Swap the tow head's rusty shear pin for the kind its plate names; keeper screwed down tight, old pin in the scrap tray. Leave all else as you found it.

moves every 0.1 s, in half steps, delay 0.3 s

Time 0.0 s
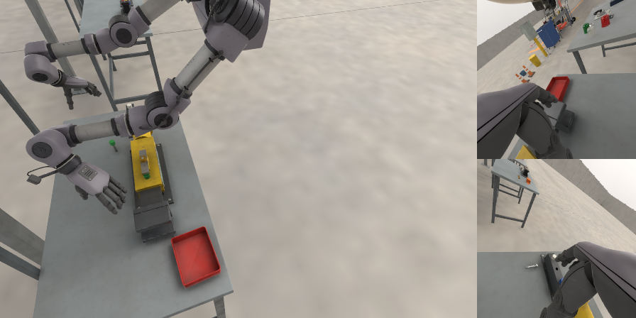C548 R332665482497600499541502591096t515488623i526605624m505606625r484606622l460602603e393599497 L393672357495600497406496533096t515512623i526395624m505394625r484394622l460398603e442620406

hold
B498501503
B494505511
B487509522
B480514534
B473518545
B468521554
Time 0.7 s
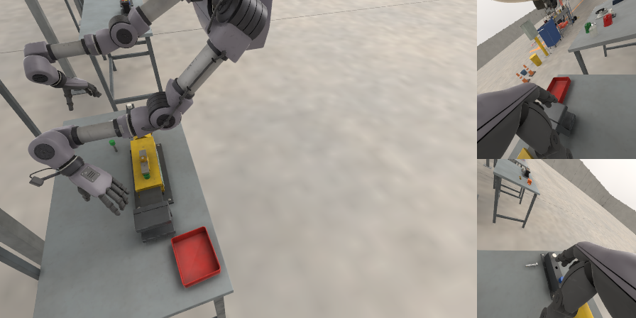C548 R334665478497600499539502592096t515488623i526605624m505606625r484606622l460602603e394599496 L397672354495600497405496532096t515512623i526395624m505394625r484394622l460398603e444620405

B463523562
B460525568
B456528574
B455529577
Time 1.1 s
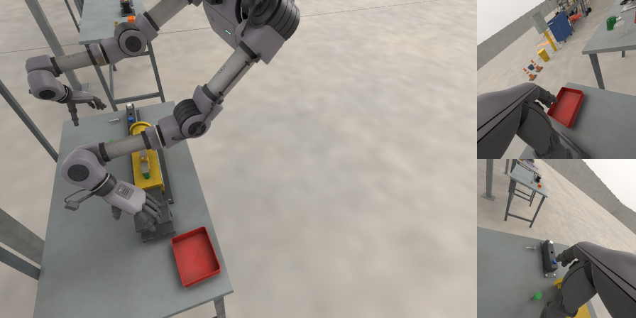C548 R350665452497600498526502597096t515488623i526605624m505606625r484606622l460602603e405599480 L430672339495600497402496518096t515512623i526395624m505394625r484394622l460398603e467620396

B453530579
B453529578
B454528577
B455528575
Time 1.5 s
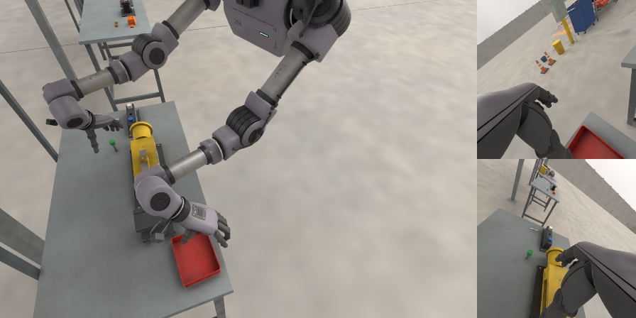C548 R381665416498600498504502600096t515488623i526605624m505606625r484606622l460602603e427599457 L485672324496600496400496495096t515512623i526395624m505394625r484394622l460398603e506620389

B459526570
B463524563
B467521555
B472518547
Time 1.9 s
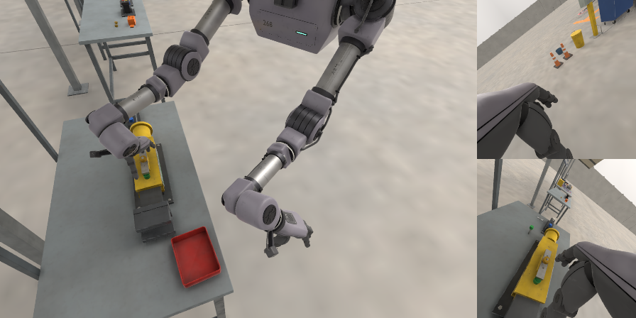C548 R420665389498600498481502598096t515488623i526605624m505606625r484606622l460602603e457599439 L542672322497600495404496473096t515512623i526395624m505394625r484394622l460398603e549620390

B479514536
B486510526
B493506514
hold
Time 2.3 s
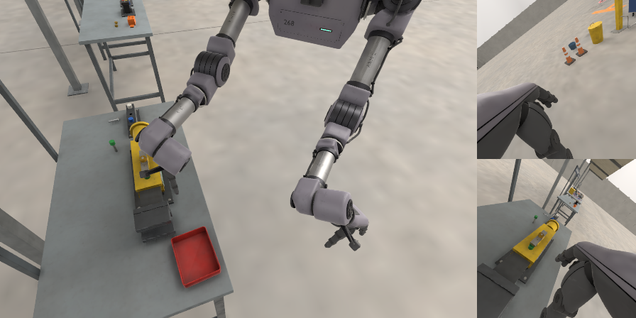C548 R450665376499600497466502594096t515488623i526605624m505606625r484606622l460602603e480599430 L581672329498600494409496458096t515512623i526395624m505394625r484394622l460398603e579620398

hold
hold
hold
hold
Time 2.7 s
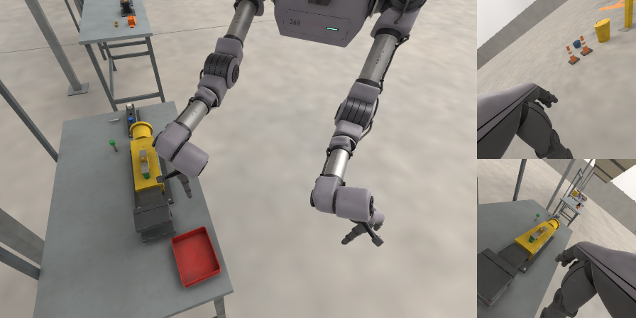C548 R457665373499600497462502593096t515488623i526605624m505606625r484606622l460602603e488599428 L590672331498600494411496455096t515512623i526395624m505394625r484394622l460398603e588620401

R476504496495500511500t500503501i500497501m500497500r500497500l500498501
R455508493489500520500t500506501i499494501m500493500r501494500l501495502
R465506497492500514500t500509501i499491501m500491500r501491500l501493503
Rt500510500i499490500m500490500r501490500l501494503
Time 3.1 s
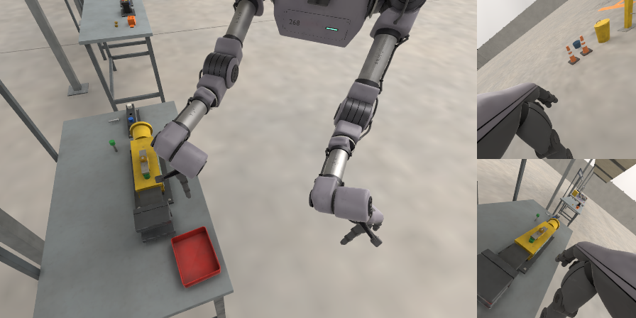C548 R456665373498600497462502593096t515488623i526605624m505606625r484606622l460602603e487599428 L589672331498600494411496455096t515512623i526395624m505394625r484394622l460398603e588620401

Rt500510500i499490500m500489500r501489500l501494503
Rt500511500i499490500m500489500r501489500l502493503
Rt500511500i499490500m500489500r501489500l502493502
R499500501t500511500i499490500m500489500r501490500l502492501
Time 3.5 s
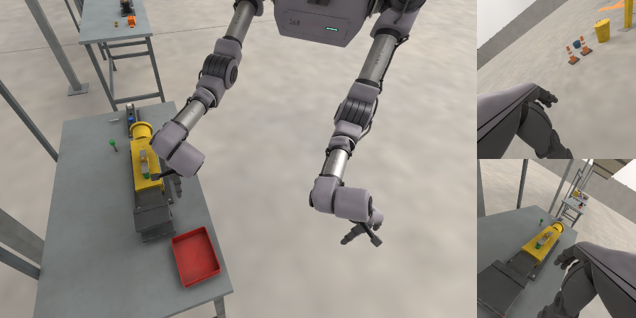C548 R450666372489599492462503592080t515499624i525593626m505595625r485595622l462595607e487601429 L589672331498600494411496455096t515512623i526395624m505394625r484394622l460398603e588620401

R493502504502502504500t500511500i499490500m500489500r501490500l502491500
R483506512503502508500t500511500i499489500m500489500r501489500l502491500
R475508518503502511500t500510500i499493500m500490500r501490500l502491500
R465512525506504514500t500507500i499495500m500495500r500495500l502490500
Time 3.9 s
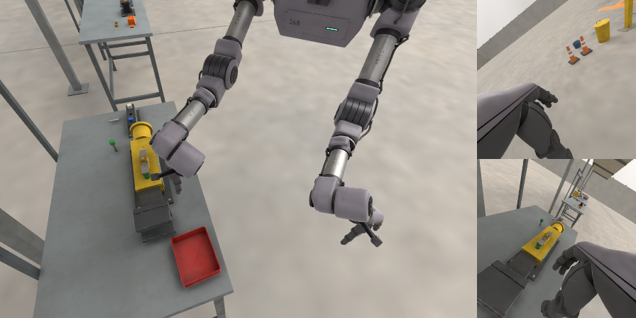C548 R450666372489599492462503592053t515512624i524581626m505581625r486581622l464584609e487601429 L590672331498600494411496455096t515512623i526395624m505394625r484394622l460398603e588620401

R456512532508504518500t500502500i500496500m500497500r500497500l501496500
R446512540508504524500l501496500
R440514548509504528500t501512497i499491498m500495499
R434510555512504531500t500502500i500499500m500499500
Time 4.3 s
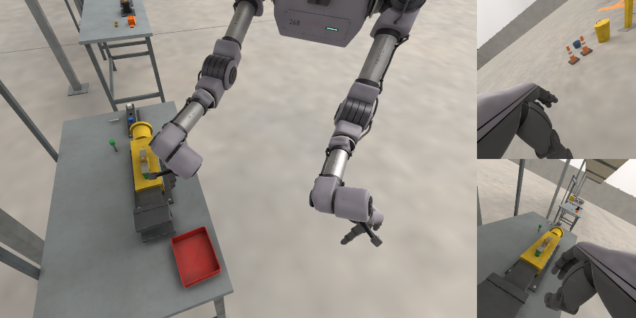C548 R443668377480598496464496593032t515523624i523571626m505570625r487571622l467572609e486602430 L590672331498600494411496455096t515512623i526395624m505394625r484394622l460398603e588620401

R425506561514504535500
R420504570517502541500
R418496574517502543500
R416486577520500546500
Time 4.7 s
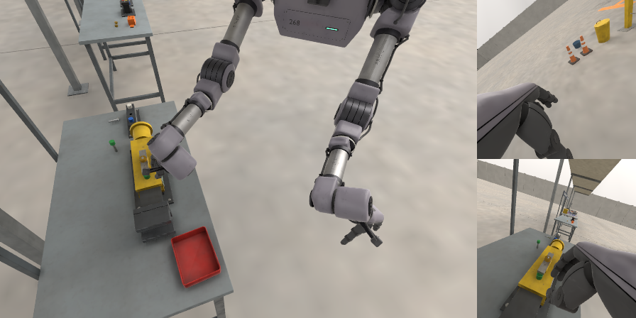C548 R429670388460591505469482593023t516528624i522566625m505567625r487570622l467570609e484607435 L589672331498600494411496455096t515512623i526395624m505394625r484394622l460398603e588620401

R416478580521498550500
R414466584524496553500
R422456583525494555500
R427446580528490557500
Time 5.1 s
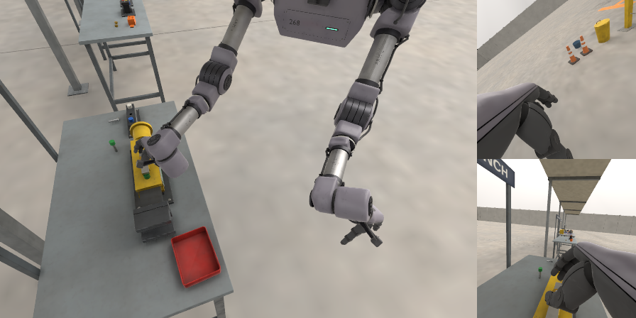C548 R410668405433572517479460589028t515525624i522568626m505568625r487570622l467570609e482614442 L590672331498600494411496455096t515512623i526395624m505394625r484394622l460398603e588620401

R436436577531488560500
R447426568533484561500
R456416558537480563500
R472414547541478564500
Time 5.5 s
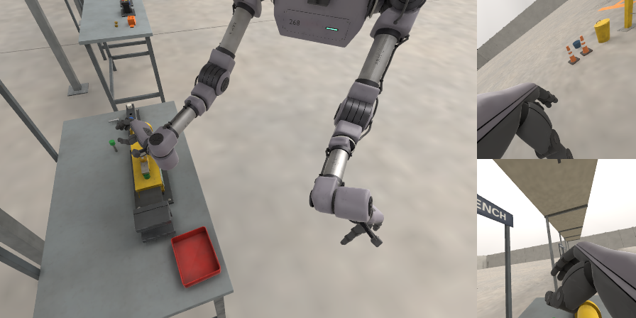C548 R393656423410536523495438578028t515525624i522568626m505568625r487570622l467570609e479621453 L589672331498600494411496455096t515512623i526395624m505394625r484394622l460398603e588620401

R488414530544474561500
R500416506550466555500
R511424471562458548500
R524444434575456538500
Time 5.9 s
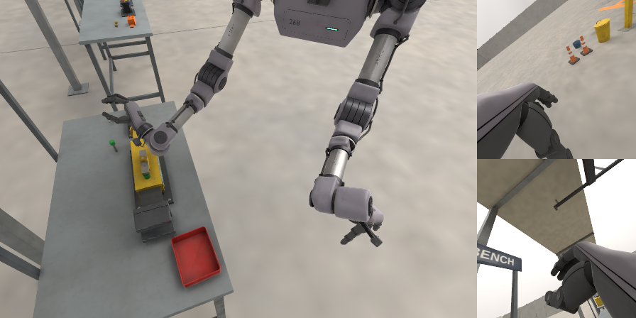C548 R384637434401487511517421559028t515525624i522568626m505568625r487570622l467570609e477628466 L589672331498600494411496455096t515512623i526395624m505394625r484394622l460398603e588620401

R539464410590456533500
R556492407600464531500
R570520418604472535500
R577544433603480540500
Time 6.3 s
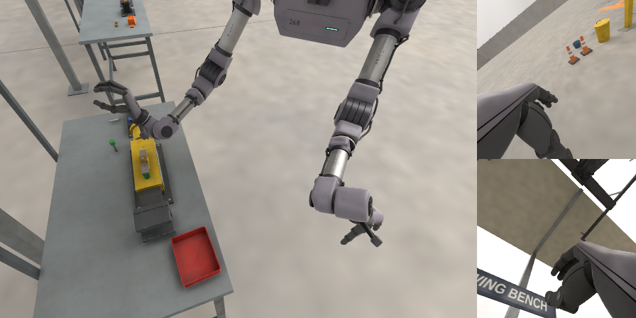C548 R388621423413463469531408523028t515525624i522568626m505568625r487570622l467570609e476633483 L589672331498600494411496455096t515512623i526395624m505394625r484394622l460398603e588620401

R575562456602488544500
R566572477597496546500
R535566495580504526500
R489550497556512484500
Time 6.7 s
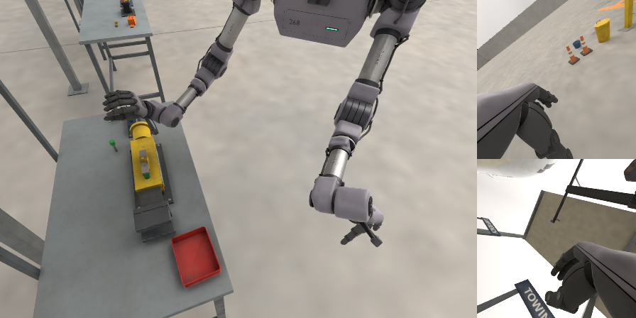C548 R403627405429482432555425462028t515525624i522568626m505568625r487570622l467570609e477634502 L589672331498600494411496455096t515512623i526395624m505394625r484394622l460398603e588620401

R452530490527520437500
R442522483508526411500
R453526483502526402500
R471528487500526404500
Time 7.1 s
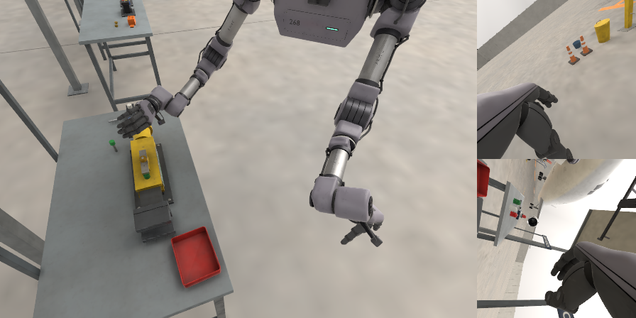C548 R406641403427516434554455429028t515525624i522568626m505569625r487570622l467570609e476632516 L590672331498600494411496455096t515512623i526395624m505394625r484394622l460398603e588620401

R487526485500526404500
R498524487503526412500
R507520496509524429500
R507516510518524449500
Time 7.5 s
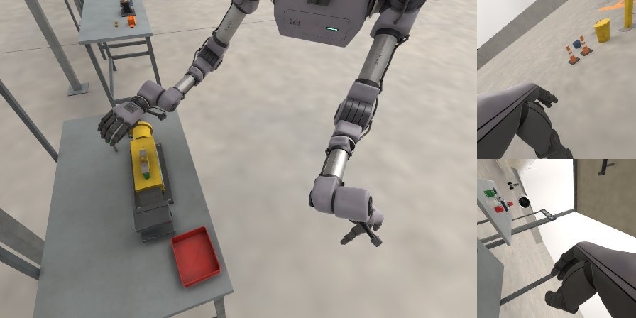C548 R398648401444564447499436423028t515525624i522568626m505569625r487570622l467570609e472631511 L589672331498600494411496455096t515512623i526395624m505394625r484394622l460398603e588620401

R506510520523526461500
R505506527522530468500
R504502531521530473500
R502500532519530477500
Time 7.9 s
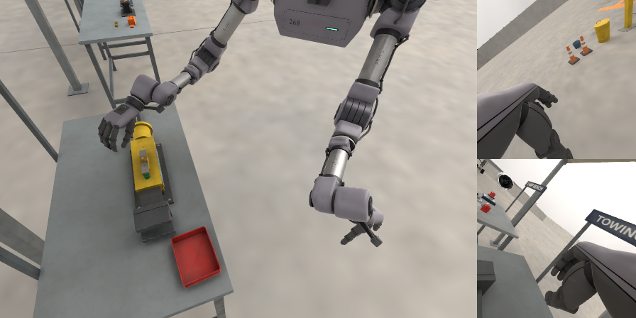C548 R400653401473588461456453423028t515525624i522568626m505569625r487570622l467570609e469629506 L590672331498600494411496455096t515512623i526395624m505394625r484394622l460398603e588620401

R501494534519532480500
R502494532515532481500
R502492532514530483500
R502492532514530485500
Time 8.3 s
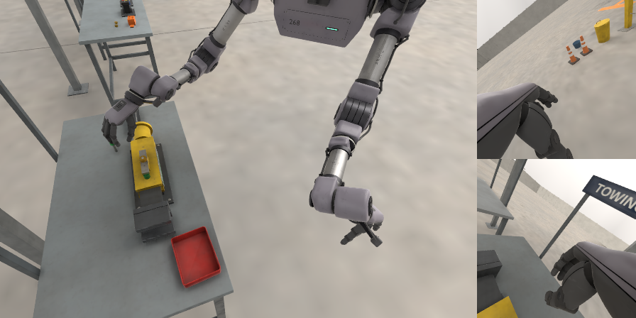C548 R401654409485597479432475431028t515525624i522568626m505569625r487570622l467570609e468629504 L589672331498600494411496455096t515512623i526395624m505394625r484394622l460398603e588620401

R504488531512528490500
R505490530510526490500
R503490525508522491500
R503490523508520494500
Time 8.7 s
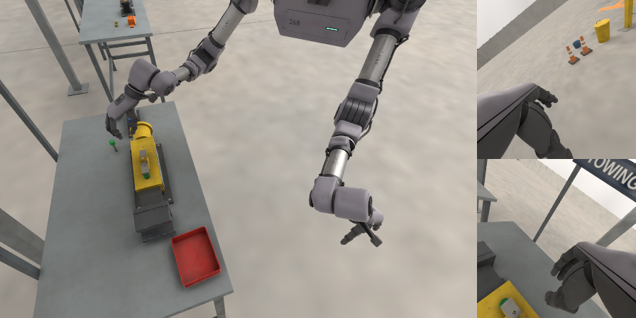C548 R402652416493599491416490447028t515525624i522568626m505569625r487570622l467570609e467628502 L589672331498600494411496455096t515512623i526395624m505394625r484394622l460398603e588620401

R503492520507518496500
R503494517504516496500
R502494513503512497500
R500494508504508498500
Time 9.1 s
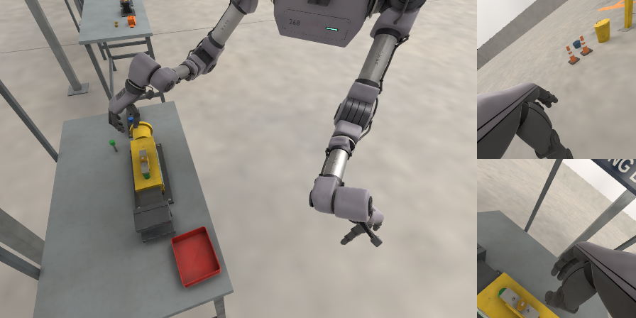C548 R404650422498600498408497461028t515525624i522568626m505569625r487570622l467570609e466628501 L589672331498600494411496455096t515512623i526395624m505394625r484394622l460398603e588620401

R502496504
hold
R501502501500500500500
hold
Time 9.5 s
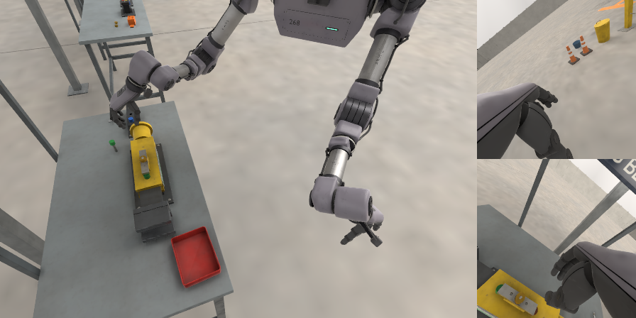C548 R404649424500600500405500469028t515525624i522568626m505569625r487570622l467570609e466628500 L589672331498600494411496455096t515512623i526395624m505394625r484394622l460398603e588620401

hold
hold
R499510499e499510499 L500510500e500510500
R499526499e499526499 L500526500e500526500
R500542500e500540500 L500542500e500540500
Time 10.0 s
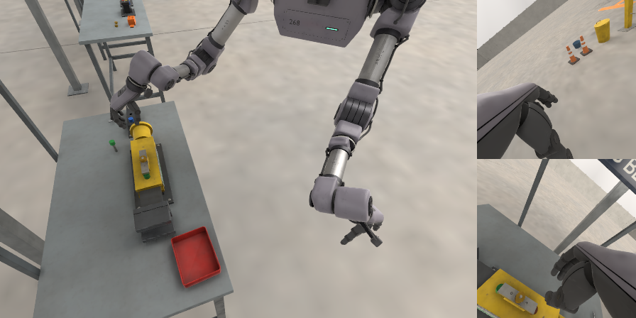C548 R404649425500600500405500469028t515525624i522568626m505569625r487570622l467570609e466628500 L589672331498600494411496455096t515512623i526395624m505394625r484394622l460398603e588620401

R501550501e501544501 L500550500e500544500
R501552501e503546503 L500552500e500544500
R500542500e500542500 L500544500e500542500
R499530499e496538499 L500530500e500542500
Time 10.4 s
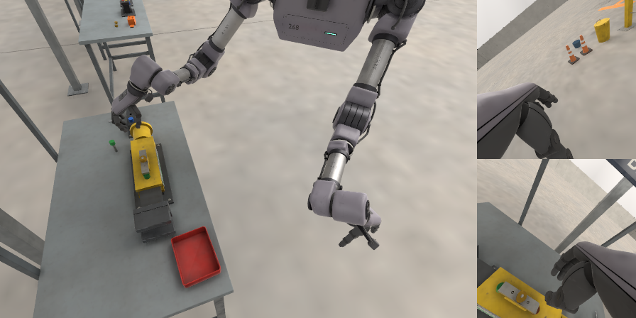C548 R404654424500600500405500469028t515525624i522568626m505569625r487570622l467570609e466633500 L589677331498600494411496455096t515512623i526395624m505394625r484394622l460398603e588625401

R499512499e494520500 L500512500e500526500
hold
hold
hold
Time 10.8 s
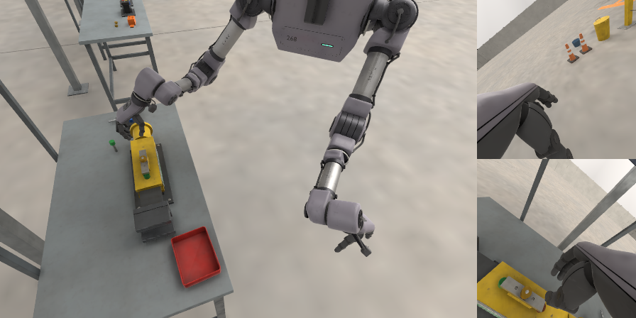C548 R404663425500600500405500469028t515525624i522568626m505569625r487570622l467570609e466642500 L589687331498600494411496455096t515512623i526395624m505394625r484394622l460398603e588634400

hold
R500516503
R499534504
R499560507500498500500
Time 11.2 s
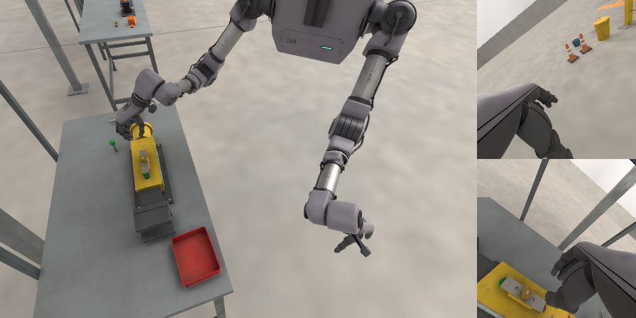C548 R404664424500600500405500469028t515525624i522568626m505569625r487570622l467570609e466643500 L589687331498600494411496455096t515512623i526395624m505394625r484394622l460398603e588635401

R499578507
R499586507500498500500
R497584506500498500500
R497568506
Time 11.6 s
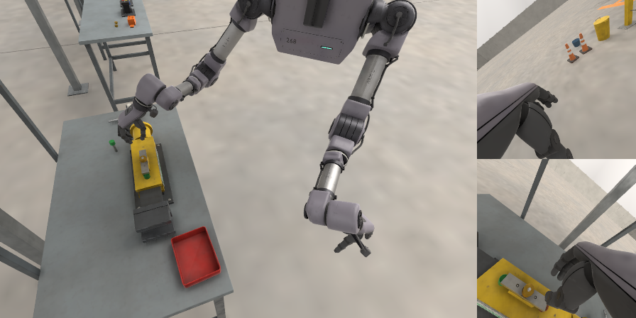C548 R404671425500600500405500468028t515525624i522568626m505569625r487570622l467570609e468644501 L589687331498600494411496455096t515512623i526395624m505394625r484394622l460398603e588635401

R499544501
R500522500
hold
R500500500
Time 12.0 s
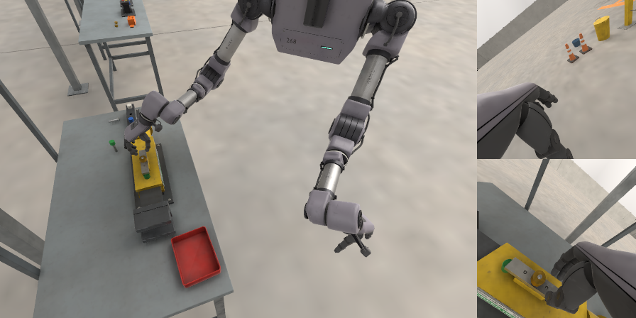C548 R404688427500600501406500467028t515525624i522568626m505569625r487570622l467570609e473648502 L590687331498600494411496455096t515512623i526395624m505394625r484394622l460398603e588635401

hold
R504500498
R520498491
R536498479499500501500
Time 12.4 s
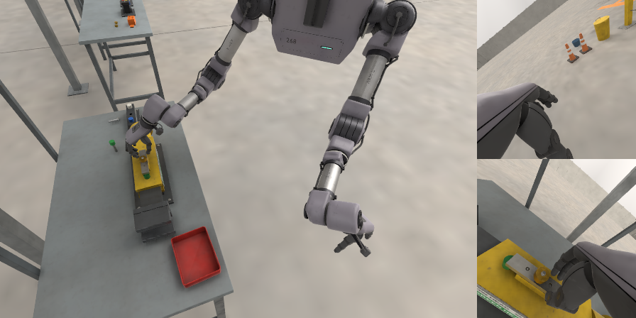C548 R403691427500600500406500467028t515525624i522568626m505569625r487570622l467570609e474648502 L589687331498600494411496455096t515512623i526395624m505394625r484394622l460398603e588635401

R543498449
R538500423i500496499
R519502422i499489498
R497504442500498497500m500491498
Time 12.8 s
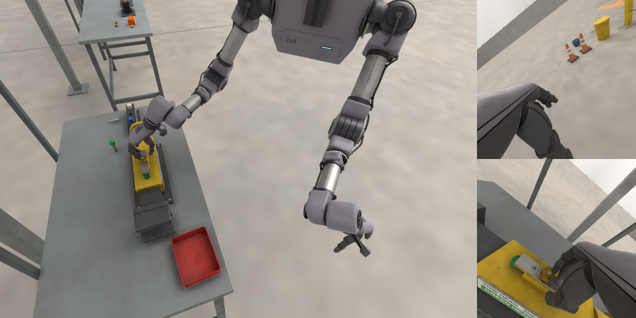C548 R407690424499600500405499468032t515525624i523576627m505569625r487570622l467570609e477650500 L589687331498600494411496455096t515512623i526395624m505394625r484394622l460398603e588635401

R471504478i500499500r501493499
R452498510i500501500r500498499
R453498549m500501500
R465500574i500501500m500501500
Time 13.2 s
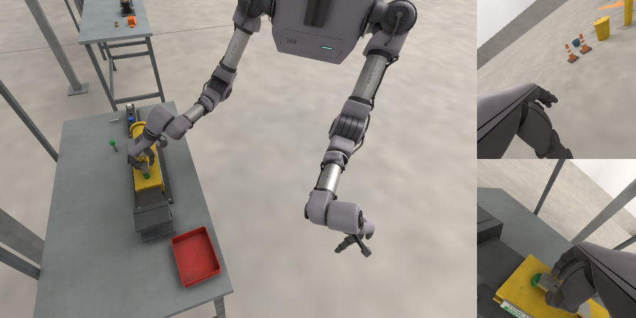C548 R409690410500600500406500467028t515525624i522567625m505569625r487570622l467570609e482651485 L590687331498600494411496455096t515512623i526395624m505394625r484394622l460398603e588635401

R492502572
R510502568t489502499
R526498536t489509499
R544500489t497503499
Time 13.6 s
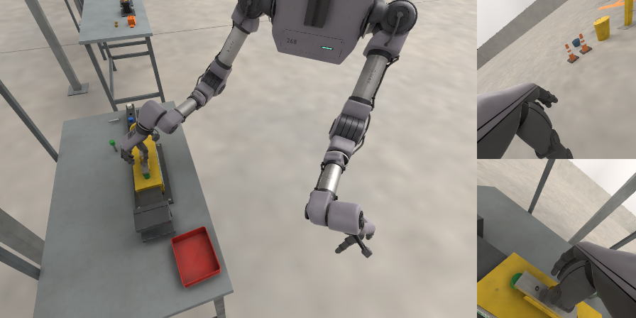C548 R402690418500600498406500467035t526519625i522569625m505569625r487569621l467570609e475648492 L590687330498600494411496454096t515512623i526395624m505394625r484394622l460398603e588635401

R547502448t501500500
R538502423
R519502422i499489499m500499500
R497502439m500490498
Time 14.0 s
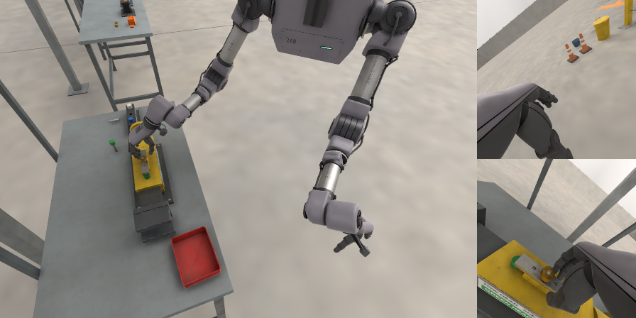C548 R408690424499600500405499467032t513526624i523577626m505569625r487569621l467570609e477650501 L589687331498600494411496455096t515512623i526395624m505394625r484394622l460398603e588635401

R471502475i500499500m500496499
R454500511i500501500m500499500r500498500
R453498549m500501500
R467500576
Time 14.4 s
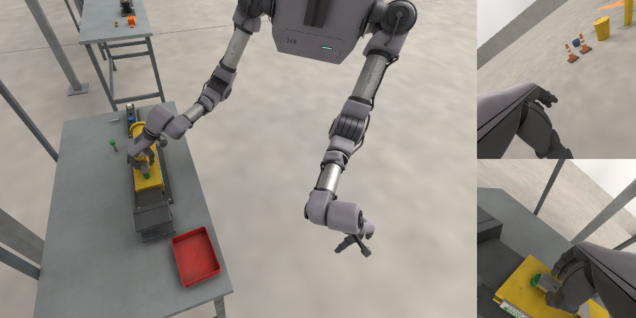C548 R409690410500600500406500467028t515525624i522568625m505568625r487570621l467570609e481651485 L590687331498600494411496455096t515512623i526395624m505394625r484394622l460398603e588635401

R491500574
R509502566t489503500
R528500532t491509499
R545500488t498503500r500501500
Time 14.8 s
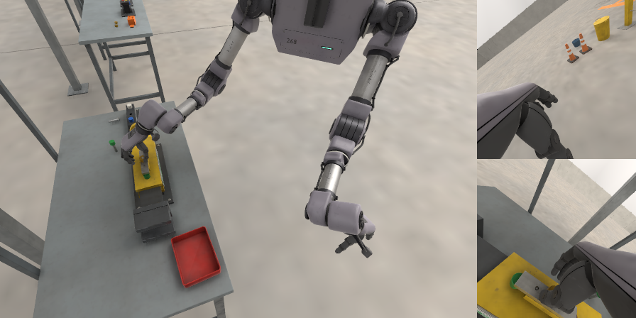C548 R402690419500600499406500467036t525518625i522569625m505569625r487569621l467570609e475648492 L590687330498600494411496454096t515512623i526395624m505394625r484394622l460398603e588635401

R547500448t501500500
R538500423
R519502422i499489499
R497504439m500490498
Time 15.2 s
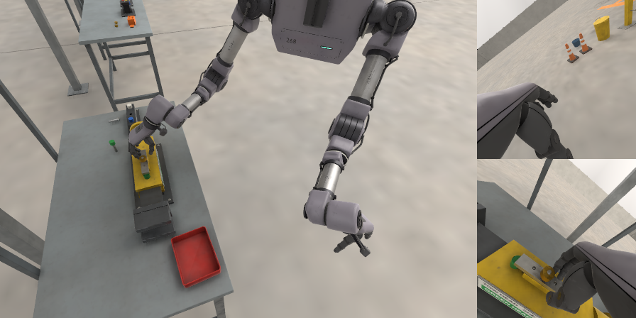C548 R408690424499600500406499467032t513525624i523577626m505569625r487569621l467570609e477650501 L589687331498600494411496455096t515512623i526395624m505394625r484394622l460398603e588635401

R471502475i500499500m500496499r501493499
R452498510m500499500r500498500
R453498546i500501500m500501500
R467500573
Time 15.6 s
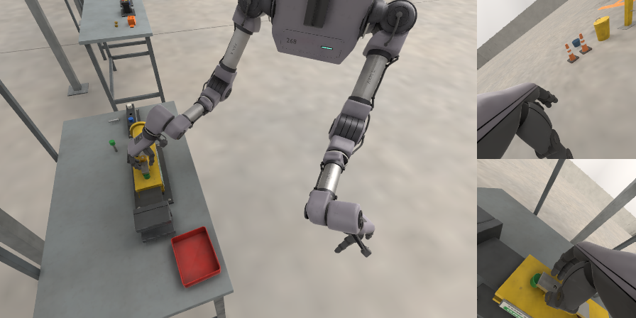C548 R409690410500600500406500467028t515525624i522568625m505569625r487570621l467570609e481651485 L590687331498600494411496455096t515512623i526395624m505394625r484394622l460398603e588635401

R492502575
R509502569t489502499
R526500533t491509499
R545500488t498503500
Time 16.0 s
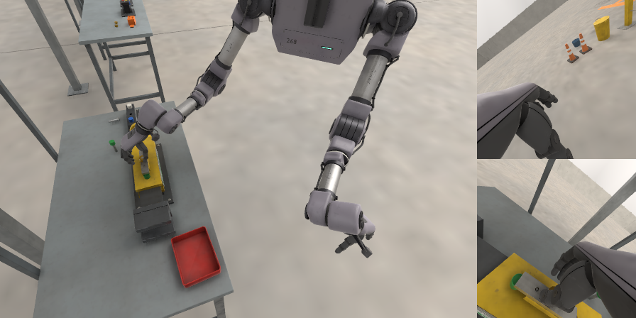C548 R402690419500600498406500467035t526519625i522569625m505569625r487569622l467570609e475648491 L590687330498600494411496454096t515512623i526395624m505394625r484394622l460398603e588635401

R548502446
R538500423t501499500
R519502422i499489498
R496504441m500491498
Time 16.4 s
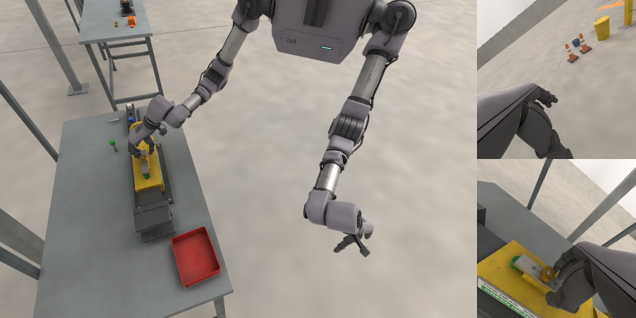C548 R408690424499600500406499467032t514525624i523577626m505569625r487569622l467570609e477650501 L589687331498600494411496455096t515512623i526395624m505394625r484394622l460398603e588635401

R471502475i500499500r501494499
R455498510i500501501m500499500
R455498548
R468500574
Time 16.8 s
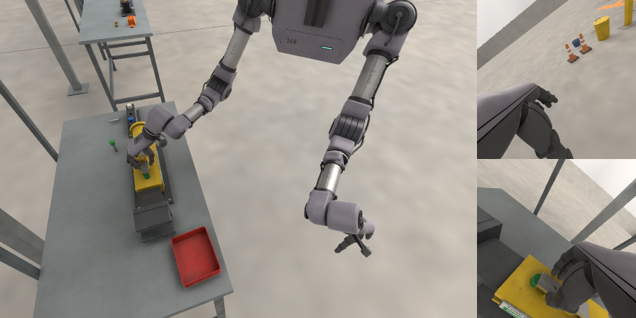C548 R409690410500600500406500467029t515525624i522568625m505569625r487570622l467570609e481651485 L590687331498600494411496455096t515512623i526395624m505394625r484394622l460398603e588635401

R492500575
R507502568t493502500
R525500532t492509499
R545500488t498503499
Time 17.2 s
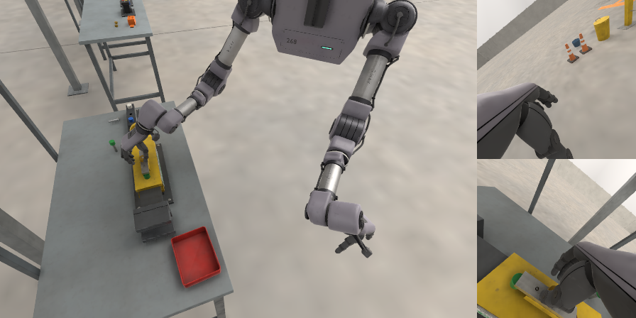C548 R403690419500600499406500467036t524518625i522569626m505569625r487569622l467570609e475648492 L590687330498600494411496454096t515512623i526395624m505394625r484394622l460398603e588635401

R550500448
R538500423t501499500i500496499
R518502420i499488498
R497504439m500491498
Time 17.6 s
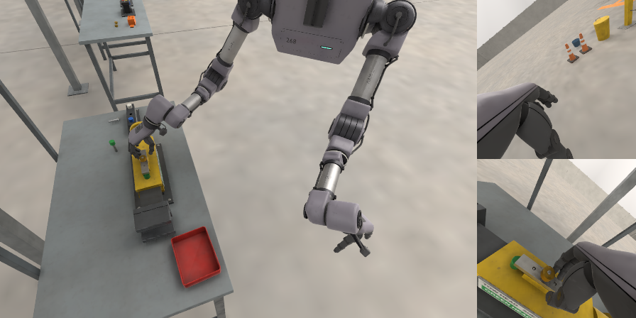C548 R408689424499600500406499467032t514526624i523577627m505569625r487569622l467570609e477650501 L589687331498600494411496455096t515512623i526395624m505394625r484394622l460398603e588635401

R471502475i500499500
R454498511i500501500
R453498549
R468500574i500501500
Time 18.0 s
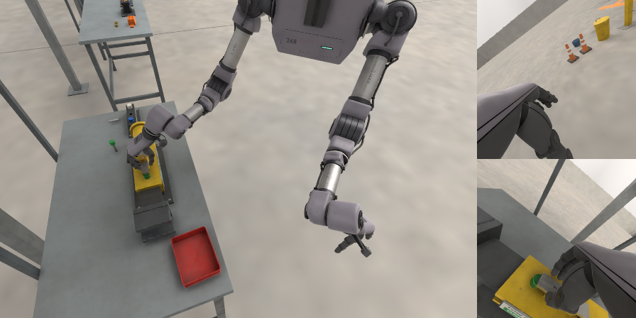C548 R409690410500600500406500467028t515524624i522567625m505569625r487569622l467570609e481651485 L590687331498600494411496455096t515512623i526395624m505394625r484394622l460398603e588635401

R492502575
R509502566t489503499
R526498530t492509499
R545500488t498503500
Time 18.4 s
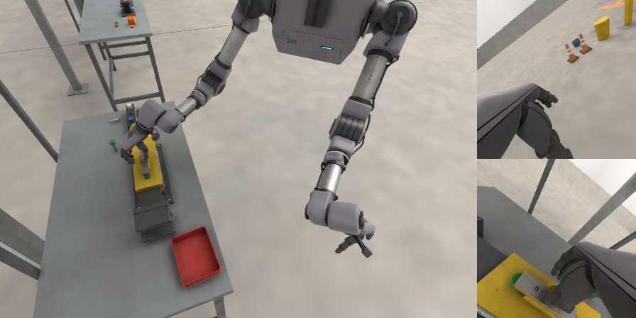C548 R402689419500600499406500467036t525518625i522568625m505568625r487569622l467570609e475648492 L590687330498600494411496454096t515512623i526395624m505394625r484394622l460398603e588635401

R547502448t501500500
R538500423m500501500
R519502422i499489499
R496504441m500491498
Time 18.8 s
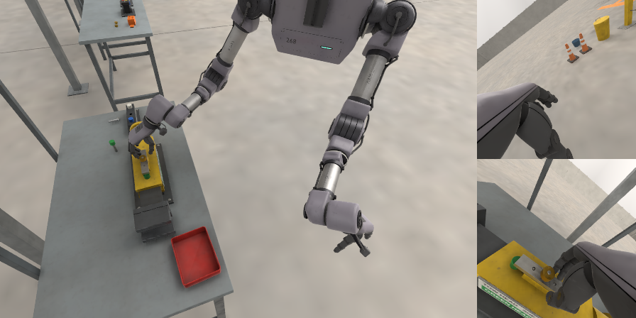C548 R408689424499600500406499467032t514526624i523577626m505568625r487569622l467570609e477650501 L589687331498600494411496455096t515512623i526395624m505394625r484394622l460398603e588635401

R471502475i500499500
R455498510i500501500m500499500
R455498548
R467500573
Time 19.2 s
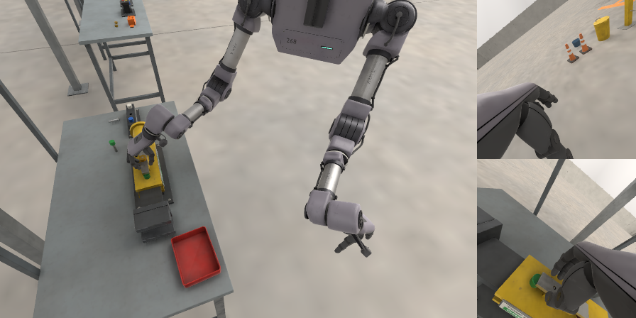C548 R409690410500600500406500467029t515525624i522568625m505569625r487570622l467570609e481651485 L590687331498600494411496455096t515512623i526395624m505394625r484394622l460398603e588635401

R491502574
R505502568t489503500
R505498538t492509499
Rt498503500
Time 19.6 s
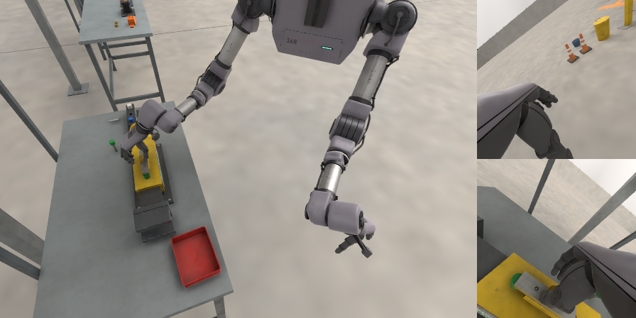C548 R402689419500600499406500467036t525518625i522569625m505569625r487569622l467570609e475648492 L590687330498600494411496454096t515512623i526395624m505394625r484394622l460398603e588635401

Rt501500500
R500500500
hold
hold
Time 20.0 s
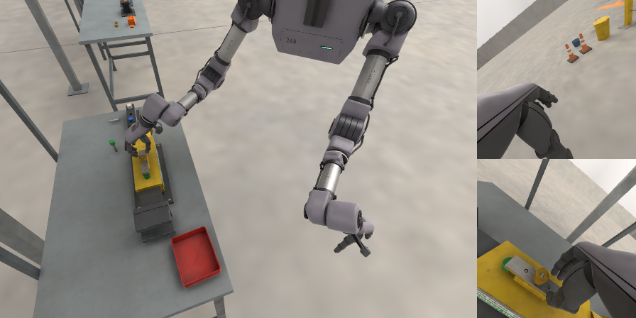C548 R403689426500600500406500467028t514526624i522569625m505569625r487569622l467570609e474648502 L590687331498600494411496455096t515512623i526395624m505394625r484394622l460398603e588635401

hold
R521500492
R542500479
R547502451
R538502423
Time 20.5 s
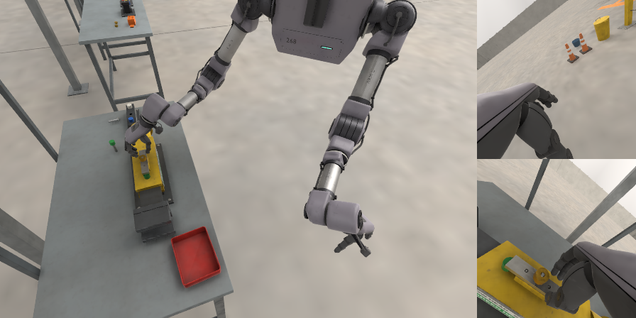C548 R403689426500600500406500467029t515525624i522569625m505569625r487569622l467570609e474648502 L589687331498600494411496455096t515512623i526395624m505394625r484394622l460398603e588635401

R519504422i499488499
R496504441m500490498
R470502477i500499500m500497499
R454498511i500501500
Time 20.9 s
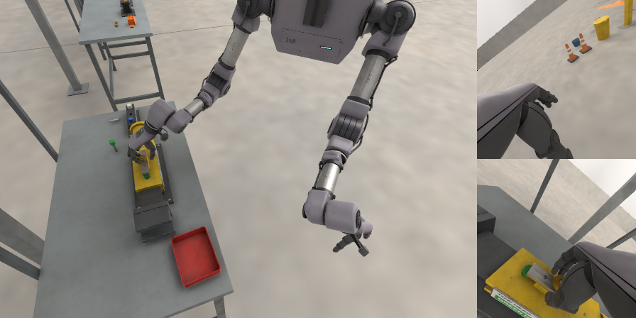C548 R410689416499600500405499467033t515524625i523570626m505574627r487574622l467570609e481651492 L589687331498600494411496455096t515512623i526395624m505394625r484394622l460398603e588635401

R455498548m500501500
R468502574i500501500
R492502575
R507502568t493503500
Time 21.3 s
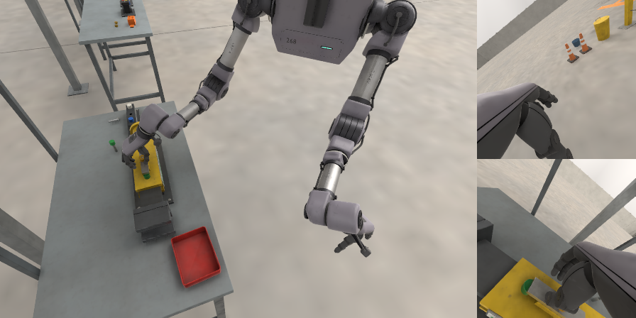C548 R404689413500600500406500467028t515525624i522568626m505568625r487569622l467570609e478649484 L589687331498600494411496455096t515512623i526395624m505394625r484394622l460398603e588635401

R526498528t493508499
R545500488t498503499
R548502449t499501500
R536502424
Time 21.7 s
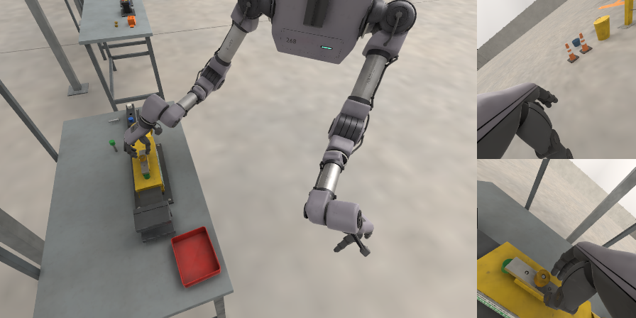C548 R403689427500600500406500467030t516524625i522569626m505569625r487569622l467570609e474648500 L589688332498600495411496455096t515512623i526395624m505394625r484394622l460398603e588635401

R518504423t501499500i499489498
R497504448m500491498
R478504509i500499500
R468500557i500501501m500499500
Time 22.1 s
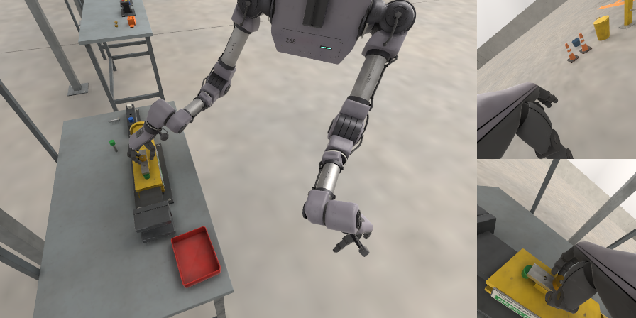C548 R410689415499600500406499467031t515525625i523570626m505574626r487574622l467570609e481651492 L589687331498600494411496455096t515512623i526395624m505394625r484394622l460398603e588635401

R479500554
R493500521m500501500
hold
hold
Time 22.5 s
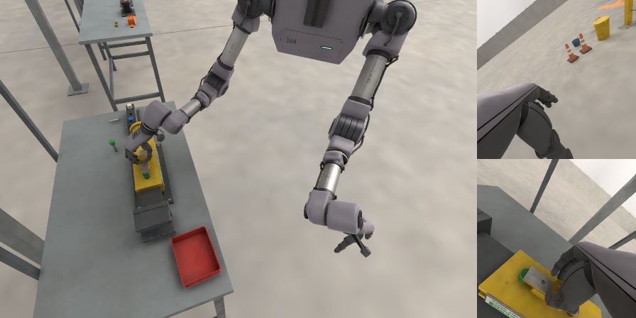C548 R406689419500600500406500467028t515525624i522568626m505568625r487569622l467570609e478650491 L589687331498600494411496455096t515512623i526395624m505394625r484394622l460398603e588635401

hold
hold
R500500500
R499500501
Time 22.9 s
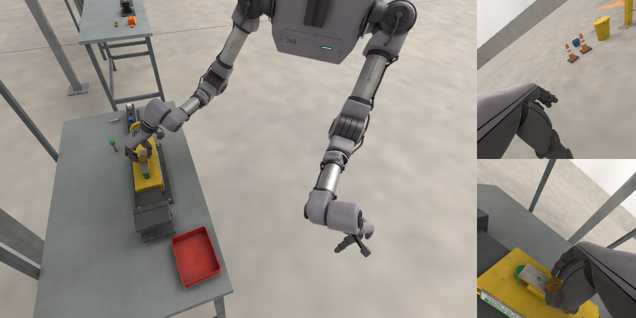C548 R406689420500600500406500467029t515525624i522569626m505569625r487569622l467570609e477650494 L589687331498600494411496455096t515512623i526395624m505394625r484394622l460398603e588635401

hold
hold
hold
Rt500503500i500495499m500497500r500497500l501497500
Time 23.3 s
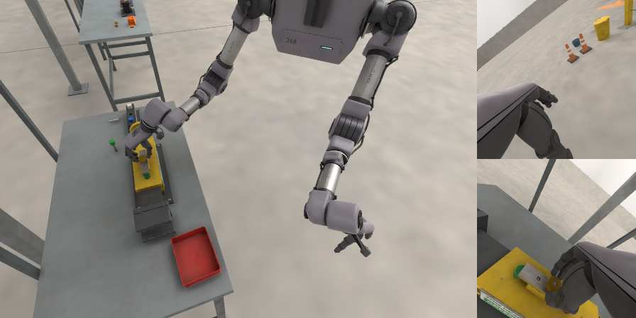C548 R406689420500600500406500467029t515525624i522569626m505569625r487569622l467570609e477650494 L589687331498600494411496455096t515512623i526395624m505394625r484394622l460398603e588635401

R499500499500502500500t500505500i499493499m500496500r500495500l501495500
Rm500496500l501495500
R500500500500500500500t500499500i500501500m500496500r500495500l501495500
R500500500500498500500m500496500r500495500l501495500
Rm500495500r500495500l501494500
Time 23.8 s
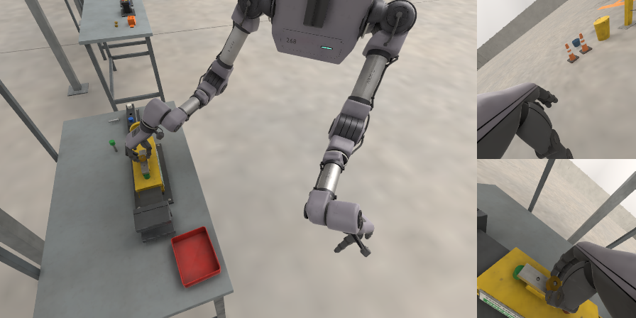C548 R405689420500600500405500468024t515526625i522564625m505566625r488565622l468566609e477650494 L589687331498600494411496455096t515512623i526395624m505394625r484394622l460398603e588635401

R500500500t500506499i500498500m500501500l500498500
R500498500t501511498i500495499m500501499r500499500
R501486501t501509498i500496499
R500472497i500496499m500498499
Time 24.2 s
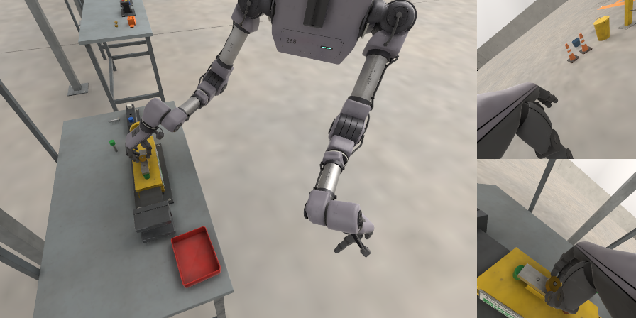C548 R405689420500600500406500467024t515525625i522566625m505562626r488560622l469560610e477650494 L589687331498600494411496455096t515512623i526395624m505394625r484394622l460398603e588635401

R500464486t501508498i500494499m500496499
R502466466t501509498
R505482436t501511498i499493498
R506502412t501512497
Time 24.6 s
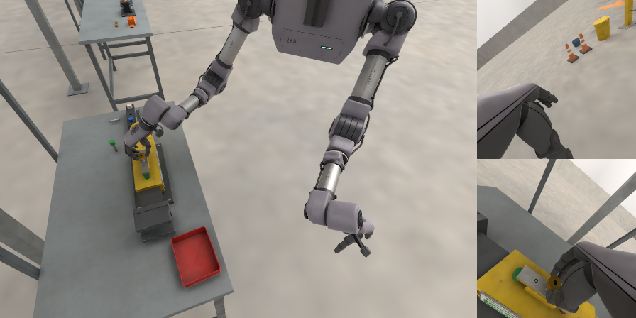C548 R406686419500600500406500467022t515528624i522565625m505564625r488559622l469560610e476649494 L589687331498600494411496455096t515512623i526395624m505394625r484394622l460398603e588635401

R508524408t501514497i499492498m500496499l500499500
R506538418t501512497i499493498
R504554452t502513496i499492497
R502560483t502512497m500495498
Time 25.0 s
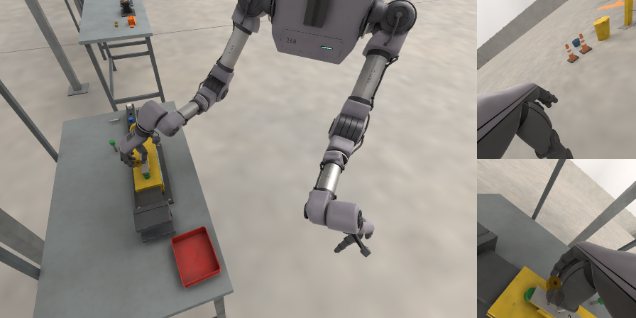C548 R406683405500600500406500467021t514528624i522564625m505564625r488559622l469560610e478648480 L590687331498600494411496455096t515512623i526395624m505394625r484394622l460398603e588635401

R500552500
R499534501i499492498
Rt502511497i499493498
R500506500t502509498i500494499m500497499
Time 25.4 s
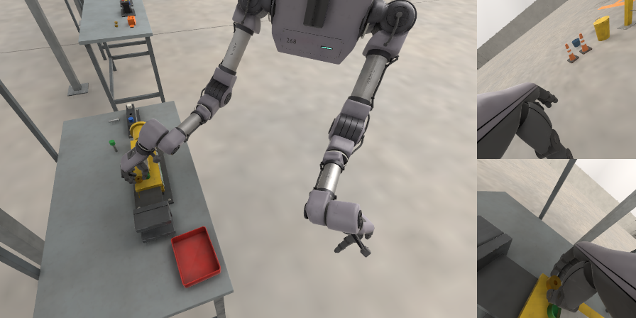C548 R407695396500600500406500467020t514529624i522564625m505564625r488559622l469560609e482646468 L589687331498600494411496455096t515512623i526395624m505394625r484394622l460398603e588635401

hold
R501500501
hold
hold
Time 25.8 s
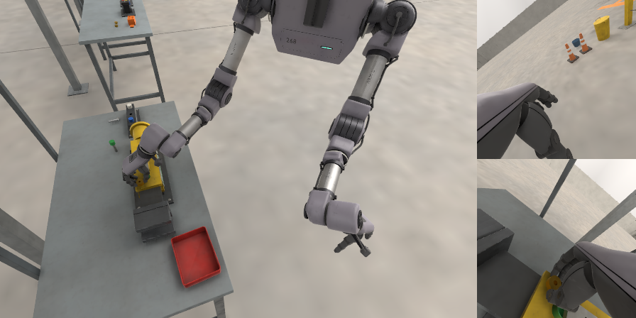C548 R407698396500600500406500467021t515528624i522565625m505564625r488559622l469560609e482646467 L589687331498600494411496455096t515512623i526395624m505394625r484394622l460398603e588635401

Rt501507499i500496499
R499502501500502500500t500502500i500498500m500499500
Rt500499500i500501500m500501500
R500498500500498500500r500501500l500501500
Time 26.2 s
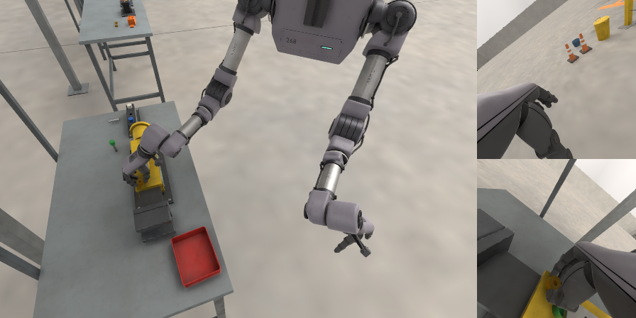C548 R407698396500600500406500467021t515528624i522565625m505564625r488559622l469560609e482646468 L589687331498600494411496455096t515512623i526395624m505394625r484394622l460398603e588635401

R500484500i500501500m500502500r500502500l500502500
R500468503t500499500i500501500r500502500
R498454520t500497500i500503500m500503500r500504500l499504500
R497450544t500494500i501506500m500506500r499508500l498508500
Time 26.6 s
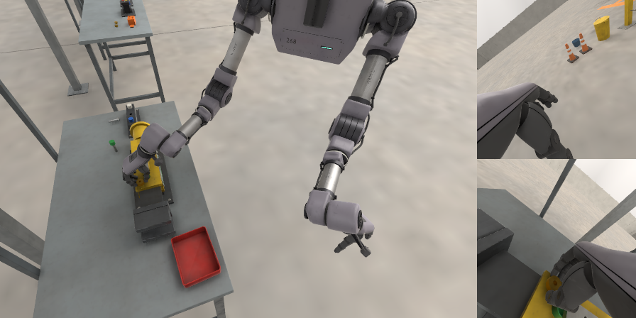C548 R407697396500600500406500467024t514526625i522566626m505565625r488560622l469560610e482646468 L589687331498600494411496455096t515512623i526395624m505394625r484394622l460398603e588635401

R493468574i501506500m500506500r499512500l498509500
R491494591500498500500r499509500l498509500
R492514592
R492526578
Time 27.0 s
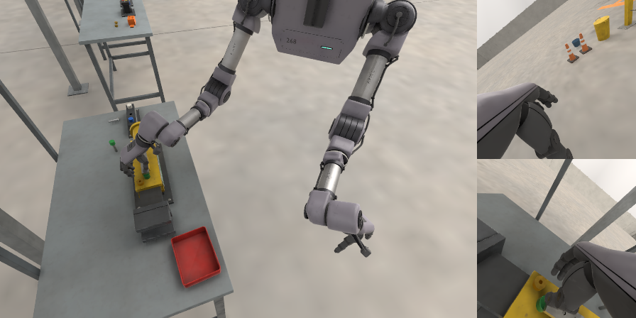C548 R407688402499600499406499467032t514523625i523570626m505570625r488566622l468567610e481647473 L589687331498600494411496455096t515512623i526395624m505394625r484394622l460398603e588635401

R496534545
R498532514
R500522500
hold
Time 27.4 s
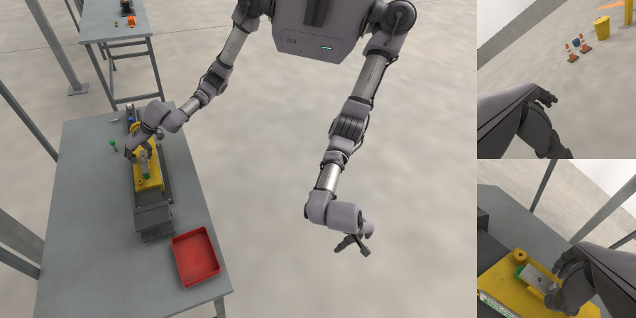C548 R405691421499600500406499466037t514521624i523573626m505573625r487573622l466573610e477650494 L589687331498600494411496455096t515512623i526395624m505394625r484394622l460398603e588635401

hold
hold
R501500499501498499500t501503500i500497500m500498500r500498500l500499500
Rt501506500i499494500m500495500r500495500l501496500
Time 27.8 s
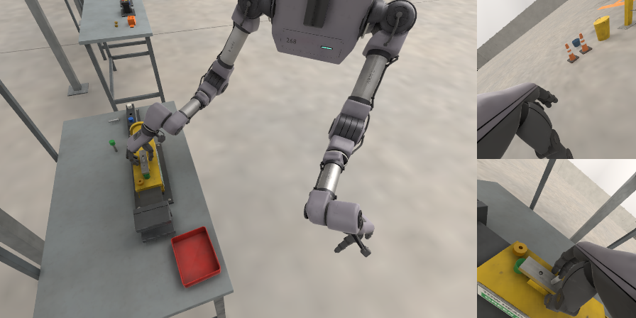C548 R405695421499600499406499466037t514521624i523573626m505573625r487573622l466573610e478650495 L589687331498600494411496455096t515512623i526395624m505394625r484394622l460398603e588635401

Rm500495500
Rt500505500i499494500m500495500r500495500l501495500
Rt499500500i499494500m500495500r500495500l501495500
Rt500499500i500499500m500495500r500495500l501495500
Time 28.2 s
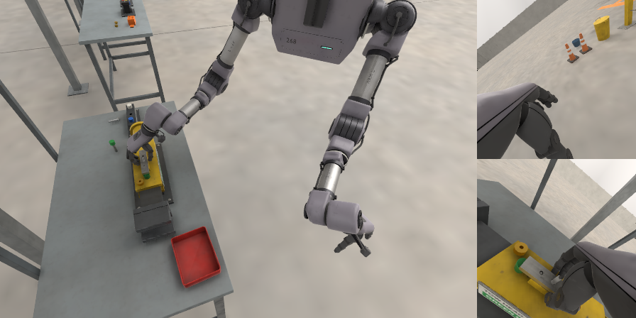C548 R405695421500600500406500465030t515524624i522569626m505569625r487570622l467571610e478650495 L589687331498600494411496455096t515512623i526395624m505394625r484394622l460398603e588635401

Rt500506499i500496499m500499500r501494500l501494500
Rt502517495i499492497m500498498l501495500
Rt502526492i499487496m500496498r500497499
Rt502527491i499486496m500494498r500495498
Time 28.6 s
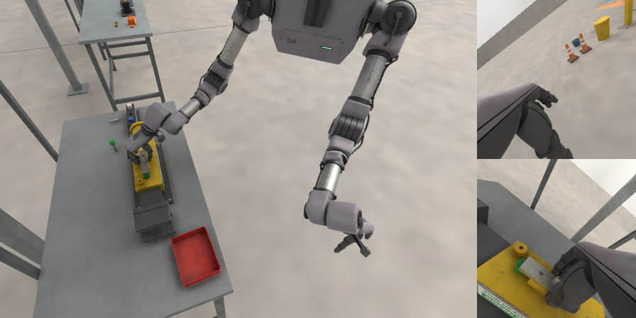C548 R405695421500600500406500465026t515524625i522566626m505565626r488564622l468565610e478650495 L589687331498600494411496455096t515512623i526395624m505394625r484394622l460398603e588635401

R501496499m500494498
R500492500i499486495r500495498
R500486500
R500482500i499485495
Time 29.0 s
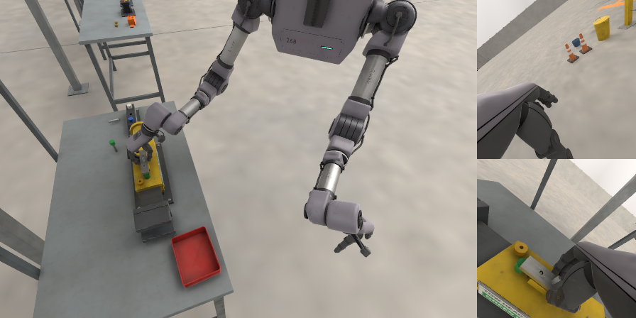C548 R405695421500600500406500465023t515527624i522565626m505565625r488564622l469561610e478650495 L589687331498600494411496455096t515512623i526395624m505394625r484394622l460398603e588635401

R500484500
R500490500500496500500
R499494499500482500500
R497496497501466501500
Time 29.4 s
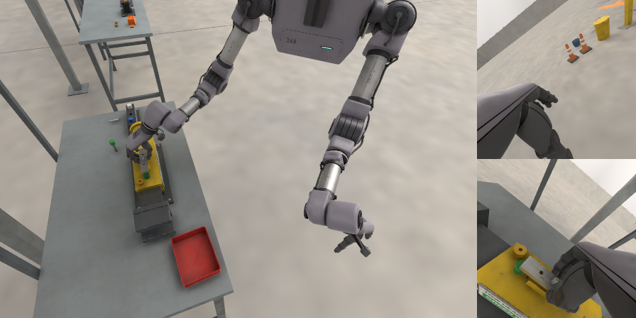C548 R405692421500600500406500465022t515527624i522565625m505565625r488564622l469561610e477650496 L589687331498600494411496455096t515512623i526395624m505394625r484394622l460398603e588635401

R497496500501450501500
R499496499500436500500
R496496499499428499500
R497498497499428499500
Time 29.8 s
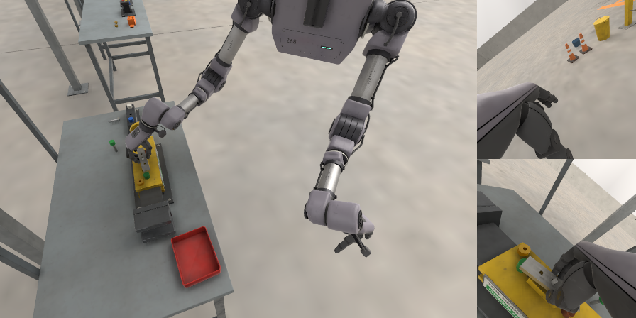C548 R405692421500600501414500449022t515527624i522565625m505565625r488564622l469561610e475649498 L590687331498600494411496455096t515512623i526395624m505394625r484394622l460398603e588635401

R497496497499440499500
R499496499499456499500
R499500499500476500500
R500506500500492500500
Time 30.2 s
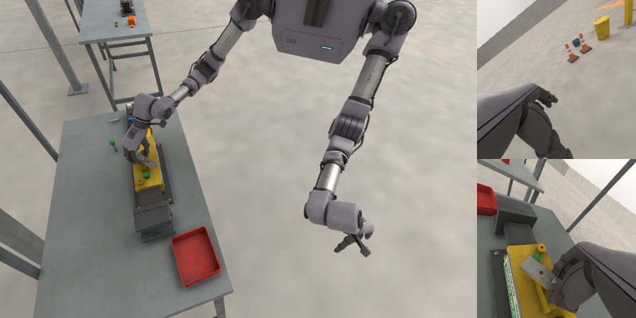C548 R405692420500600501450500414022t515527624i522565625m505565625r488564622l469561610e467643506 L589687331498600494411496455096t515512623i526395624m505394625r484394622l460398603e588635401

R500510500
R500508500
R499506499
R500504500
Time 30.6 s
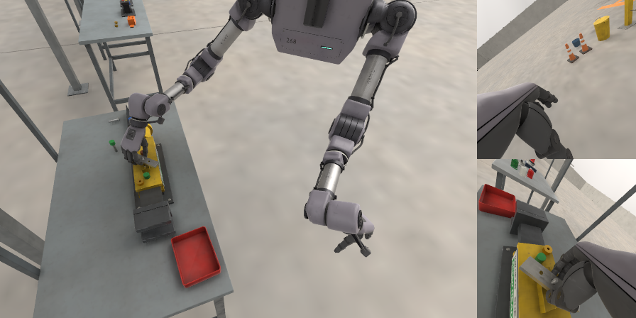C548 R405692420500600500464500407022t515527624i522565625m505565625r488564622l469561610e463640506 L590687331498600494411496455096t515512623i526395624m505394625r484394622l460398603e588635401

R500502500t504525491r500496499
hold
hold
R500502500t501513497i499493498m500497499r500498499
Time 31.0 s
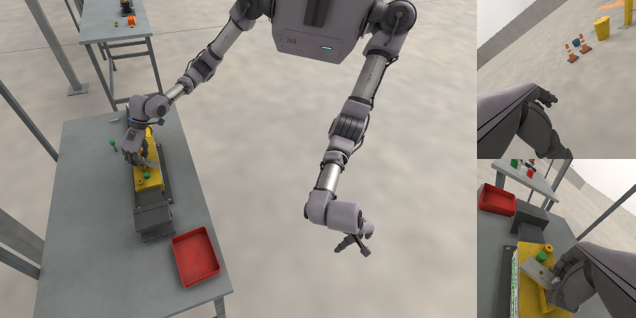C548 R405694420500600500463500407022t515527624i522565625m505565625r488564622l469561610e464641506 L589687331498600494411496455096t515512623i526395624m505394625r484394622l460398603e588635401

Rt499500500i500499500m500500501r500501500
Rt499500500i500501500m500501500l500501500
R501500501t499500500r500501500
R501486501t500500499i500502500m500501499r500501500l500502500
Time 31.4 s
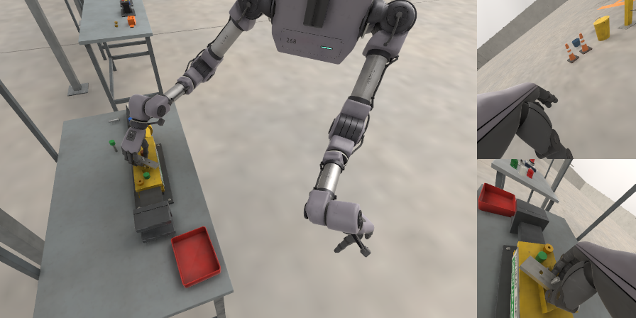C548 R405694420500600500463500407023t516527624i522565625m505565625r488564621l469561610e464641506 L589687331498600494411496455096t515512623i526395624m505394625r484394622l460398603e588635401

R500468500m500502500r500502500l500502500
R499458499t500496500i500505500m500505500r500505500l499505500
R500460500r499506500l498508500
R500476500i500503500l498509500
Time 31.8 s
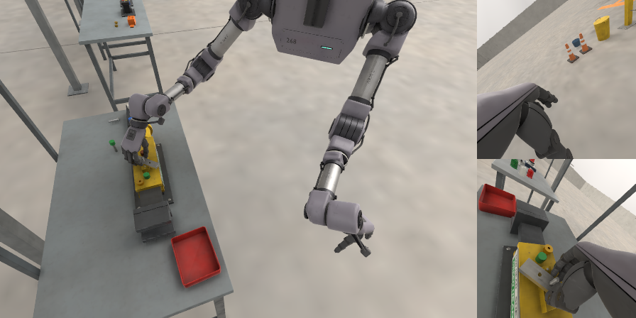C548 R405692420500600500463500407026t515525624i522567626m505567625r488565622l469562610e463641506 L590687331498600494411496455096t515512623i526395624m505394625r484394622l460398603e588635401

Rt500499500l499506500
hold
Rt500501500
hold
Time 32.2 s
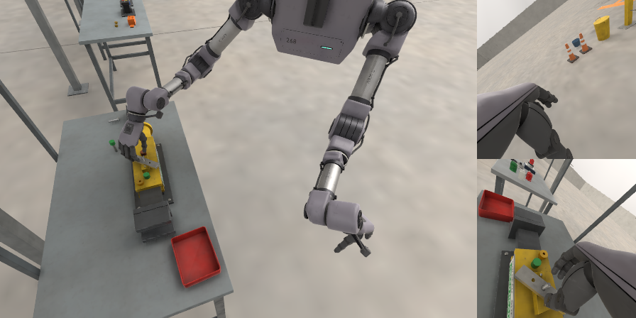C548 R405685420500600500463500407035t515522624i523571626m505571625r487571622l467571610e461638509 L589687331498600494411496455096t515512623i526395624m505394625r484394622l460398603e588635401

R500500503500504500500
R499502504500512500500
R497504509500520500500
R497506511500528500500
R496506513500534500500
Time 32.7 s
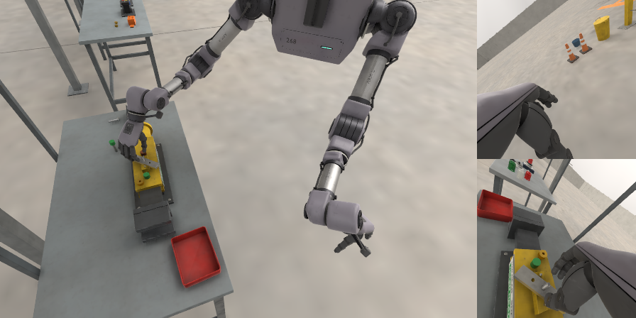C548 R404685421500600500461500408034t515522624i523571626m505571625r487572622l467573610e461638509 L589687331498600494411496455096t515512623i526395624m505394625r484394622l460398603e588635401

R495506514500536500500
R495508514500536500500
R496508516500538500500
R496508516500536500500
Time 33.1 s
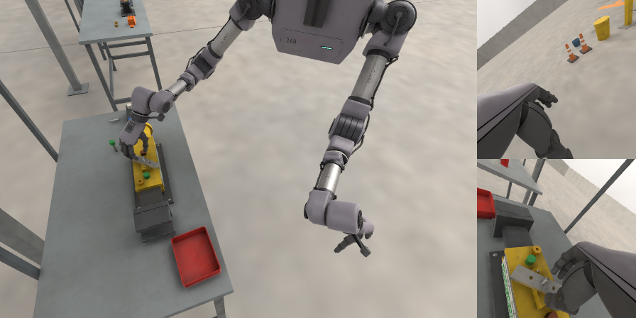C548 R404686423500600500442500418034t515523624i523571626m505571625r487572622l467573610e463640510 L589687331498600494411496455096t515512623i526395624m505394625r484394622l460398603e588635401

R495508514501536501500
R495506514501538501500
R496506513500538500500
R495508514500536500500
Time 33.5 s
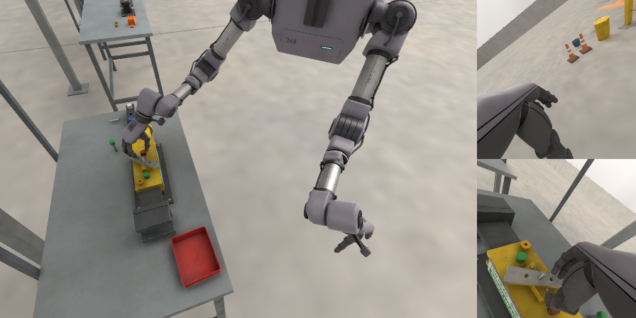C548 R403688426500600500422500437034t515523624i523571626m505571625r487572622l467573610e467643510 L589687331498600494411496455096t515512623i526395624m505394625r484394622l460398603e588635401

R495508514500538500500
R495508514500538500500
R496510516500538500500
R495512514501536501500
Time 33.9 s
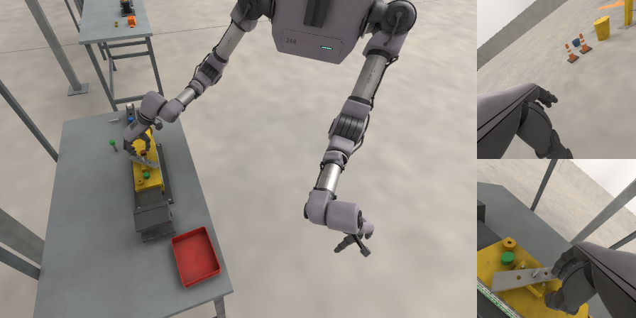C548 R402689429500600500408500461034t515523624i523571626m505571625r487572622l467573610e471646507 L589687331498600494411496455096t515512623i526395624m505394625r484394622l460398603e588635401

R496514513501536501500
R496518513500534500500
R496522513500530500500
R497524509500522500500
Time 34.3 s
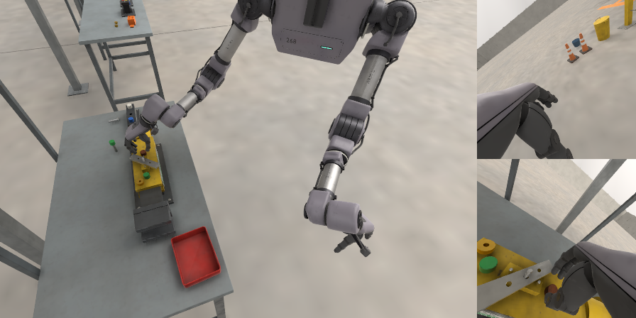C548 R401691432500600500401500489034t515523624i523571625m505571625r487572622l467573610e474648503 L589687331498600494411496455096t515512623i526395624m505394625r484394622l460398603e588635401

R500526503500512500500
R500518503
hold
hold
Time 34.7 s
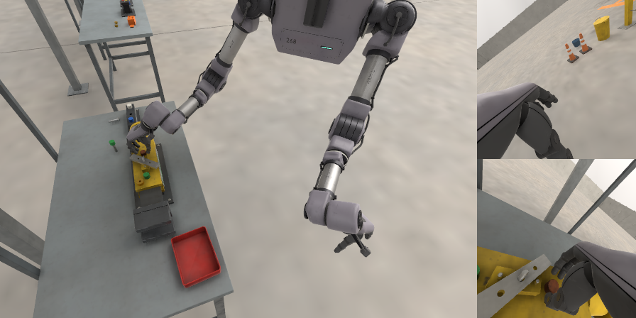C548 R400696435500600499400500508034t515523624i523571626m505571625r487572622l467573610e476649498 L589687331498600494411496455096t515512623i526395624m505394625r484394622l460398603e588635401

hold
R501500499501500501500t500502500i500498500m500498500r500498500l500499500
R501500499501502501500t500505500i499494500m500495500r500495500l501496500
Rt500505500m500495500
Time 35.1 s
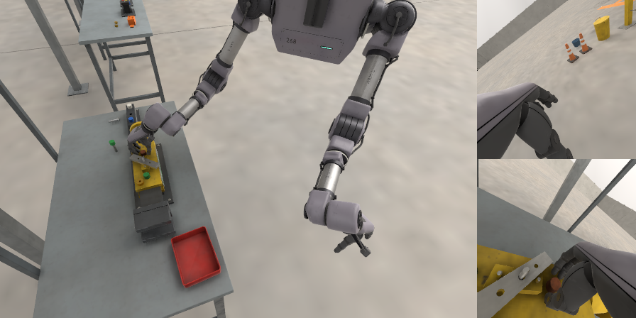C548 R400698435500600499400500509034t515523624i523571626m505571625r487572622l467573610e477649497 L589687331498600494411496455096t515512623i526395624m505394625r484394622l460398603e588635401

Rt500505500i499494500m500495500r500495500l501496500
Rt500504500i499494500m500495500r500495500l501494500
Rt500502500i499494500m500495500r500495500
Rt500499500i499494500m500495500r500495500l501494500
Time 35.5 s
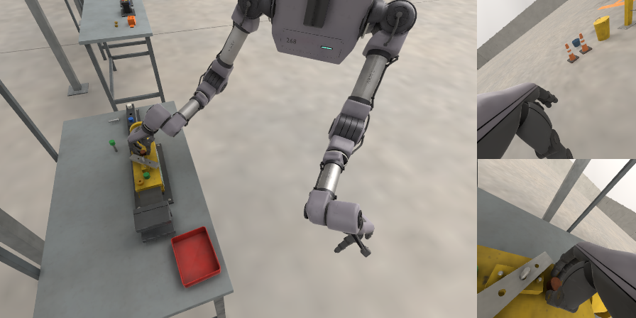C548 R400698435499600500401499510024t515527624i522566626m505567625r487567622l467569610e477650497 L589687331498600494411496455096t515512623i526395624m505394625r484394622l460398603e588635401

Rt500502499i500497499m500500499r501494500l501493500
R501502501t502519494i499490496m500496498r501494500l501494500
Rt504535486i499483492m500493496
Rt506543478i498476489m500489495
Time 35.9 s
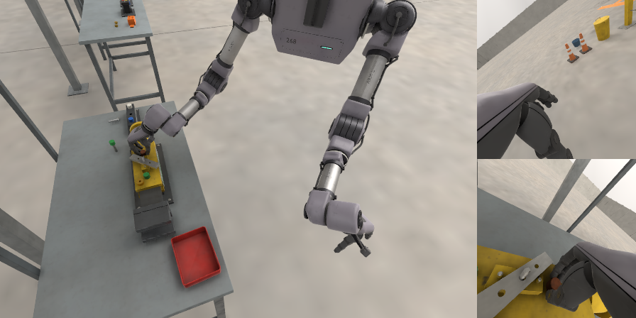C548 R400698435499600500401499510019t515527625i522561626m505562626r488561622l469562610e477650497 L589687331498600494411496455096t515512623i526395624m505394625r484394622l460398603e588635401

R499496501t506541479m500488495
R499484501i498475489m500487495l500499500
R499466501t506539480
R497446500t506538480i498474488m500486494
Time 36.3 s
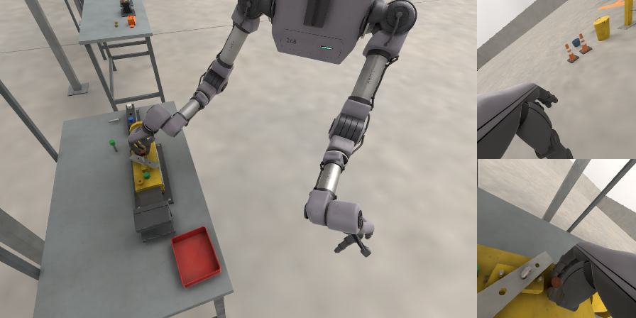C548 R400698435499600500401499510015t514532623i522561626m505563625r488556622l470558610e477650497 L590687331498600494411496455096t515512623i526395624m505394625r484394622l460398603e588635401

R496434499
R497424497
R500422494499500501500
R511422480492502506500
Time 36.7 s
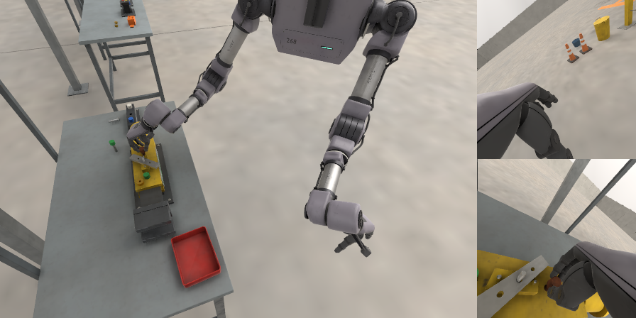C548 R401692435499600500401499510015t514533624i522562626m505564626r488556622l470557610e476649498 L590687331498600494411496455096t515512623i526395624m505394625r484394622l460398603e588635401

R526432467483504509500
R537444455478506512500
R537450452476506513500t508537480m500485493
R529458461479506510500
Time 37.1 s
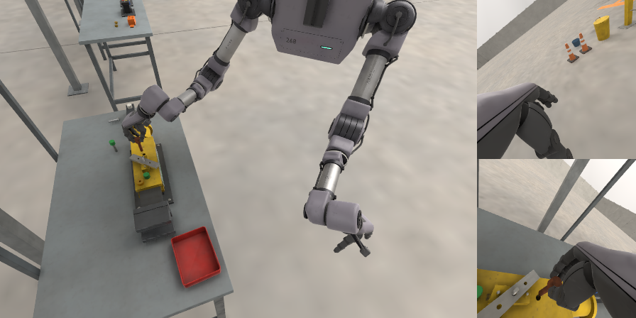C548 R402675432496600496401496511015t513533623i522562626m505564626r488556622l470557610e472647499 L589687331498600494411496455096t515512623i526395624m505394625r484394622l460398603e588635401

R519470474485504507500
R510484487
hold
hold
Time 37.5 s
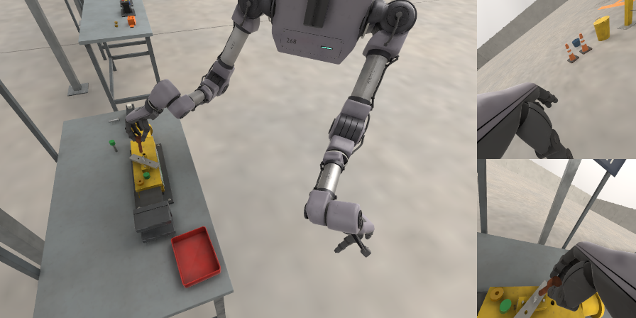C548 R408665422487597480402490517015t514533623i522562626m505564626r488556622l470557610e478650494 L590687331498600494411496455096t515512623i526395624m505394625r484394622l460398603e588635401

hold
B501499504
B503498514
B505497530
B508495546
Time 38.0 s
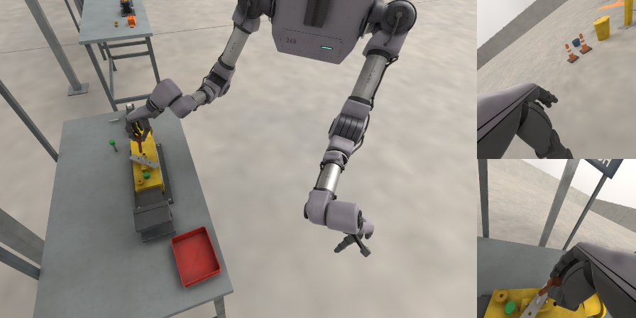C548 R409664421486597479402489517015t514533623i522562626m505564626r488556622l470557610e480651493 L589687331498600494411496455096t515512623i526395624m505394625r484394622l460398603e588635401

B510494558
B512493567
B513493570
B513493571
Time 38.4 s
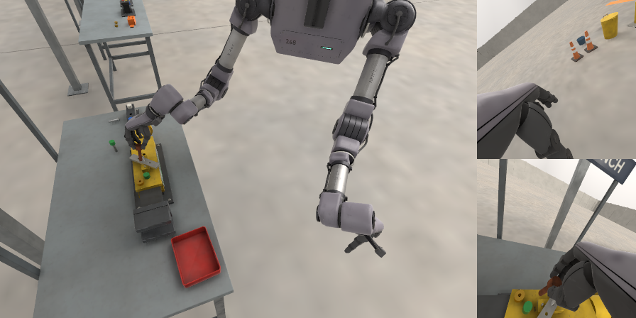C548 R413664408487597478401489509015t514533623i522562626m505564626r488556622l470557610e477651485 L600687332499600494415496448096t515512623i526395624m505394625r484394622l460398603e592635401

B512493566
B511494560
B508495548
Rt508537481m500484492 B506496534
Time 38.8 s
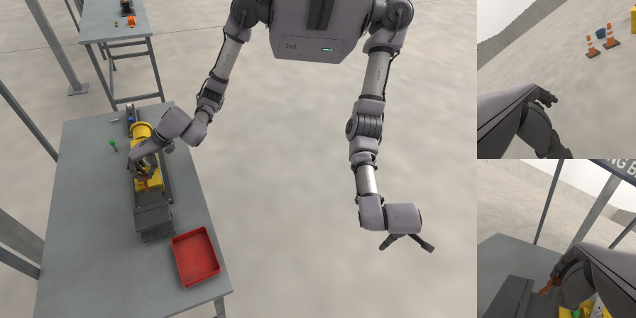C548 R427664373492597476401489489015t514533623i522562626m505564626r488556622l470557610e475651461 L625687337500600494427496431096t515512623i526395624m505394625r484394622l460398603e604635403

B503498519
hold
hold
hold
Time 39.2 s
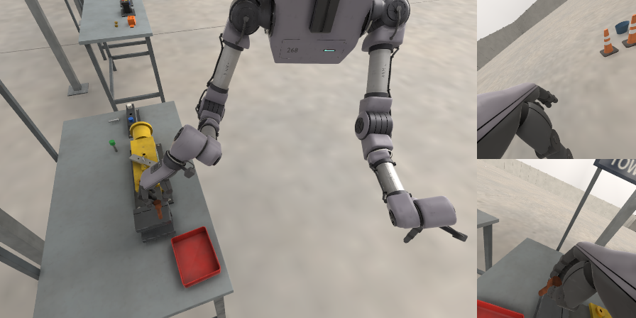C548 R442664350496597475404489474015t515533623i522562626m505563625r488556622l470557610e475651445 L643687344501600494439496421096t515512623i526395624m505394625r484394622l460398603e612635407

hold
hold
hold
R507510496494500500500
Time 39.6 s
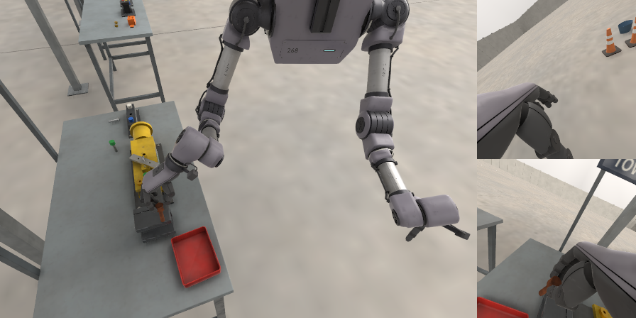C548 R443664349496597475404489473015t516533623i522562626m505563625r488556622l470557610e475651444 L644687345501600494439496421096t515512623i526395624m505394625r484394622l460398603e613635407

R518522490490502502500
R532538484484504502500
R543552478477506501500
R549562475473506502500t505537481i498473487m500485493
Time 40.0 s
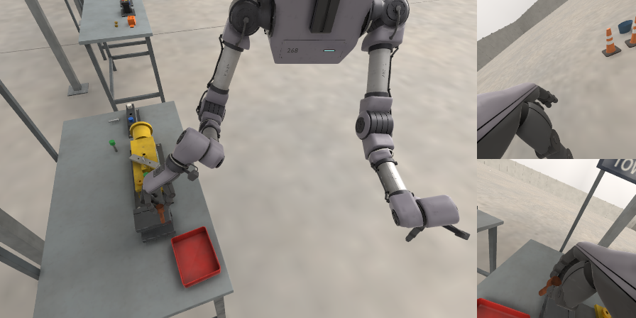C548 R444665348496596472404488474015t516533623i522562626m505563625r488556622l470557610e476651444 L644687345501600494439496421096t515512623i526395624m505394625r484394622l460398603e613635407

R554570472470508502500
R556570470469508501500
R556572470469506501500
R550564473470506502500
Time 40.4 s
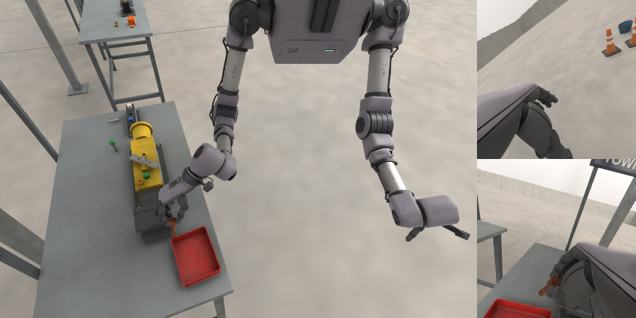C548 R453676342493590457404483480014t516533623i522562626m505563625r488556622l470557610e488655447 L644687345501600494439496421096t515512623i526395624m505394625r484394622l460398603e613635407

R546556475473506502500
R535542481480502501500
R524530487487500499500
R508514494
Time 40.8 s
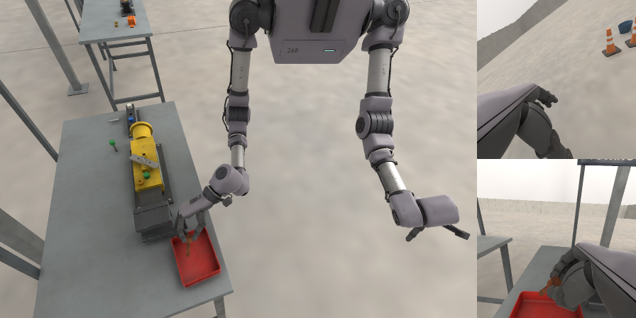C548 R464691335489578439403478490014t515533623i522562626m505563625r488556622l470557610e501657448 L644687345501600494439496421096t515512623i526395624m505394625r484394622l460398603e613635407

R503504497497500500500
hold
hold
R500514506497502500500t505534484i498476489m500486493
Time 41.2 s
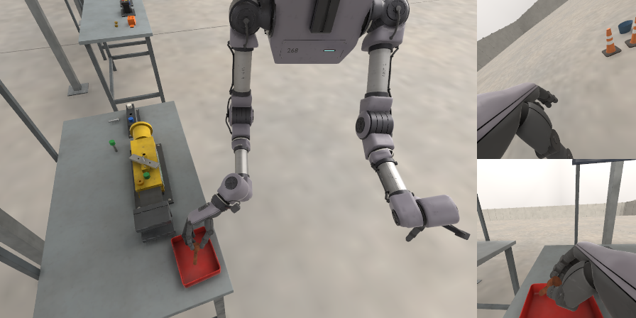C548 R468696332488573433403477492014t515533623i522562626m505563625r488556622l470557610e504657446 L644687345501600494439496421096t515512623i526395624m505394625r484394622l460398603e613635407

R502530513496502502500t504529487i498478491m500487494
R502550516493502502500t504526490i498480492m500488495
R502562510492500503500t503524491m500489495
R500554506493500502500t503523492i498482493m500490496
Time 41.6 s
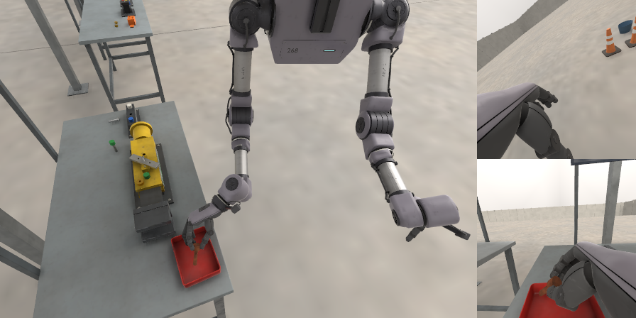C548 R468698333487572432403477493015t515533624i522562626m505563625r488556622l470557610e504657447 L644687345501600494439496421096t515512623i526395624m505394625r484394622l460398603e613635407

R499536501t503522492
R500518500i499484494m500491496
R500506500t503521492
Rt503521493
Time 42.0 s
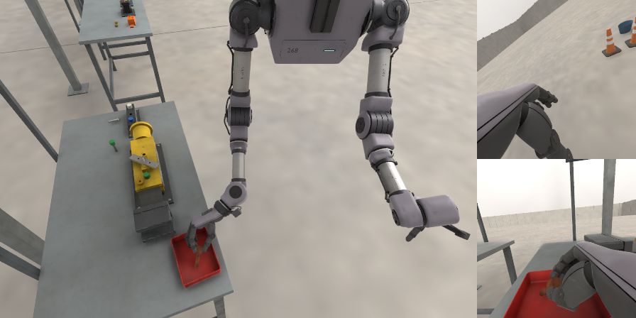C548 R469709335486568429403475495016t515531624i522561626m505562625r488556622l470557610e503657446 L644687345501600494439496421096t515512623i526395624m505394625r484394622l460398603e613635407

Rt503520493i499485494
Rt502516496i499489496m500494498
Rt501505499i500496499m500498499
Rt500500499i500501500m500501500
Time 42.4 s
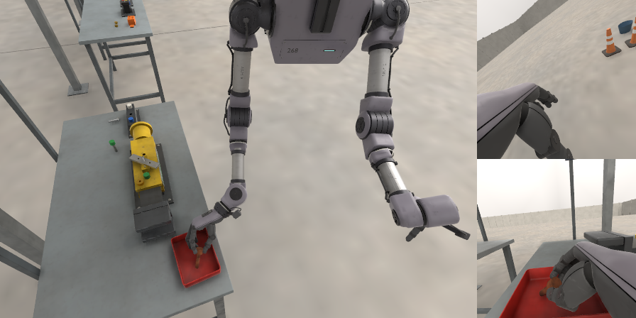C548 R469711335486568429403475495016t515531624i522561626m505562625r488556622l470557610e502657445 L644687345501600494439496421096t515512623i526395624m505394625r484394622l460398603e613635407

Rt500500499r500501500l500501500
Ri500501500m500501500r500502500l500502500
Rt501500500i500501500m500501500r500502500
R500498500t500498500i500503500m500503500r500504500l499504500
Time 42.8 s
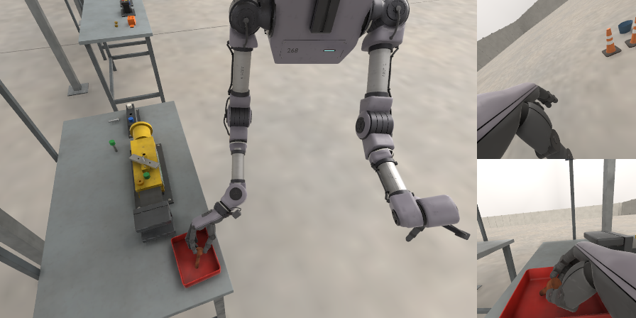C548 R469711335486569429403475495019t515528624i522562626m505563625r488556622l470557610e502657445 L644687345501600494439496421096t515512623i526395624m505394625r484394622l460398603e613635407

R500486500t500494500i501508500m500507500r499508500l499507500
R500468500t500492500i501510500m500510500r499514500l497512500
R500444500t500491500i501511499m500511500r499515500l498511500
R500422503501498499500m500506500r499511500l498511500
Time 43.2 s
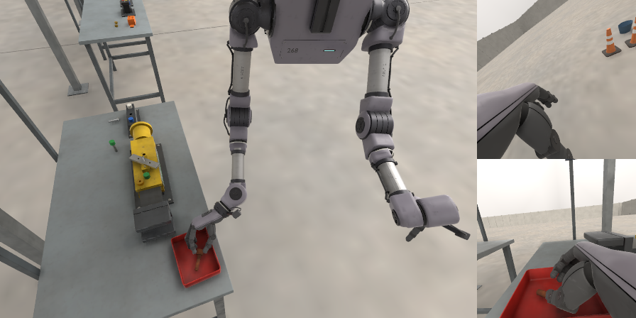C548 R469710335486569429403475495023t515527624i522564626m505566625r488559622l469560610e502657445 L644687345501600494439496421096t515512623i526395624m505394625r484394622l460398603e613635407

R496410513503490494500i500504500l498508500
R495406523504482490500
R492410528505476489500
R494416527505476489500
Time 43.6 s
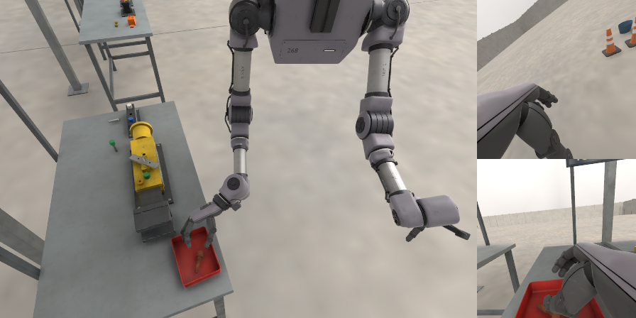C548 R469697335488569429403476493043t515518624i523576625m505577625r487575622l466574610e503658450 L644687345501600494439496421096t515512623i526395624m505394625r484394622l460398603e613635407

R496436521505482491500
R500458514503486494500
R500480506
R499494501501498499500
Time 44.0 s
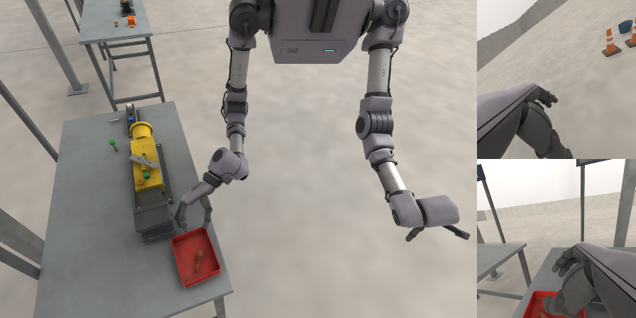C548 R468678341506572431404485477045t515517624i523577625m505577625r487576622l466577610e499658460 L644687345501600494439496421096t515512623i526395624m505394625r484394622l460398603e613635407

hold
hold
R500500500
Rt500497501i500504501m500495498r500499500
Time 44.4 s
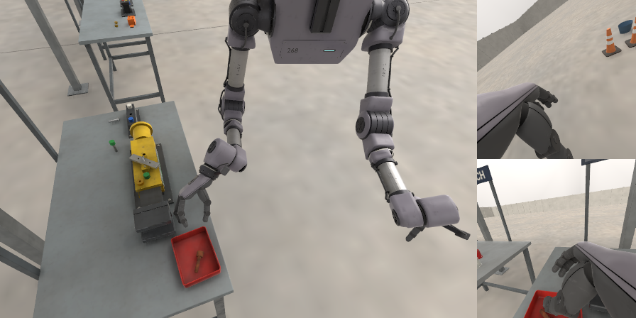C548 R468675343511573432405488472045t515517624i523577625m505577625r487576622l466577610e496658462 L644687345501600494439496421096t515512623i526395624m505394625r484394622l460398603e613635407

Rt500488502i501513502m500480488r501486494l501495500
Rt500479501i502522501m500472472r502468475l505476491
Rt500476498i502522498m500474458r502466456l508461470
Rt500483497i501514497m500487464r501481458l506468456
Rm500496482r500494474l502488463
Rm500499494r500500487l500498482
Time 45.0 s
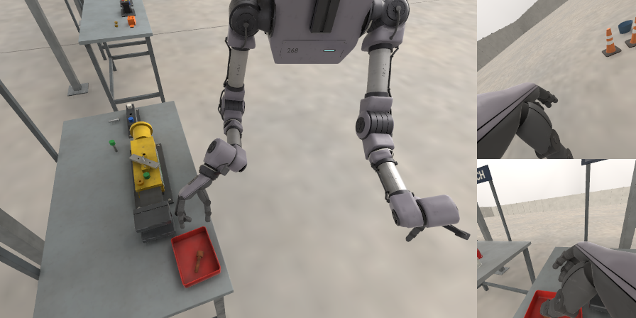C548 R468674343511573432405488472054t515505626i524591628m505556611r488559613l467568609e496658462 L644687345501600494439496421096t515512623i526395624m505394625r484394622l460398603e613635407

Rm500500497l500499494
Rr500501496l500500496
B498497498
B494490493
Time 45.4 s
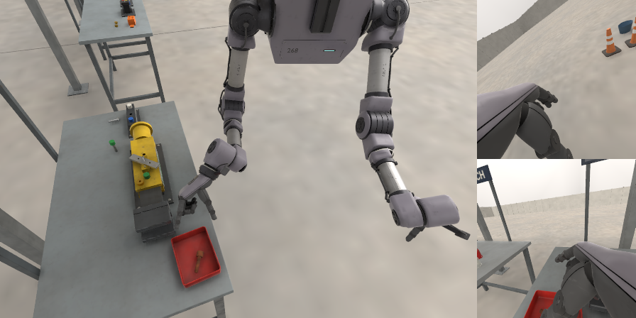C548 R468674343511573432405488472070t514489623i526604625m505543577r489539570l473538563e496658462 L644687345501600494439496421096t515512623i526395624m505394625r484394622l460398603e613635407

B489481486
B483473481
B478465476
B474458471
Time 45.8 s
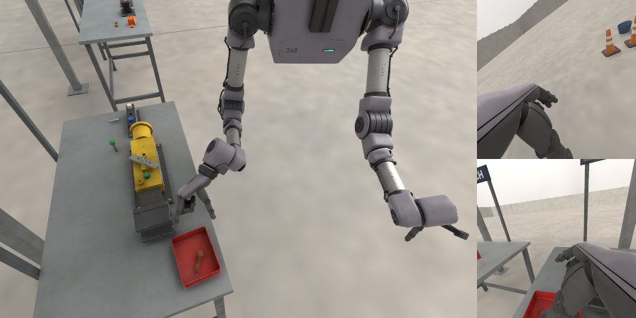C548 R466675344510573432405488473071t514488623i526605625m505543574r489540566l473538559e494658464 L642687345501600494439496421096t515512623i526395624m505394625r484394622l460398603e611635407

B471452466
B468448463
B465445461
B463443460
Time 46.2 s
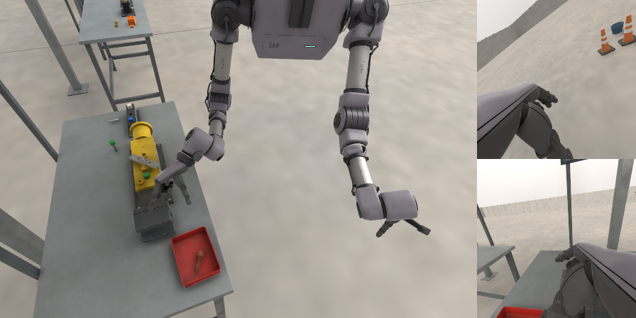C548 R443675360505573432403488479071t514488623i526605625m505543574r489540566l473538559e479658477 L618687349500600494433496426096t515512623i526395624m505394625r484394622l460398603e591635413

B463442459
B463442459
B464444460
B465446461
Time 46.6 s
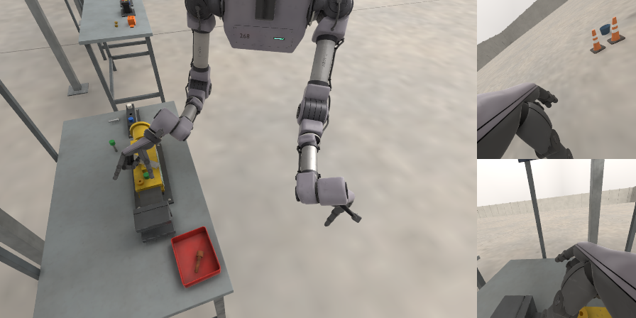C548 R407674389497573432401488491071t514488623i526605625m505543574r489540566l473538559e457658501 L580687358500600494425496434096t515512623i526395624m505394625r484394622l460398603e561635424

B469451465
B472454468
B477462473
B481469478
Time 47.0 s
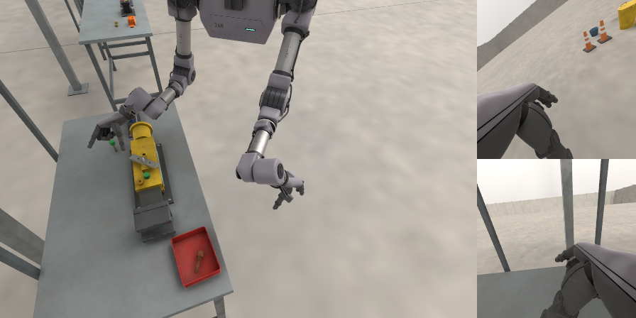C548 R373674424489573432401488502071t514488623i526605625m505543574r489540566l473538559e436658529 L541687372499600494418496443096t515512623i526395624m505394625r484394622l460398603e530635440

B485477483
B490484489
hold
hold
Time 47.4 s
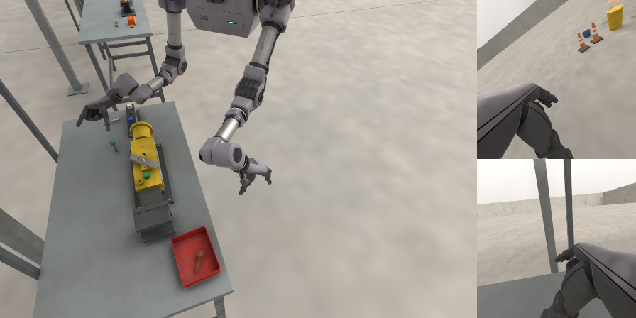C548 R352674451484573433401488511071t514488623i526605625m505543574r489540566l473538559e424658550 L515687385499600494413496450096t515512623i526395624m505394625r484394622l460398603e510635454

hold
hold
hold
hold
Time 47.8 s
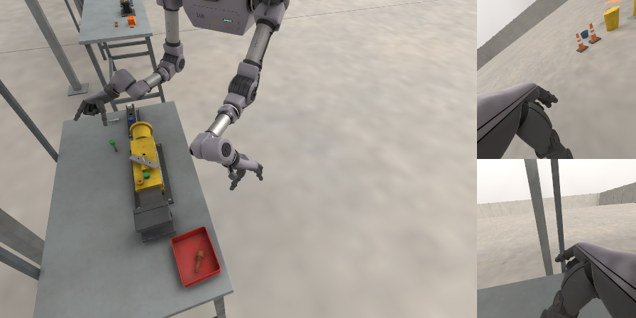C548 R347674457482573434402488513071t514488623i526605625m505543574r489540566l473538559e421658555 L509687388499600494412496452096t515512623i526395624m505394625r484394622l460398603e506635457

hold
R500510506500496497500t501508502i500497501
R502524513500488494500t500511501i499494501
R502540524501480490500t500513501i499491501
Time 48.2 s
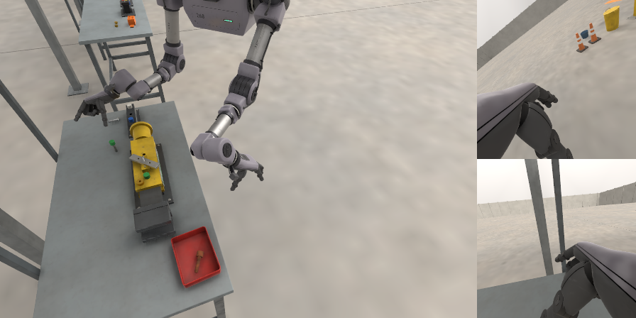C548 R348674457482573434402488513071t514488623i526605625m505543574r489540566l473538559e422658555 L510687388498600494412496452096t515512623i526395624m505394625r484394622l460398603e506635457

R504552531501474484500t500512500i499490500
R505562535501470482500t500511500i499490500
R504566537501468482500t500511500i499490500
R504564537501470482500t500511500i499490500
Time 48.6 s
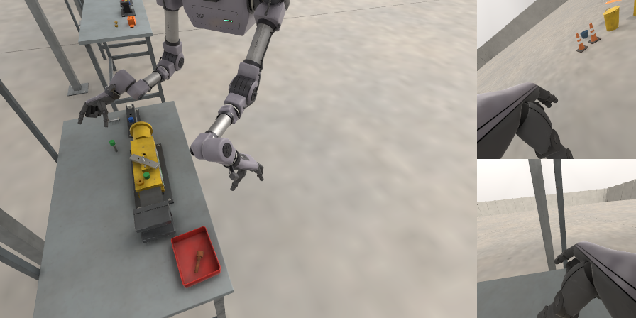C548 R348679459491574433400492505057t515499624i525598626m505543574r489540566l473538559e419657561 L510687388498600494412496452096t515512623i526395624m505394625r484394622l460398603e506635457

R504560534500472483500t500511500i499490500
R503544523501478487500t500508500i499490500
R502530516503486491500t500501500i499490500
R502514507501492496500t500501500i499495500
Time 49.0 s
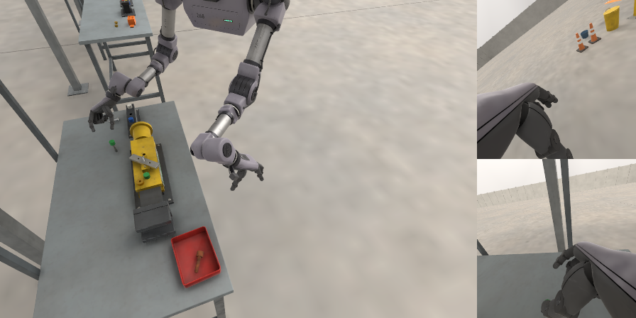C548 R350693467516573434402505482037t515512624i524585626m505543574r489540566l473538559e409653574 L510687388498600494412496452096t515512623i526395624m505394625r484394622l460398603e506635457

Rt500502500i500497500
Rt501509499i499489498m500500499r500500499
Rt500501500i500499500m500500499r500500501
Rt500499500m500501500r500500501
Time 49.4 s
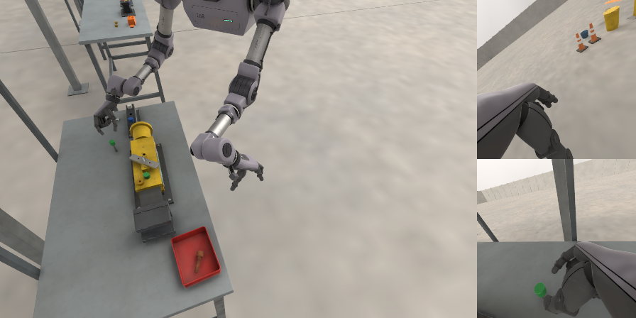C548 R351700471529572437405512471025t515518625i523573626m505543574r489540566l473538559e404651578 L510687388498600494412496452096t515512623i526395624m505394625r484394622l460398603e506635457

Rm500500501
Ri500502500
hold
hold
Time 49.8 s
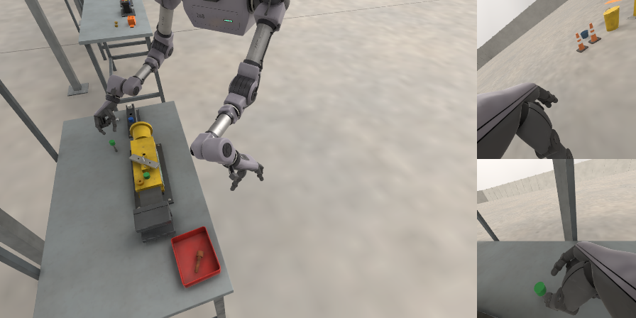C548 R352700471529572437405512471020t515522624i523570626m505544574r489540566l473538559e404651578 L510687388498600494412496452096t515512623i526395624m505394625r484394622l460398603e506635457

R501500499
hold
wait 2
R503508491
R505518483
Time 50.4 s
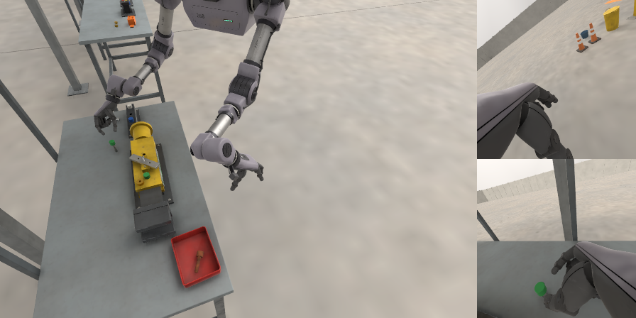C548 R352700471529572437405512471022t515521624i523572626m505544575r489540567l473538559e404651578 L510687388498600494412496452096t515512623i526395624m505394625r484394622l460398603e506635457

R511530471
R512536467499502501500
R512530470
R509522479
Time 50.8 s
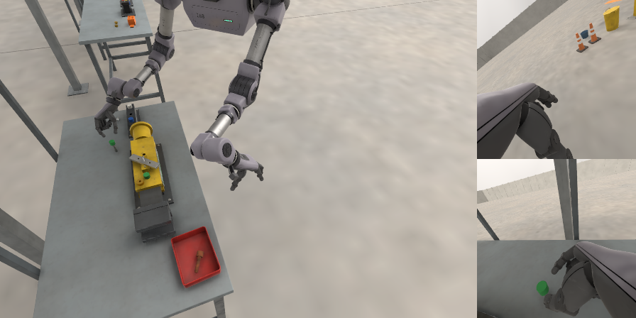C548 R352703468529572437405512471022t515521624i523572626m505544575r489540567l473538559e406652575 L510687388498600494412496452096t515512623i526395624m505394625r484394622l460398603e506635457

R504510490
R501502496
hold
hold
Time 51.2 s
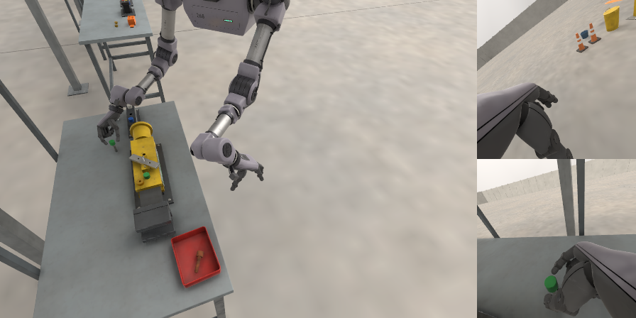C548 R355709463528572436405511471022t515521624i523572626m505544575r489540567l473538559e411655567 L510687388498600494412496452096t515512623i526395624m505394625r484394622l460398603e506635457

R499502501501500499500t500502500i500498500
R500502503t500505500i500494500
Rt500505500
Rt500505500i500494500
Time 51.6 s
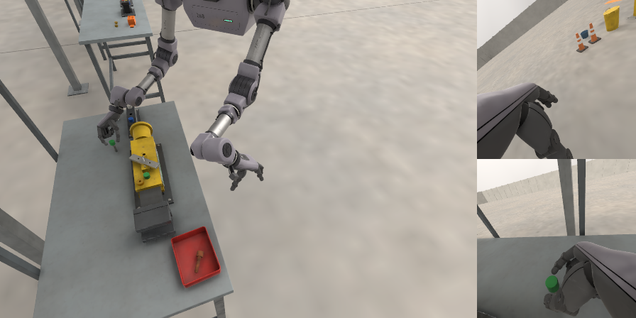C548 R355709462528572436405512471022t515521624i523572626m505544575r489540567l473538559e411655566 L510687388498600494412496452096t515512623i526395624m505394625r484394622l460398603e506635457

Rt500504500i500494500
Rt500504500i500494500
Rt500504500i500494500
Rt500504499i499495498m500500499r500500499
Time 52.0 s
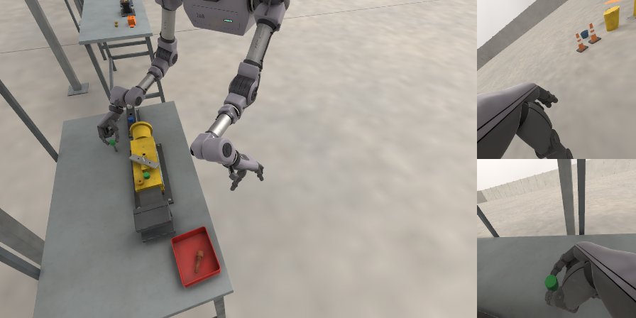C548 R355709463528572437405512471013t515527624i522565626m505544575r489540567l473538559e411655566 L510687388498600494412496452096t515512623i526395624m505394625r484394622l460398603e506635457

Rt501510497i499489496m500500497r500500497l500500498
R500498500t502517494i499484493
R500486500t502517495m500500497r500500497l500500497
R497472500t503518495i499483494m500500497r500500497
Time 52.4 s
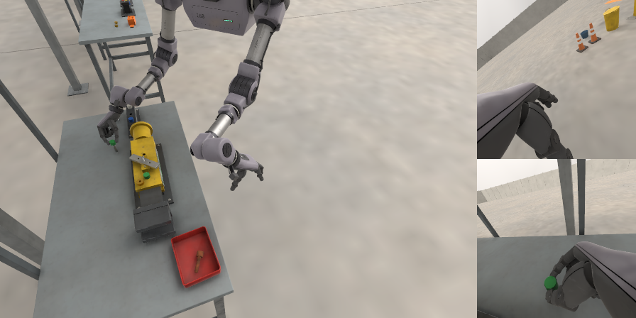C548 R355709463528572437405512471010t515528625i522562626m505544574r489540566l473538559e411655566 L510687388498600494412496452096t515512623i526395624m505394625r484394622l460398603e506635457

R489454506500506500500m500500497r500500497l500500498
R479438513500512500500m500500497r500500497l500500498
R467432524500522500500t504517495m500500497r500500497l500500498
R457432531500530500500
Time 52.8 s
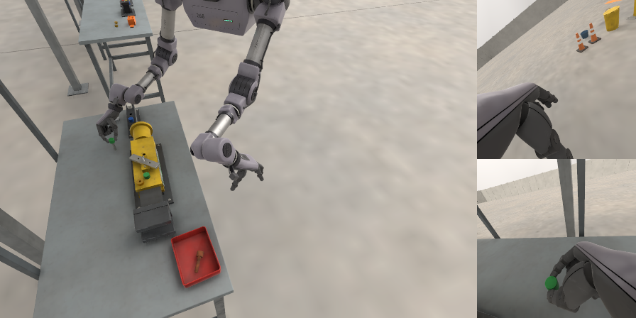C548 R354705463528572437405512472008t513529624i522561625m505544570r489540562l473538556e410655567 L510687388498600494412496452096t515512623i526395624m505394625r484394622l460398603e506635457

R451430534500534500500m500500497r500501497l500501498
R451432534500534500500
R450432532500534500500t505517495m500500497l500501498
R450432532499532501500m500501498r500501499
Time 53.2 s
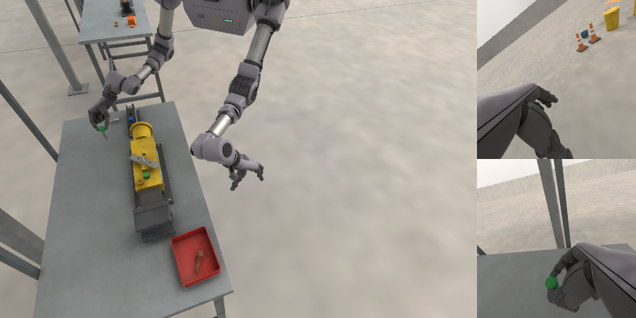C548 R346691468516572433401512489008t513529624i522561626m505544567r489540559l473538554e405652574 L510687388498600494412496452096t515512623i526395624m505394625r484394622l460398603e506635457

R454436531499530501500
R461448526500526500500m500501499r500502499l500501499
R471460519500520500500
R481472512500514500500
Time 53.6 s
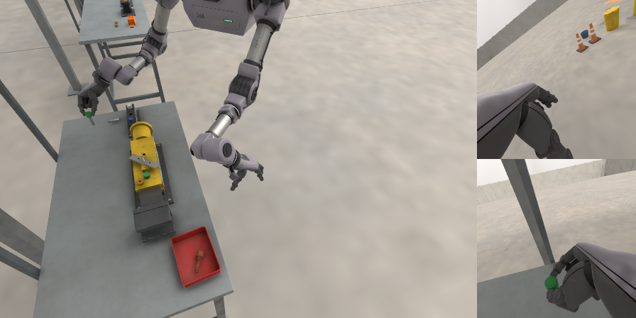C548 R335676476499572431402512513009t514529624i522561626m505544563r488542556l473539552e396647579 L510687388498600494412496452096t515512623i526395624m505394625r484394622l460398603e506635457

R492488506500508500500
hold
R500500500
hold
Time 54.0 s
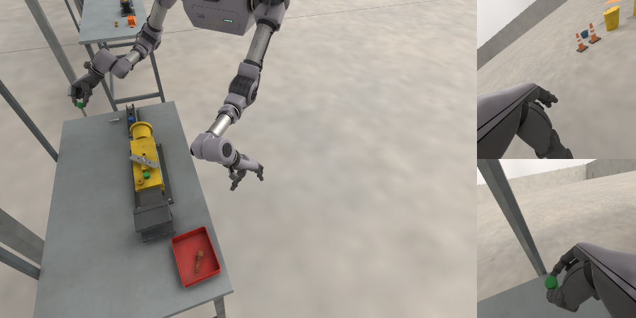C548 R329668480490572431404512527009t514529624i522561626m505545563r488543556l472540551e389642582 L510687388498600494412496452096t515512623i526395624m505394625r484394622l460398603e506635457

B500501500
B501505500
B502514500
B504524500
B505534500
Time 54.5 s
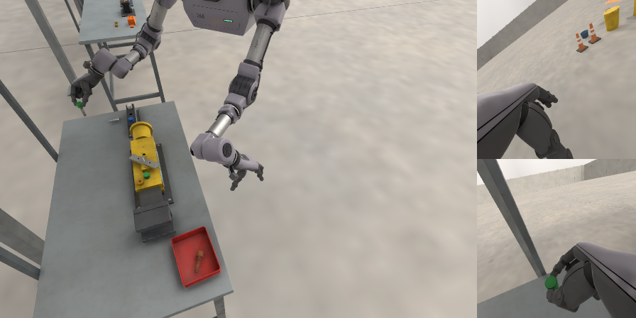C548 R329668480489572431405512527009t514529624i522561626m505545563r488543556l472540551e389642581 L510687388498600494412496452096t515512623i526395624m505394625r484394622l460398603e506635457

B506543500
B507550500
B509557500
B510562500
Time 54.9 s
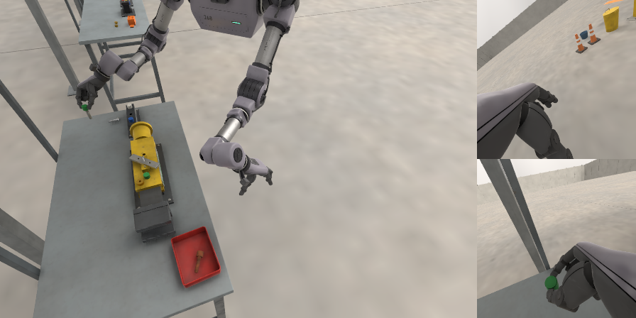C548 R339668474490572431405512527009t514529624i522561626m505545563r488543556l472540551e397642577 L520687382498600494412496452096t515512623i526395624m505394625r484394622l460398603e514635452

B510565500
B510568500
B510569500
B510567499
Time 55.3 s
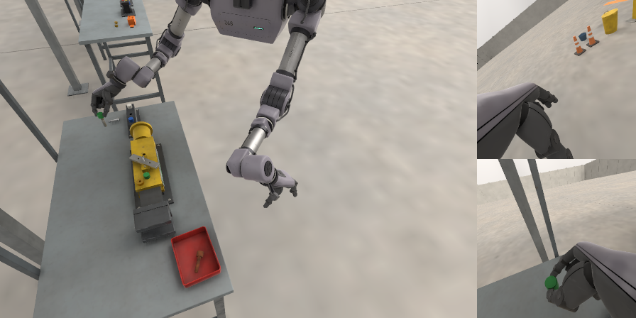C548 R361668460490572431405512527009t514529624i522561626m505545563r488543556l472540551e418642564 L541687368498600494412496452096t515512623i526395624m505394625r484394622l460398603e535635440

B510563499
B509559500
B508554500
B507546500
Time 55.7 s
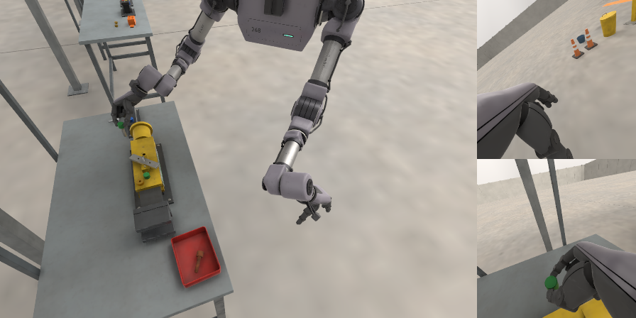C548 R387668445490572431405512527009t514529624i522561626m505545563r488543556l472540551e443642549 L567687353498600494412496452096t515512623i526395624m505394625r484394622l460398603e560635424

B506539500
B504530500
B503520500
B502510500
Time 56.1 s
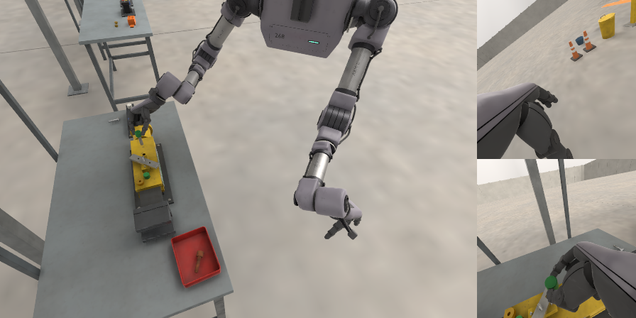C548 R406668433489572431405512527009t514529624i522561626m505545563r488543556l472540551e464642536 L586687341498600494412496452096t515512623i526395624m505394625r484394622l460398603e580635412

hold
hold
hold
hold
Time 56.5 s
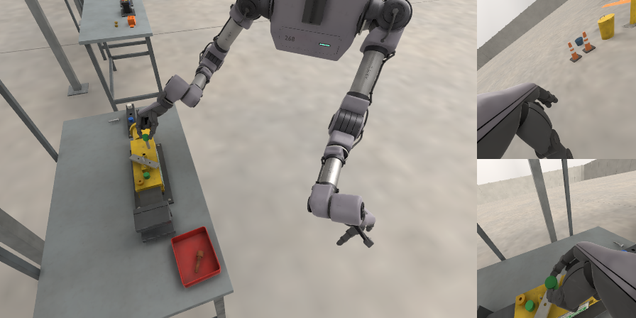C548 R412668429489572431405512527009t514529624i522561626m505545563r488543556l472540551e472642531 L593687337498600494412496452096t515512623i526395624m505394625r484394622l460398603e589635407

R500500500t505517495i498482493l500501500
R493506504500504500500
R485514510500510500500
R474526516500518500500
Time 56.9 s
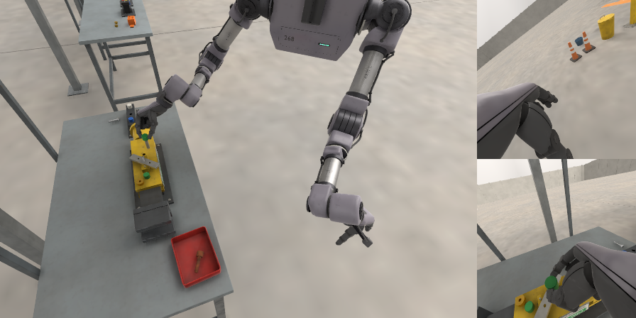C548 R412668430489572431405512527009t514529624i522561626m505545563r488543556l472540551e472642531 L592687337498600494412496452096t515512623i526395624m505394625r484394622l460398603e588635407

R465538522500524500500
R464546524500526500500
R468548522500524500500
R479544513500516500500
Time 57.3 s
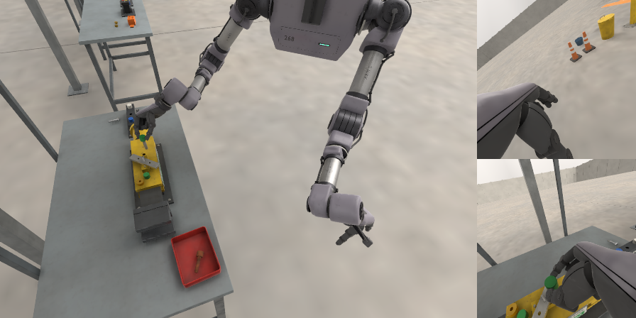C548 R407673432483572433408512537009t516529624i522561626m505545563r488543556l472541551e473643530 L592687337498600494412496452096t515512623i526395624m505394625r484394622l460398603e589635407

R492532506
R497518503500502500500
R499506501
hold
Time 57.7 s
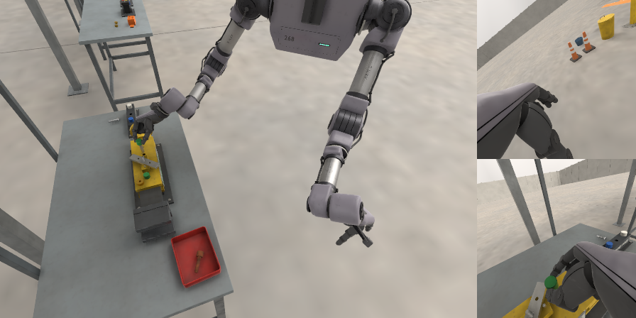C548 R402682436474572436414512549009t516529624i522561626m505545563r488543556l472541551e476646526 L592687337498600494412496452096t515512623i526395624m505394625r484394622l460398603e589635407

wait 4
R497498500
hold
hold
hold
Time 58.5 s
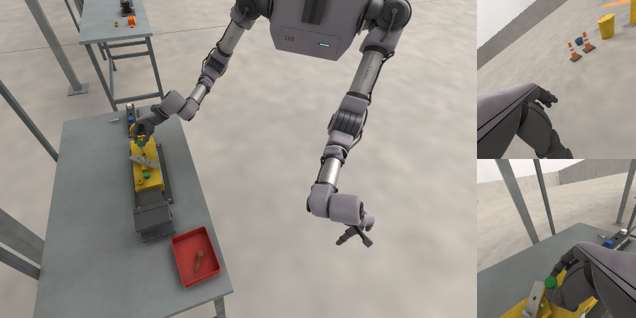C548 R401684437474572436414512549009t516529624i522561626m505545563r488543556l472541551e477647526 L592687337498600494412496452096t515512623i526395624m505394625r484394622l460398603e589635407

hold
R500504503
R502508504
R502510504
R500512503
R500512500
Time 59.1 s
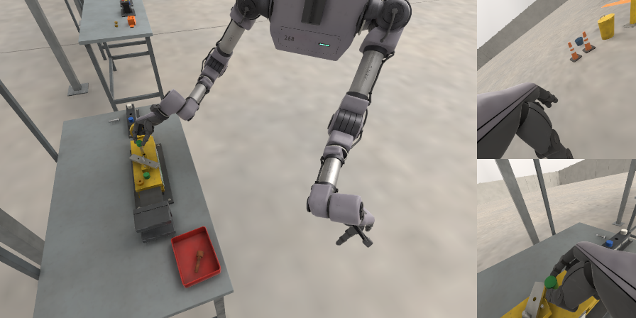C548 R401684437474572436414512549009t516529624i522561626m505545563r488543556l472541551e477647526 L592687337498600494412496452096t515512623i526395624m505394625r484394622l460398603e589635407

R500508500
hold
hold
R500512500
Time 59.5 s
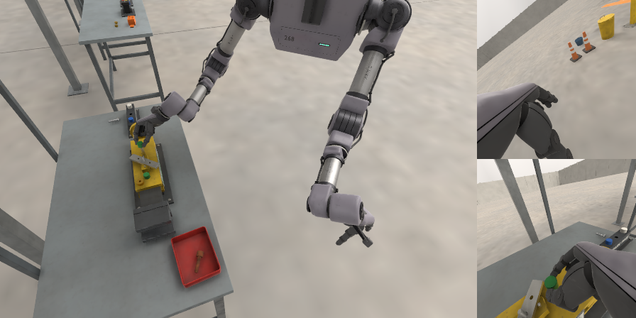C548 R401687437474572436414512549009t516529624i522561626m505545563r488543556l472541551e478647526 L592687337498600494412496452096t515512623i526395624m505394625r484394622l460398603e589635407

R500528500
R500542500t503517495
R500546500
R500538500
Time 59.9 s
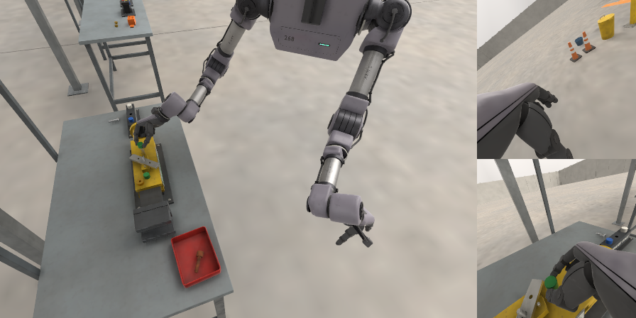C548 R401688437474572436414512549009t516529624i522561626m505545563r488543556l472541551e478648525 L592687337498600494412496452096t515512623i526395624m505394625r484394622l460398603e589635407

R501528501
R500514500
R500504500
hold
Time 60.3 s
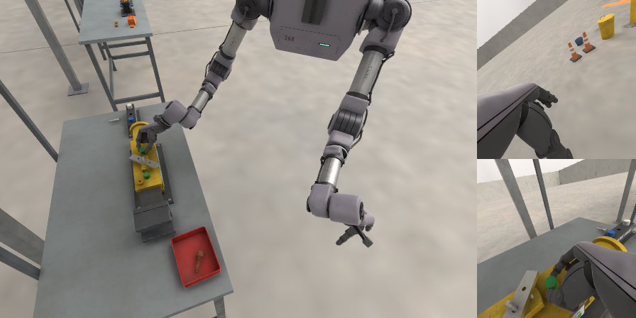C548 R401697437474572436414513549009t515529624i522561626m505545563r488543556l472541551e481650522 L592687337498600494412496452096t515512623i526395624m505394625r484394622l460398603e589635407

hold
Rt503515496i499485495
Rt502504500i500499500m500500502r500499501
Rt501483503i502518503m500499505r500498503l500499501
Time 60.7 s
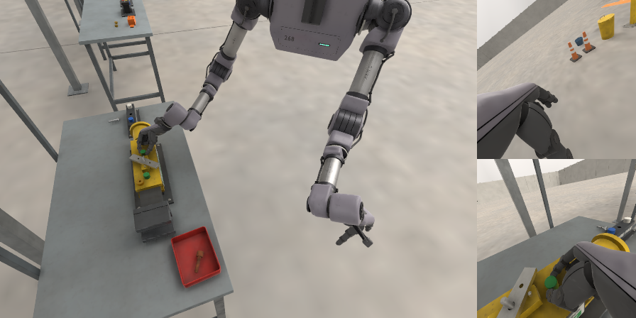C548 R401699437474572436414512549009t515529624i522561626m505545563r488543556l472541551e482650522 L592687337498600494412496452096t515512623i526395624m505394625r484394622l460398603e589635407

Rt499467501i503535501m500500507r500497506l500498504
Rt499462498i503534499m500500506r500498508l500499505
Ri502523497m500500506r500498507l501498506
Rt500488497i501512497m500499505r500500505l500499505
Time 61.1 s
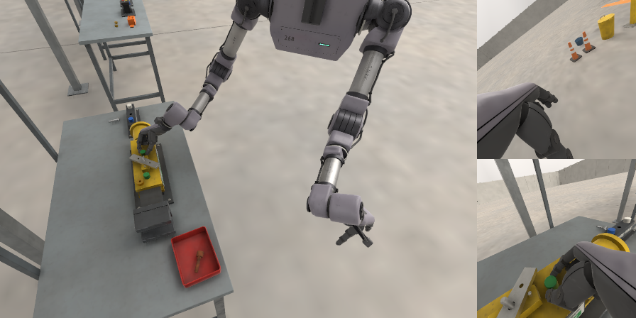C548 R401699437474572436414512549014t516526625i522566627m505545565r488542557l472540551e482650522 L592687337498600494412496452096t515512623i526395624m505394625r484394622l460398603e589635407

Rr500500502
hold
R500492503t501503501i500497500
R502478507501500501500t500507501i499493500
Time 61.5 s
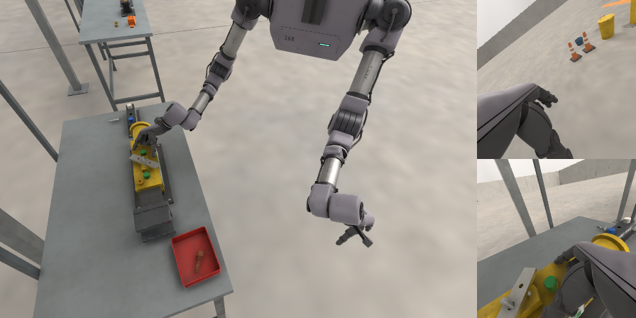C548 R401699437474572436414512549068t515490624i525601626m505544573r489540565l473538558e482650522 L592687337498600494412496452096t515512623i526395624m505394625r484394622l460398603e589635407

R504468507504494501500t500510501i499491500
R506464506509484503500t500511500i499492499
R503466500513476507500t500510497i499493497
R501474493516472507500t500511492i499491493
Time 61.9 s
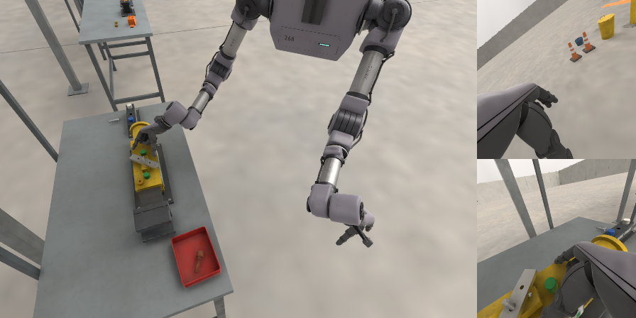C548 R401697438473572436414512549064t515492624i525599627m505544574r489540566l473538559e482650523 L592687337498600494412496452096t515512623i526395624m505394625r484394622l460398603e589635407

R501484487516470507500t500511488i499491489
R500490486516470507500t500510487i499491487
R500492486516468507500t500510491i499491491
R500492483519468507500t500502499i500501500
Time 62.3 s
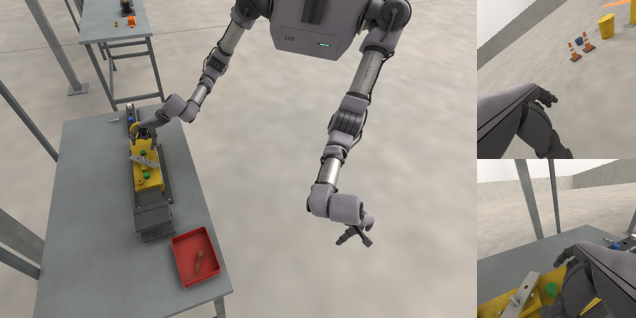C548 R402690438481577439407505536044t515506622i524586623m505544574r489540566l473538559e478646528 L592687337498600494412496452096t515512623i526395624m505394625r484394622l460398603e589635407

R500494483519470507500t501509499i500491498m500500498r500500499l500500499
R500494483516468507500t500503499i500501498m500500499r500501500l500499500
R501496484516468507500t500500498i500498497m500500501r500500501
R501498484516470507500t500499499i500499500m500500501r500500501l500500501
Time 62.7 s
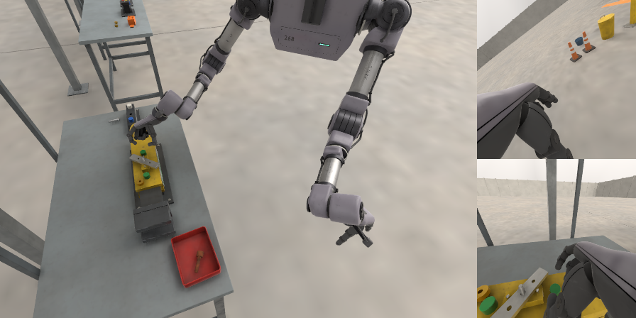C548 R403689435490584446401497514027t515518609i524576611m505544574r489540566l473538559e474644528 L592687337498600494412496452096t515512623i526395624m505394625r484394622l460398603e589635407

R501498482516470507500t501510497i499486496m500500499r500500499l500500499
R500498483519470507500t500501500i500499500m500500499r500500499l500501500
R501498484519468507500i500502501m500500501
R502498483516468507500m500500501l500500501
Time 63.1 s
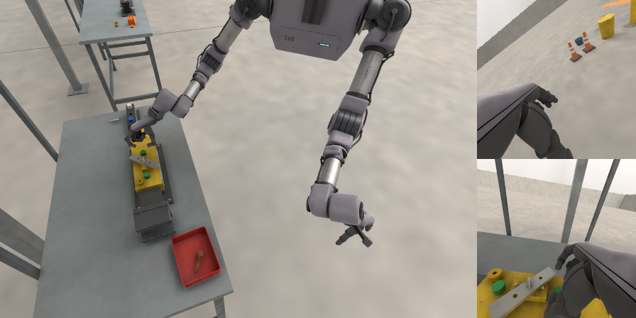C548 R403688432497589455401492490024t516520608i523574610m505543574r489540567l473537559e471643527 L592687337498600494412496452096t515512623i526395624m505394625r484394622l460398603e589635407

R502498483516468507500r500500501
R501498482517470505500
R501500482519470507500
R502500483517470508500
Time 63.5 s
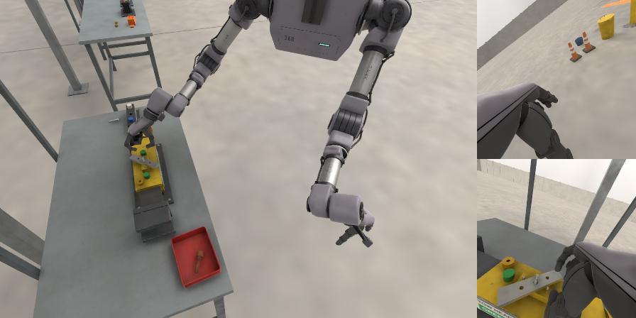C548 R403688429502594467407490466021t516522608i523571610m505543574r489540566l473538559e468643524 L592687337498600494412496452096t515512623i526395624m505394625r484394622l460398603e589635407

R502500483516468507500
R502500483517468505500
R501502482516470507500
R504508482517470508500
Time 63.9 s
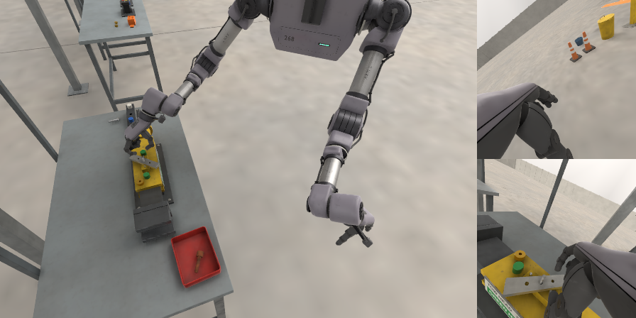C548 R404688425503598480417492444021t515521608i523572610m505544574r489540566l473538560e466643518 L592687337498600494412496452096t515512623i526395624m505394625r484394622l460398603e589635407

R504518484516472507500
R504534487513476504500
R501542493509484503500
R500540497
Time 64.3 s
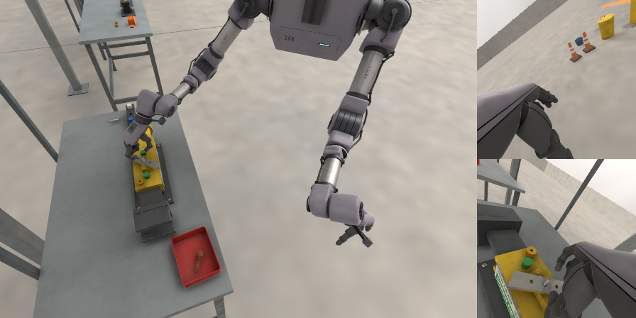C548 R404689422502600493433496426021t515521608i523572610m505544574r489540566l473538560e465643511 L592687337498600494412496452096t515512623i526395624m505394625r484394622l460398603e589635407

R499528499501498501500
R500512500
hold
R501502501
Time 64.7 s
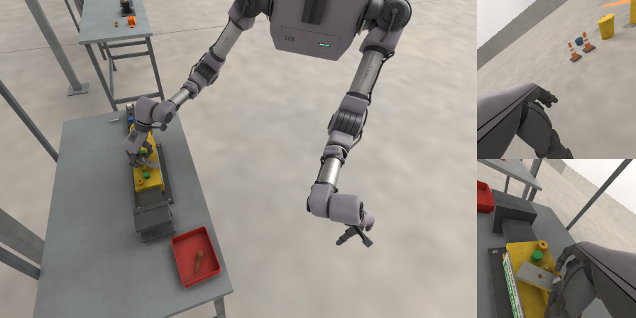C548 R404697420500600500443500418021t515521608i523572610m505544574r489540566l473538560e467645505 L592687337498600494412496452096t515512623i526395624m505394625r484394622l460398603e589635407

hold
Rt500504500i500497500
R500502500500502500500t500505500i500495500
hold
R500502500500500500500t500499500i500495500
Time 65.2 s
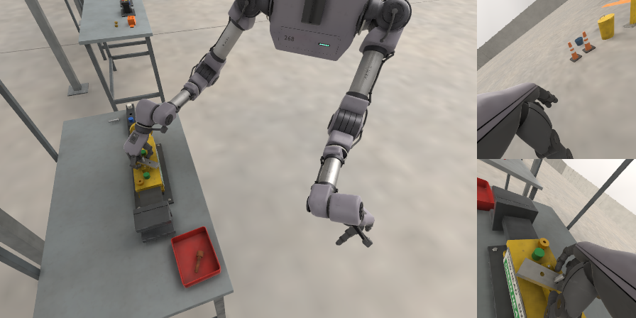C548 R404698420500600500443500418021t515521608i523571609m505544574r489540566l473538560e468645505 L592687337498600494412496452096t515512623i526395624m505394625r484394622l460398603e589635407

R500502500500498500500t500497500i500496500
Ri500496500
Rt500501500i500499500r500500499l500500499
Rt501507499i500495498m500500497r500500497l500500498
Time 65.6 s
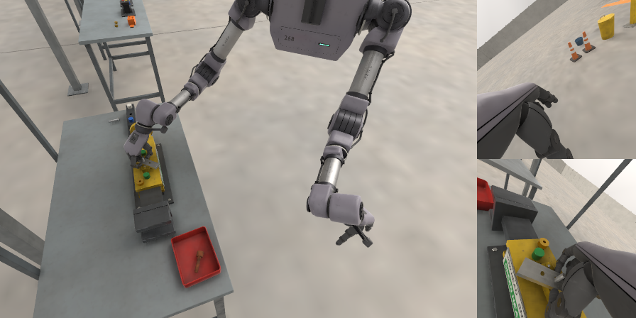C548 R404698420500600500442500418015t515524608i523565609m505544574r489540566l473538560e468645504 L592687337498600494412496452096t515512623i526395624m505394625r484394622l460398603e589635407

Rt501512497i499492496l500500497
Ri499491495m500500497r500500497
R500498500t501512497i499489495m500500497r500500497l500500498
R500494500m500500497r500500497l500500498
R500490500m500500497r500500497l500500498
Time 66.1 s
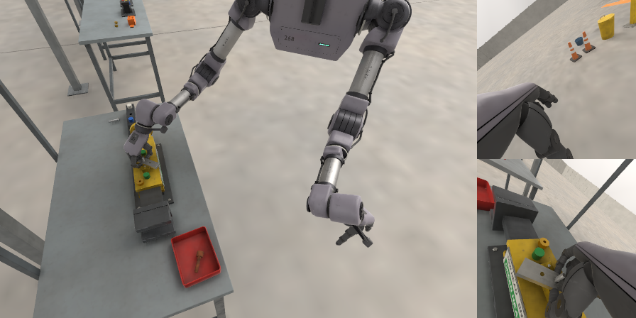C548 R404698420500600500443500418013t516525608i522563609m505544572r489540564l473538558e468645504 L592687337498600494412496452096t515512623i526395624m505394625r484394622l460398603e589635407

R500484500i499488494m500500497r500500497l500500498
R500484500
R500488500m500500497r500501497l500501498
R500490500500508500500
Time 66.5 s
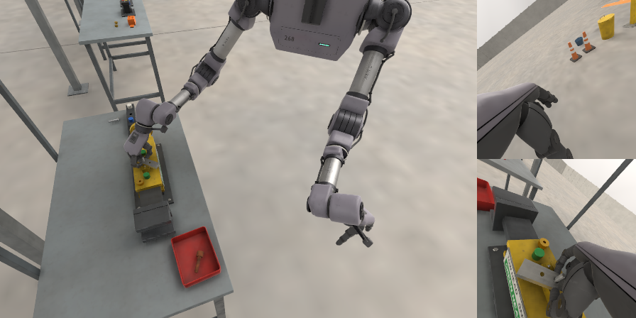C548 R404697420500600500443500418012t515526608i522564610m505544568r489540560l473538555e468645505 L592687337498600494412496452096t515512623i526395624m505394625r484394622l460398603e589635407

R499494501500524500500m500500497l500501498
R499498501500544500500m500501498r500501499
R501500501500560500500
R501498501500568500500m500501499r500502499l500501499
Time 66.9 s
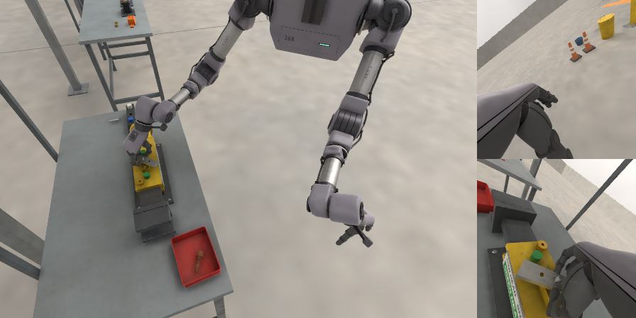C548 R405695420500600500441500419012t515526609i522564610m505544565r488541557l473538553e467645505 L592687337498600494412496452096t515512623i526395624m505394625r484394622l460398603e589635407

R501498501500572500500
R501498501500566503500
R503498500500554503500
R503500500501536501500
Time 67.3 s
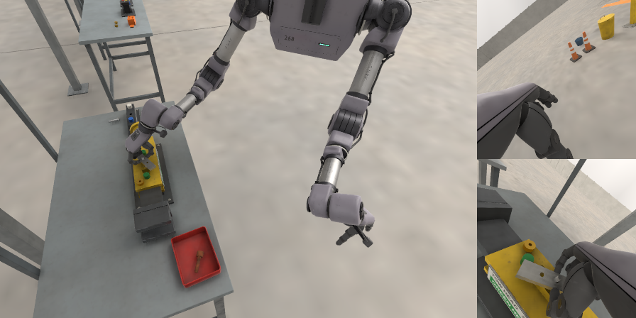C548 R405695421500600500414500449013t515526609i522564610m505545563r488542556l472539552e474649500 L592687337498600494412496452096t515512623i526395624m505394625r484394622l460398603e589635407

R500500500
R500504500500504500500
R500508500
R499510499
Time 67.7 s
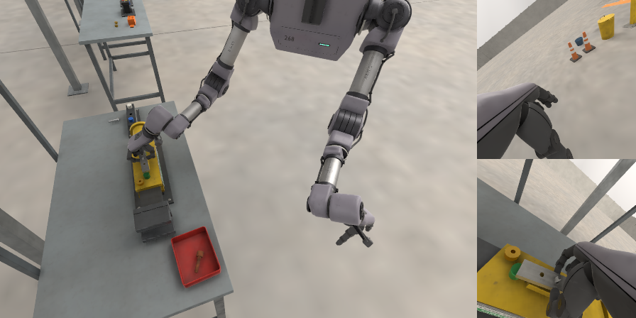C548 R405695421499600500401499486013t515526609i522564610m505545563r488543555l472540551e479650491 L592687337498600494412496452096t515512623i526395624m505394625r484394622l460398603e589635407

R500510500
R500506500
R500504500
hold
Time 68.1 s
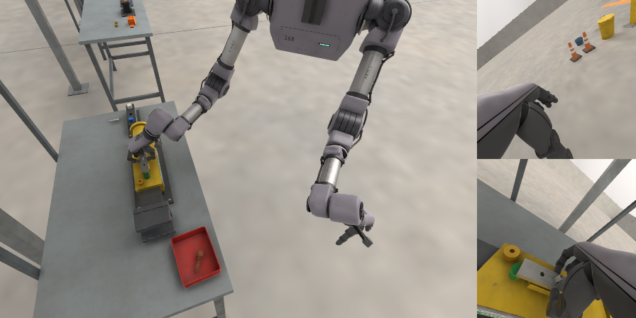C548 R405697421499600500401499488013t515526609i522564610m505545563r488543555l472540551e479651490 L592687337498600494412496452096t515512623i526395624m505394625r484394622l460398603e589635407

hold
R500502500t501505498i499494497
R500502500501498499500t499500500i500499500
R500502500t500499500i500501500
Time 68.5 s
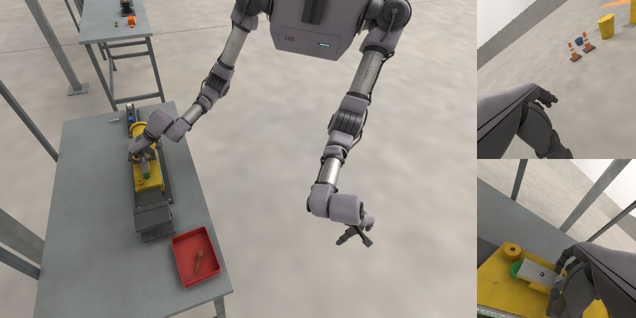C548 R405698421499600500401499488013t515526609i522563610m505545563r488543555l472540551e479651490 L592687337498600494412496452096t515512623i526395624m505394625r484394622l460398603e589635407

R500500500500500500500i500501500
R500490500t500499500i500501500
R500478500t500499500i500501500
R500460500t500494500i500505500m500500501
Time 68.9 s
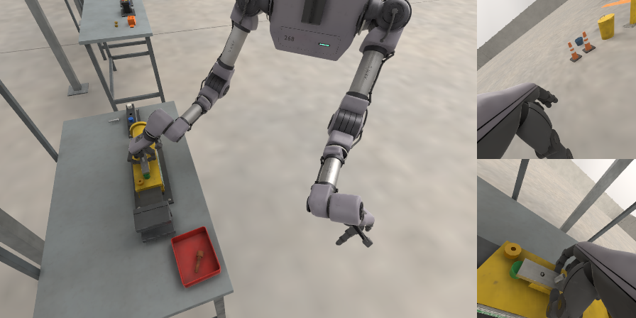C548 R405698421500600500401500487015t514525609i522565610m505545563r488543555l472540551e479651490 L592687337498600494412496452096t515512623i526395624m505394625r484394622l460398603e589635407

R500450500t501495500i501507500m500499505r500498504l500499504
R500456500t501498500i501505500m500498507r500497506l501498505
R500468500m500498508r500498507l501498506
R500484500m500500506r500499506l500499504
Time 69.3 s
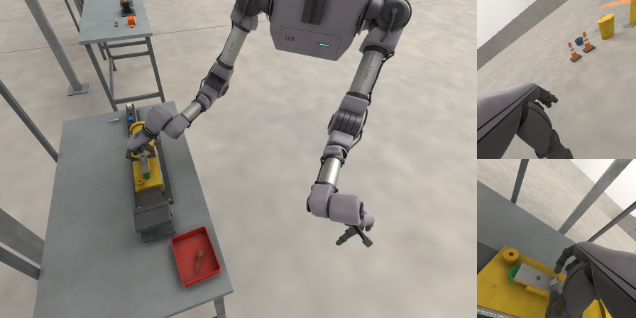C548 R405692421499600500401499487020t514521609i523568610m505545563r488543555l472540551e478650491 L592687337498600494412496452096t515512623i526395624m505394625r484394622l460398603e589635407

Rm500501504r500499504l500500503
Rr500499503
Rl500500501
Rm500500501r500500501
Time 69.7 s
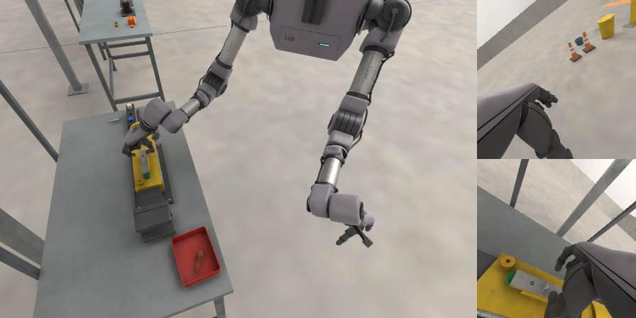C548 R405686421499600500401499487021t515521609i523572610m505543572r489540564l473537558e477650491 L592687337498600494412496452096t515512623i526395624m505394625r484394622l460398603e589635407

Rt500498503i500503505m500500505r500500501
Rt500490511i501514513m500504522r500499513l500498506
Rt500477515i502526514m500526543r500508537l500501527
Rt500473510i502525508m500551544r497544553l496525546
Rt500478503i502518501m500552527r495561541l489557539
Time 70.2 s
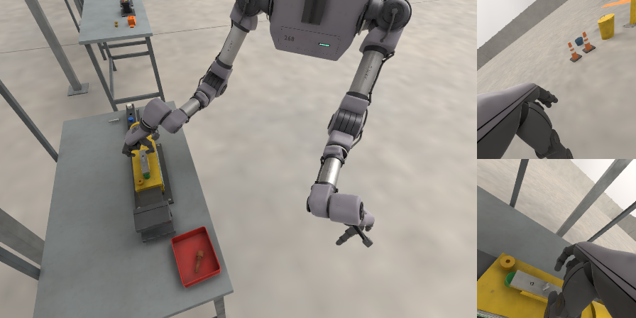C548 R405686421499600500401500487024t515520611i523574614m505543577r489539567l473537559e477650491 L592687337498600494412496452096t515512623i526395624m505394625r484394622l460398603e589635407

Rm500538507r496551517l488559516
Rt500495499m500518500r498528500l492537498
Rr499513498l497516494
Rt500505501i500496501m500498500r500502499l502491503
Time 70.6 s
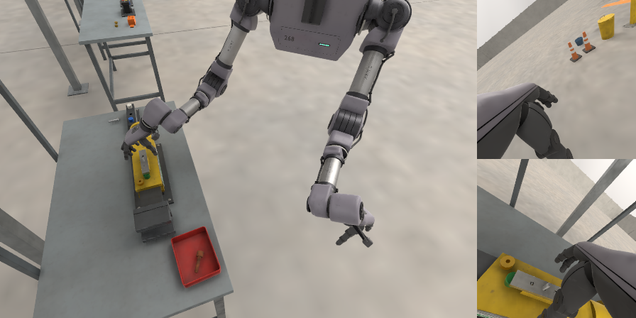C548 R405686421499600500401500487094t515491624i526604625m505594626r486587624l466576610e477650491 L592687337498600494412496452096t515512623i526395624m505394625r484394622l460398603e589635407

R501498487500498500500t500509501i499493501m500492500r500494499l502491504
R503498470500494500500t500511501i499491501m500489500r501490500l502491503
R507496443500488500500t500511500i499490500m500489500r501490500l501495500
R508496425500484500500t500511500i499490500m500489500r501490500l502492500
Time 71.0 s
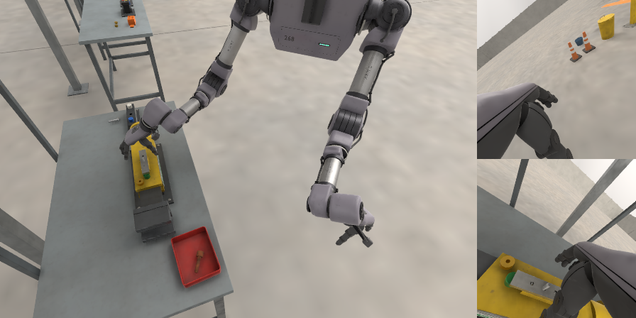C548 R405686421499600500401500487096t515491624i526603625m505604625r484603622l463591608e477650491 L592687337498600494412496452096t515512623i526395624m505394625r484394622l460398603e589635407

R508498414500482500500t500511500i499490500m500489500r501489500l502491500
R508500416500482500500t500511500i499490500m500489500r501489500l501495500
R507508438500484500500t500511500i499489500m500490500r501489500l501495500
R505514463500488500500t500510500i499489500m500490500r501489500l501496500
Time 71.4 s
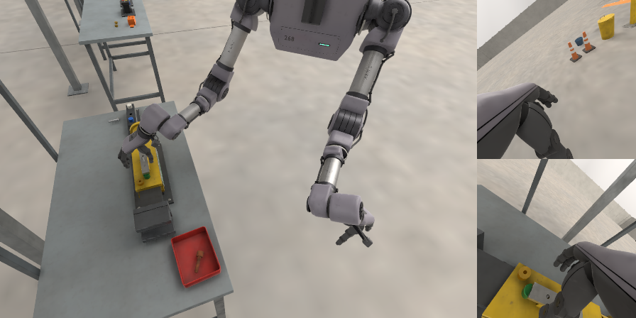C548 R406685408500600500402500478069t515505624i524590626m505589625r485590622l465581609e478648481 L592687337498600494412496452096t515512623i526395624m505394625r484394622l460398603e589635407

R502512486t500503500i500496500m500495500r500495500
R501506496497498500500t500502500i500496500m500496500r500496500
Rt500502500i500497500m500499500
R499500501t501517497i499489498m500495499
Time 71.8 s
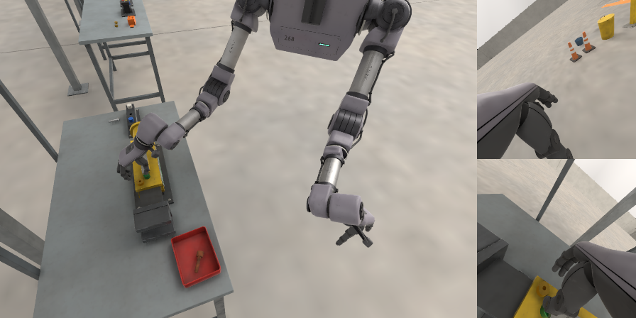C548 R407688396500600501405500468043t515518624i523576626m505576625r487576622l466575609e480645469 L592687337498600494412496452096t515512623i526395624m505394625r484394622l460398603e589635407

R499500501t500501500i500498500m500498500r500499500l500499500
R499508501t500501500i500499500r500499500
R499520501t499494501i500503500
R499532501i500502500
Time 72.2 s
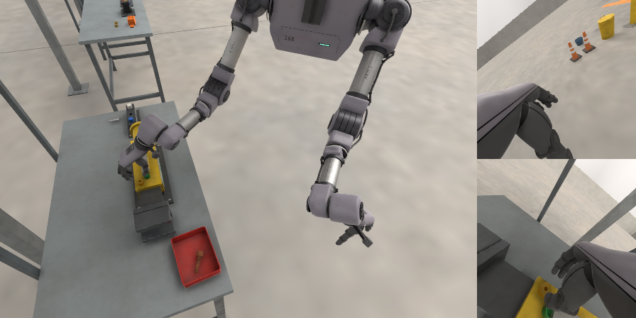C548 R407688396500600500405500467029t516527623i522569625m505572625r487574622l466574609e480645469 L592687337498600494412496452096t515512623i526395624m505394625r484394622l460398603e589635407

R499538499
R499536499
R500526500
R500514500
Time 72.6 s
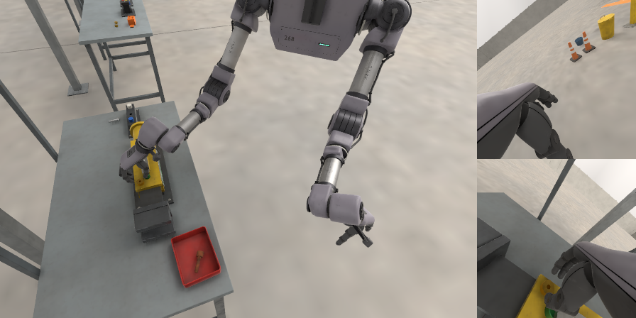C548 R407693396500600500405500467035t515522624i523572625m505572625r487573622l466574609e480645469 L592687337498600494412496452096t515512623i526395624m505394625r484394622l460398603e589635407

R500504500
hold
hold
Rt500502500i500497500m500497500r500497500l501497500
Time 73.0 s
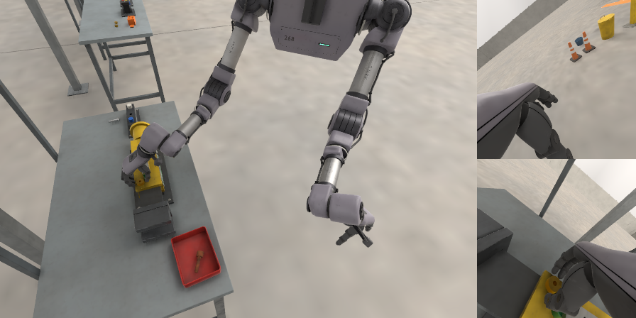C548 R407697396500600500405500467036t515522624i523573625m505572625r487573622l466574609e481645469 L592687337498600494412496452096t515512623i526395624m505394625r484394622l460398603e589635407

Rt500504500i500495500m500495500r500495500l501496500
Rt500504500m500495500r500495500l501495500
Rt500504500i500495500m500495500r500495500l501495500
Rt500503500i500495500m500495500r500495500l501495500
Rt500503500i500495500m500495500r500495500l501495500
Rt500499500i500499500m500495500r500495500l501495500
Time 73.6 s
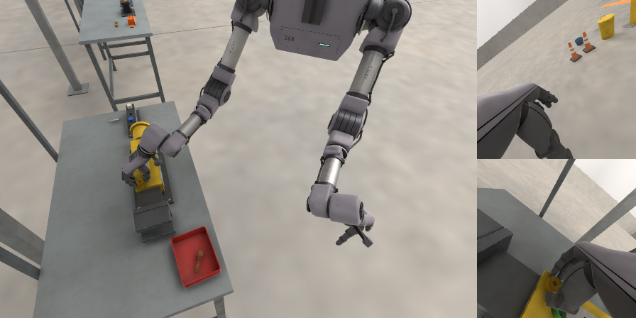C548 R407697396500600500405500467028t515525624i522568625m505568625r487568622l467570609e481645469 L592687337498600494412496452096t515512623i526395624m505394625r484394622l460398603e589635407

Rt500501500i500499500m500499500r500495500l501495500
Rt501509498i500496499m500499499
R500498500t502516496i499492498m500498498
R500486500t501514497i499493498
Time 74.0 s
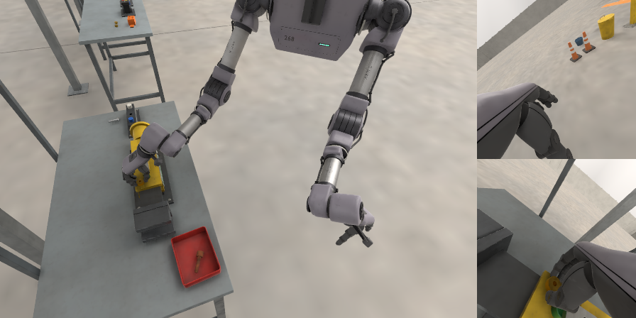C548 R407697396500600500405500467023t515526624i522565626m505563626r488562622l469563610e481645469 L592687337498600494412496452096t515512623i526395624m505394625r484394622l460398603e589635407

R500470500i499492498m500495499r500498500l500498500
R500448500
R499436507500498500500i499491497m500495498r500499500
R498440528500486500500t502515496i499490497m500494498
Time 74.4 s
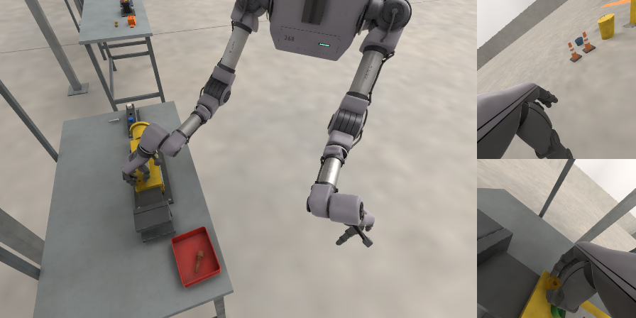C548 R407696396500600500405500467021t515529624i522564626m505564625r488559622l469560609e481645469 L592687337498600494412496452096t515512623i526395624m505394625r484394622l460398603e589635407

R496458554501476499500t502517495i499489497
R496476571503468500500t502518495m500494498
R495492572500466500500
R496500568500468500500
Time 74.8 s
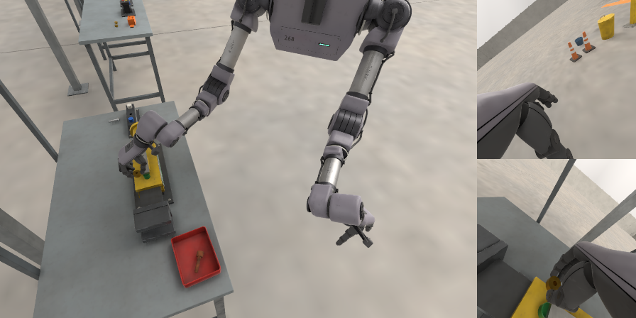C548 R407685398499600499407499464020t514528624i522564625m505563625r488557622l470558609e479646473 L592687337498600494412496452096t515512623i526395624m505394625r484394622l460398603e589635407

R496502560501472499500
R498504542500480497500
R498508526499488499500
R500508511
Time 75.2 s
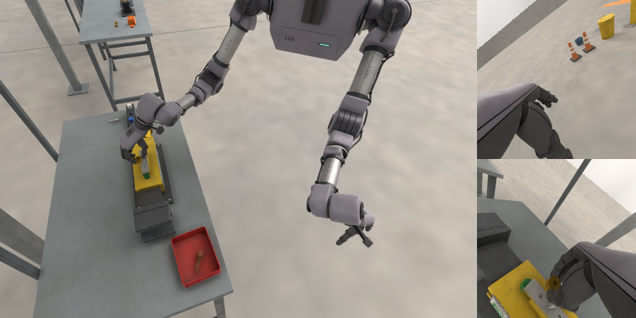C548 R406682413499600500418499443020t514529624i522564626m505563626r488557622l470558609e472647494 L592687337498600494412496452096t515512623i526395624m505394625r484394622l460398603e589635407

R500504503500498500500
hold
hold
hold
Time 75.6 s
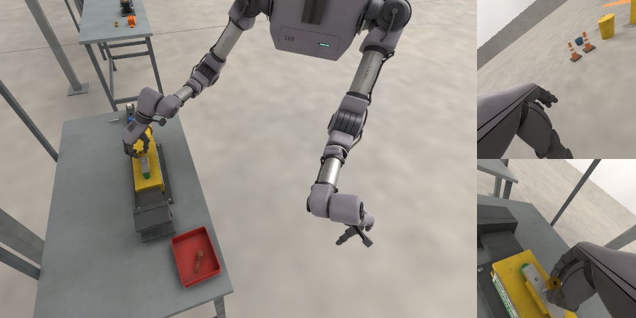C548 R406683420500600500424500435020t514529624i522564626m505563626r488557622l470558609e468646505 L592687337498600494412496452096t515512623i526395624m505394625r484394622l460398603e589635407

hold
R500502500
R499508501
R499510501500506500500
R500508500500516500500t503517495i499489496
R500506500500526500500
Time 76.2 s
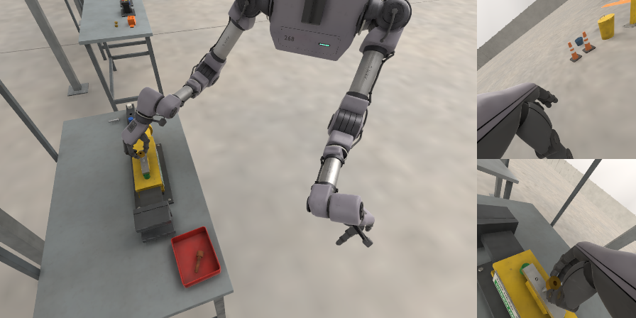C548 R406683420500600500425500434020t514529624i522564626m505563626r488557622l470558609e468646505 L592687337498600494412496452096t515512623i526395624m505394625r484394622l460398603e589635407

R500504500500534500500
R500504500500538500500
R501506499501536501500
R501504499501520501500
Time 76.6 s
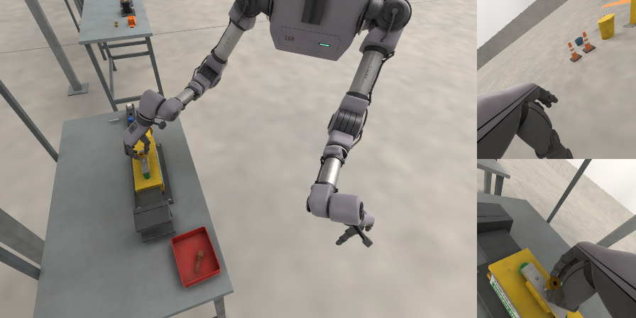C548 R406685420500600500418500443020t515529624i522564625m505563626r488557622l470558609e470647502 L592687337498600494412496452096t515512623i526395624m505394625r484394622l460398603e589635407

R500500500500506500500
hold
hold
R500508500500506500500
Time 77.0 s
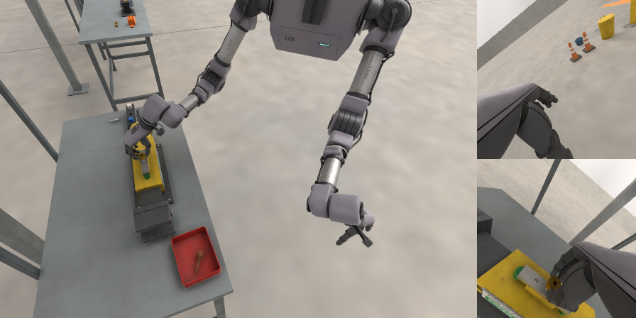C548 R406686420500600500407500463020t515529624i522564625m505563626r488557622l470558609e475649496 L592687337498600494412496452096t515512623i526395624m505394625r484394622l460398603e589635407

R500514500500512500500
R500516500500518500500
R500512500500522500500
R500506500500524500500
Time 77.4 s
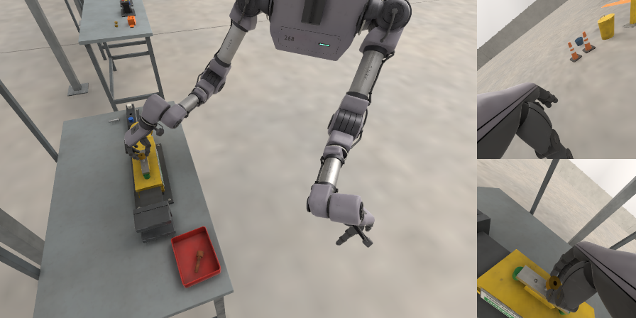C548 R406687420500600500406500465020t515529624i522564625m505563626r488557622l470558609e475649496 L592687337498600494412496452096t515512623i526395624m505394625r484394622l460398603e589635407

R500502500501524501500
R500502500501516501500
hold
hold
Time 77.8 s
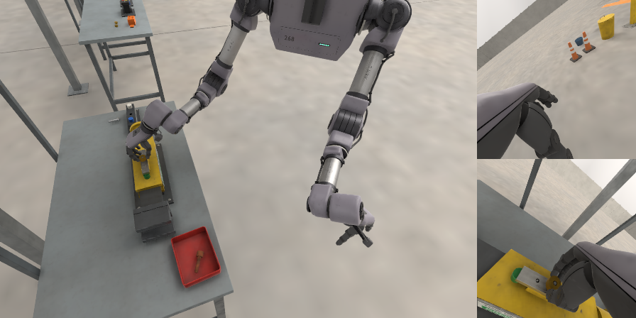C548 R406689420500600500402500480020t515529624i522564625m505563626r488557622l470558609e477650492 L592687337498600494412496452096t515512623i526395624m505394625r484394622l460398603e589635407

hold
R499502501500502500500t503513496i499492498m500495498
Rt501504499i500497499m500498499
Rt499500500i500501500m500501500
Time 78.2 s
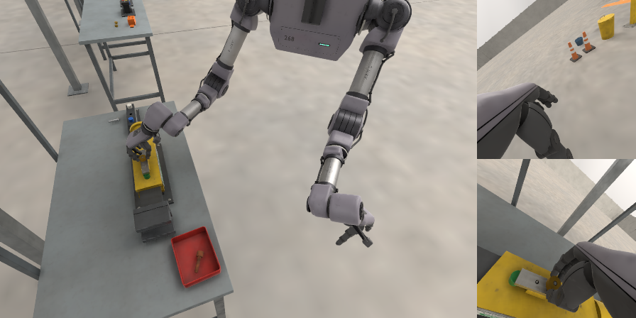C548 R406689420499600500401499487020t514529624i522564625m505563626r488557622l470558609e478650490 L592687337498600494412496452096t515512623i526395624m505394625r484394622l460398603e589635407

R503502503t499500500r500501500l500501500
R515500517t500500499i500501500m500501500r500502500l500502500
R523500531500498500500t500499500i500501500m500501500r500502500
R502502538501496499500t500497500i500500499m500502500r500504500l499504500
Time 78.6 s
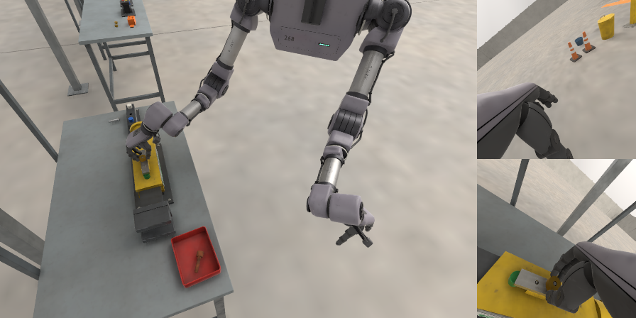C548 R406689420499600500401499488023t514527624i522565625m505564626r488558622l470558609e478650489 L592687337498600494412496452096t515512623i526395624m505394625r484394622l460398603e589635407

R477504530500494497500m500503500
R462500500499492499500i500494498
R464498466500490500500i500499500m500502500r500504500l499504500
R487498432500492500500t501500500r499507500l499506500
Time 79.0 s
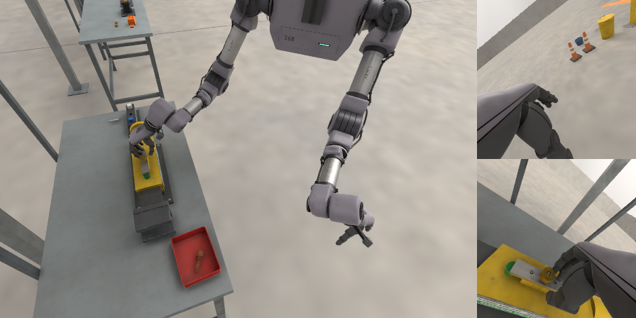C548 R407689426500600500401500486028t514525624i523570626m505566626r488561622l469561609e478651496 L592687337498600494412496452096t515512623i526395624m505394625r484394622l460398603e589635407

R513500419500492500500i500501501l499506500
R535498426499492501500t509507500l499504500
R541494451497492503500t510514500
R543500505499492501500t502504500
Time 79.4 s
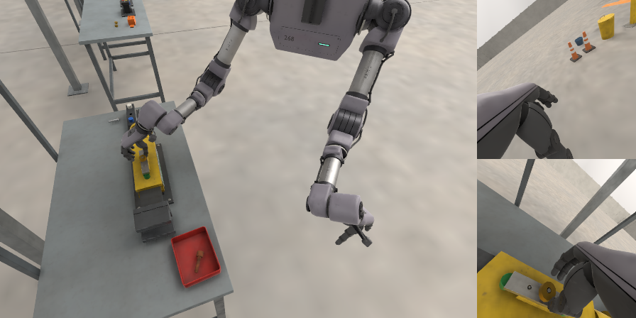C548 R402690419501600501402501480039t506515624i522568625m505569626r487567622l468567610e474648490 L592688338498600494412496452096t515512623i526395624m505394625r484394622l460398603e589635407

R534504540500492500500
R507502565500492500500t498499500
R484504584501492499500t499499500
R465506574503494497500m500495498r501491498
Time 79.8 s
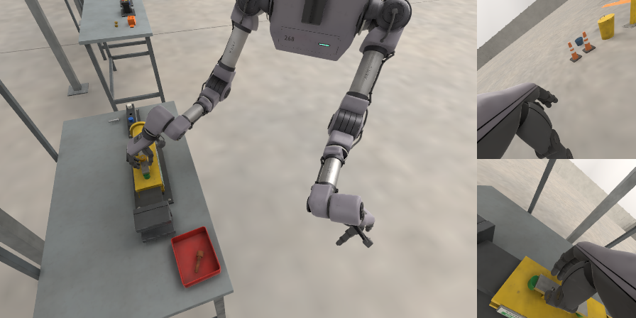C548 R410689412499600500404499473028t516526624i522569626m505569626r487572622l467570610e481650484 L592687337498600494412496452096t515512623i526395624m505394625r484394622l460398603e589635407

R457506545503494497500m500491497r500497499
R462502497500494500500i499493498m500498499r500499500
R472498460500492500500i500499499r500501500
R501498432500492500500
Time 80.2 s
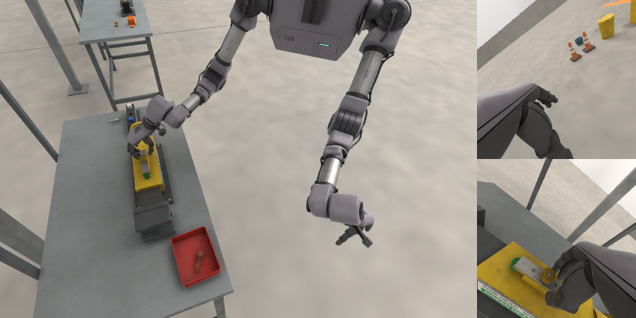C548 R406689426500600500406500467030t515525624i523571626m505569625r487568621l467570610e476650501 L592687338498600495412496452096t515512623i526395624m505394625r484394622l460398603e589635407

R526500423500492500500r500501500
R546498431497492500500t507507500
R548496461499492501500t508513499
R540502513500492500500t502504499
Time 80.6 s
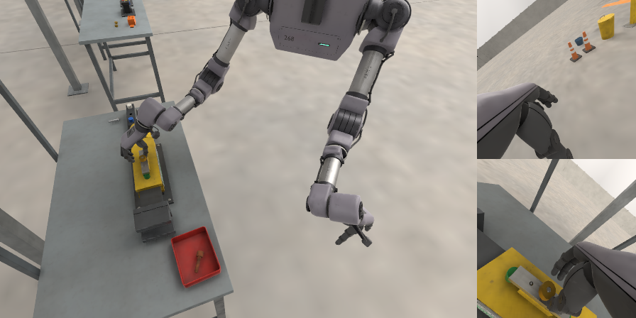C548 R402690418500600501408501462038t507515625i522569625m505568625r487569621l467570610e473648494 L592688338498600494412496452096t515512623i526395624m505394625r484394622l460398603e589635407

R527504547500492500500t500500499
R495500567500492500500t499498500
R470504579501494499500r501493499
R452506568501494499500r501490498
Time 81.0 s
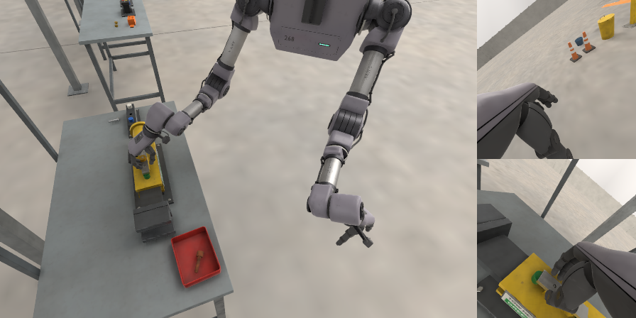C548 R411689413500600500410500456027t516526624i522569625m505568625r487572622l467570610e479651489 L592687337498600494412496452096t515512623i526395624m505394625r484394622l460398603e589635407

R450506535501494499500m500491498r500497500
R462502491500492500500i499492500m500498500r500500501
R479498455500492500500i500498500r500501500
R512498435500492500500m500501500r500501500
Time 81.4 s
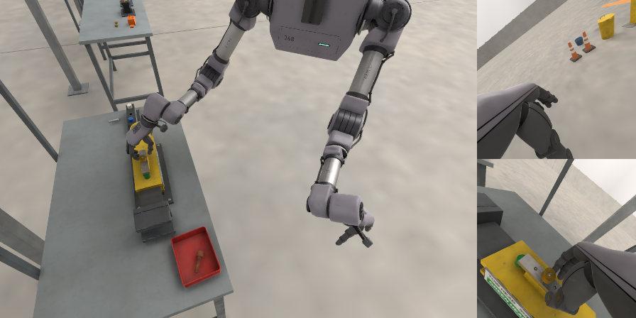C548 R405690426500600500413500450031t515524624i523572625m505569625r487568621l467570610e472648505 L592687338498600494412496452096t515512623i526395624m505394625r484394622l460398603e589635407

R541500428500492500500i500501500
R558500442497492500500t507507500
R553498473499494501500t507513499
R537500522501494501500t502504500
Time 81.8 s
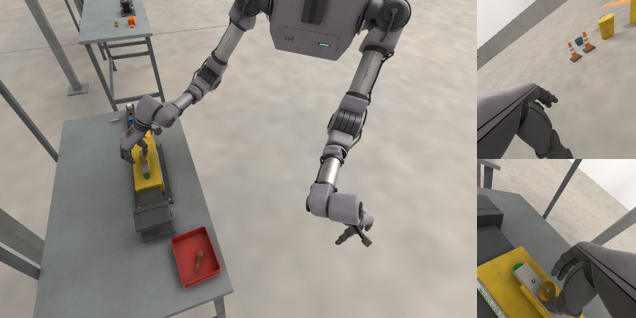C548 R403690418500600501417501445038t508515624i522568625m505569625r487569622l467570610e470647498 L592688338498600494412496452096t515512623i526395624m505394625r484394622l460398603e588635407

R517502549500492500500t500501500
R482500563500490500500t499499500
R455502573501492499500t499499500r501493499
R442504558501494499500r501491498
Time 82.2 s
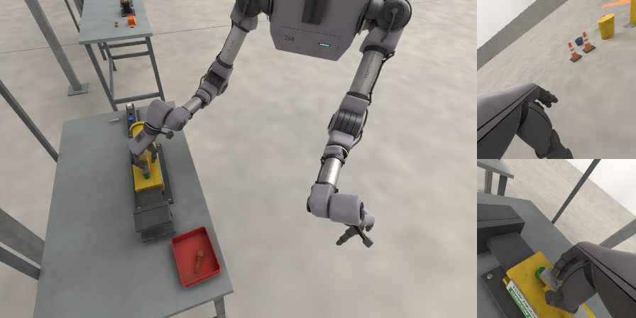C548 R413689414499600500420499440028t516526624i522569625m505569625r487572622l467570610e478650495 L592687337498600494412496452096t515512623i526395624m505394625r484394622l460398603e589635407

R444506527501494499500m500491498r500498499
R464502483501492499500i499492499m500498500
R487498452500492500500i500498499
R524500437500492500500
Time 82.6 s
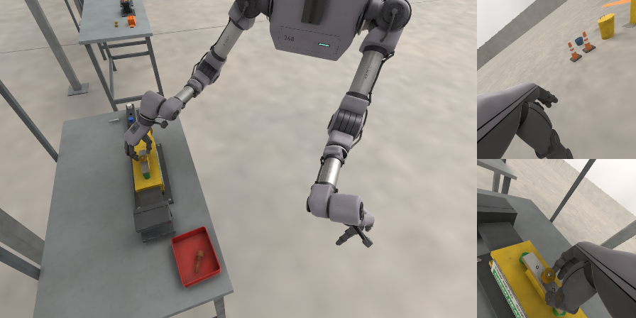C548 R404690425500600500424500435031t515525624i523572626m505570625r487568621l467570610e469646509 L592687338498600494412496452096t515512623i526395624m505394625r484394622l460398603e589635407

R554502441500492500500i500501500
R570500453497492500500t507506500
R559498481499494501500t508512500
R532500527500494500500t502504500
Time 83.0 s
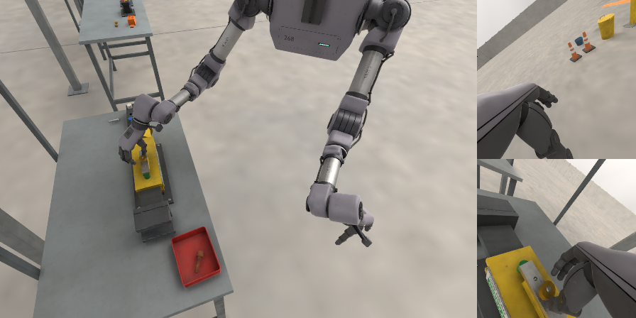C548 R403690417500600501428501430037t507516624i522568625m505569625r487569621l467570610e468645501 L592688338498600494412496452096t515512623i526395624m505394625r484394622l460398603e589635407

R508502552500492500500t500501500
R470500560500492500500t499499500
R441504562501492499500
R432504546503492500500r501491499
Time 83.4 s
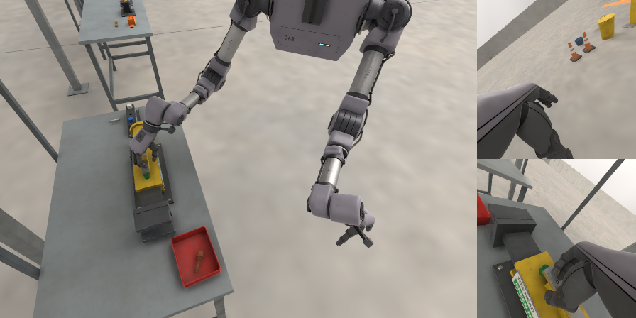C548 R414690416499600499432499426027t516526625i522569625m505569625r487573622l467570610e475649500 L592687337498600494412496452096t515512623i526395624m505394625r484394622l460398603e589635407

R440504517503494500500m500491498r500498500
R470502477501494499500i499493499m500498499
R497498451500492500500i500498500r500501500
R534500444500492500500m500501500
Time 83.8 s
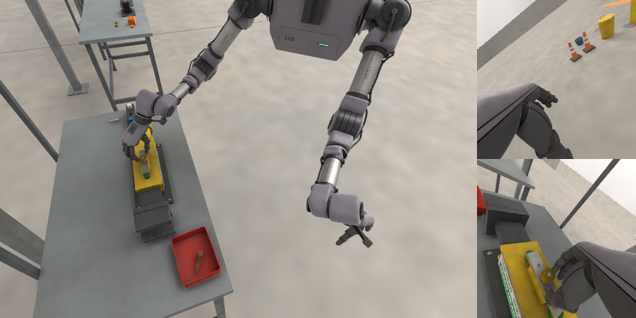C548 R402690425499600500438500422030t515525624i523572626m505569626r487568621l467570610e465643512 L592687338498600494412496452096t515512623i526395624m505394625r484394622l460398603e589635407

R564502450500492500500i500501500
R577500465499492499500
R561498494497494500500t507511499
R526500533500494500500t502503499
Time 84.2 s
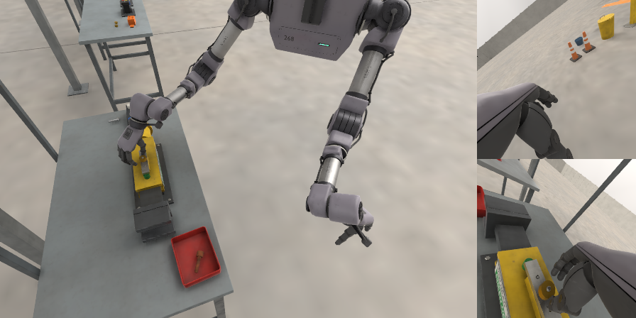C548 R404690417500600501442501418037t508516625i522568625m505569625r487569621l467570610e465644502 L591687338498600494412496452096t515512623i526395624m505394625r484394622l460398603e589635407

R497502552500492500500t500501500
R460500553500490500500t499499500
R431502553501492499500
R426504532503494500500m500495499r501491498
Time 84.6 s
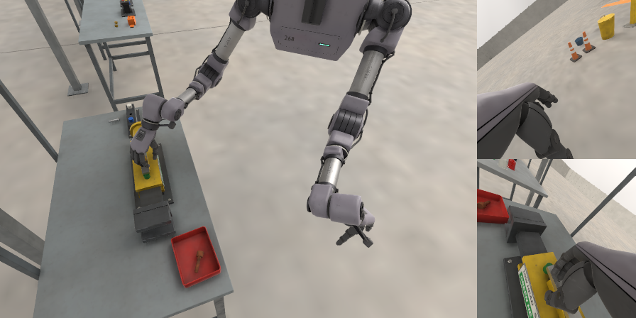C548 R414690417500600500447500415028t516526624i522569625m505569625r487573622l467570610e471647505 L592687337498600494412496452096t515512623i526395624m505394625r484394622l460398603e589635407

R439504506503494500500m500491498r500498500
R471502472500494500500i499492499m500498499
R504500452500492500500i500498500
R545500449500492500500m500501500
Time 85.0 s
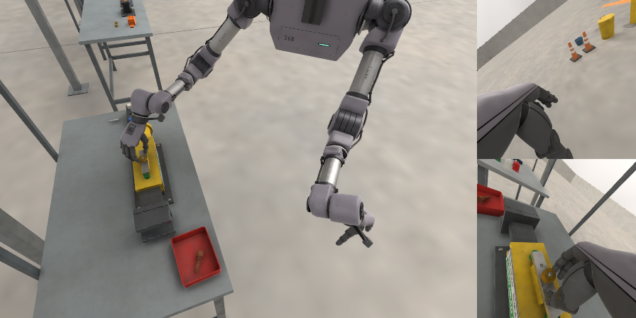C548 R402690424500600500453500412031t515525624i523572626m505570625r487568621l467570610e461640512 L592687337498600494412496452096t515512623i526395624m505394625r484394622l460398603e589635407

R573500461501492501500
R580502482499492499500t507507500
R560500507497492500500t507511499
R521500539500492500500t501503500
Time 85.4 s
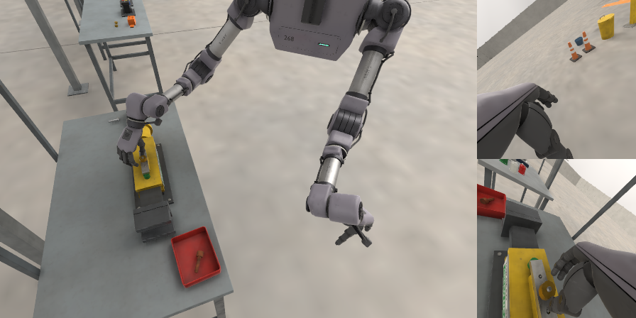C548 R405690417500600501458501409038t508515625i522569625m505569625r487569622l467570610e462642503 L591687338498600494412496452096t515512623i526395624m505394625r484394622l460398603e588635407

R489500550500492500500
R452500545500492500500t499499500
R422502539501492499500
R421502519503494500500r501491498
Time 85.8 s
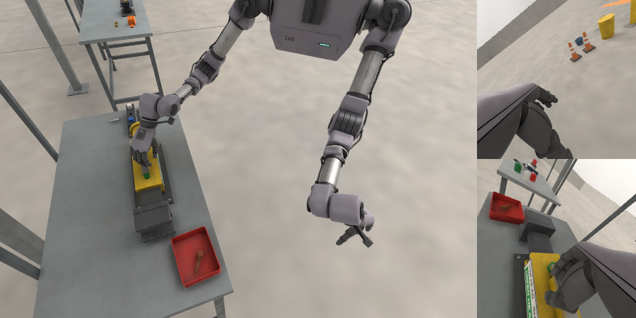C548 R415690419499600500464500407028t516526624i522569625m505569625r487573623l467570610e467645509 L592687337498600494412496452096t515512623i526395624m505394625r484394622l460398603e589635407

R436502497503496500500m500491498r500498499
R469502490500496500500i499492499m500497500
Ri500498499m500499500r500501500
R499500499i500499500m500501500
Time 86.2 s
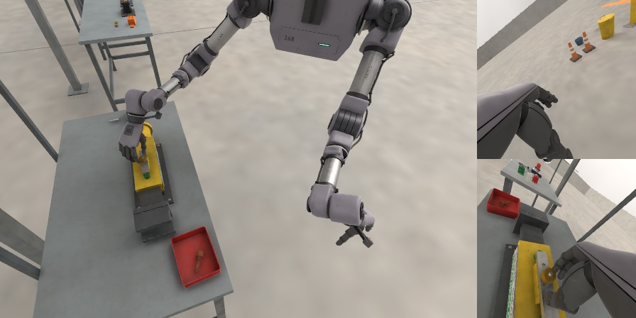C548 R401690424500600500470500405031t515525624i523572626m505570625r487568621l467570610e458638512 L592687337498600494412496452096t515512623i526395624m505394625r484394622l460398603e589635407

Ri500501500m500501500
hold
hold
hold
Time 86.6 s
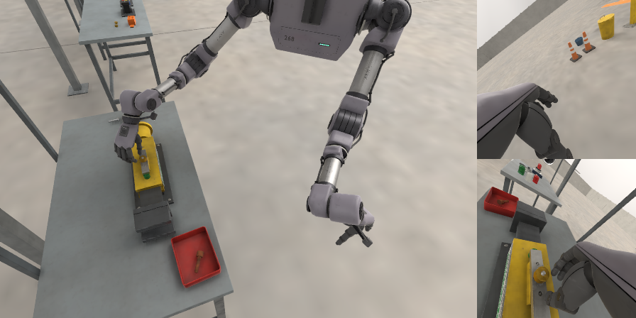C548 R399690422500600500471500404028t515525624i522568625m505569625r487569621l467570610e457637508 L592687337498600494412496452096t515512623i526395624m505394625r484394622l460398603e589635407

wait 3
R511500480
R526500458503498500500
R554500458
R577500471500498500500
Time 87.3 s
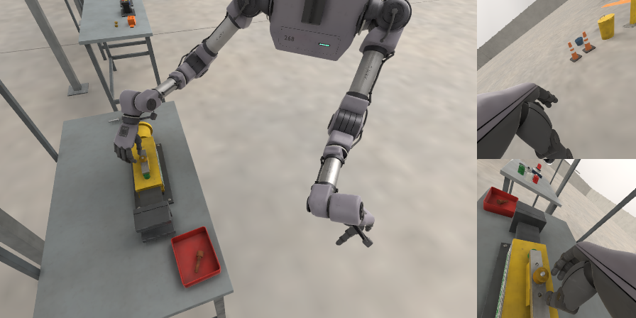C548 R399690422500600500471500404029t515525624i522569625m505569625r487569621l467570610e457637508 L592687337498600494412496452096t515512623i526395624m505394625r484394622l460398603e589635407

R582502492t508508500
R560502513t506512499
R517500538t501503500
R483500547
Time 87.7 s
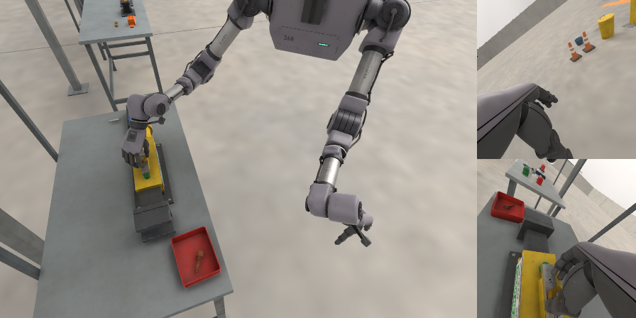C548 R411690415500600500473500404034t513520625i522569625m505569625r487569621l467570610e463642503 L592687338498600494412496452096t515512623i526395624m505394625r484394622l460398603e588635407

R446500540t499499500
R419502533
R420502515r501491499
R440502490m500491498r500498500
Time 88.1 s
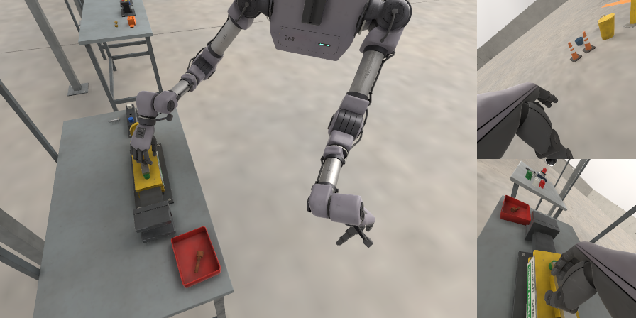C548 R413690421500600500473500404028t516525624i522569625m505569625r487577623l467570610e464642512 L593687337498600494412496452096t515512623i526395624m505394625r484394622l460398603e589635407

R479500467i499492499m500497500
R516500454i500498500m500499500r500501500
R551502460m500501500
R576502473
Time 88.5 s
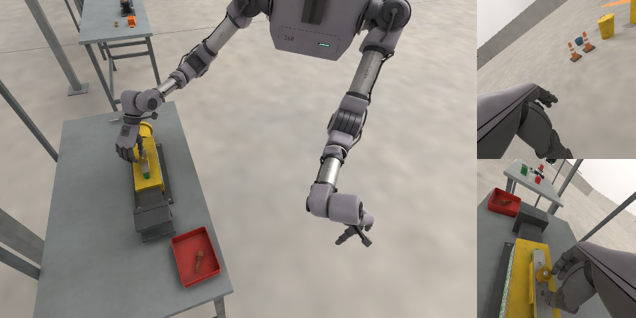C548 R399690422500600500473500404029t515525624i523570625m505569625r487568621l467570610e457637508 L592687338498600494412496452096t515512623i526395624m505394625r484394622l460398603e588635407

R582502492t507507500
R554500510t507511499
R487502529t502503500
R434504529t500501500
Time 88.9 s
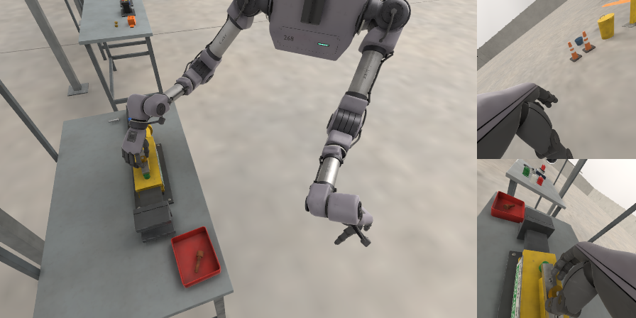C548 R411690415500600500473500404033t513520625i522568625m505569625r487569621l467570610e463642503 L592687338498600494412496452096t515512623i526395624m505394625r484394622l460398603e588635407

R441500516t499499500
R479500505t499499500
hold
hold
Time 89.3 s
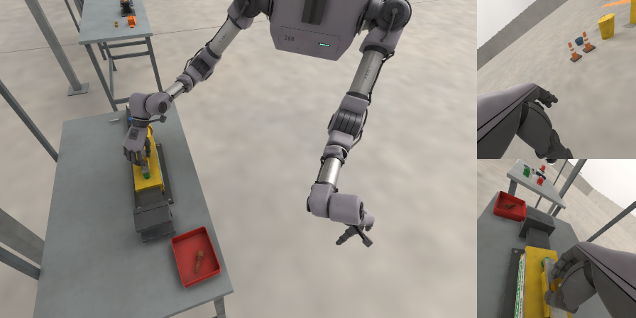C548 R406691420500600500473500404028t516526624i522568625m505569625r487569621l467570610e462641508 L592687337498600494412496452096t515512623i526395624m505394625r484394622l460398603e589635407

Rt500501500i500498500m500499500r500499500l500498500
Rt500504500i500495500m500495500r500495500l501495500
Rl501495500
Rt500504500i500495500m500495500r500495500l501495500
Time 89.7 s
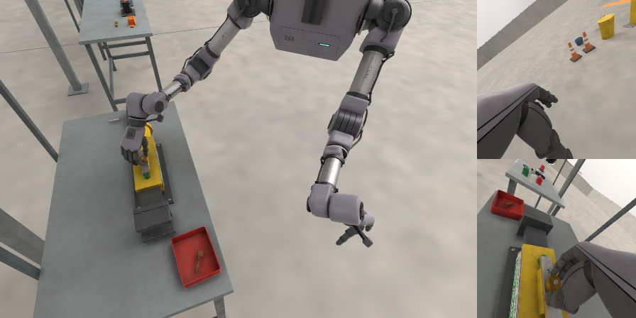C548 R405691420500600500473500404029t515525624i522568625m505569625r487569621l467570610e460640508 L592687337498600494412496452096t515512623i526395624m505394625r484394622l460398603e589635407

Rt500499500i500500499m500495500r500495500l501494500
Rt500509498i500494498m500498499r500495500
Rt503530489i499484495m500493497
Rt505540482i498479492m500491495
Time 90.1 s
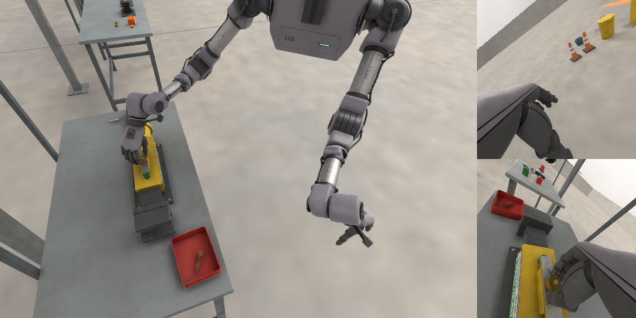C548 R406691420500600500473500404023t515527625i522565626m505564625r488563622l468564610e460640508 L592687337498600494412496452096t515512623i526395624m505394625r484394622l460398603e589635407

R500500500500502500500t505537483i498479492m500490496
R499500499500508500500i498477492m500489496r500499500l500499500
R500500497500514500500t507538482i498476491
R500500497500520500500t508542478i498473489m500487495
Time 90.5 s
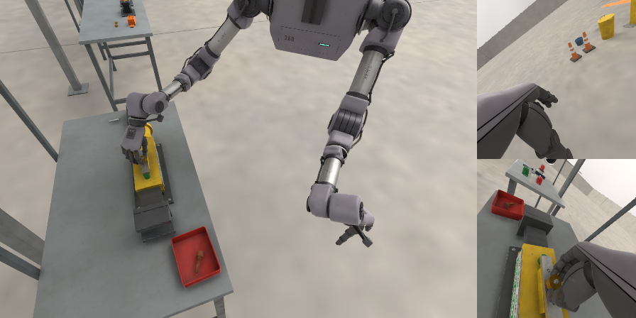C548 R406691420500600500472500404019t514530624i522565625m505564625r488559621l469560610e460640508 L592687337498600494412496452096t515512623i526395624m505394625r484394622l460398603e589635407

R499500499500526500500t510546473i498471487m500486493
R499500499500530500500t511548471i498470486m500485493
R499500499501532501500
R497500500501532501500t514547471
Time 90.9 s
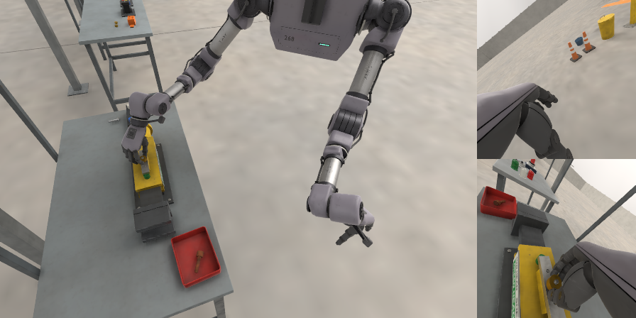C548 R406691420500600500462500408018t511530624i522564625m505563625r488558621l469559610e462641508 L592687337498600494412496452096t515512623i526395624m505394625r484394622l460398603e589635407

R496500499500530500500
R496500499500524500500t517547471
R496500499501516501500
R499498499500498500500
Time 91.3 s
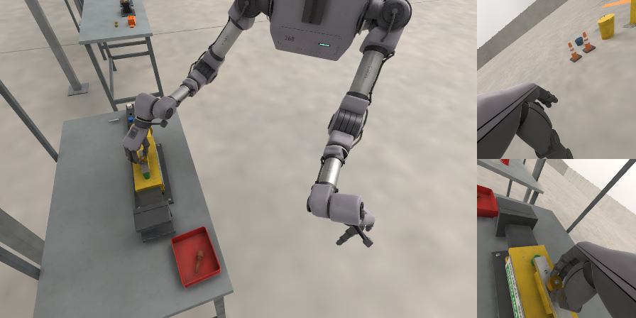C548 R406691420500600500442500418017t508531623i522564625m505564625r488558621l469559610e466644507 L592687337498600494412496452096t515512623i526395624m505394625r484394622l460398603e589635407

Rt518548471m500484493
R497500500
hold
hold
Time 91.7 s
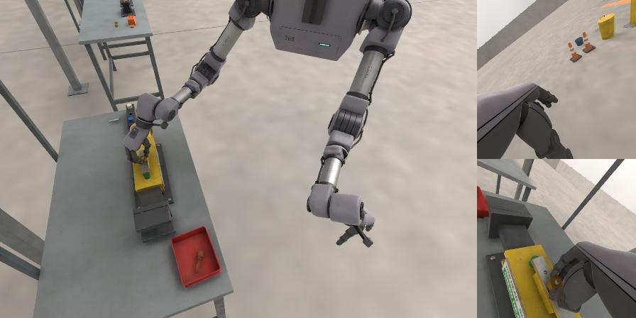C548 R406691420500600499438500421018t511531623i522564625m505564625r488558621l469559610e467645506 L592687337498600494412496452096t515512623i526395624m505394625r484394622l460398603e589635407

R494500497t510542478i498475489m500486494
R493500496501502501500t504520494i499489497m500494498
Rt499500500i500501500m500501500
Rr500501500l500501500
Rt500501499i500502500m500502500r500502500
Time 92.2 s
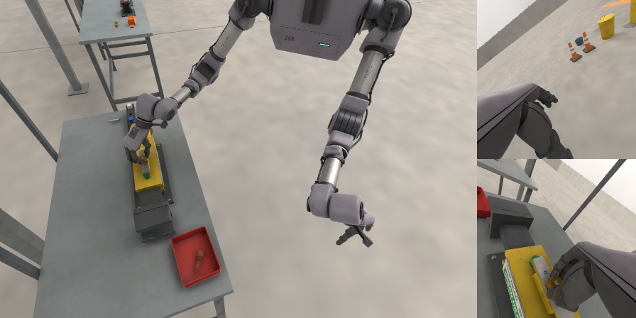C548 R406691420501600500439500421018t515530624i522563625m505564625r488558621l469559610e467645506 L592687337498600494412496452096t515512623i526395624m505394625r484394622l460398603e589635407

R497500500500500500500t501502499m500502500l500502500
R497500500500490500500t501501499i500503500m500503500r500503500l499503500
R497500500500476500500t501497499i501506500m500506500r499507500l498507500
R497500500500464500500t500495500i501507500m500506500r499510500l498511500
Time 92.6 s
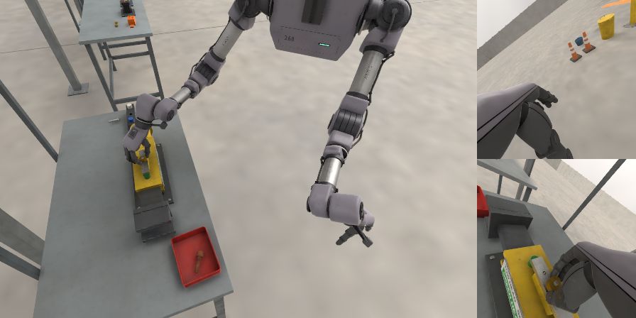C548 R405691420500600500438500421024t514526624i522565625m505565625r488560621l469560610e467645505 L592687337498600494412496452096t515512623i526395624m505394625r484394622l460398603e589635407

R499498499500458500500i500504500m500504500
R500498500500460500500t500498500i500501500m500501500
R500500500500470500500t500501500i500499500m500499500r500502500
R500500500500484500500
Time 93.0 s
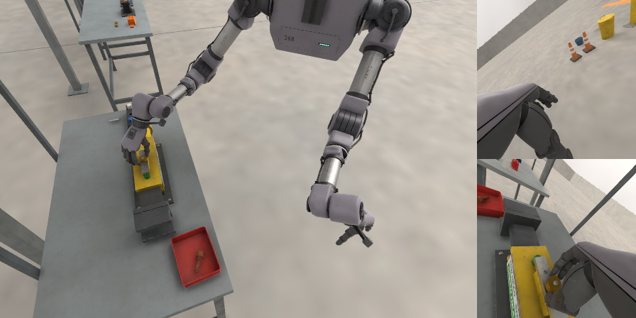C548 R405691420500600500455500411034t515522624i523571625m505571625r487568621l467569610e464643507 L592687337498600494412496452096t515512623i526395624m505394625r484394622l460398603e589635407

hold
hold
hold
hold
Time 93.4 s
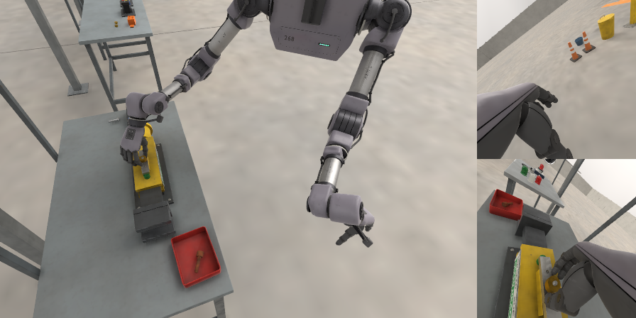C548 R405691419500600500472500404034t515522624i523571625m505571625r487571622l467572610e460640507 L592687337498600494412496452096t515512623i526395624m505394625r484394622l460398603e589635407

R501502501
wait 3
Ri500499500m500499500r500498500l500499500
Rt500504500i500495500m500495500r500495500l501495500
hold
Ri500495500m500495500r500495500l501495500
Rt500500501i500495500m500495500r500495500l501495500
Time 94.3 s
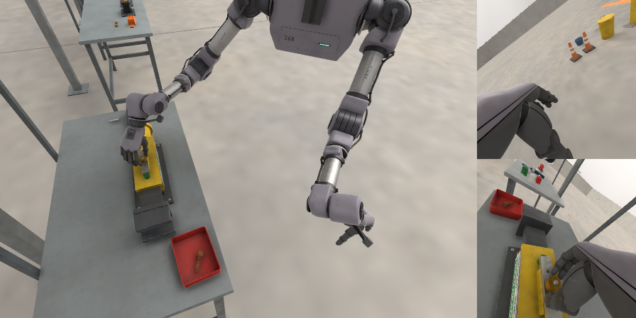C548 R405691420500600500472500404033t515523624i523571625m505571625r487571622l467572610e460640507 L592687337498600494412496452096t515512623i526395624m505394625r484394622l460398603e589635407

Rt500498500i500495500m500495500r500495500l501495500
Ri500499500m500495500r500495500l501494500
Ri500501500m500495500r500495500l501494500
Rt501512498i499494498m500498499r500496500
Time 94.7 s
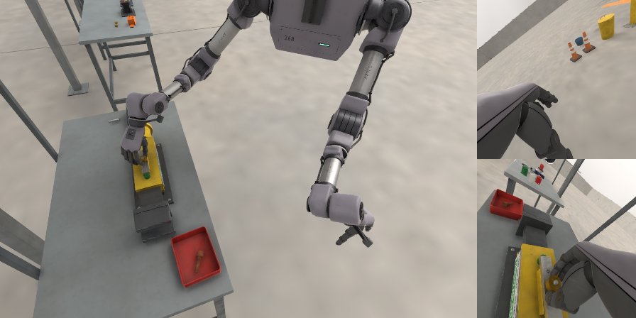C548 R405691420500600500472500404024t515525624i522565625m505564625r488564622l468565610e460640507 L592687337498600494412496452096t515512623i526395624m505394625r484394622l460398603e589635407

Rt503528492i499484495m500494497
Rt504534487i498481493m500492495
R503500500499504499500t505537484i498479492m500489495
R503498500499512499500i498478491
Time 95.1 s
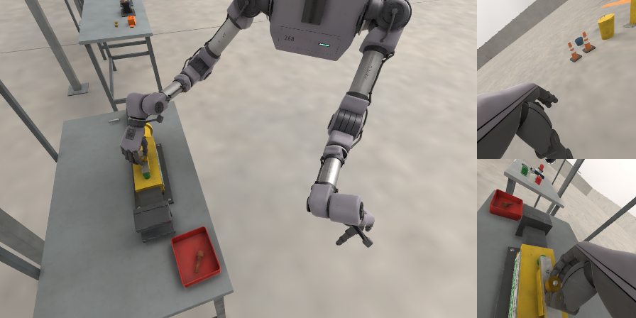C548 R405691419500600500472500404022t515525624i522564625m505561626r488558622l470558610e460640507 L592687337498600494412496452096t515512623i526395624m505394625r484394622l460398603e589635407

R501498499500520500500t505537483i498476490
R501498499500526500500t507541479i498473488m500487493
R501498499500530500500t509545475i498471487m500485493
R500498497500530500500t511546473i498470486m500484492
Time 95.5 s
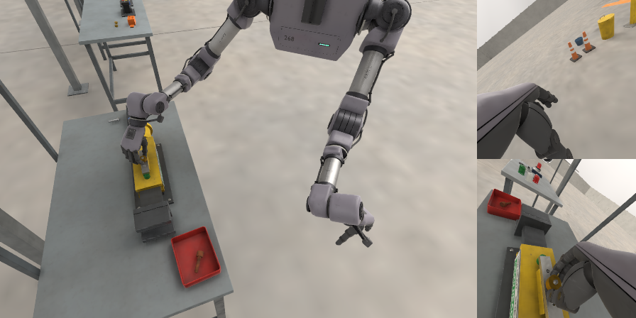C548 R405691420500600500468500405018t514529624i522564626m505562625r488557622l470558610e461640508 L592687337498600494412496452096t515512623i526395624m505394625r484394622l460398603e589635407

R500498497500530500500
R499498499500530500500
R499498499500532500500
R499498499500530500500t517545474
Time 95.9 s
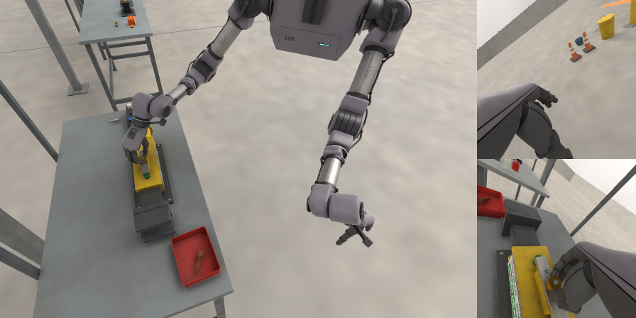C548 R406691420500600500449500414017t509530623i522563625m505562625r488557622l470558610e465643507 L592687337498600494412496452096t515512623i526395624m505394625r484394622l460398603e589635407

R497498500501522501500
R497498500501514501500t520545473m500483492
R497498500501512501500
R500500500500498500500
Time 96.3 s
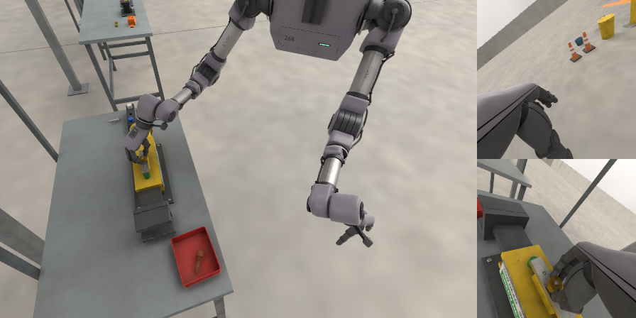C548 R406691420501600499432500427016t506531622i522562625m505562625r488557622l470558610e469646505 L592687337498600494412496452096t515512623i526395624m505394625r484394622l460398603e589635407

hold
Rt519546472
hold
hold
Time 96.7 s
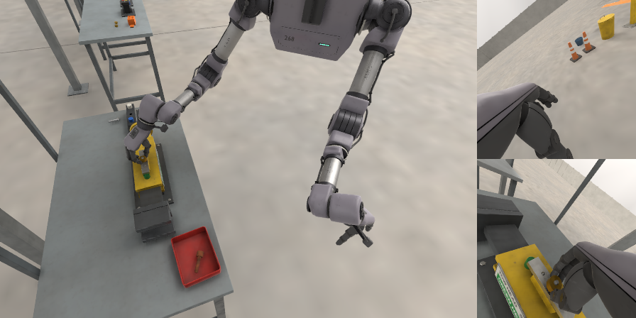C548 R406691420500600499428499431017t508530623i522563625m505562625r488557622l470558610e470647504 L592687337498600494412496452096t515512623i526395624m505394625r484394622l460398603e589635407

R500500497t512531487i498481493m500490496
R500498494501500499500t501506499i500496499m500498500
Rt499500500i500501500m500501500r500501500
R501500496501502499500t499500500l500501500
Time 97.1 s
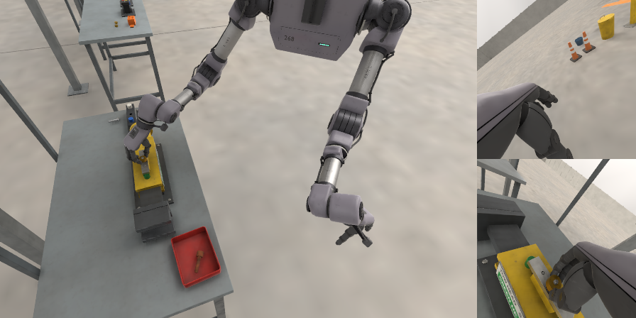C548 R405691420500600499429499429017t510530623i522563626m505561625r488557622l470558610e469646505 L592687337498600494412496452096t515512623i526395624m505394625r484394622l460398603e589635407

Ri500501500m500501500r500502500l500502500
R501500499500498500500t501501499i500501500m500501500r500502500
R501500499500486500500t502498499i500504500m500504500r500504500l499505500
R500500500500470500500t505494500i501507500m500509500r499510500l498510500
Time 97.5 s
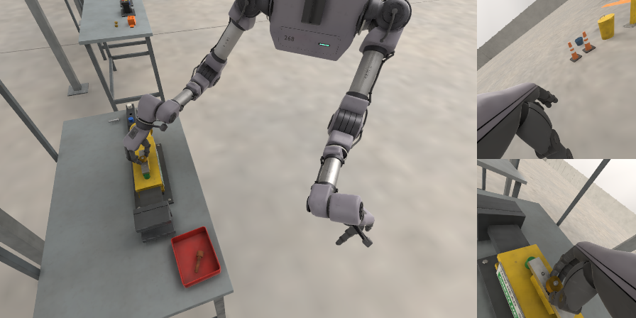C548 R405691420500600500429500429021t508527624i522564626m505563625r488558622l470558610e469646504 L592687337498600494412496452096t515512623i526395624m505394625r484394622l460398603e589635407

R499498499500454500500t507494501m500510500r499511500l498511500
R500500500500444500500t505497501m500504500l498508500
R500500500500448500500t502500501i500501500
R500498500499460499500t500502501i500499500
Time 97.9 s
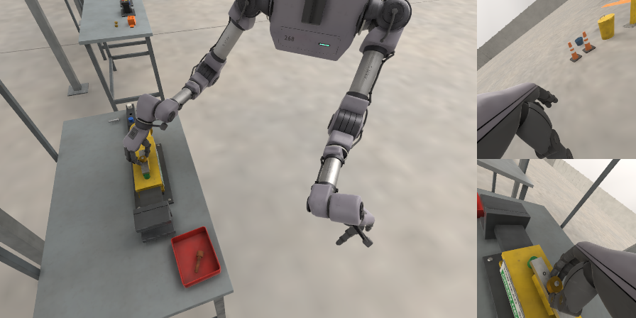C548 R406691419500600500438500422028t510524623i522568626m505567625r488563622l468564610e467645505 L592687337498600494412496452096t515512623i526395624m505394625r484394622l460398603e589635407

R500498500499478499500t500502500m500499500
hold
hold
R499500501500500500500t500502500i500497500m500498500r500498500l500499500
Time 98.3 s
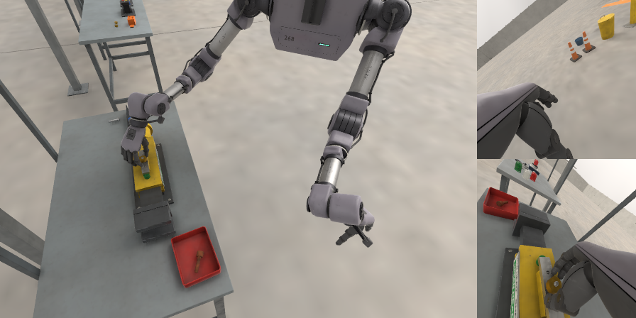C548 R406691419500600500469500405035t515521624i523571626m505571625r487571622l467571610e461640507 L592687337498600494412496452096t515512623i526395624m505394625r484394622l460398603e589635407

Rt500504500i499494500m500495500r500495500l501496500
Rt500504500i499494500m500495500
Rt500499500i499494500m500495500r500495500l501495500
Rt500499500i499494500m500495500r500495500l501495500
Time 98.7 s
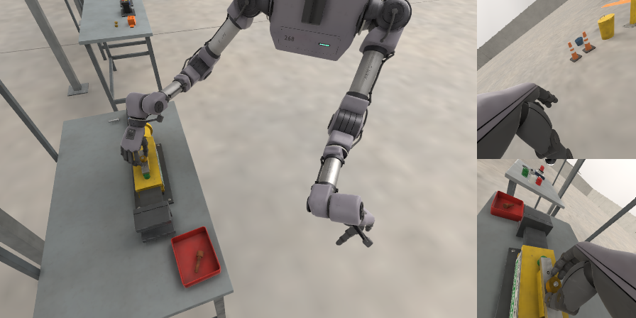C548 R406691419500600500473500404032t515523624i523570626m505571625r487571622l467571610e460640507 L592687337498600494412496452096t515512623i526395624m505394625r484394622l460398603e589635407

Ri500498500m500495500r500495500l501494500
Ri500499499m500495500r500495500l501494500
R500502500m500495500r500495500l501494500
Rt501510498i499492498m500497499r501494500l501494500
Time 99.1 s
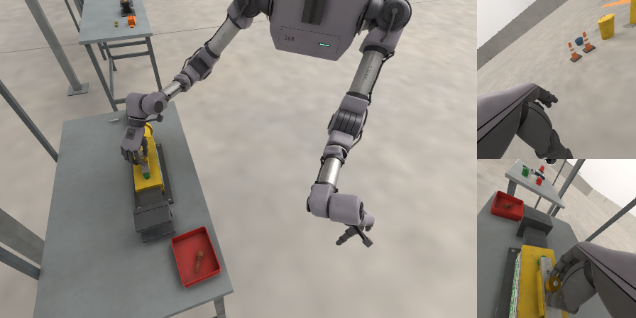C548 R405691419500600500473500404025t515524624i522563626m505564625r488564622l468566610e460640507 L592687337498600494412496452096t515512623i526395624m505394625r484394622l460398603e589635407

Rt503531490i498482494m500493496
Rt506547477i498473488m500488493
Rt507548474i498472487m500487493
Rt506540481i498476489m500488494
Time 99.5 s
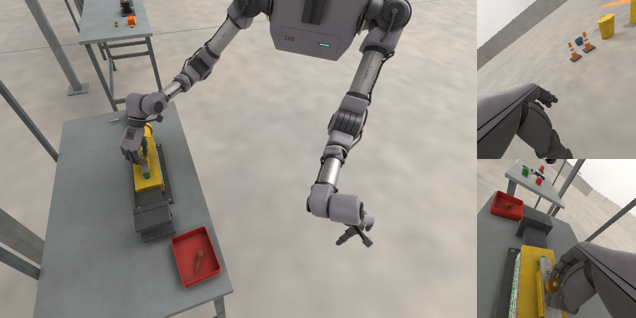C548 R405691419500600500473500404022t515524624i522562625m505560626r488558622l470558610e460640507 L592687337498600494412496452096t515512623i526395624m505394625r484394622l460398603e589635407

R499500501500506500500t507542479i498474488m500487494
R497500503501514501500t508546475i498471486m500485493
R497500503501522501500t508547473i497470485m500484492
R497502503500528500500
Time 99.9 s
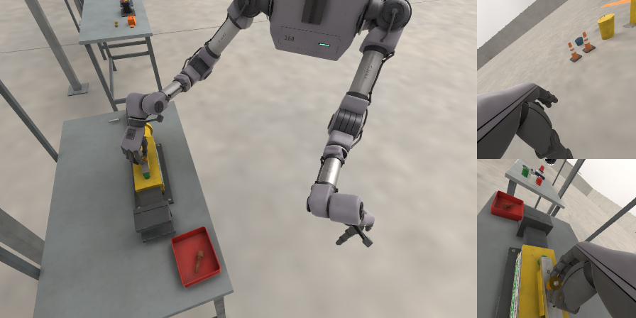C548 R406691419500600500473500404018t514528624i522562626m505561625r488555622l470556610e460640507 L592687337498600494412496452096t515512623i526395624m505394625r484394622l460398603e589635407

R497502503500530500500t509547473
R497500503501530501500
R497500503501530501500
R497502503501530501500
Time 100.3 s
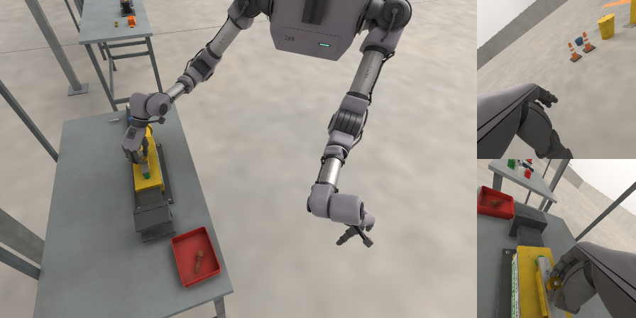C548 R406691420500600500459500409018t512528623i522562626m505561625r488555622l470556610e463642508 L592687337498600494412496452096t515512623i526395624m505394625r484394622l460398603e589635407

R497502503501530501500
R497500503501532501500
R496500504501532499500
R496502504501530499500
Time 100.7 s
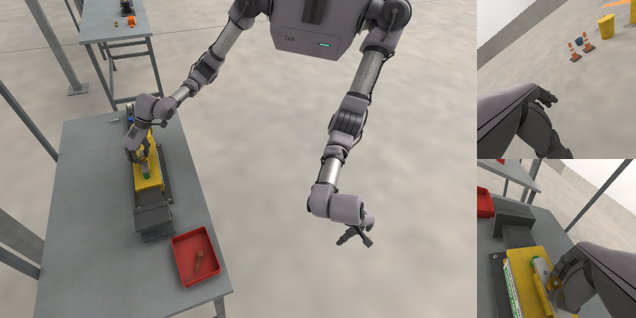C548 R406691420500600499440499420018t512529623i522562626m505562625r489555622l470556610e467645506 L592687337498600494412496452096t515512623i526395624m505394625r484394622l460398603e589635407

R497502503501530501500t511546473i497469484
R497500503501532501500
R497500503503530500500
R496500504503530500500
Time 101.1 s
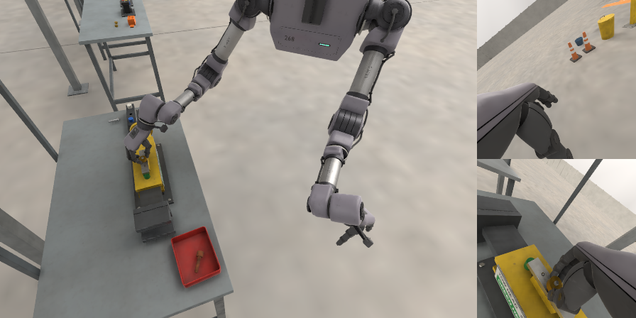C548 R406691420500600499424500435018t512529623i522562626m505562625r489555622l470556610e471647503 L592687337498600494412496452096t515512623i526395624m505394625r484394622l460398603e589635407

R496500504501532501500
R497500506501530501500t515546473m500482491
R497500503500498500500
R497500503
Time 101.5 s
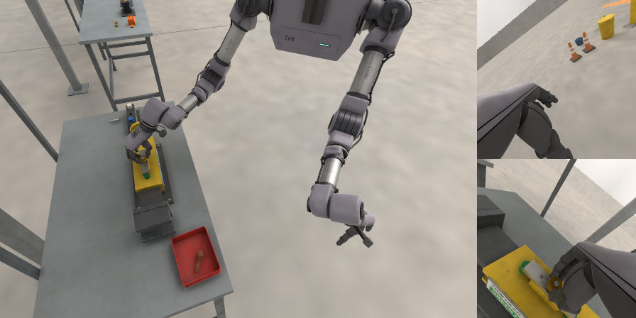C548 R406691419500600499411500454018t510529623i522561625m505562625r488555622l470556610e474649498 L592687337498600494412496452096t515512623i526395624m505394625r484394622l460398603e589635407

hold
hold
hold
Rt514543479i498474488m500484493
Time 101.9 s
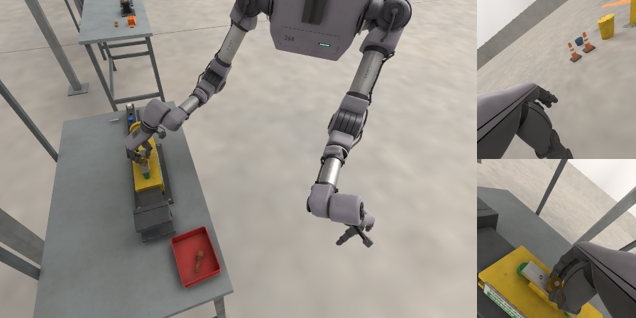C548 R406691419499600499410499457018t511529623i522561625m505562625r489555622l470556610e475649498 L592687337498600494412496452096t515512623i526395624m505394625r484394622l460398603e589635407

Rt506519494i499488496m500493497
Rt500499500i500501500m500500501
Rm500501500r500501500l500501500
Rr500502500
R500498500t501500499i500500499m500501499l500502500
R500486500t500499500i500501500m500502500r500503500l499503500
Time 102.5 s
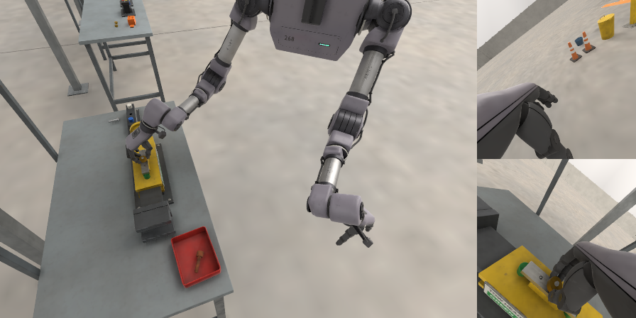C548 R406691419499600499410499457020t510527623i522562626m505563626r489555622l470556610e475649498 L592687337498600494412496452096t515512623i526395624m505394625r484394622l460398603e589635407

R501472501t501496500i500505500m500506500r499507500l499507500
R506452503499500504500t503493501i501509500m500508500r499512500l497512500
R511438505495500511500t503492501i501510500m500510500r499512500l498512500
R521436509491500519500t503492501i501510500m500511500r499514500l497514500
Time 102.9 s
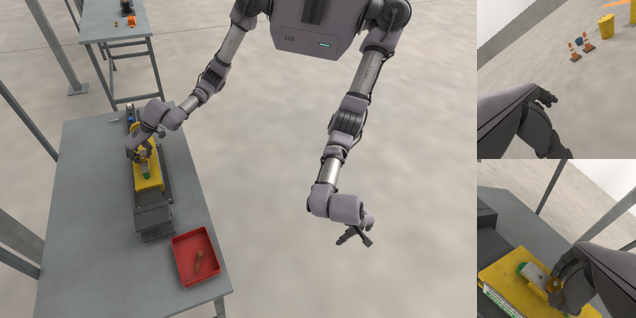C548 R405690420499600499409499458024t511525623i522565625m505565625r488558622l470558610e475649498 L592687337498600494412496452096t515512623i526395624m505394625r484394622l460398603e589635407

R529444513488500524500t502492501i501510500m500511500r499514500l497513500
R531452513487500529500t501492500i501509500m500509500r499513500l497512500
R530456515485500530500m500505500
R529462513487500529500
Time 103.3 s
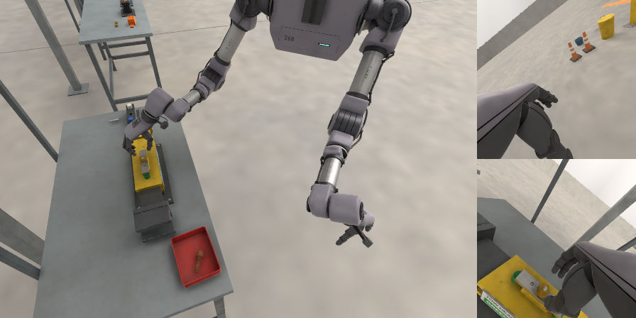C548 R408678421491599495410490458044t514517624i523576626m505576626r487572622l467572610e475649503 L592687337498600494412496452096t515512623i526395624m505394625r484394622l460398603e589635407

R524468512489500523500
R520474508492500517500
R511484505495498511500
R506492503496498507500
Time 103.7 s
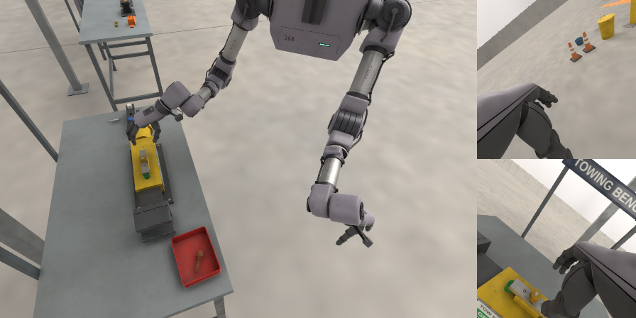C548 R413668423470594486414467460060t515510624i524584626m505584626r486584622l464584610e483652511 L592687337498600494412496452096t515512623i526395624m505394625r484394622l460398603e589635407

R501498501499500501500
hold
hold
hold
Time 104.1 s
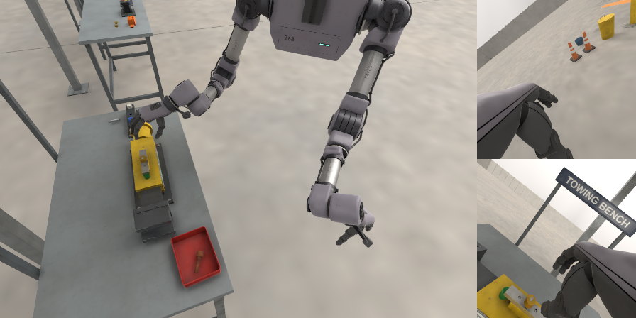C548 R416664424461590482418457461060t515509624i524584626m505585626r486585622l464584610e487653515 L592687337498600494412496452096t515512623i526395624m505394625r484394622l460398603e589635407

hold
hold
hold
hold
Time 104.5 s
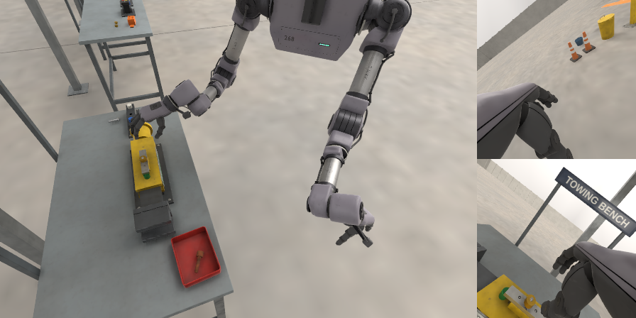C548 R416664424462590482418457462060t515509624i524584626m505585626r486585622l464584610e487653515 L592687337498600494412496452096t515512623i526395624m505394625r484394622l460398603e589635407

hold
hold
hold
hold
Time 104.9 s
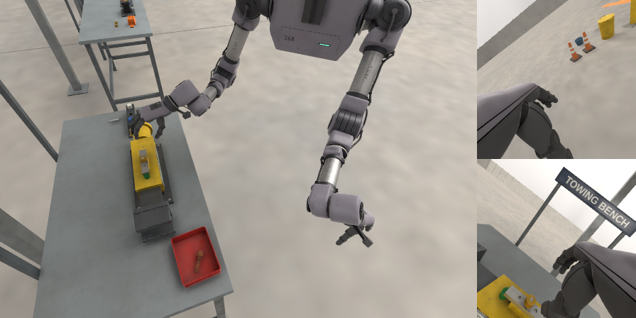C548 R416664424462590482418457462060t515509624i524584626m505585626r486585622l464584610e487653514 L592687337498600494412496452096t515512623i526395624m505394625r484394622l460398603e589635407

hold
hold
hold
hold
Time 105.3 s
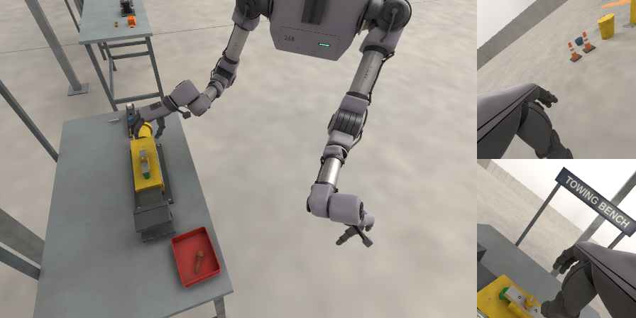C548 R416664424462590482418457462060t515509624i524584626m505585626r486585622l464584610e487653514 L592687337498600494412496452096t515512623i526395624m505394625r484394622l460398603e589635407

done
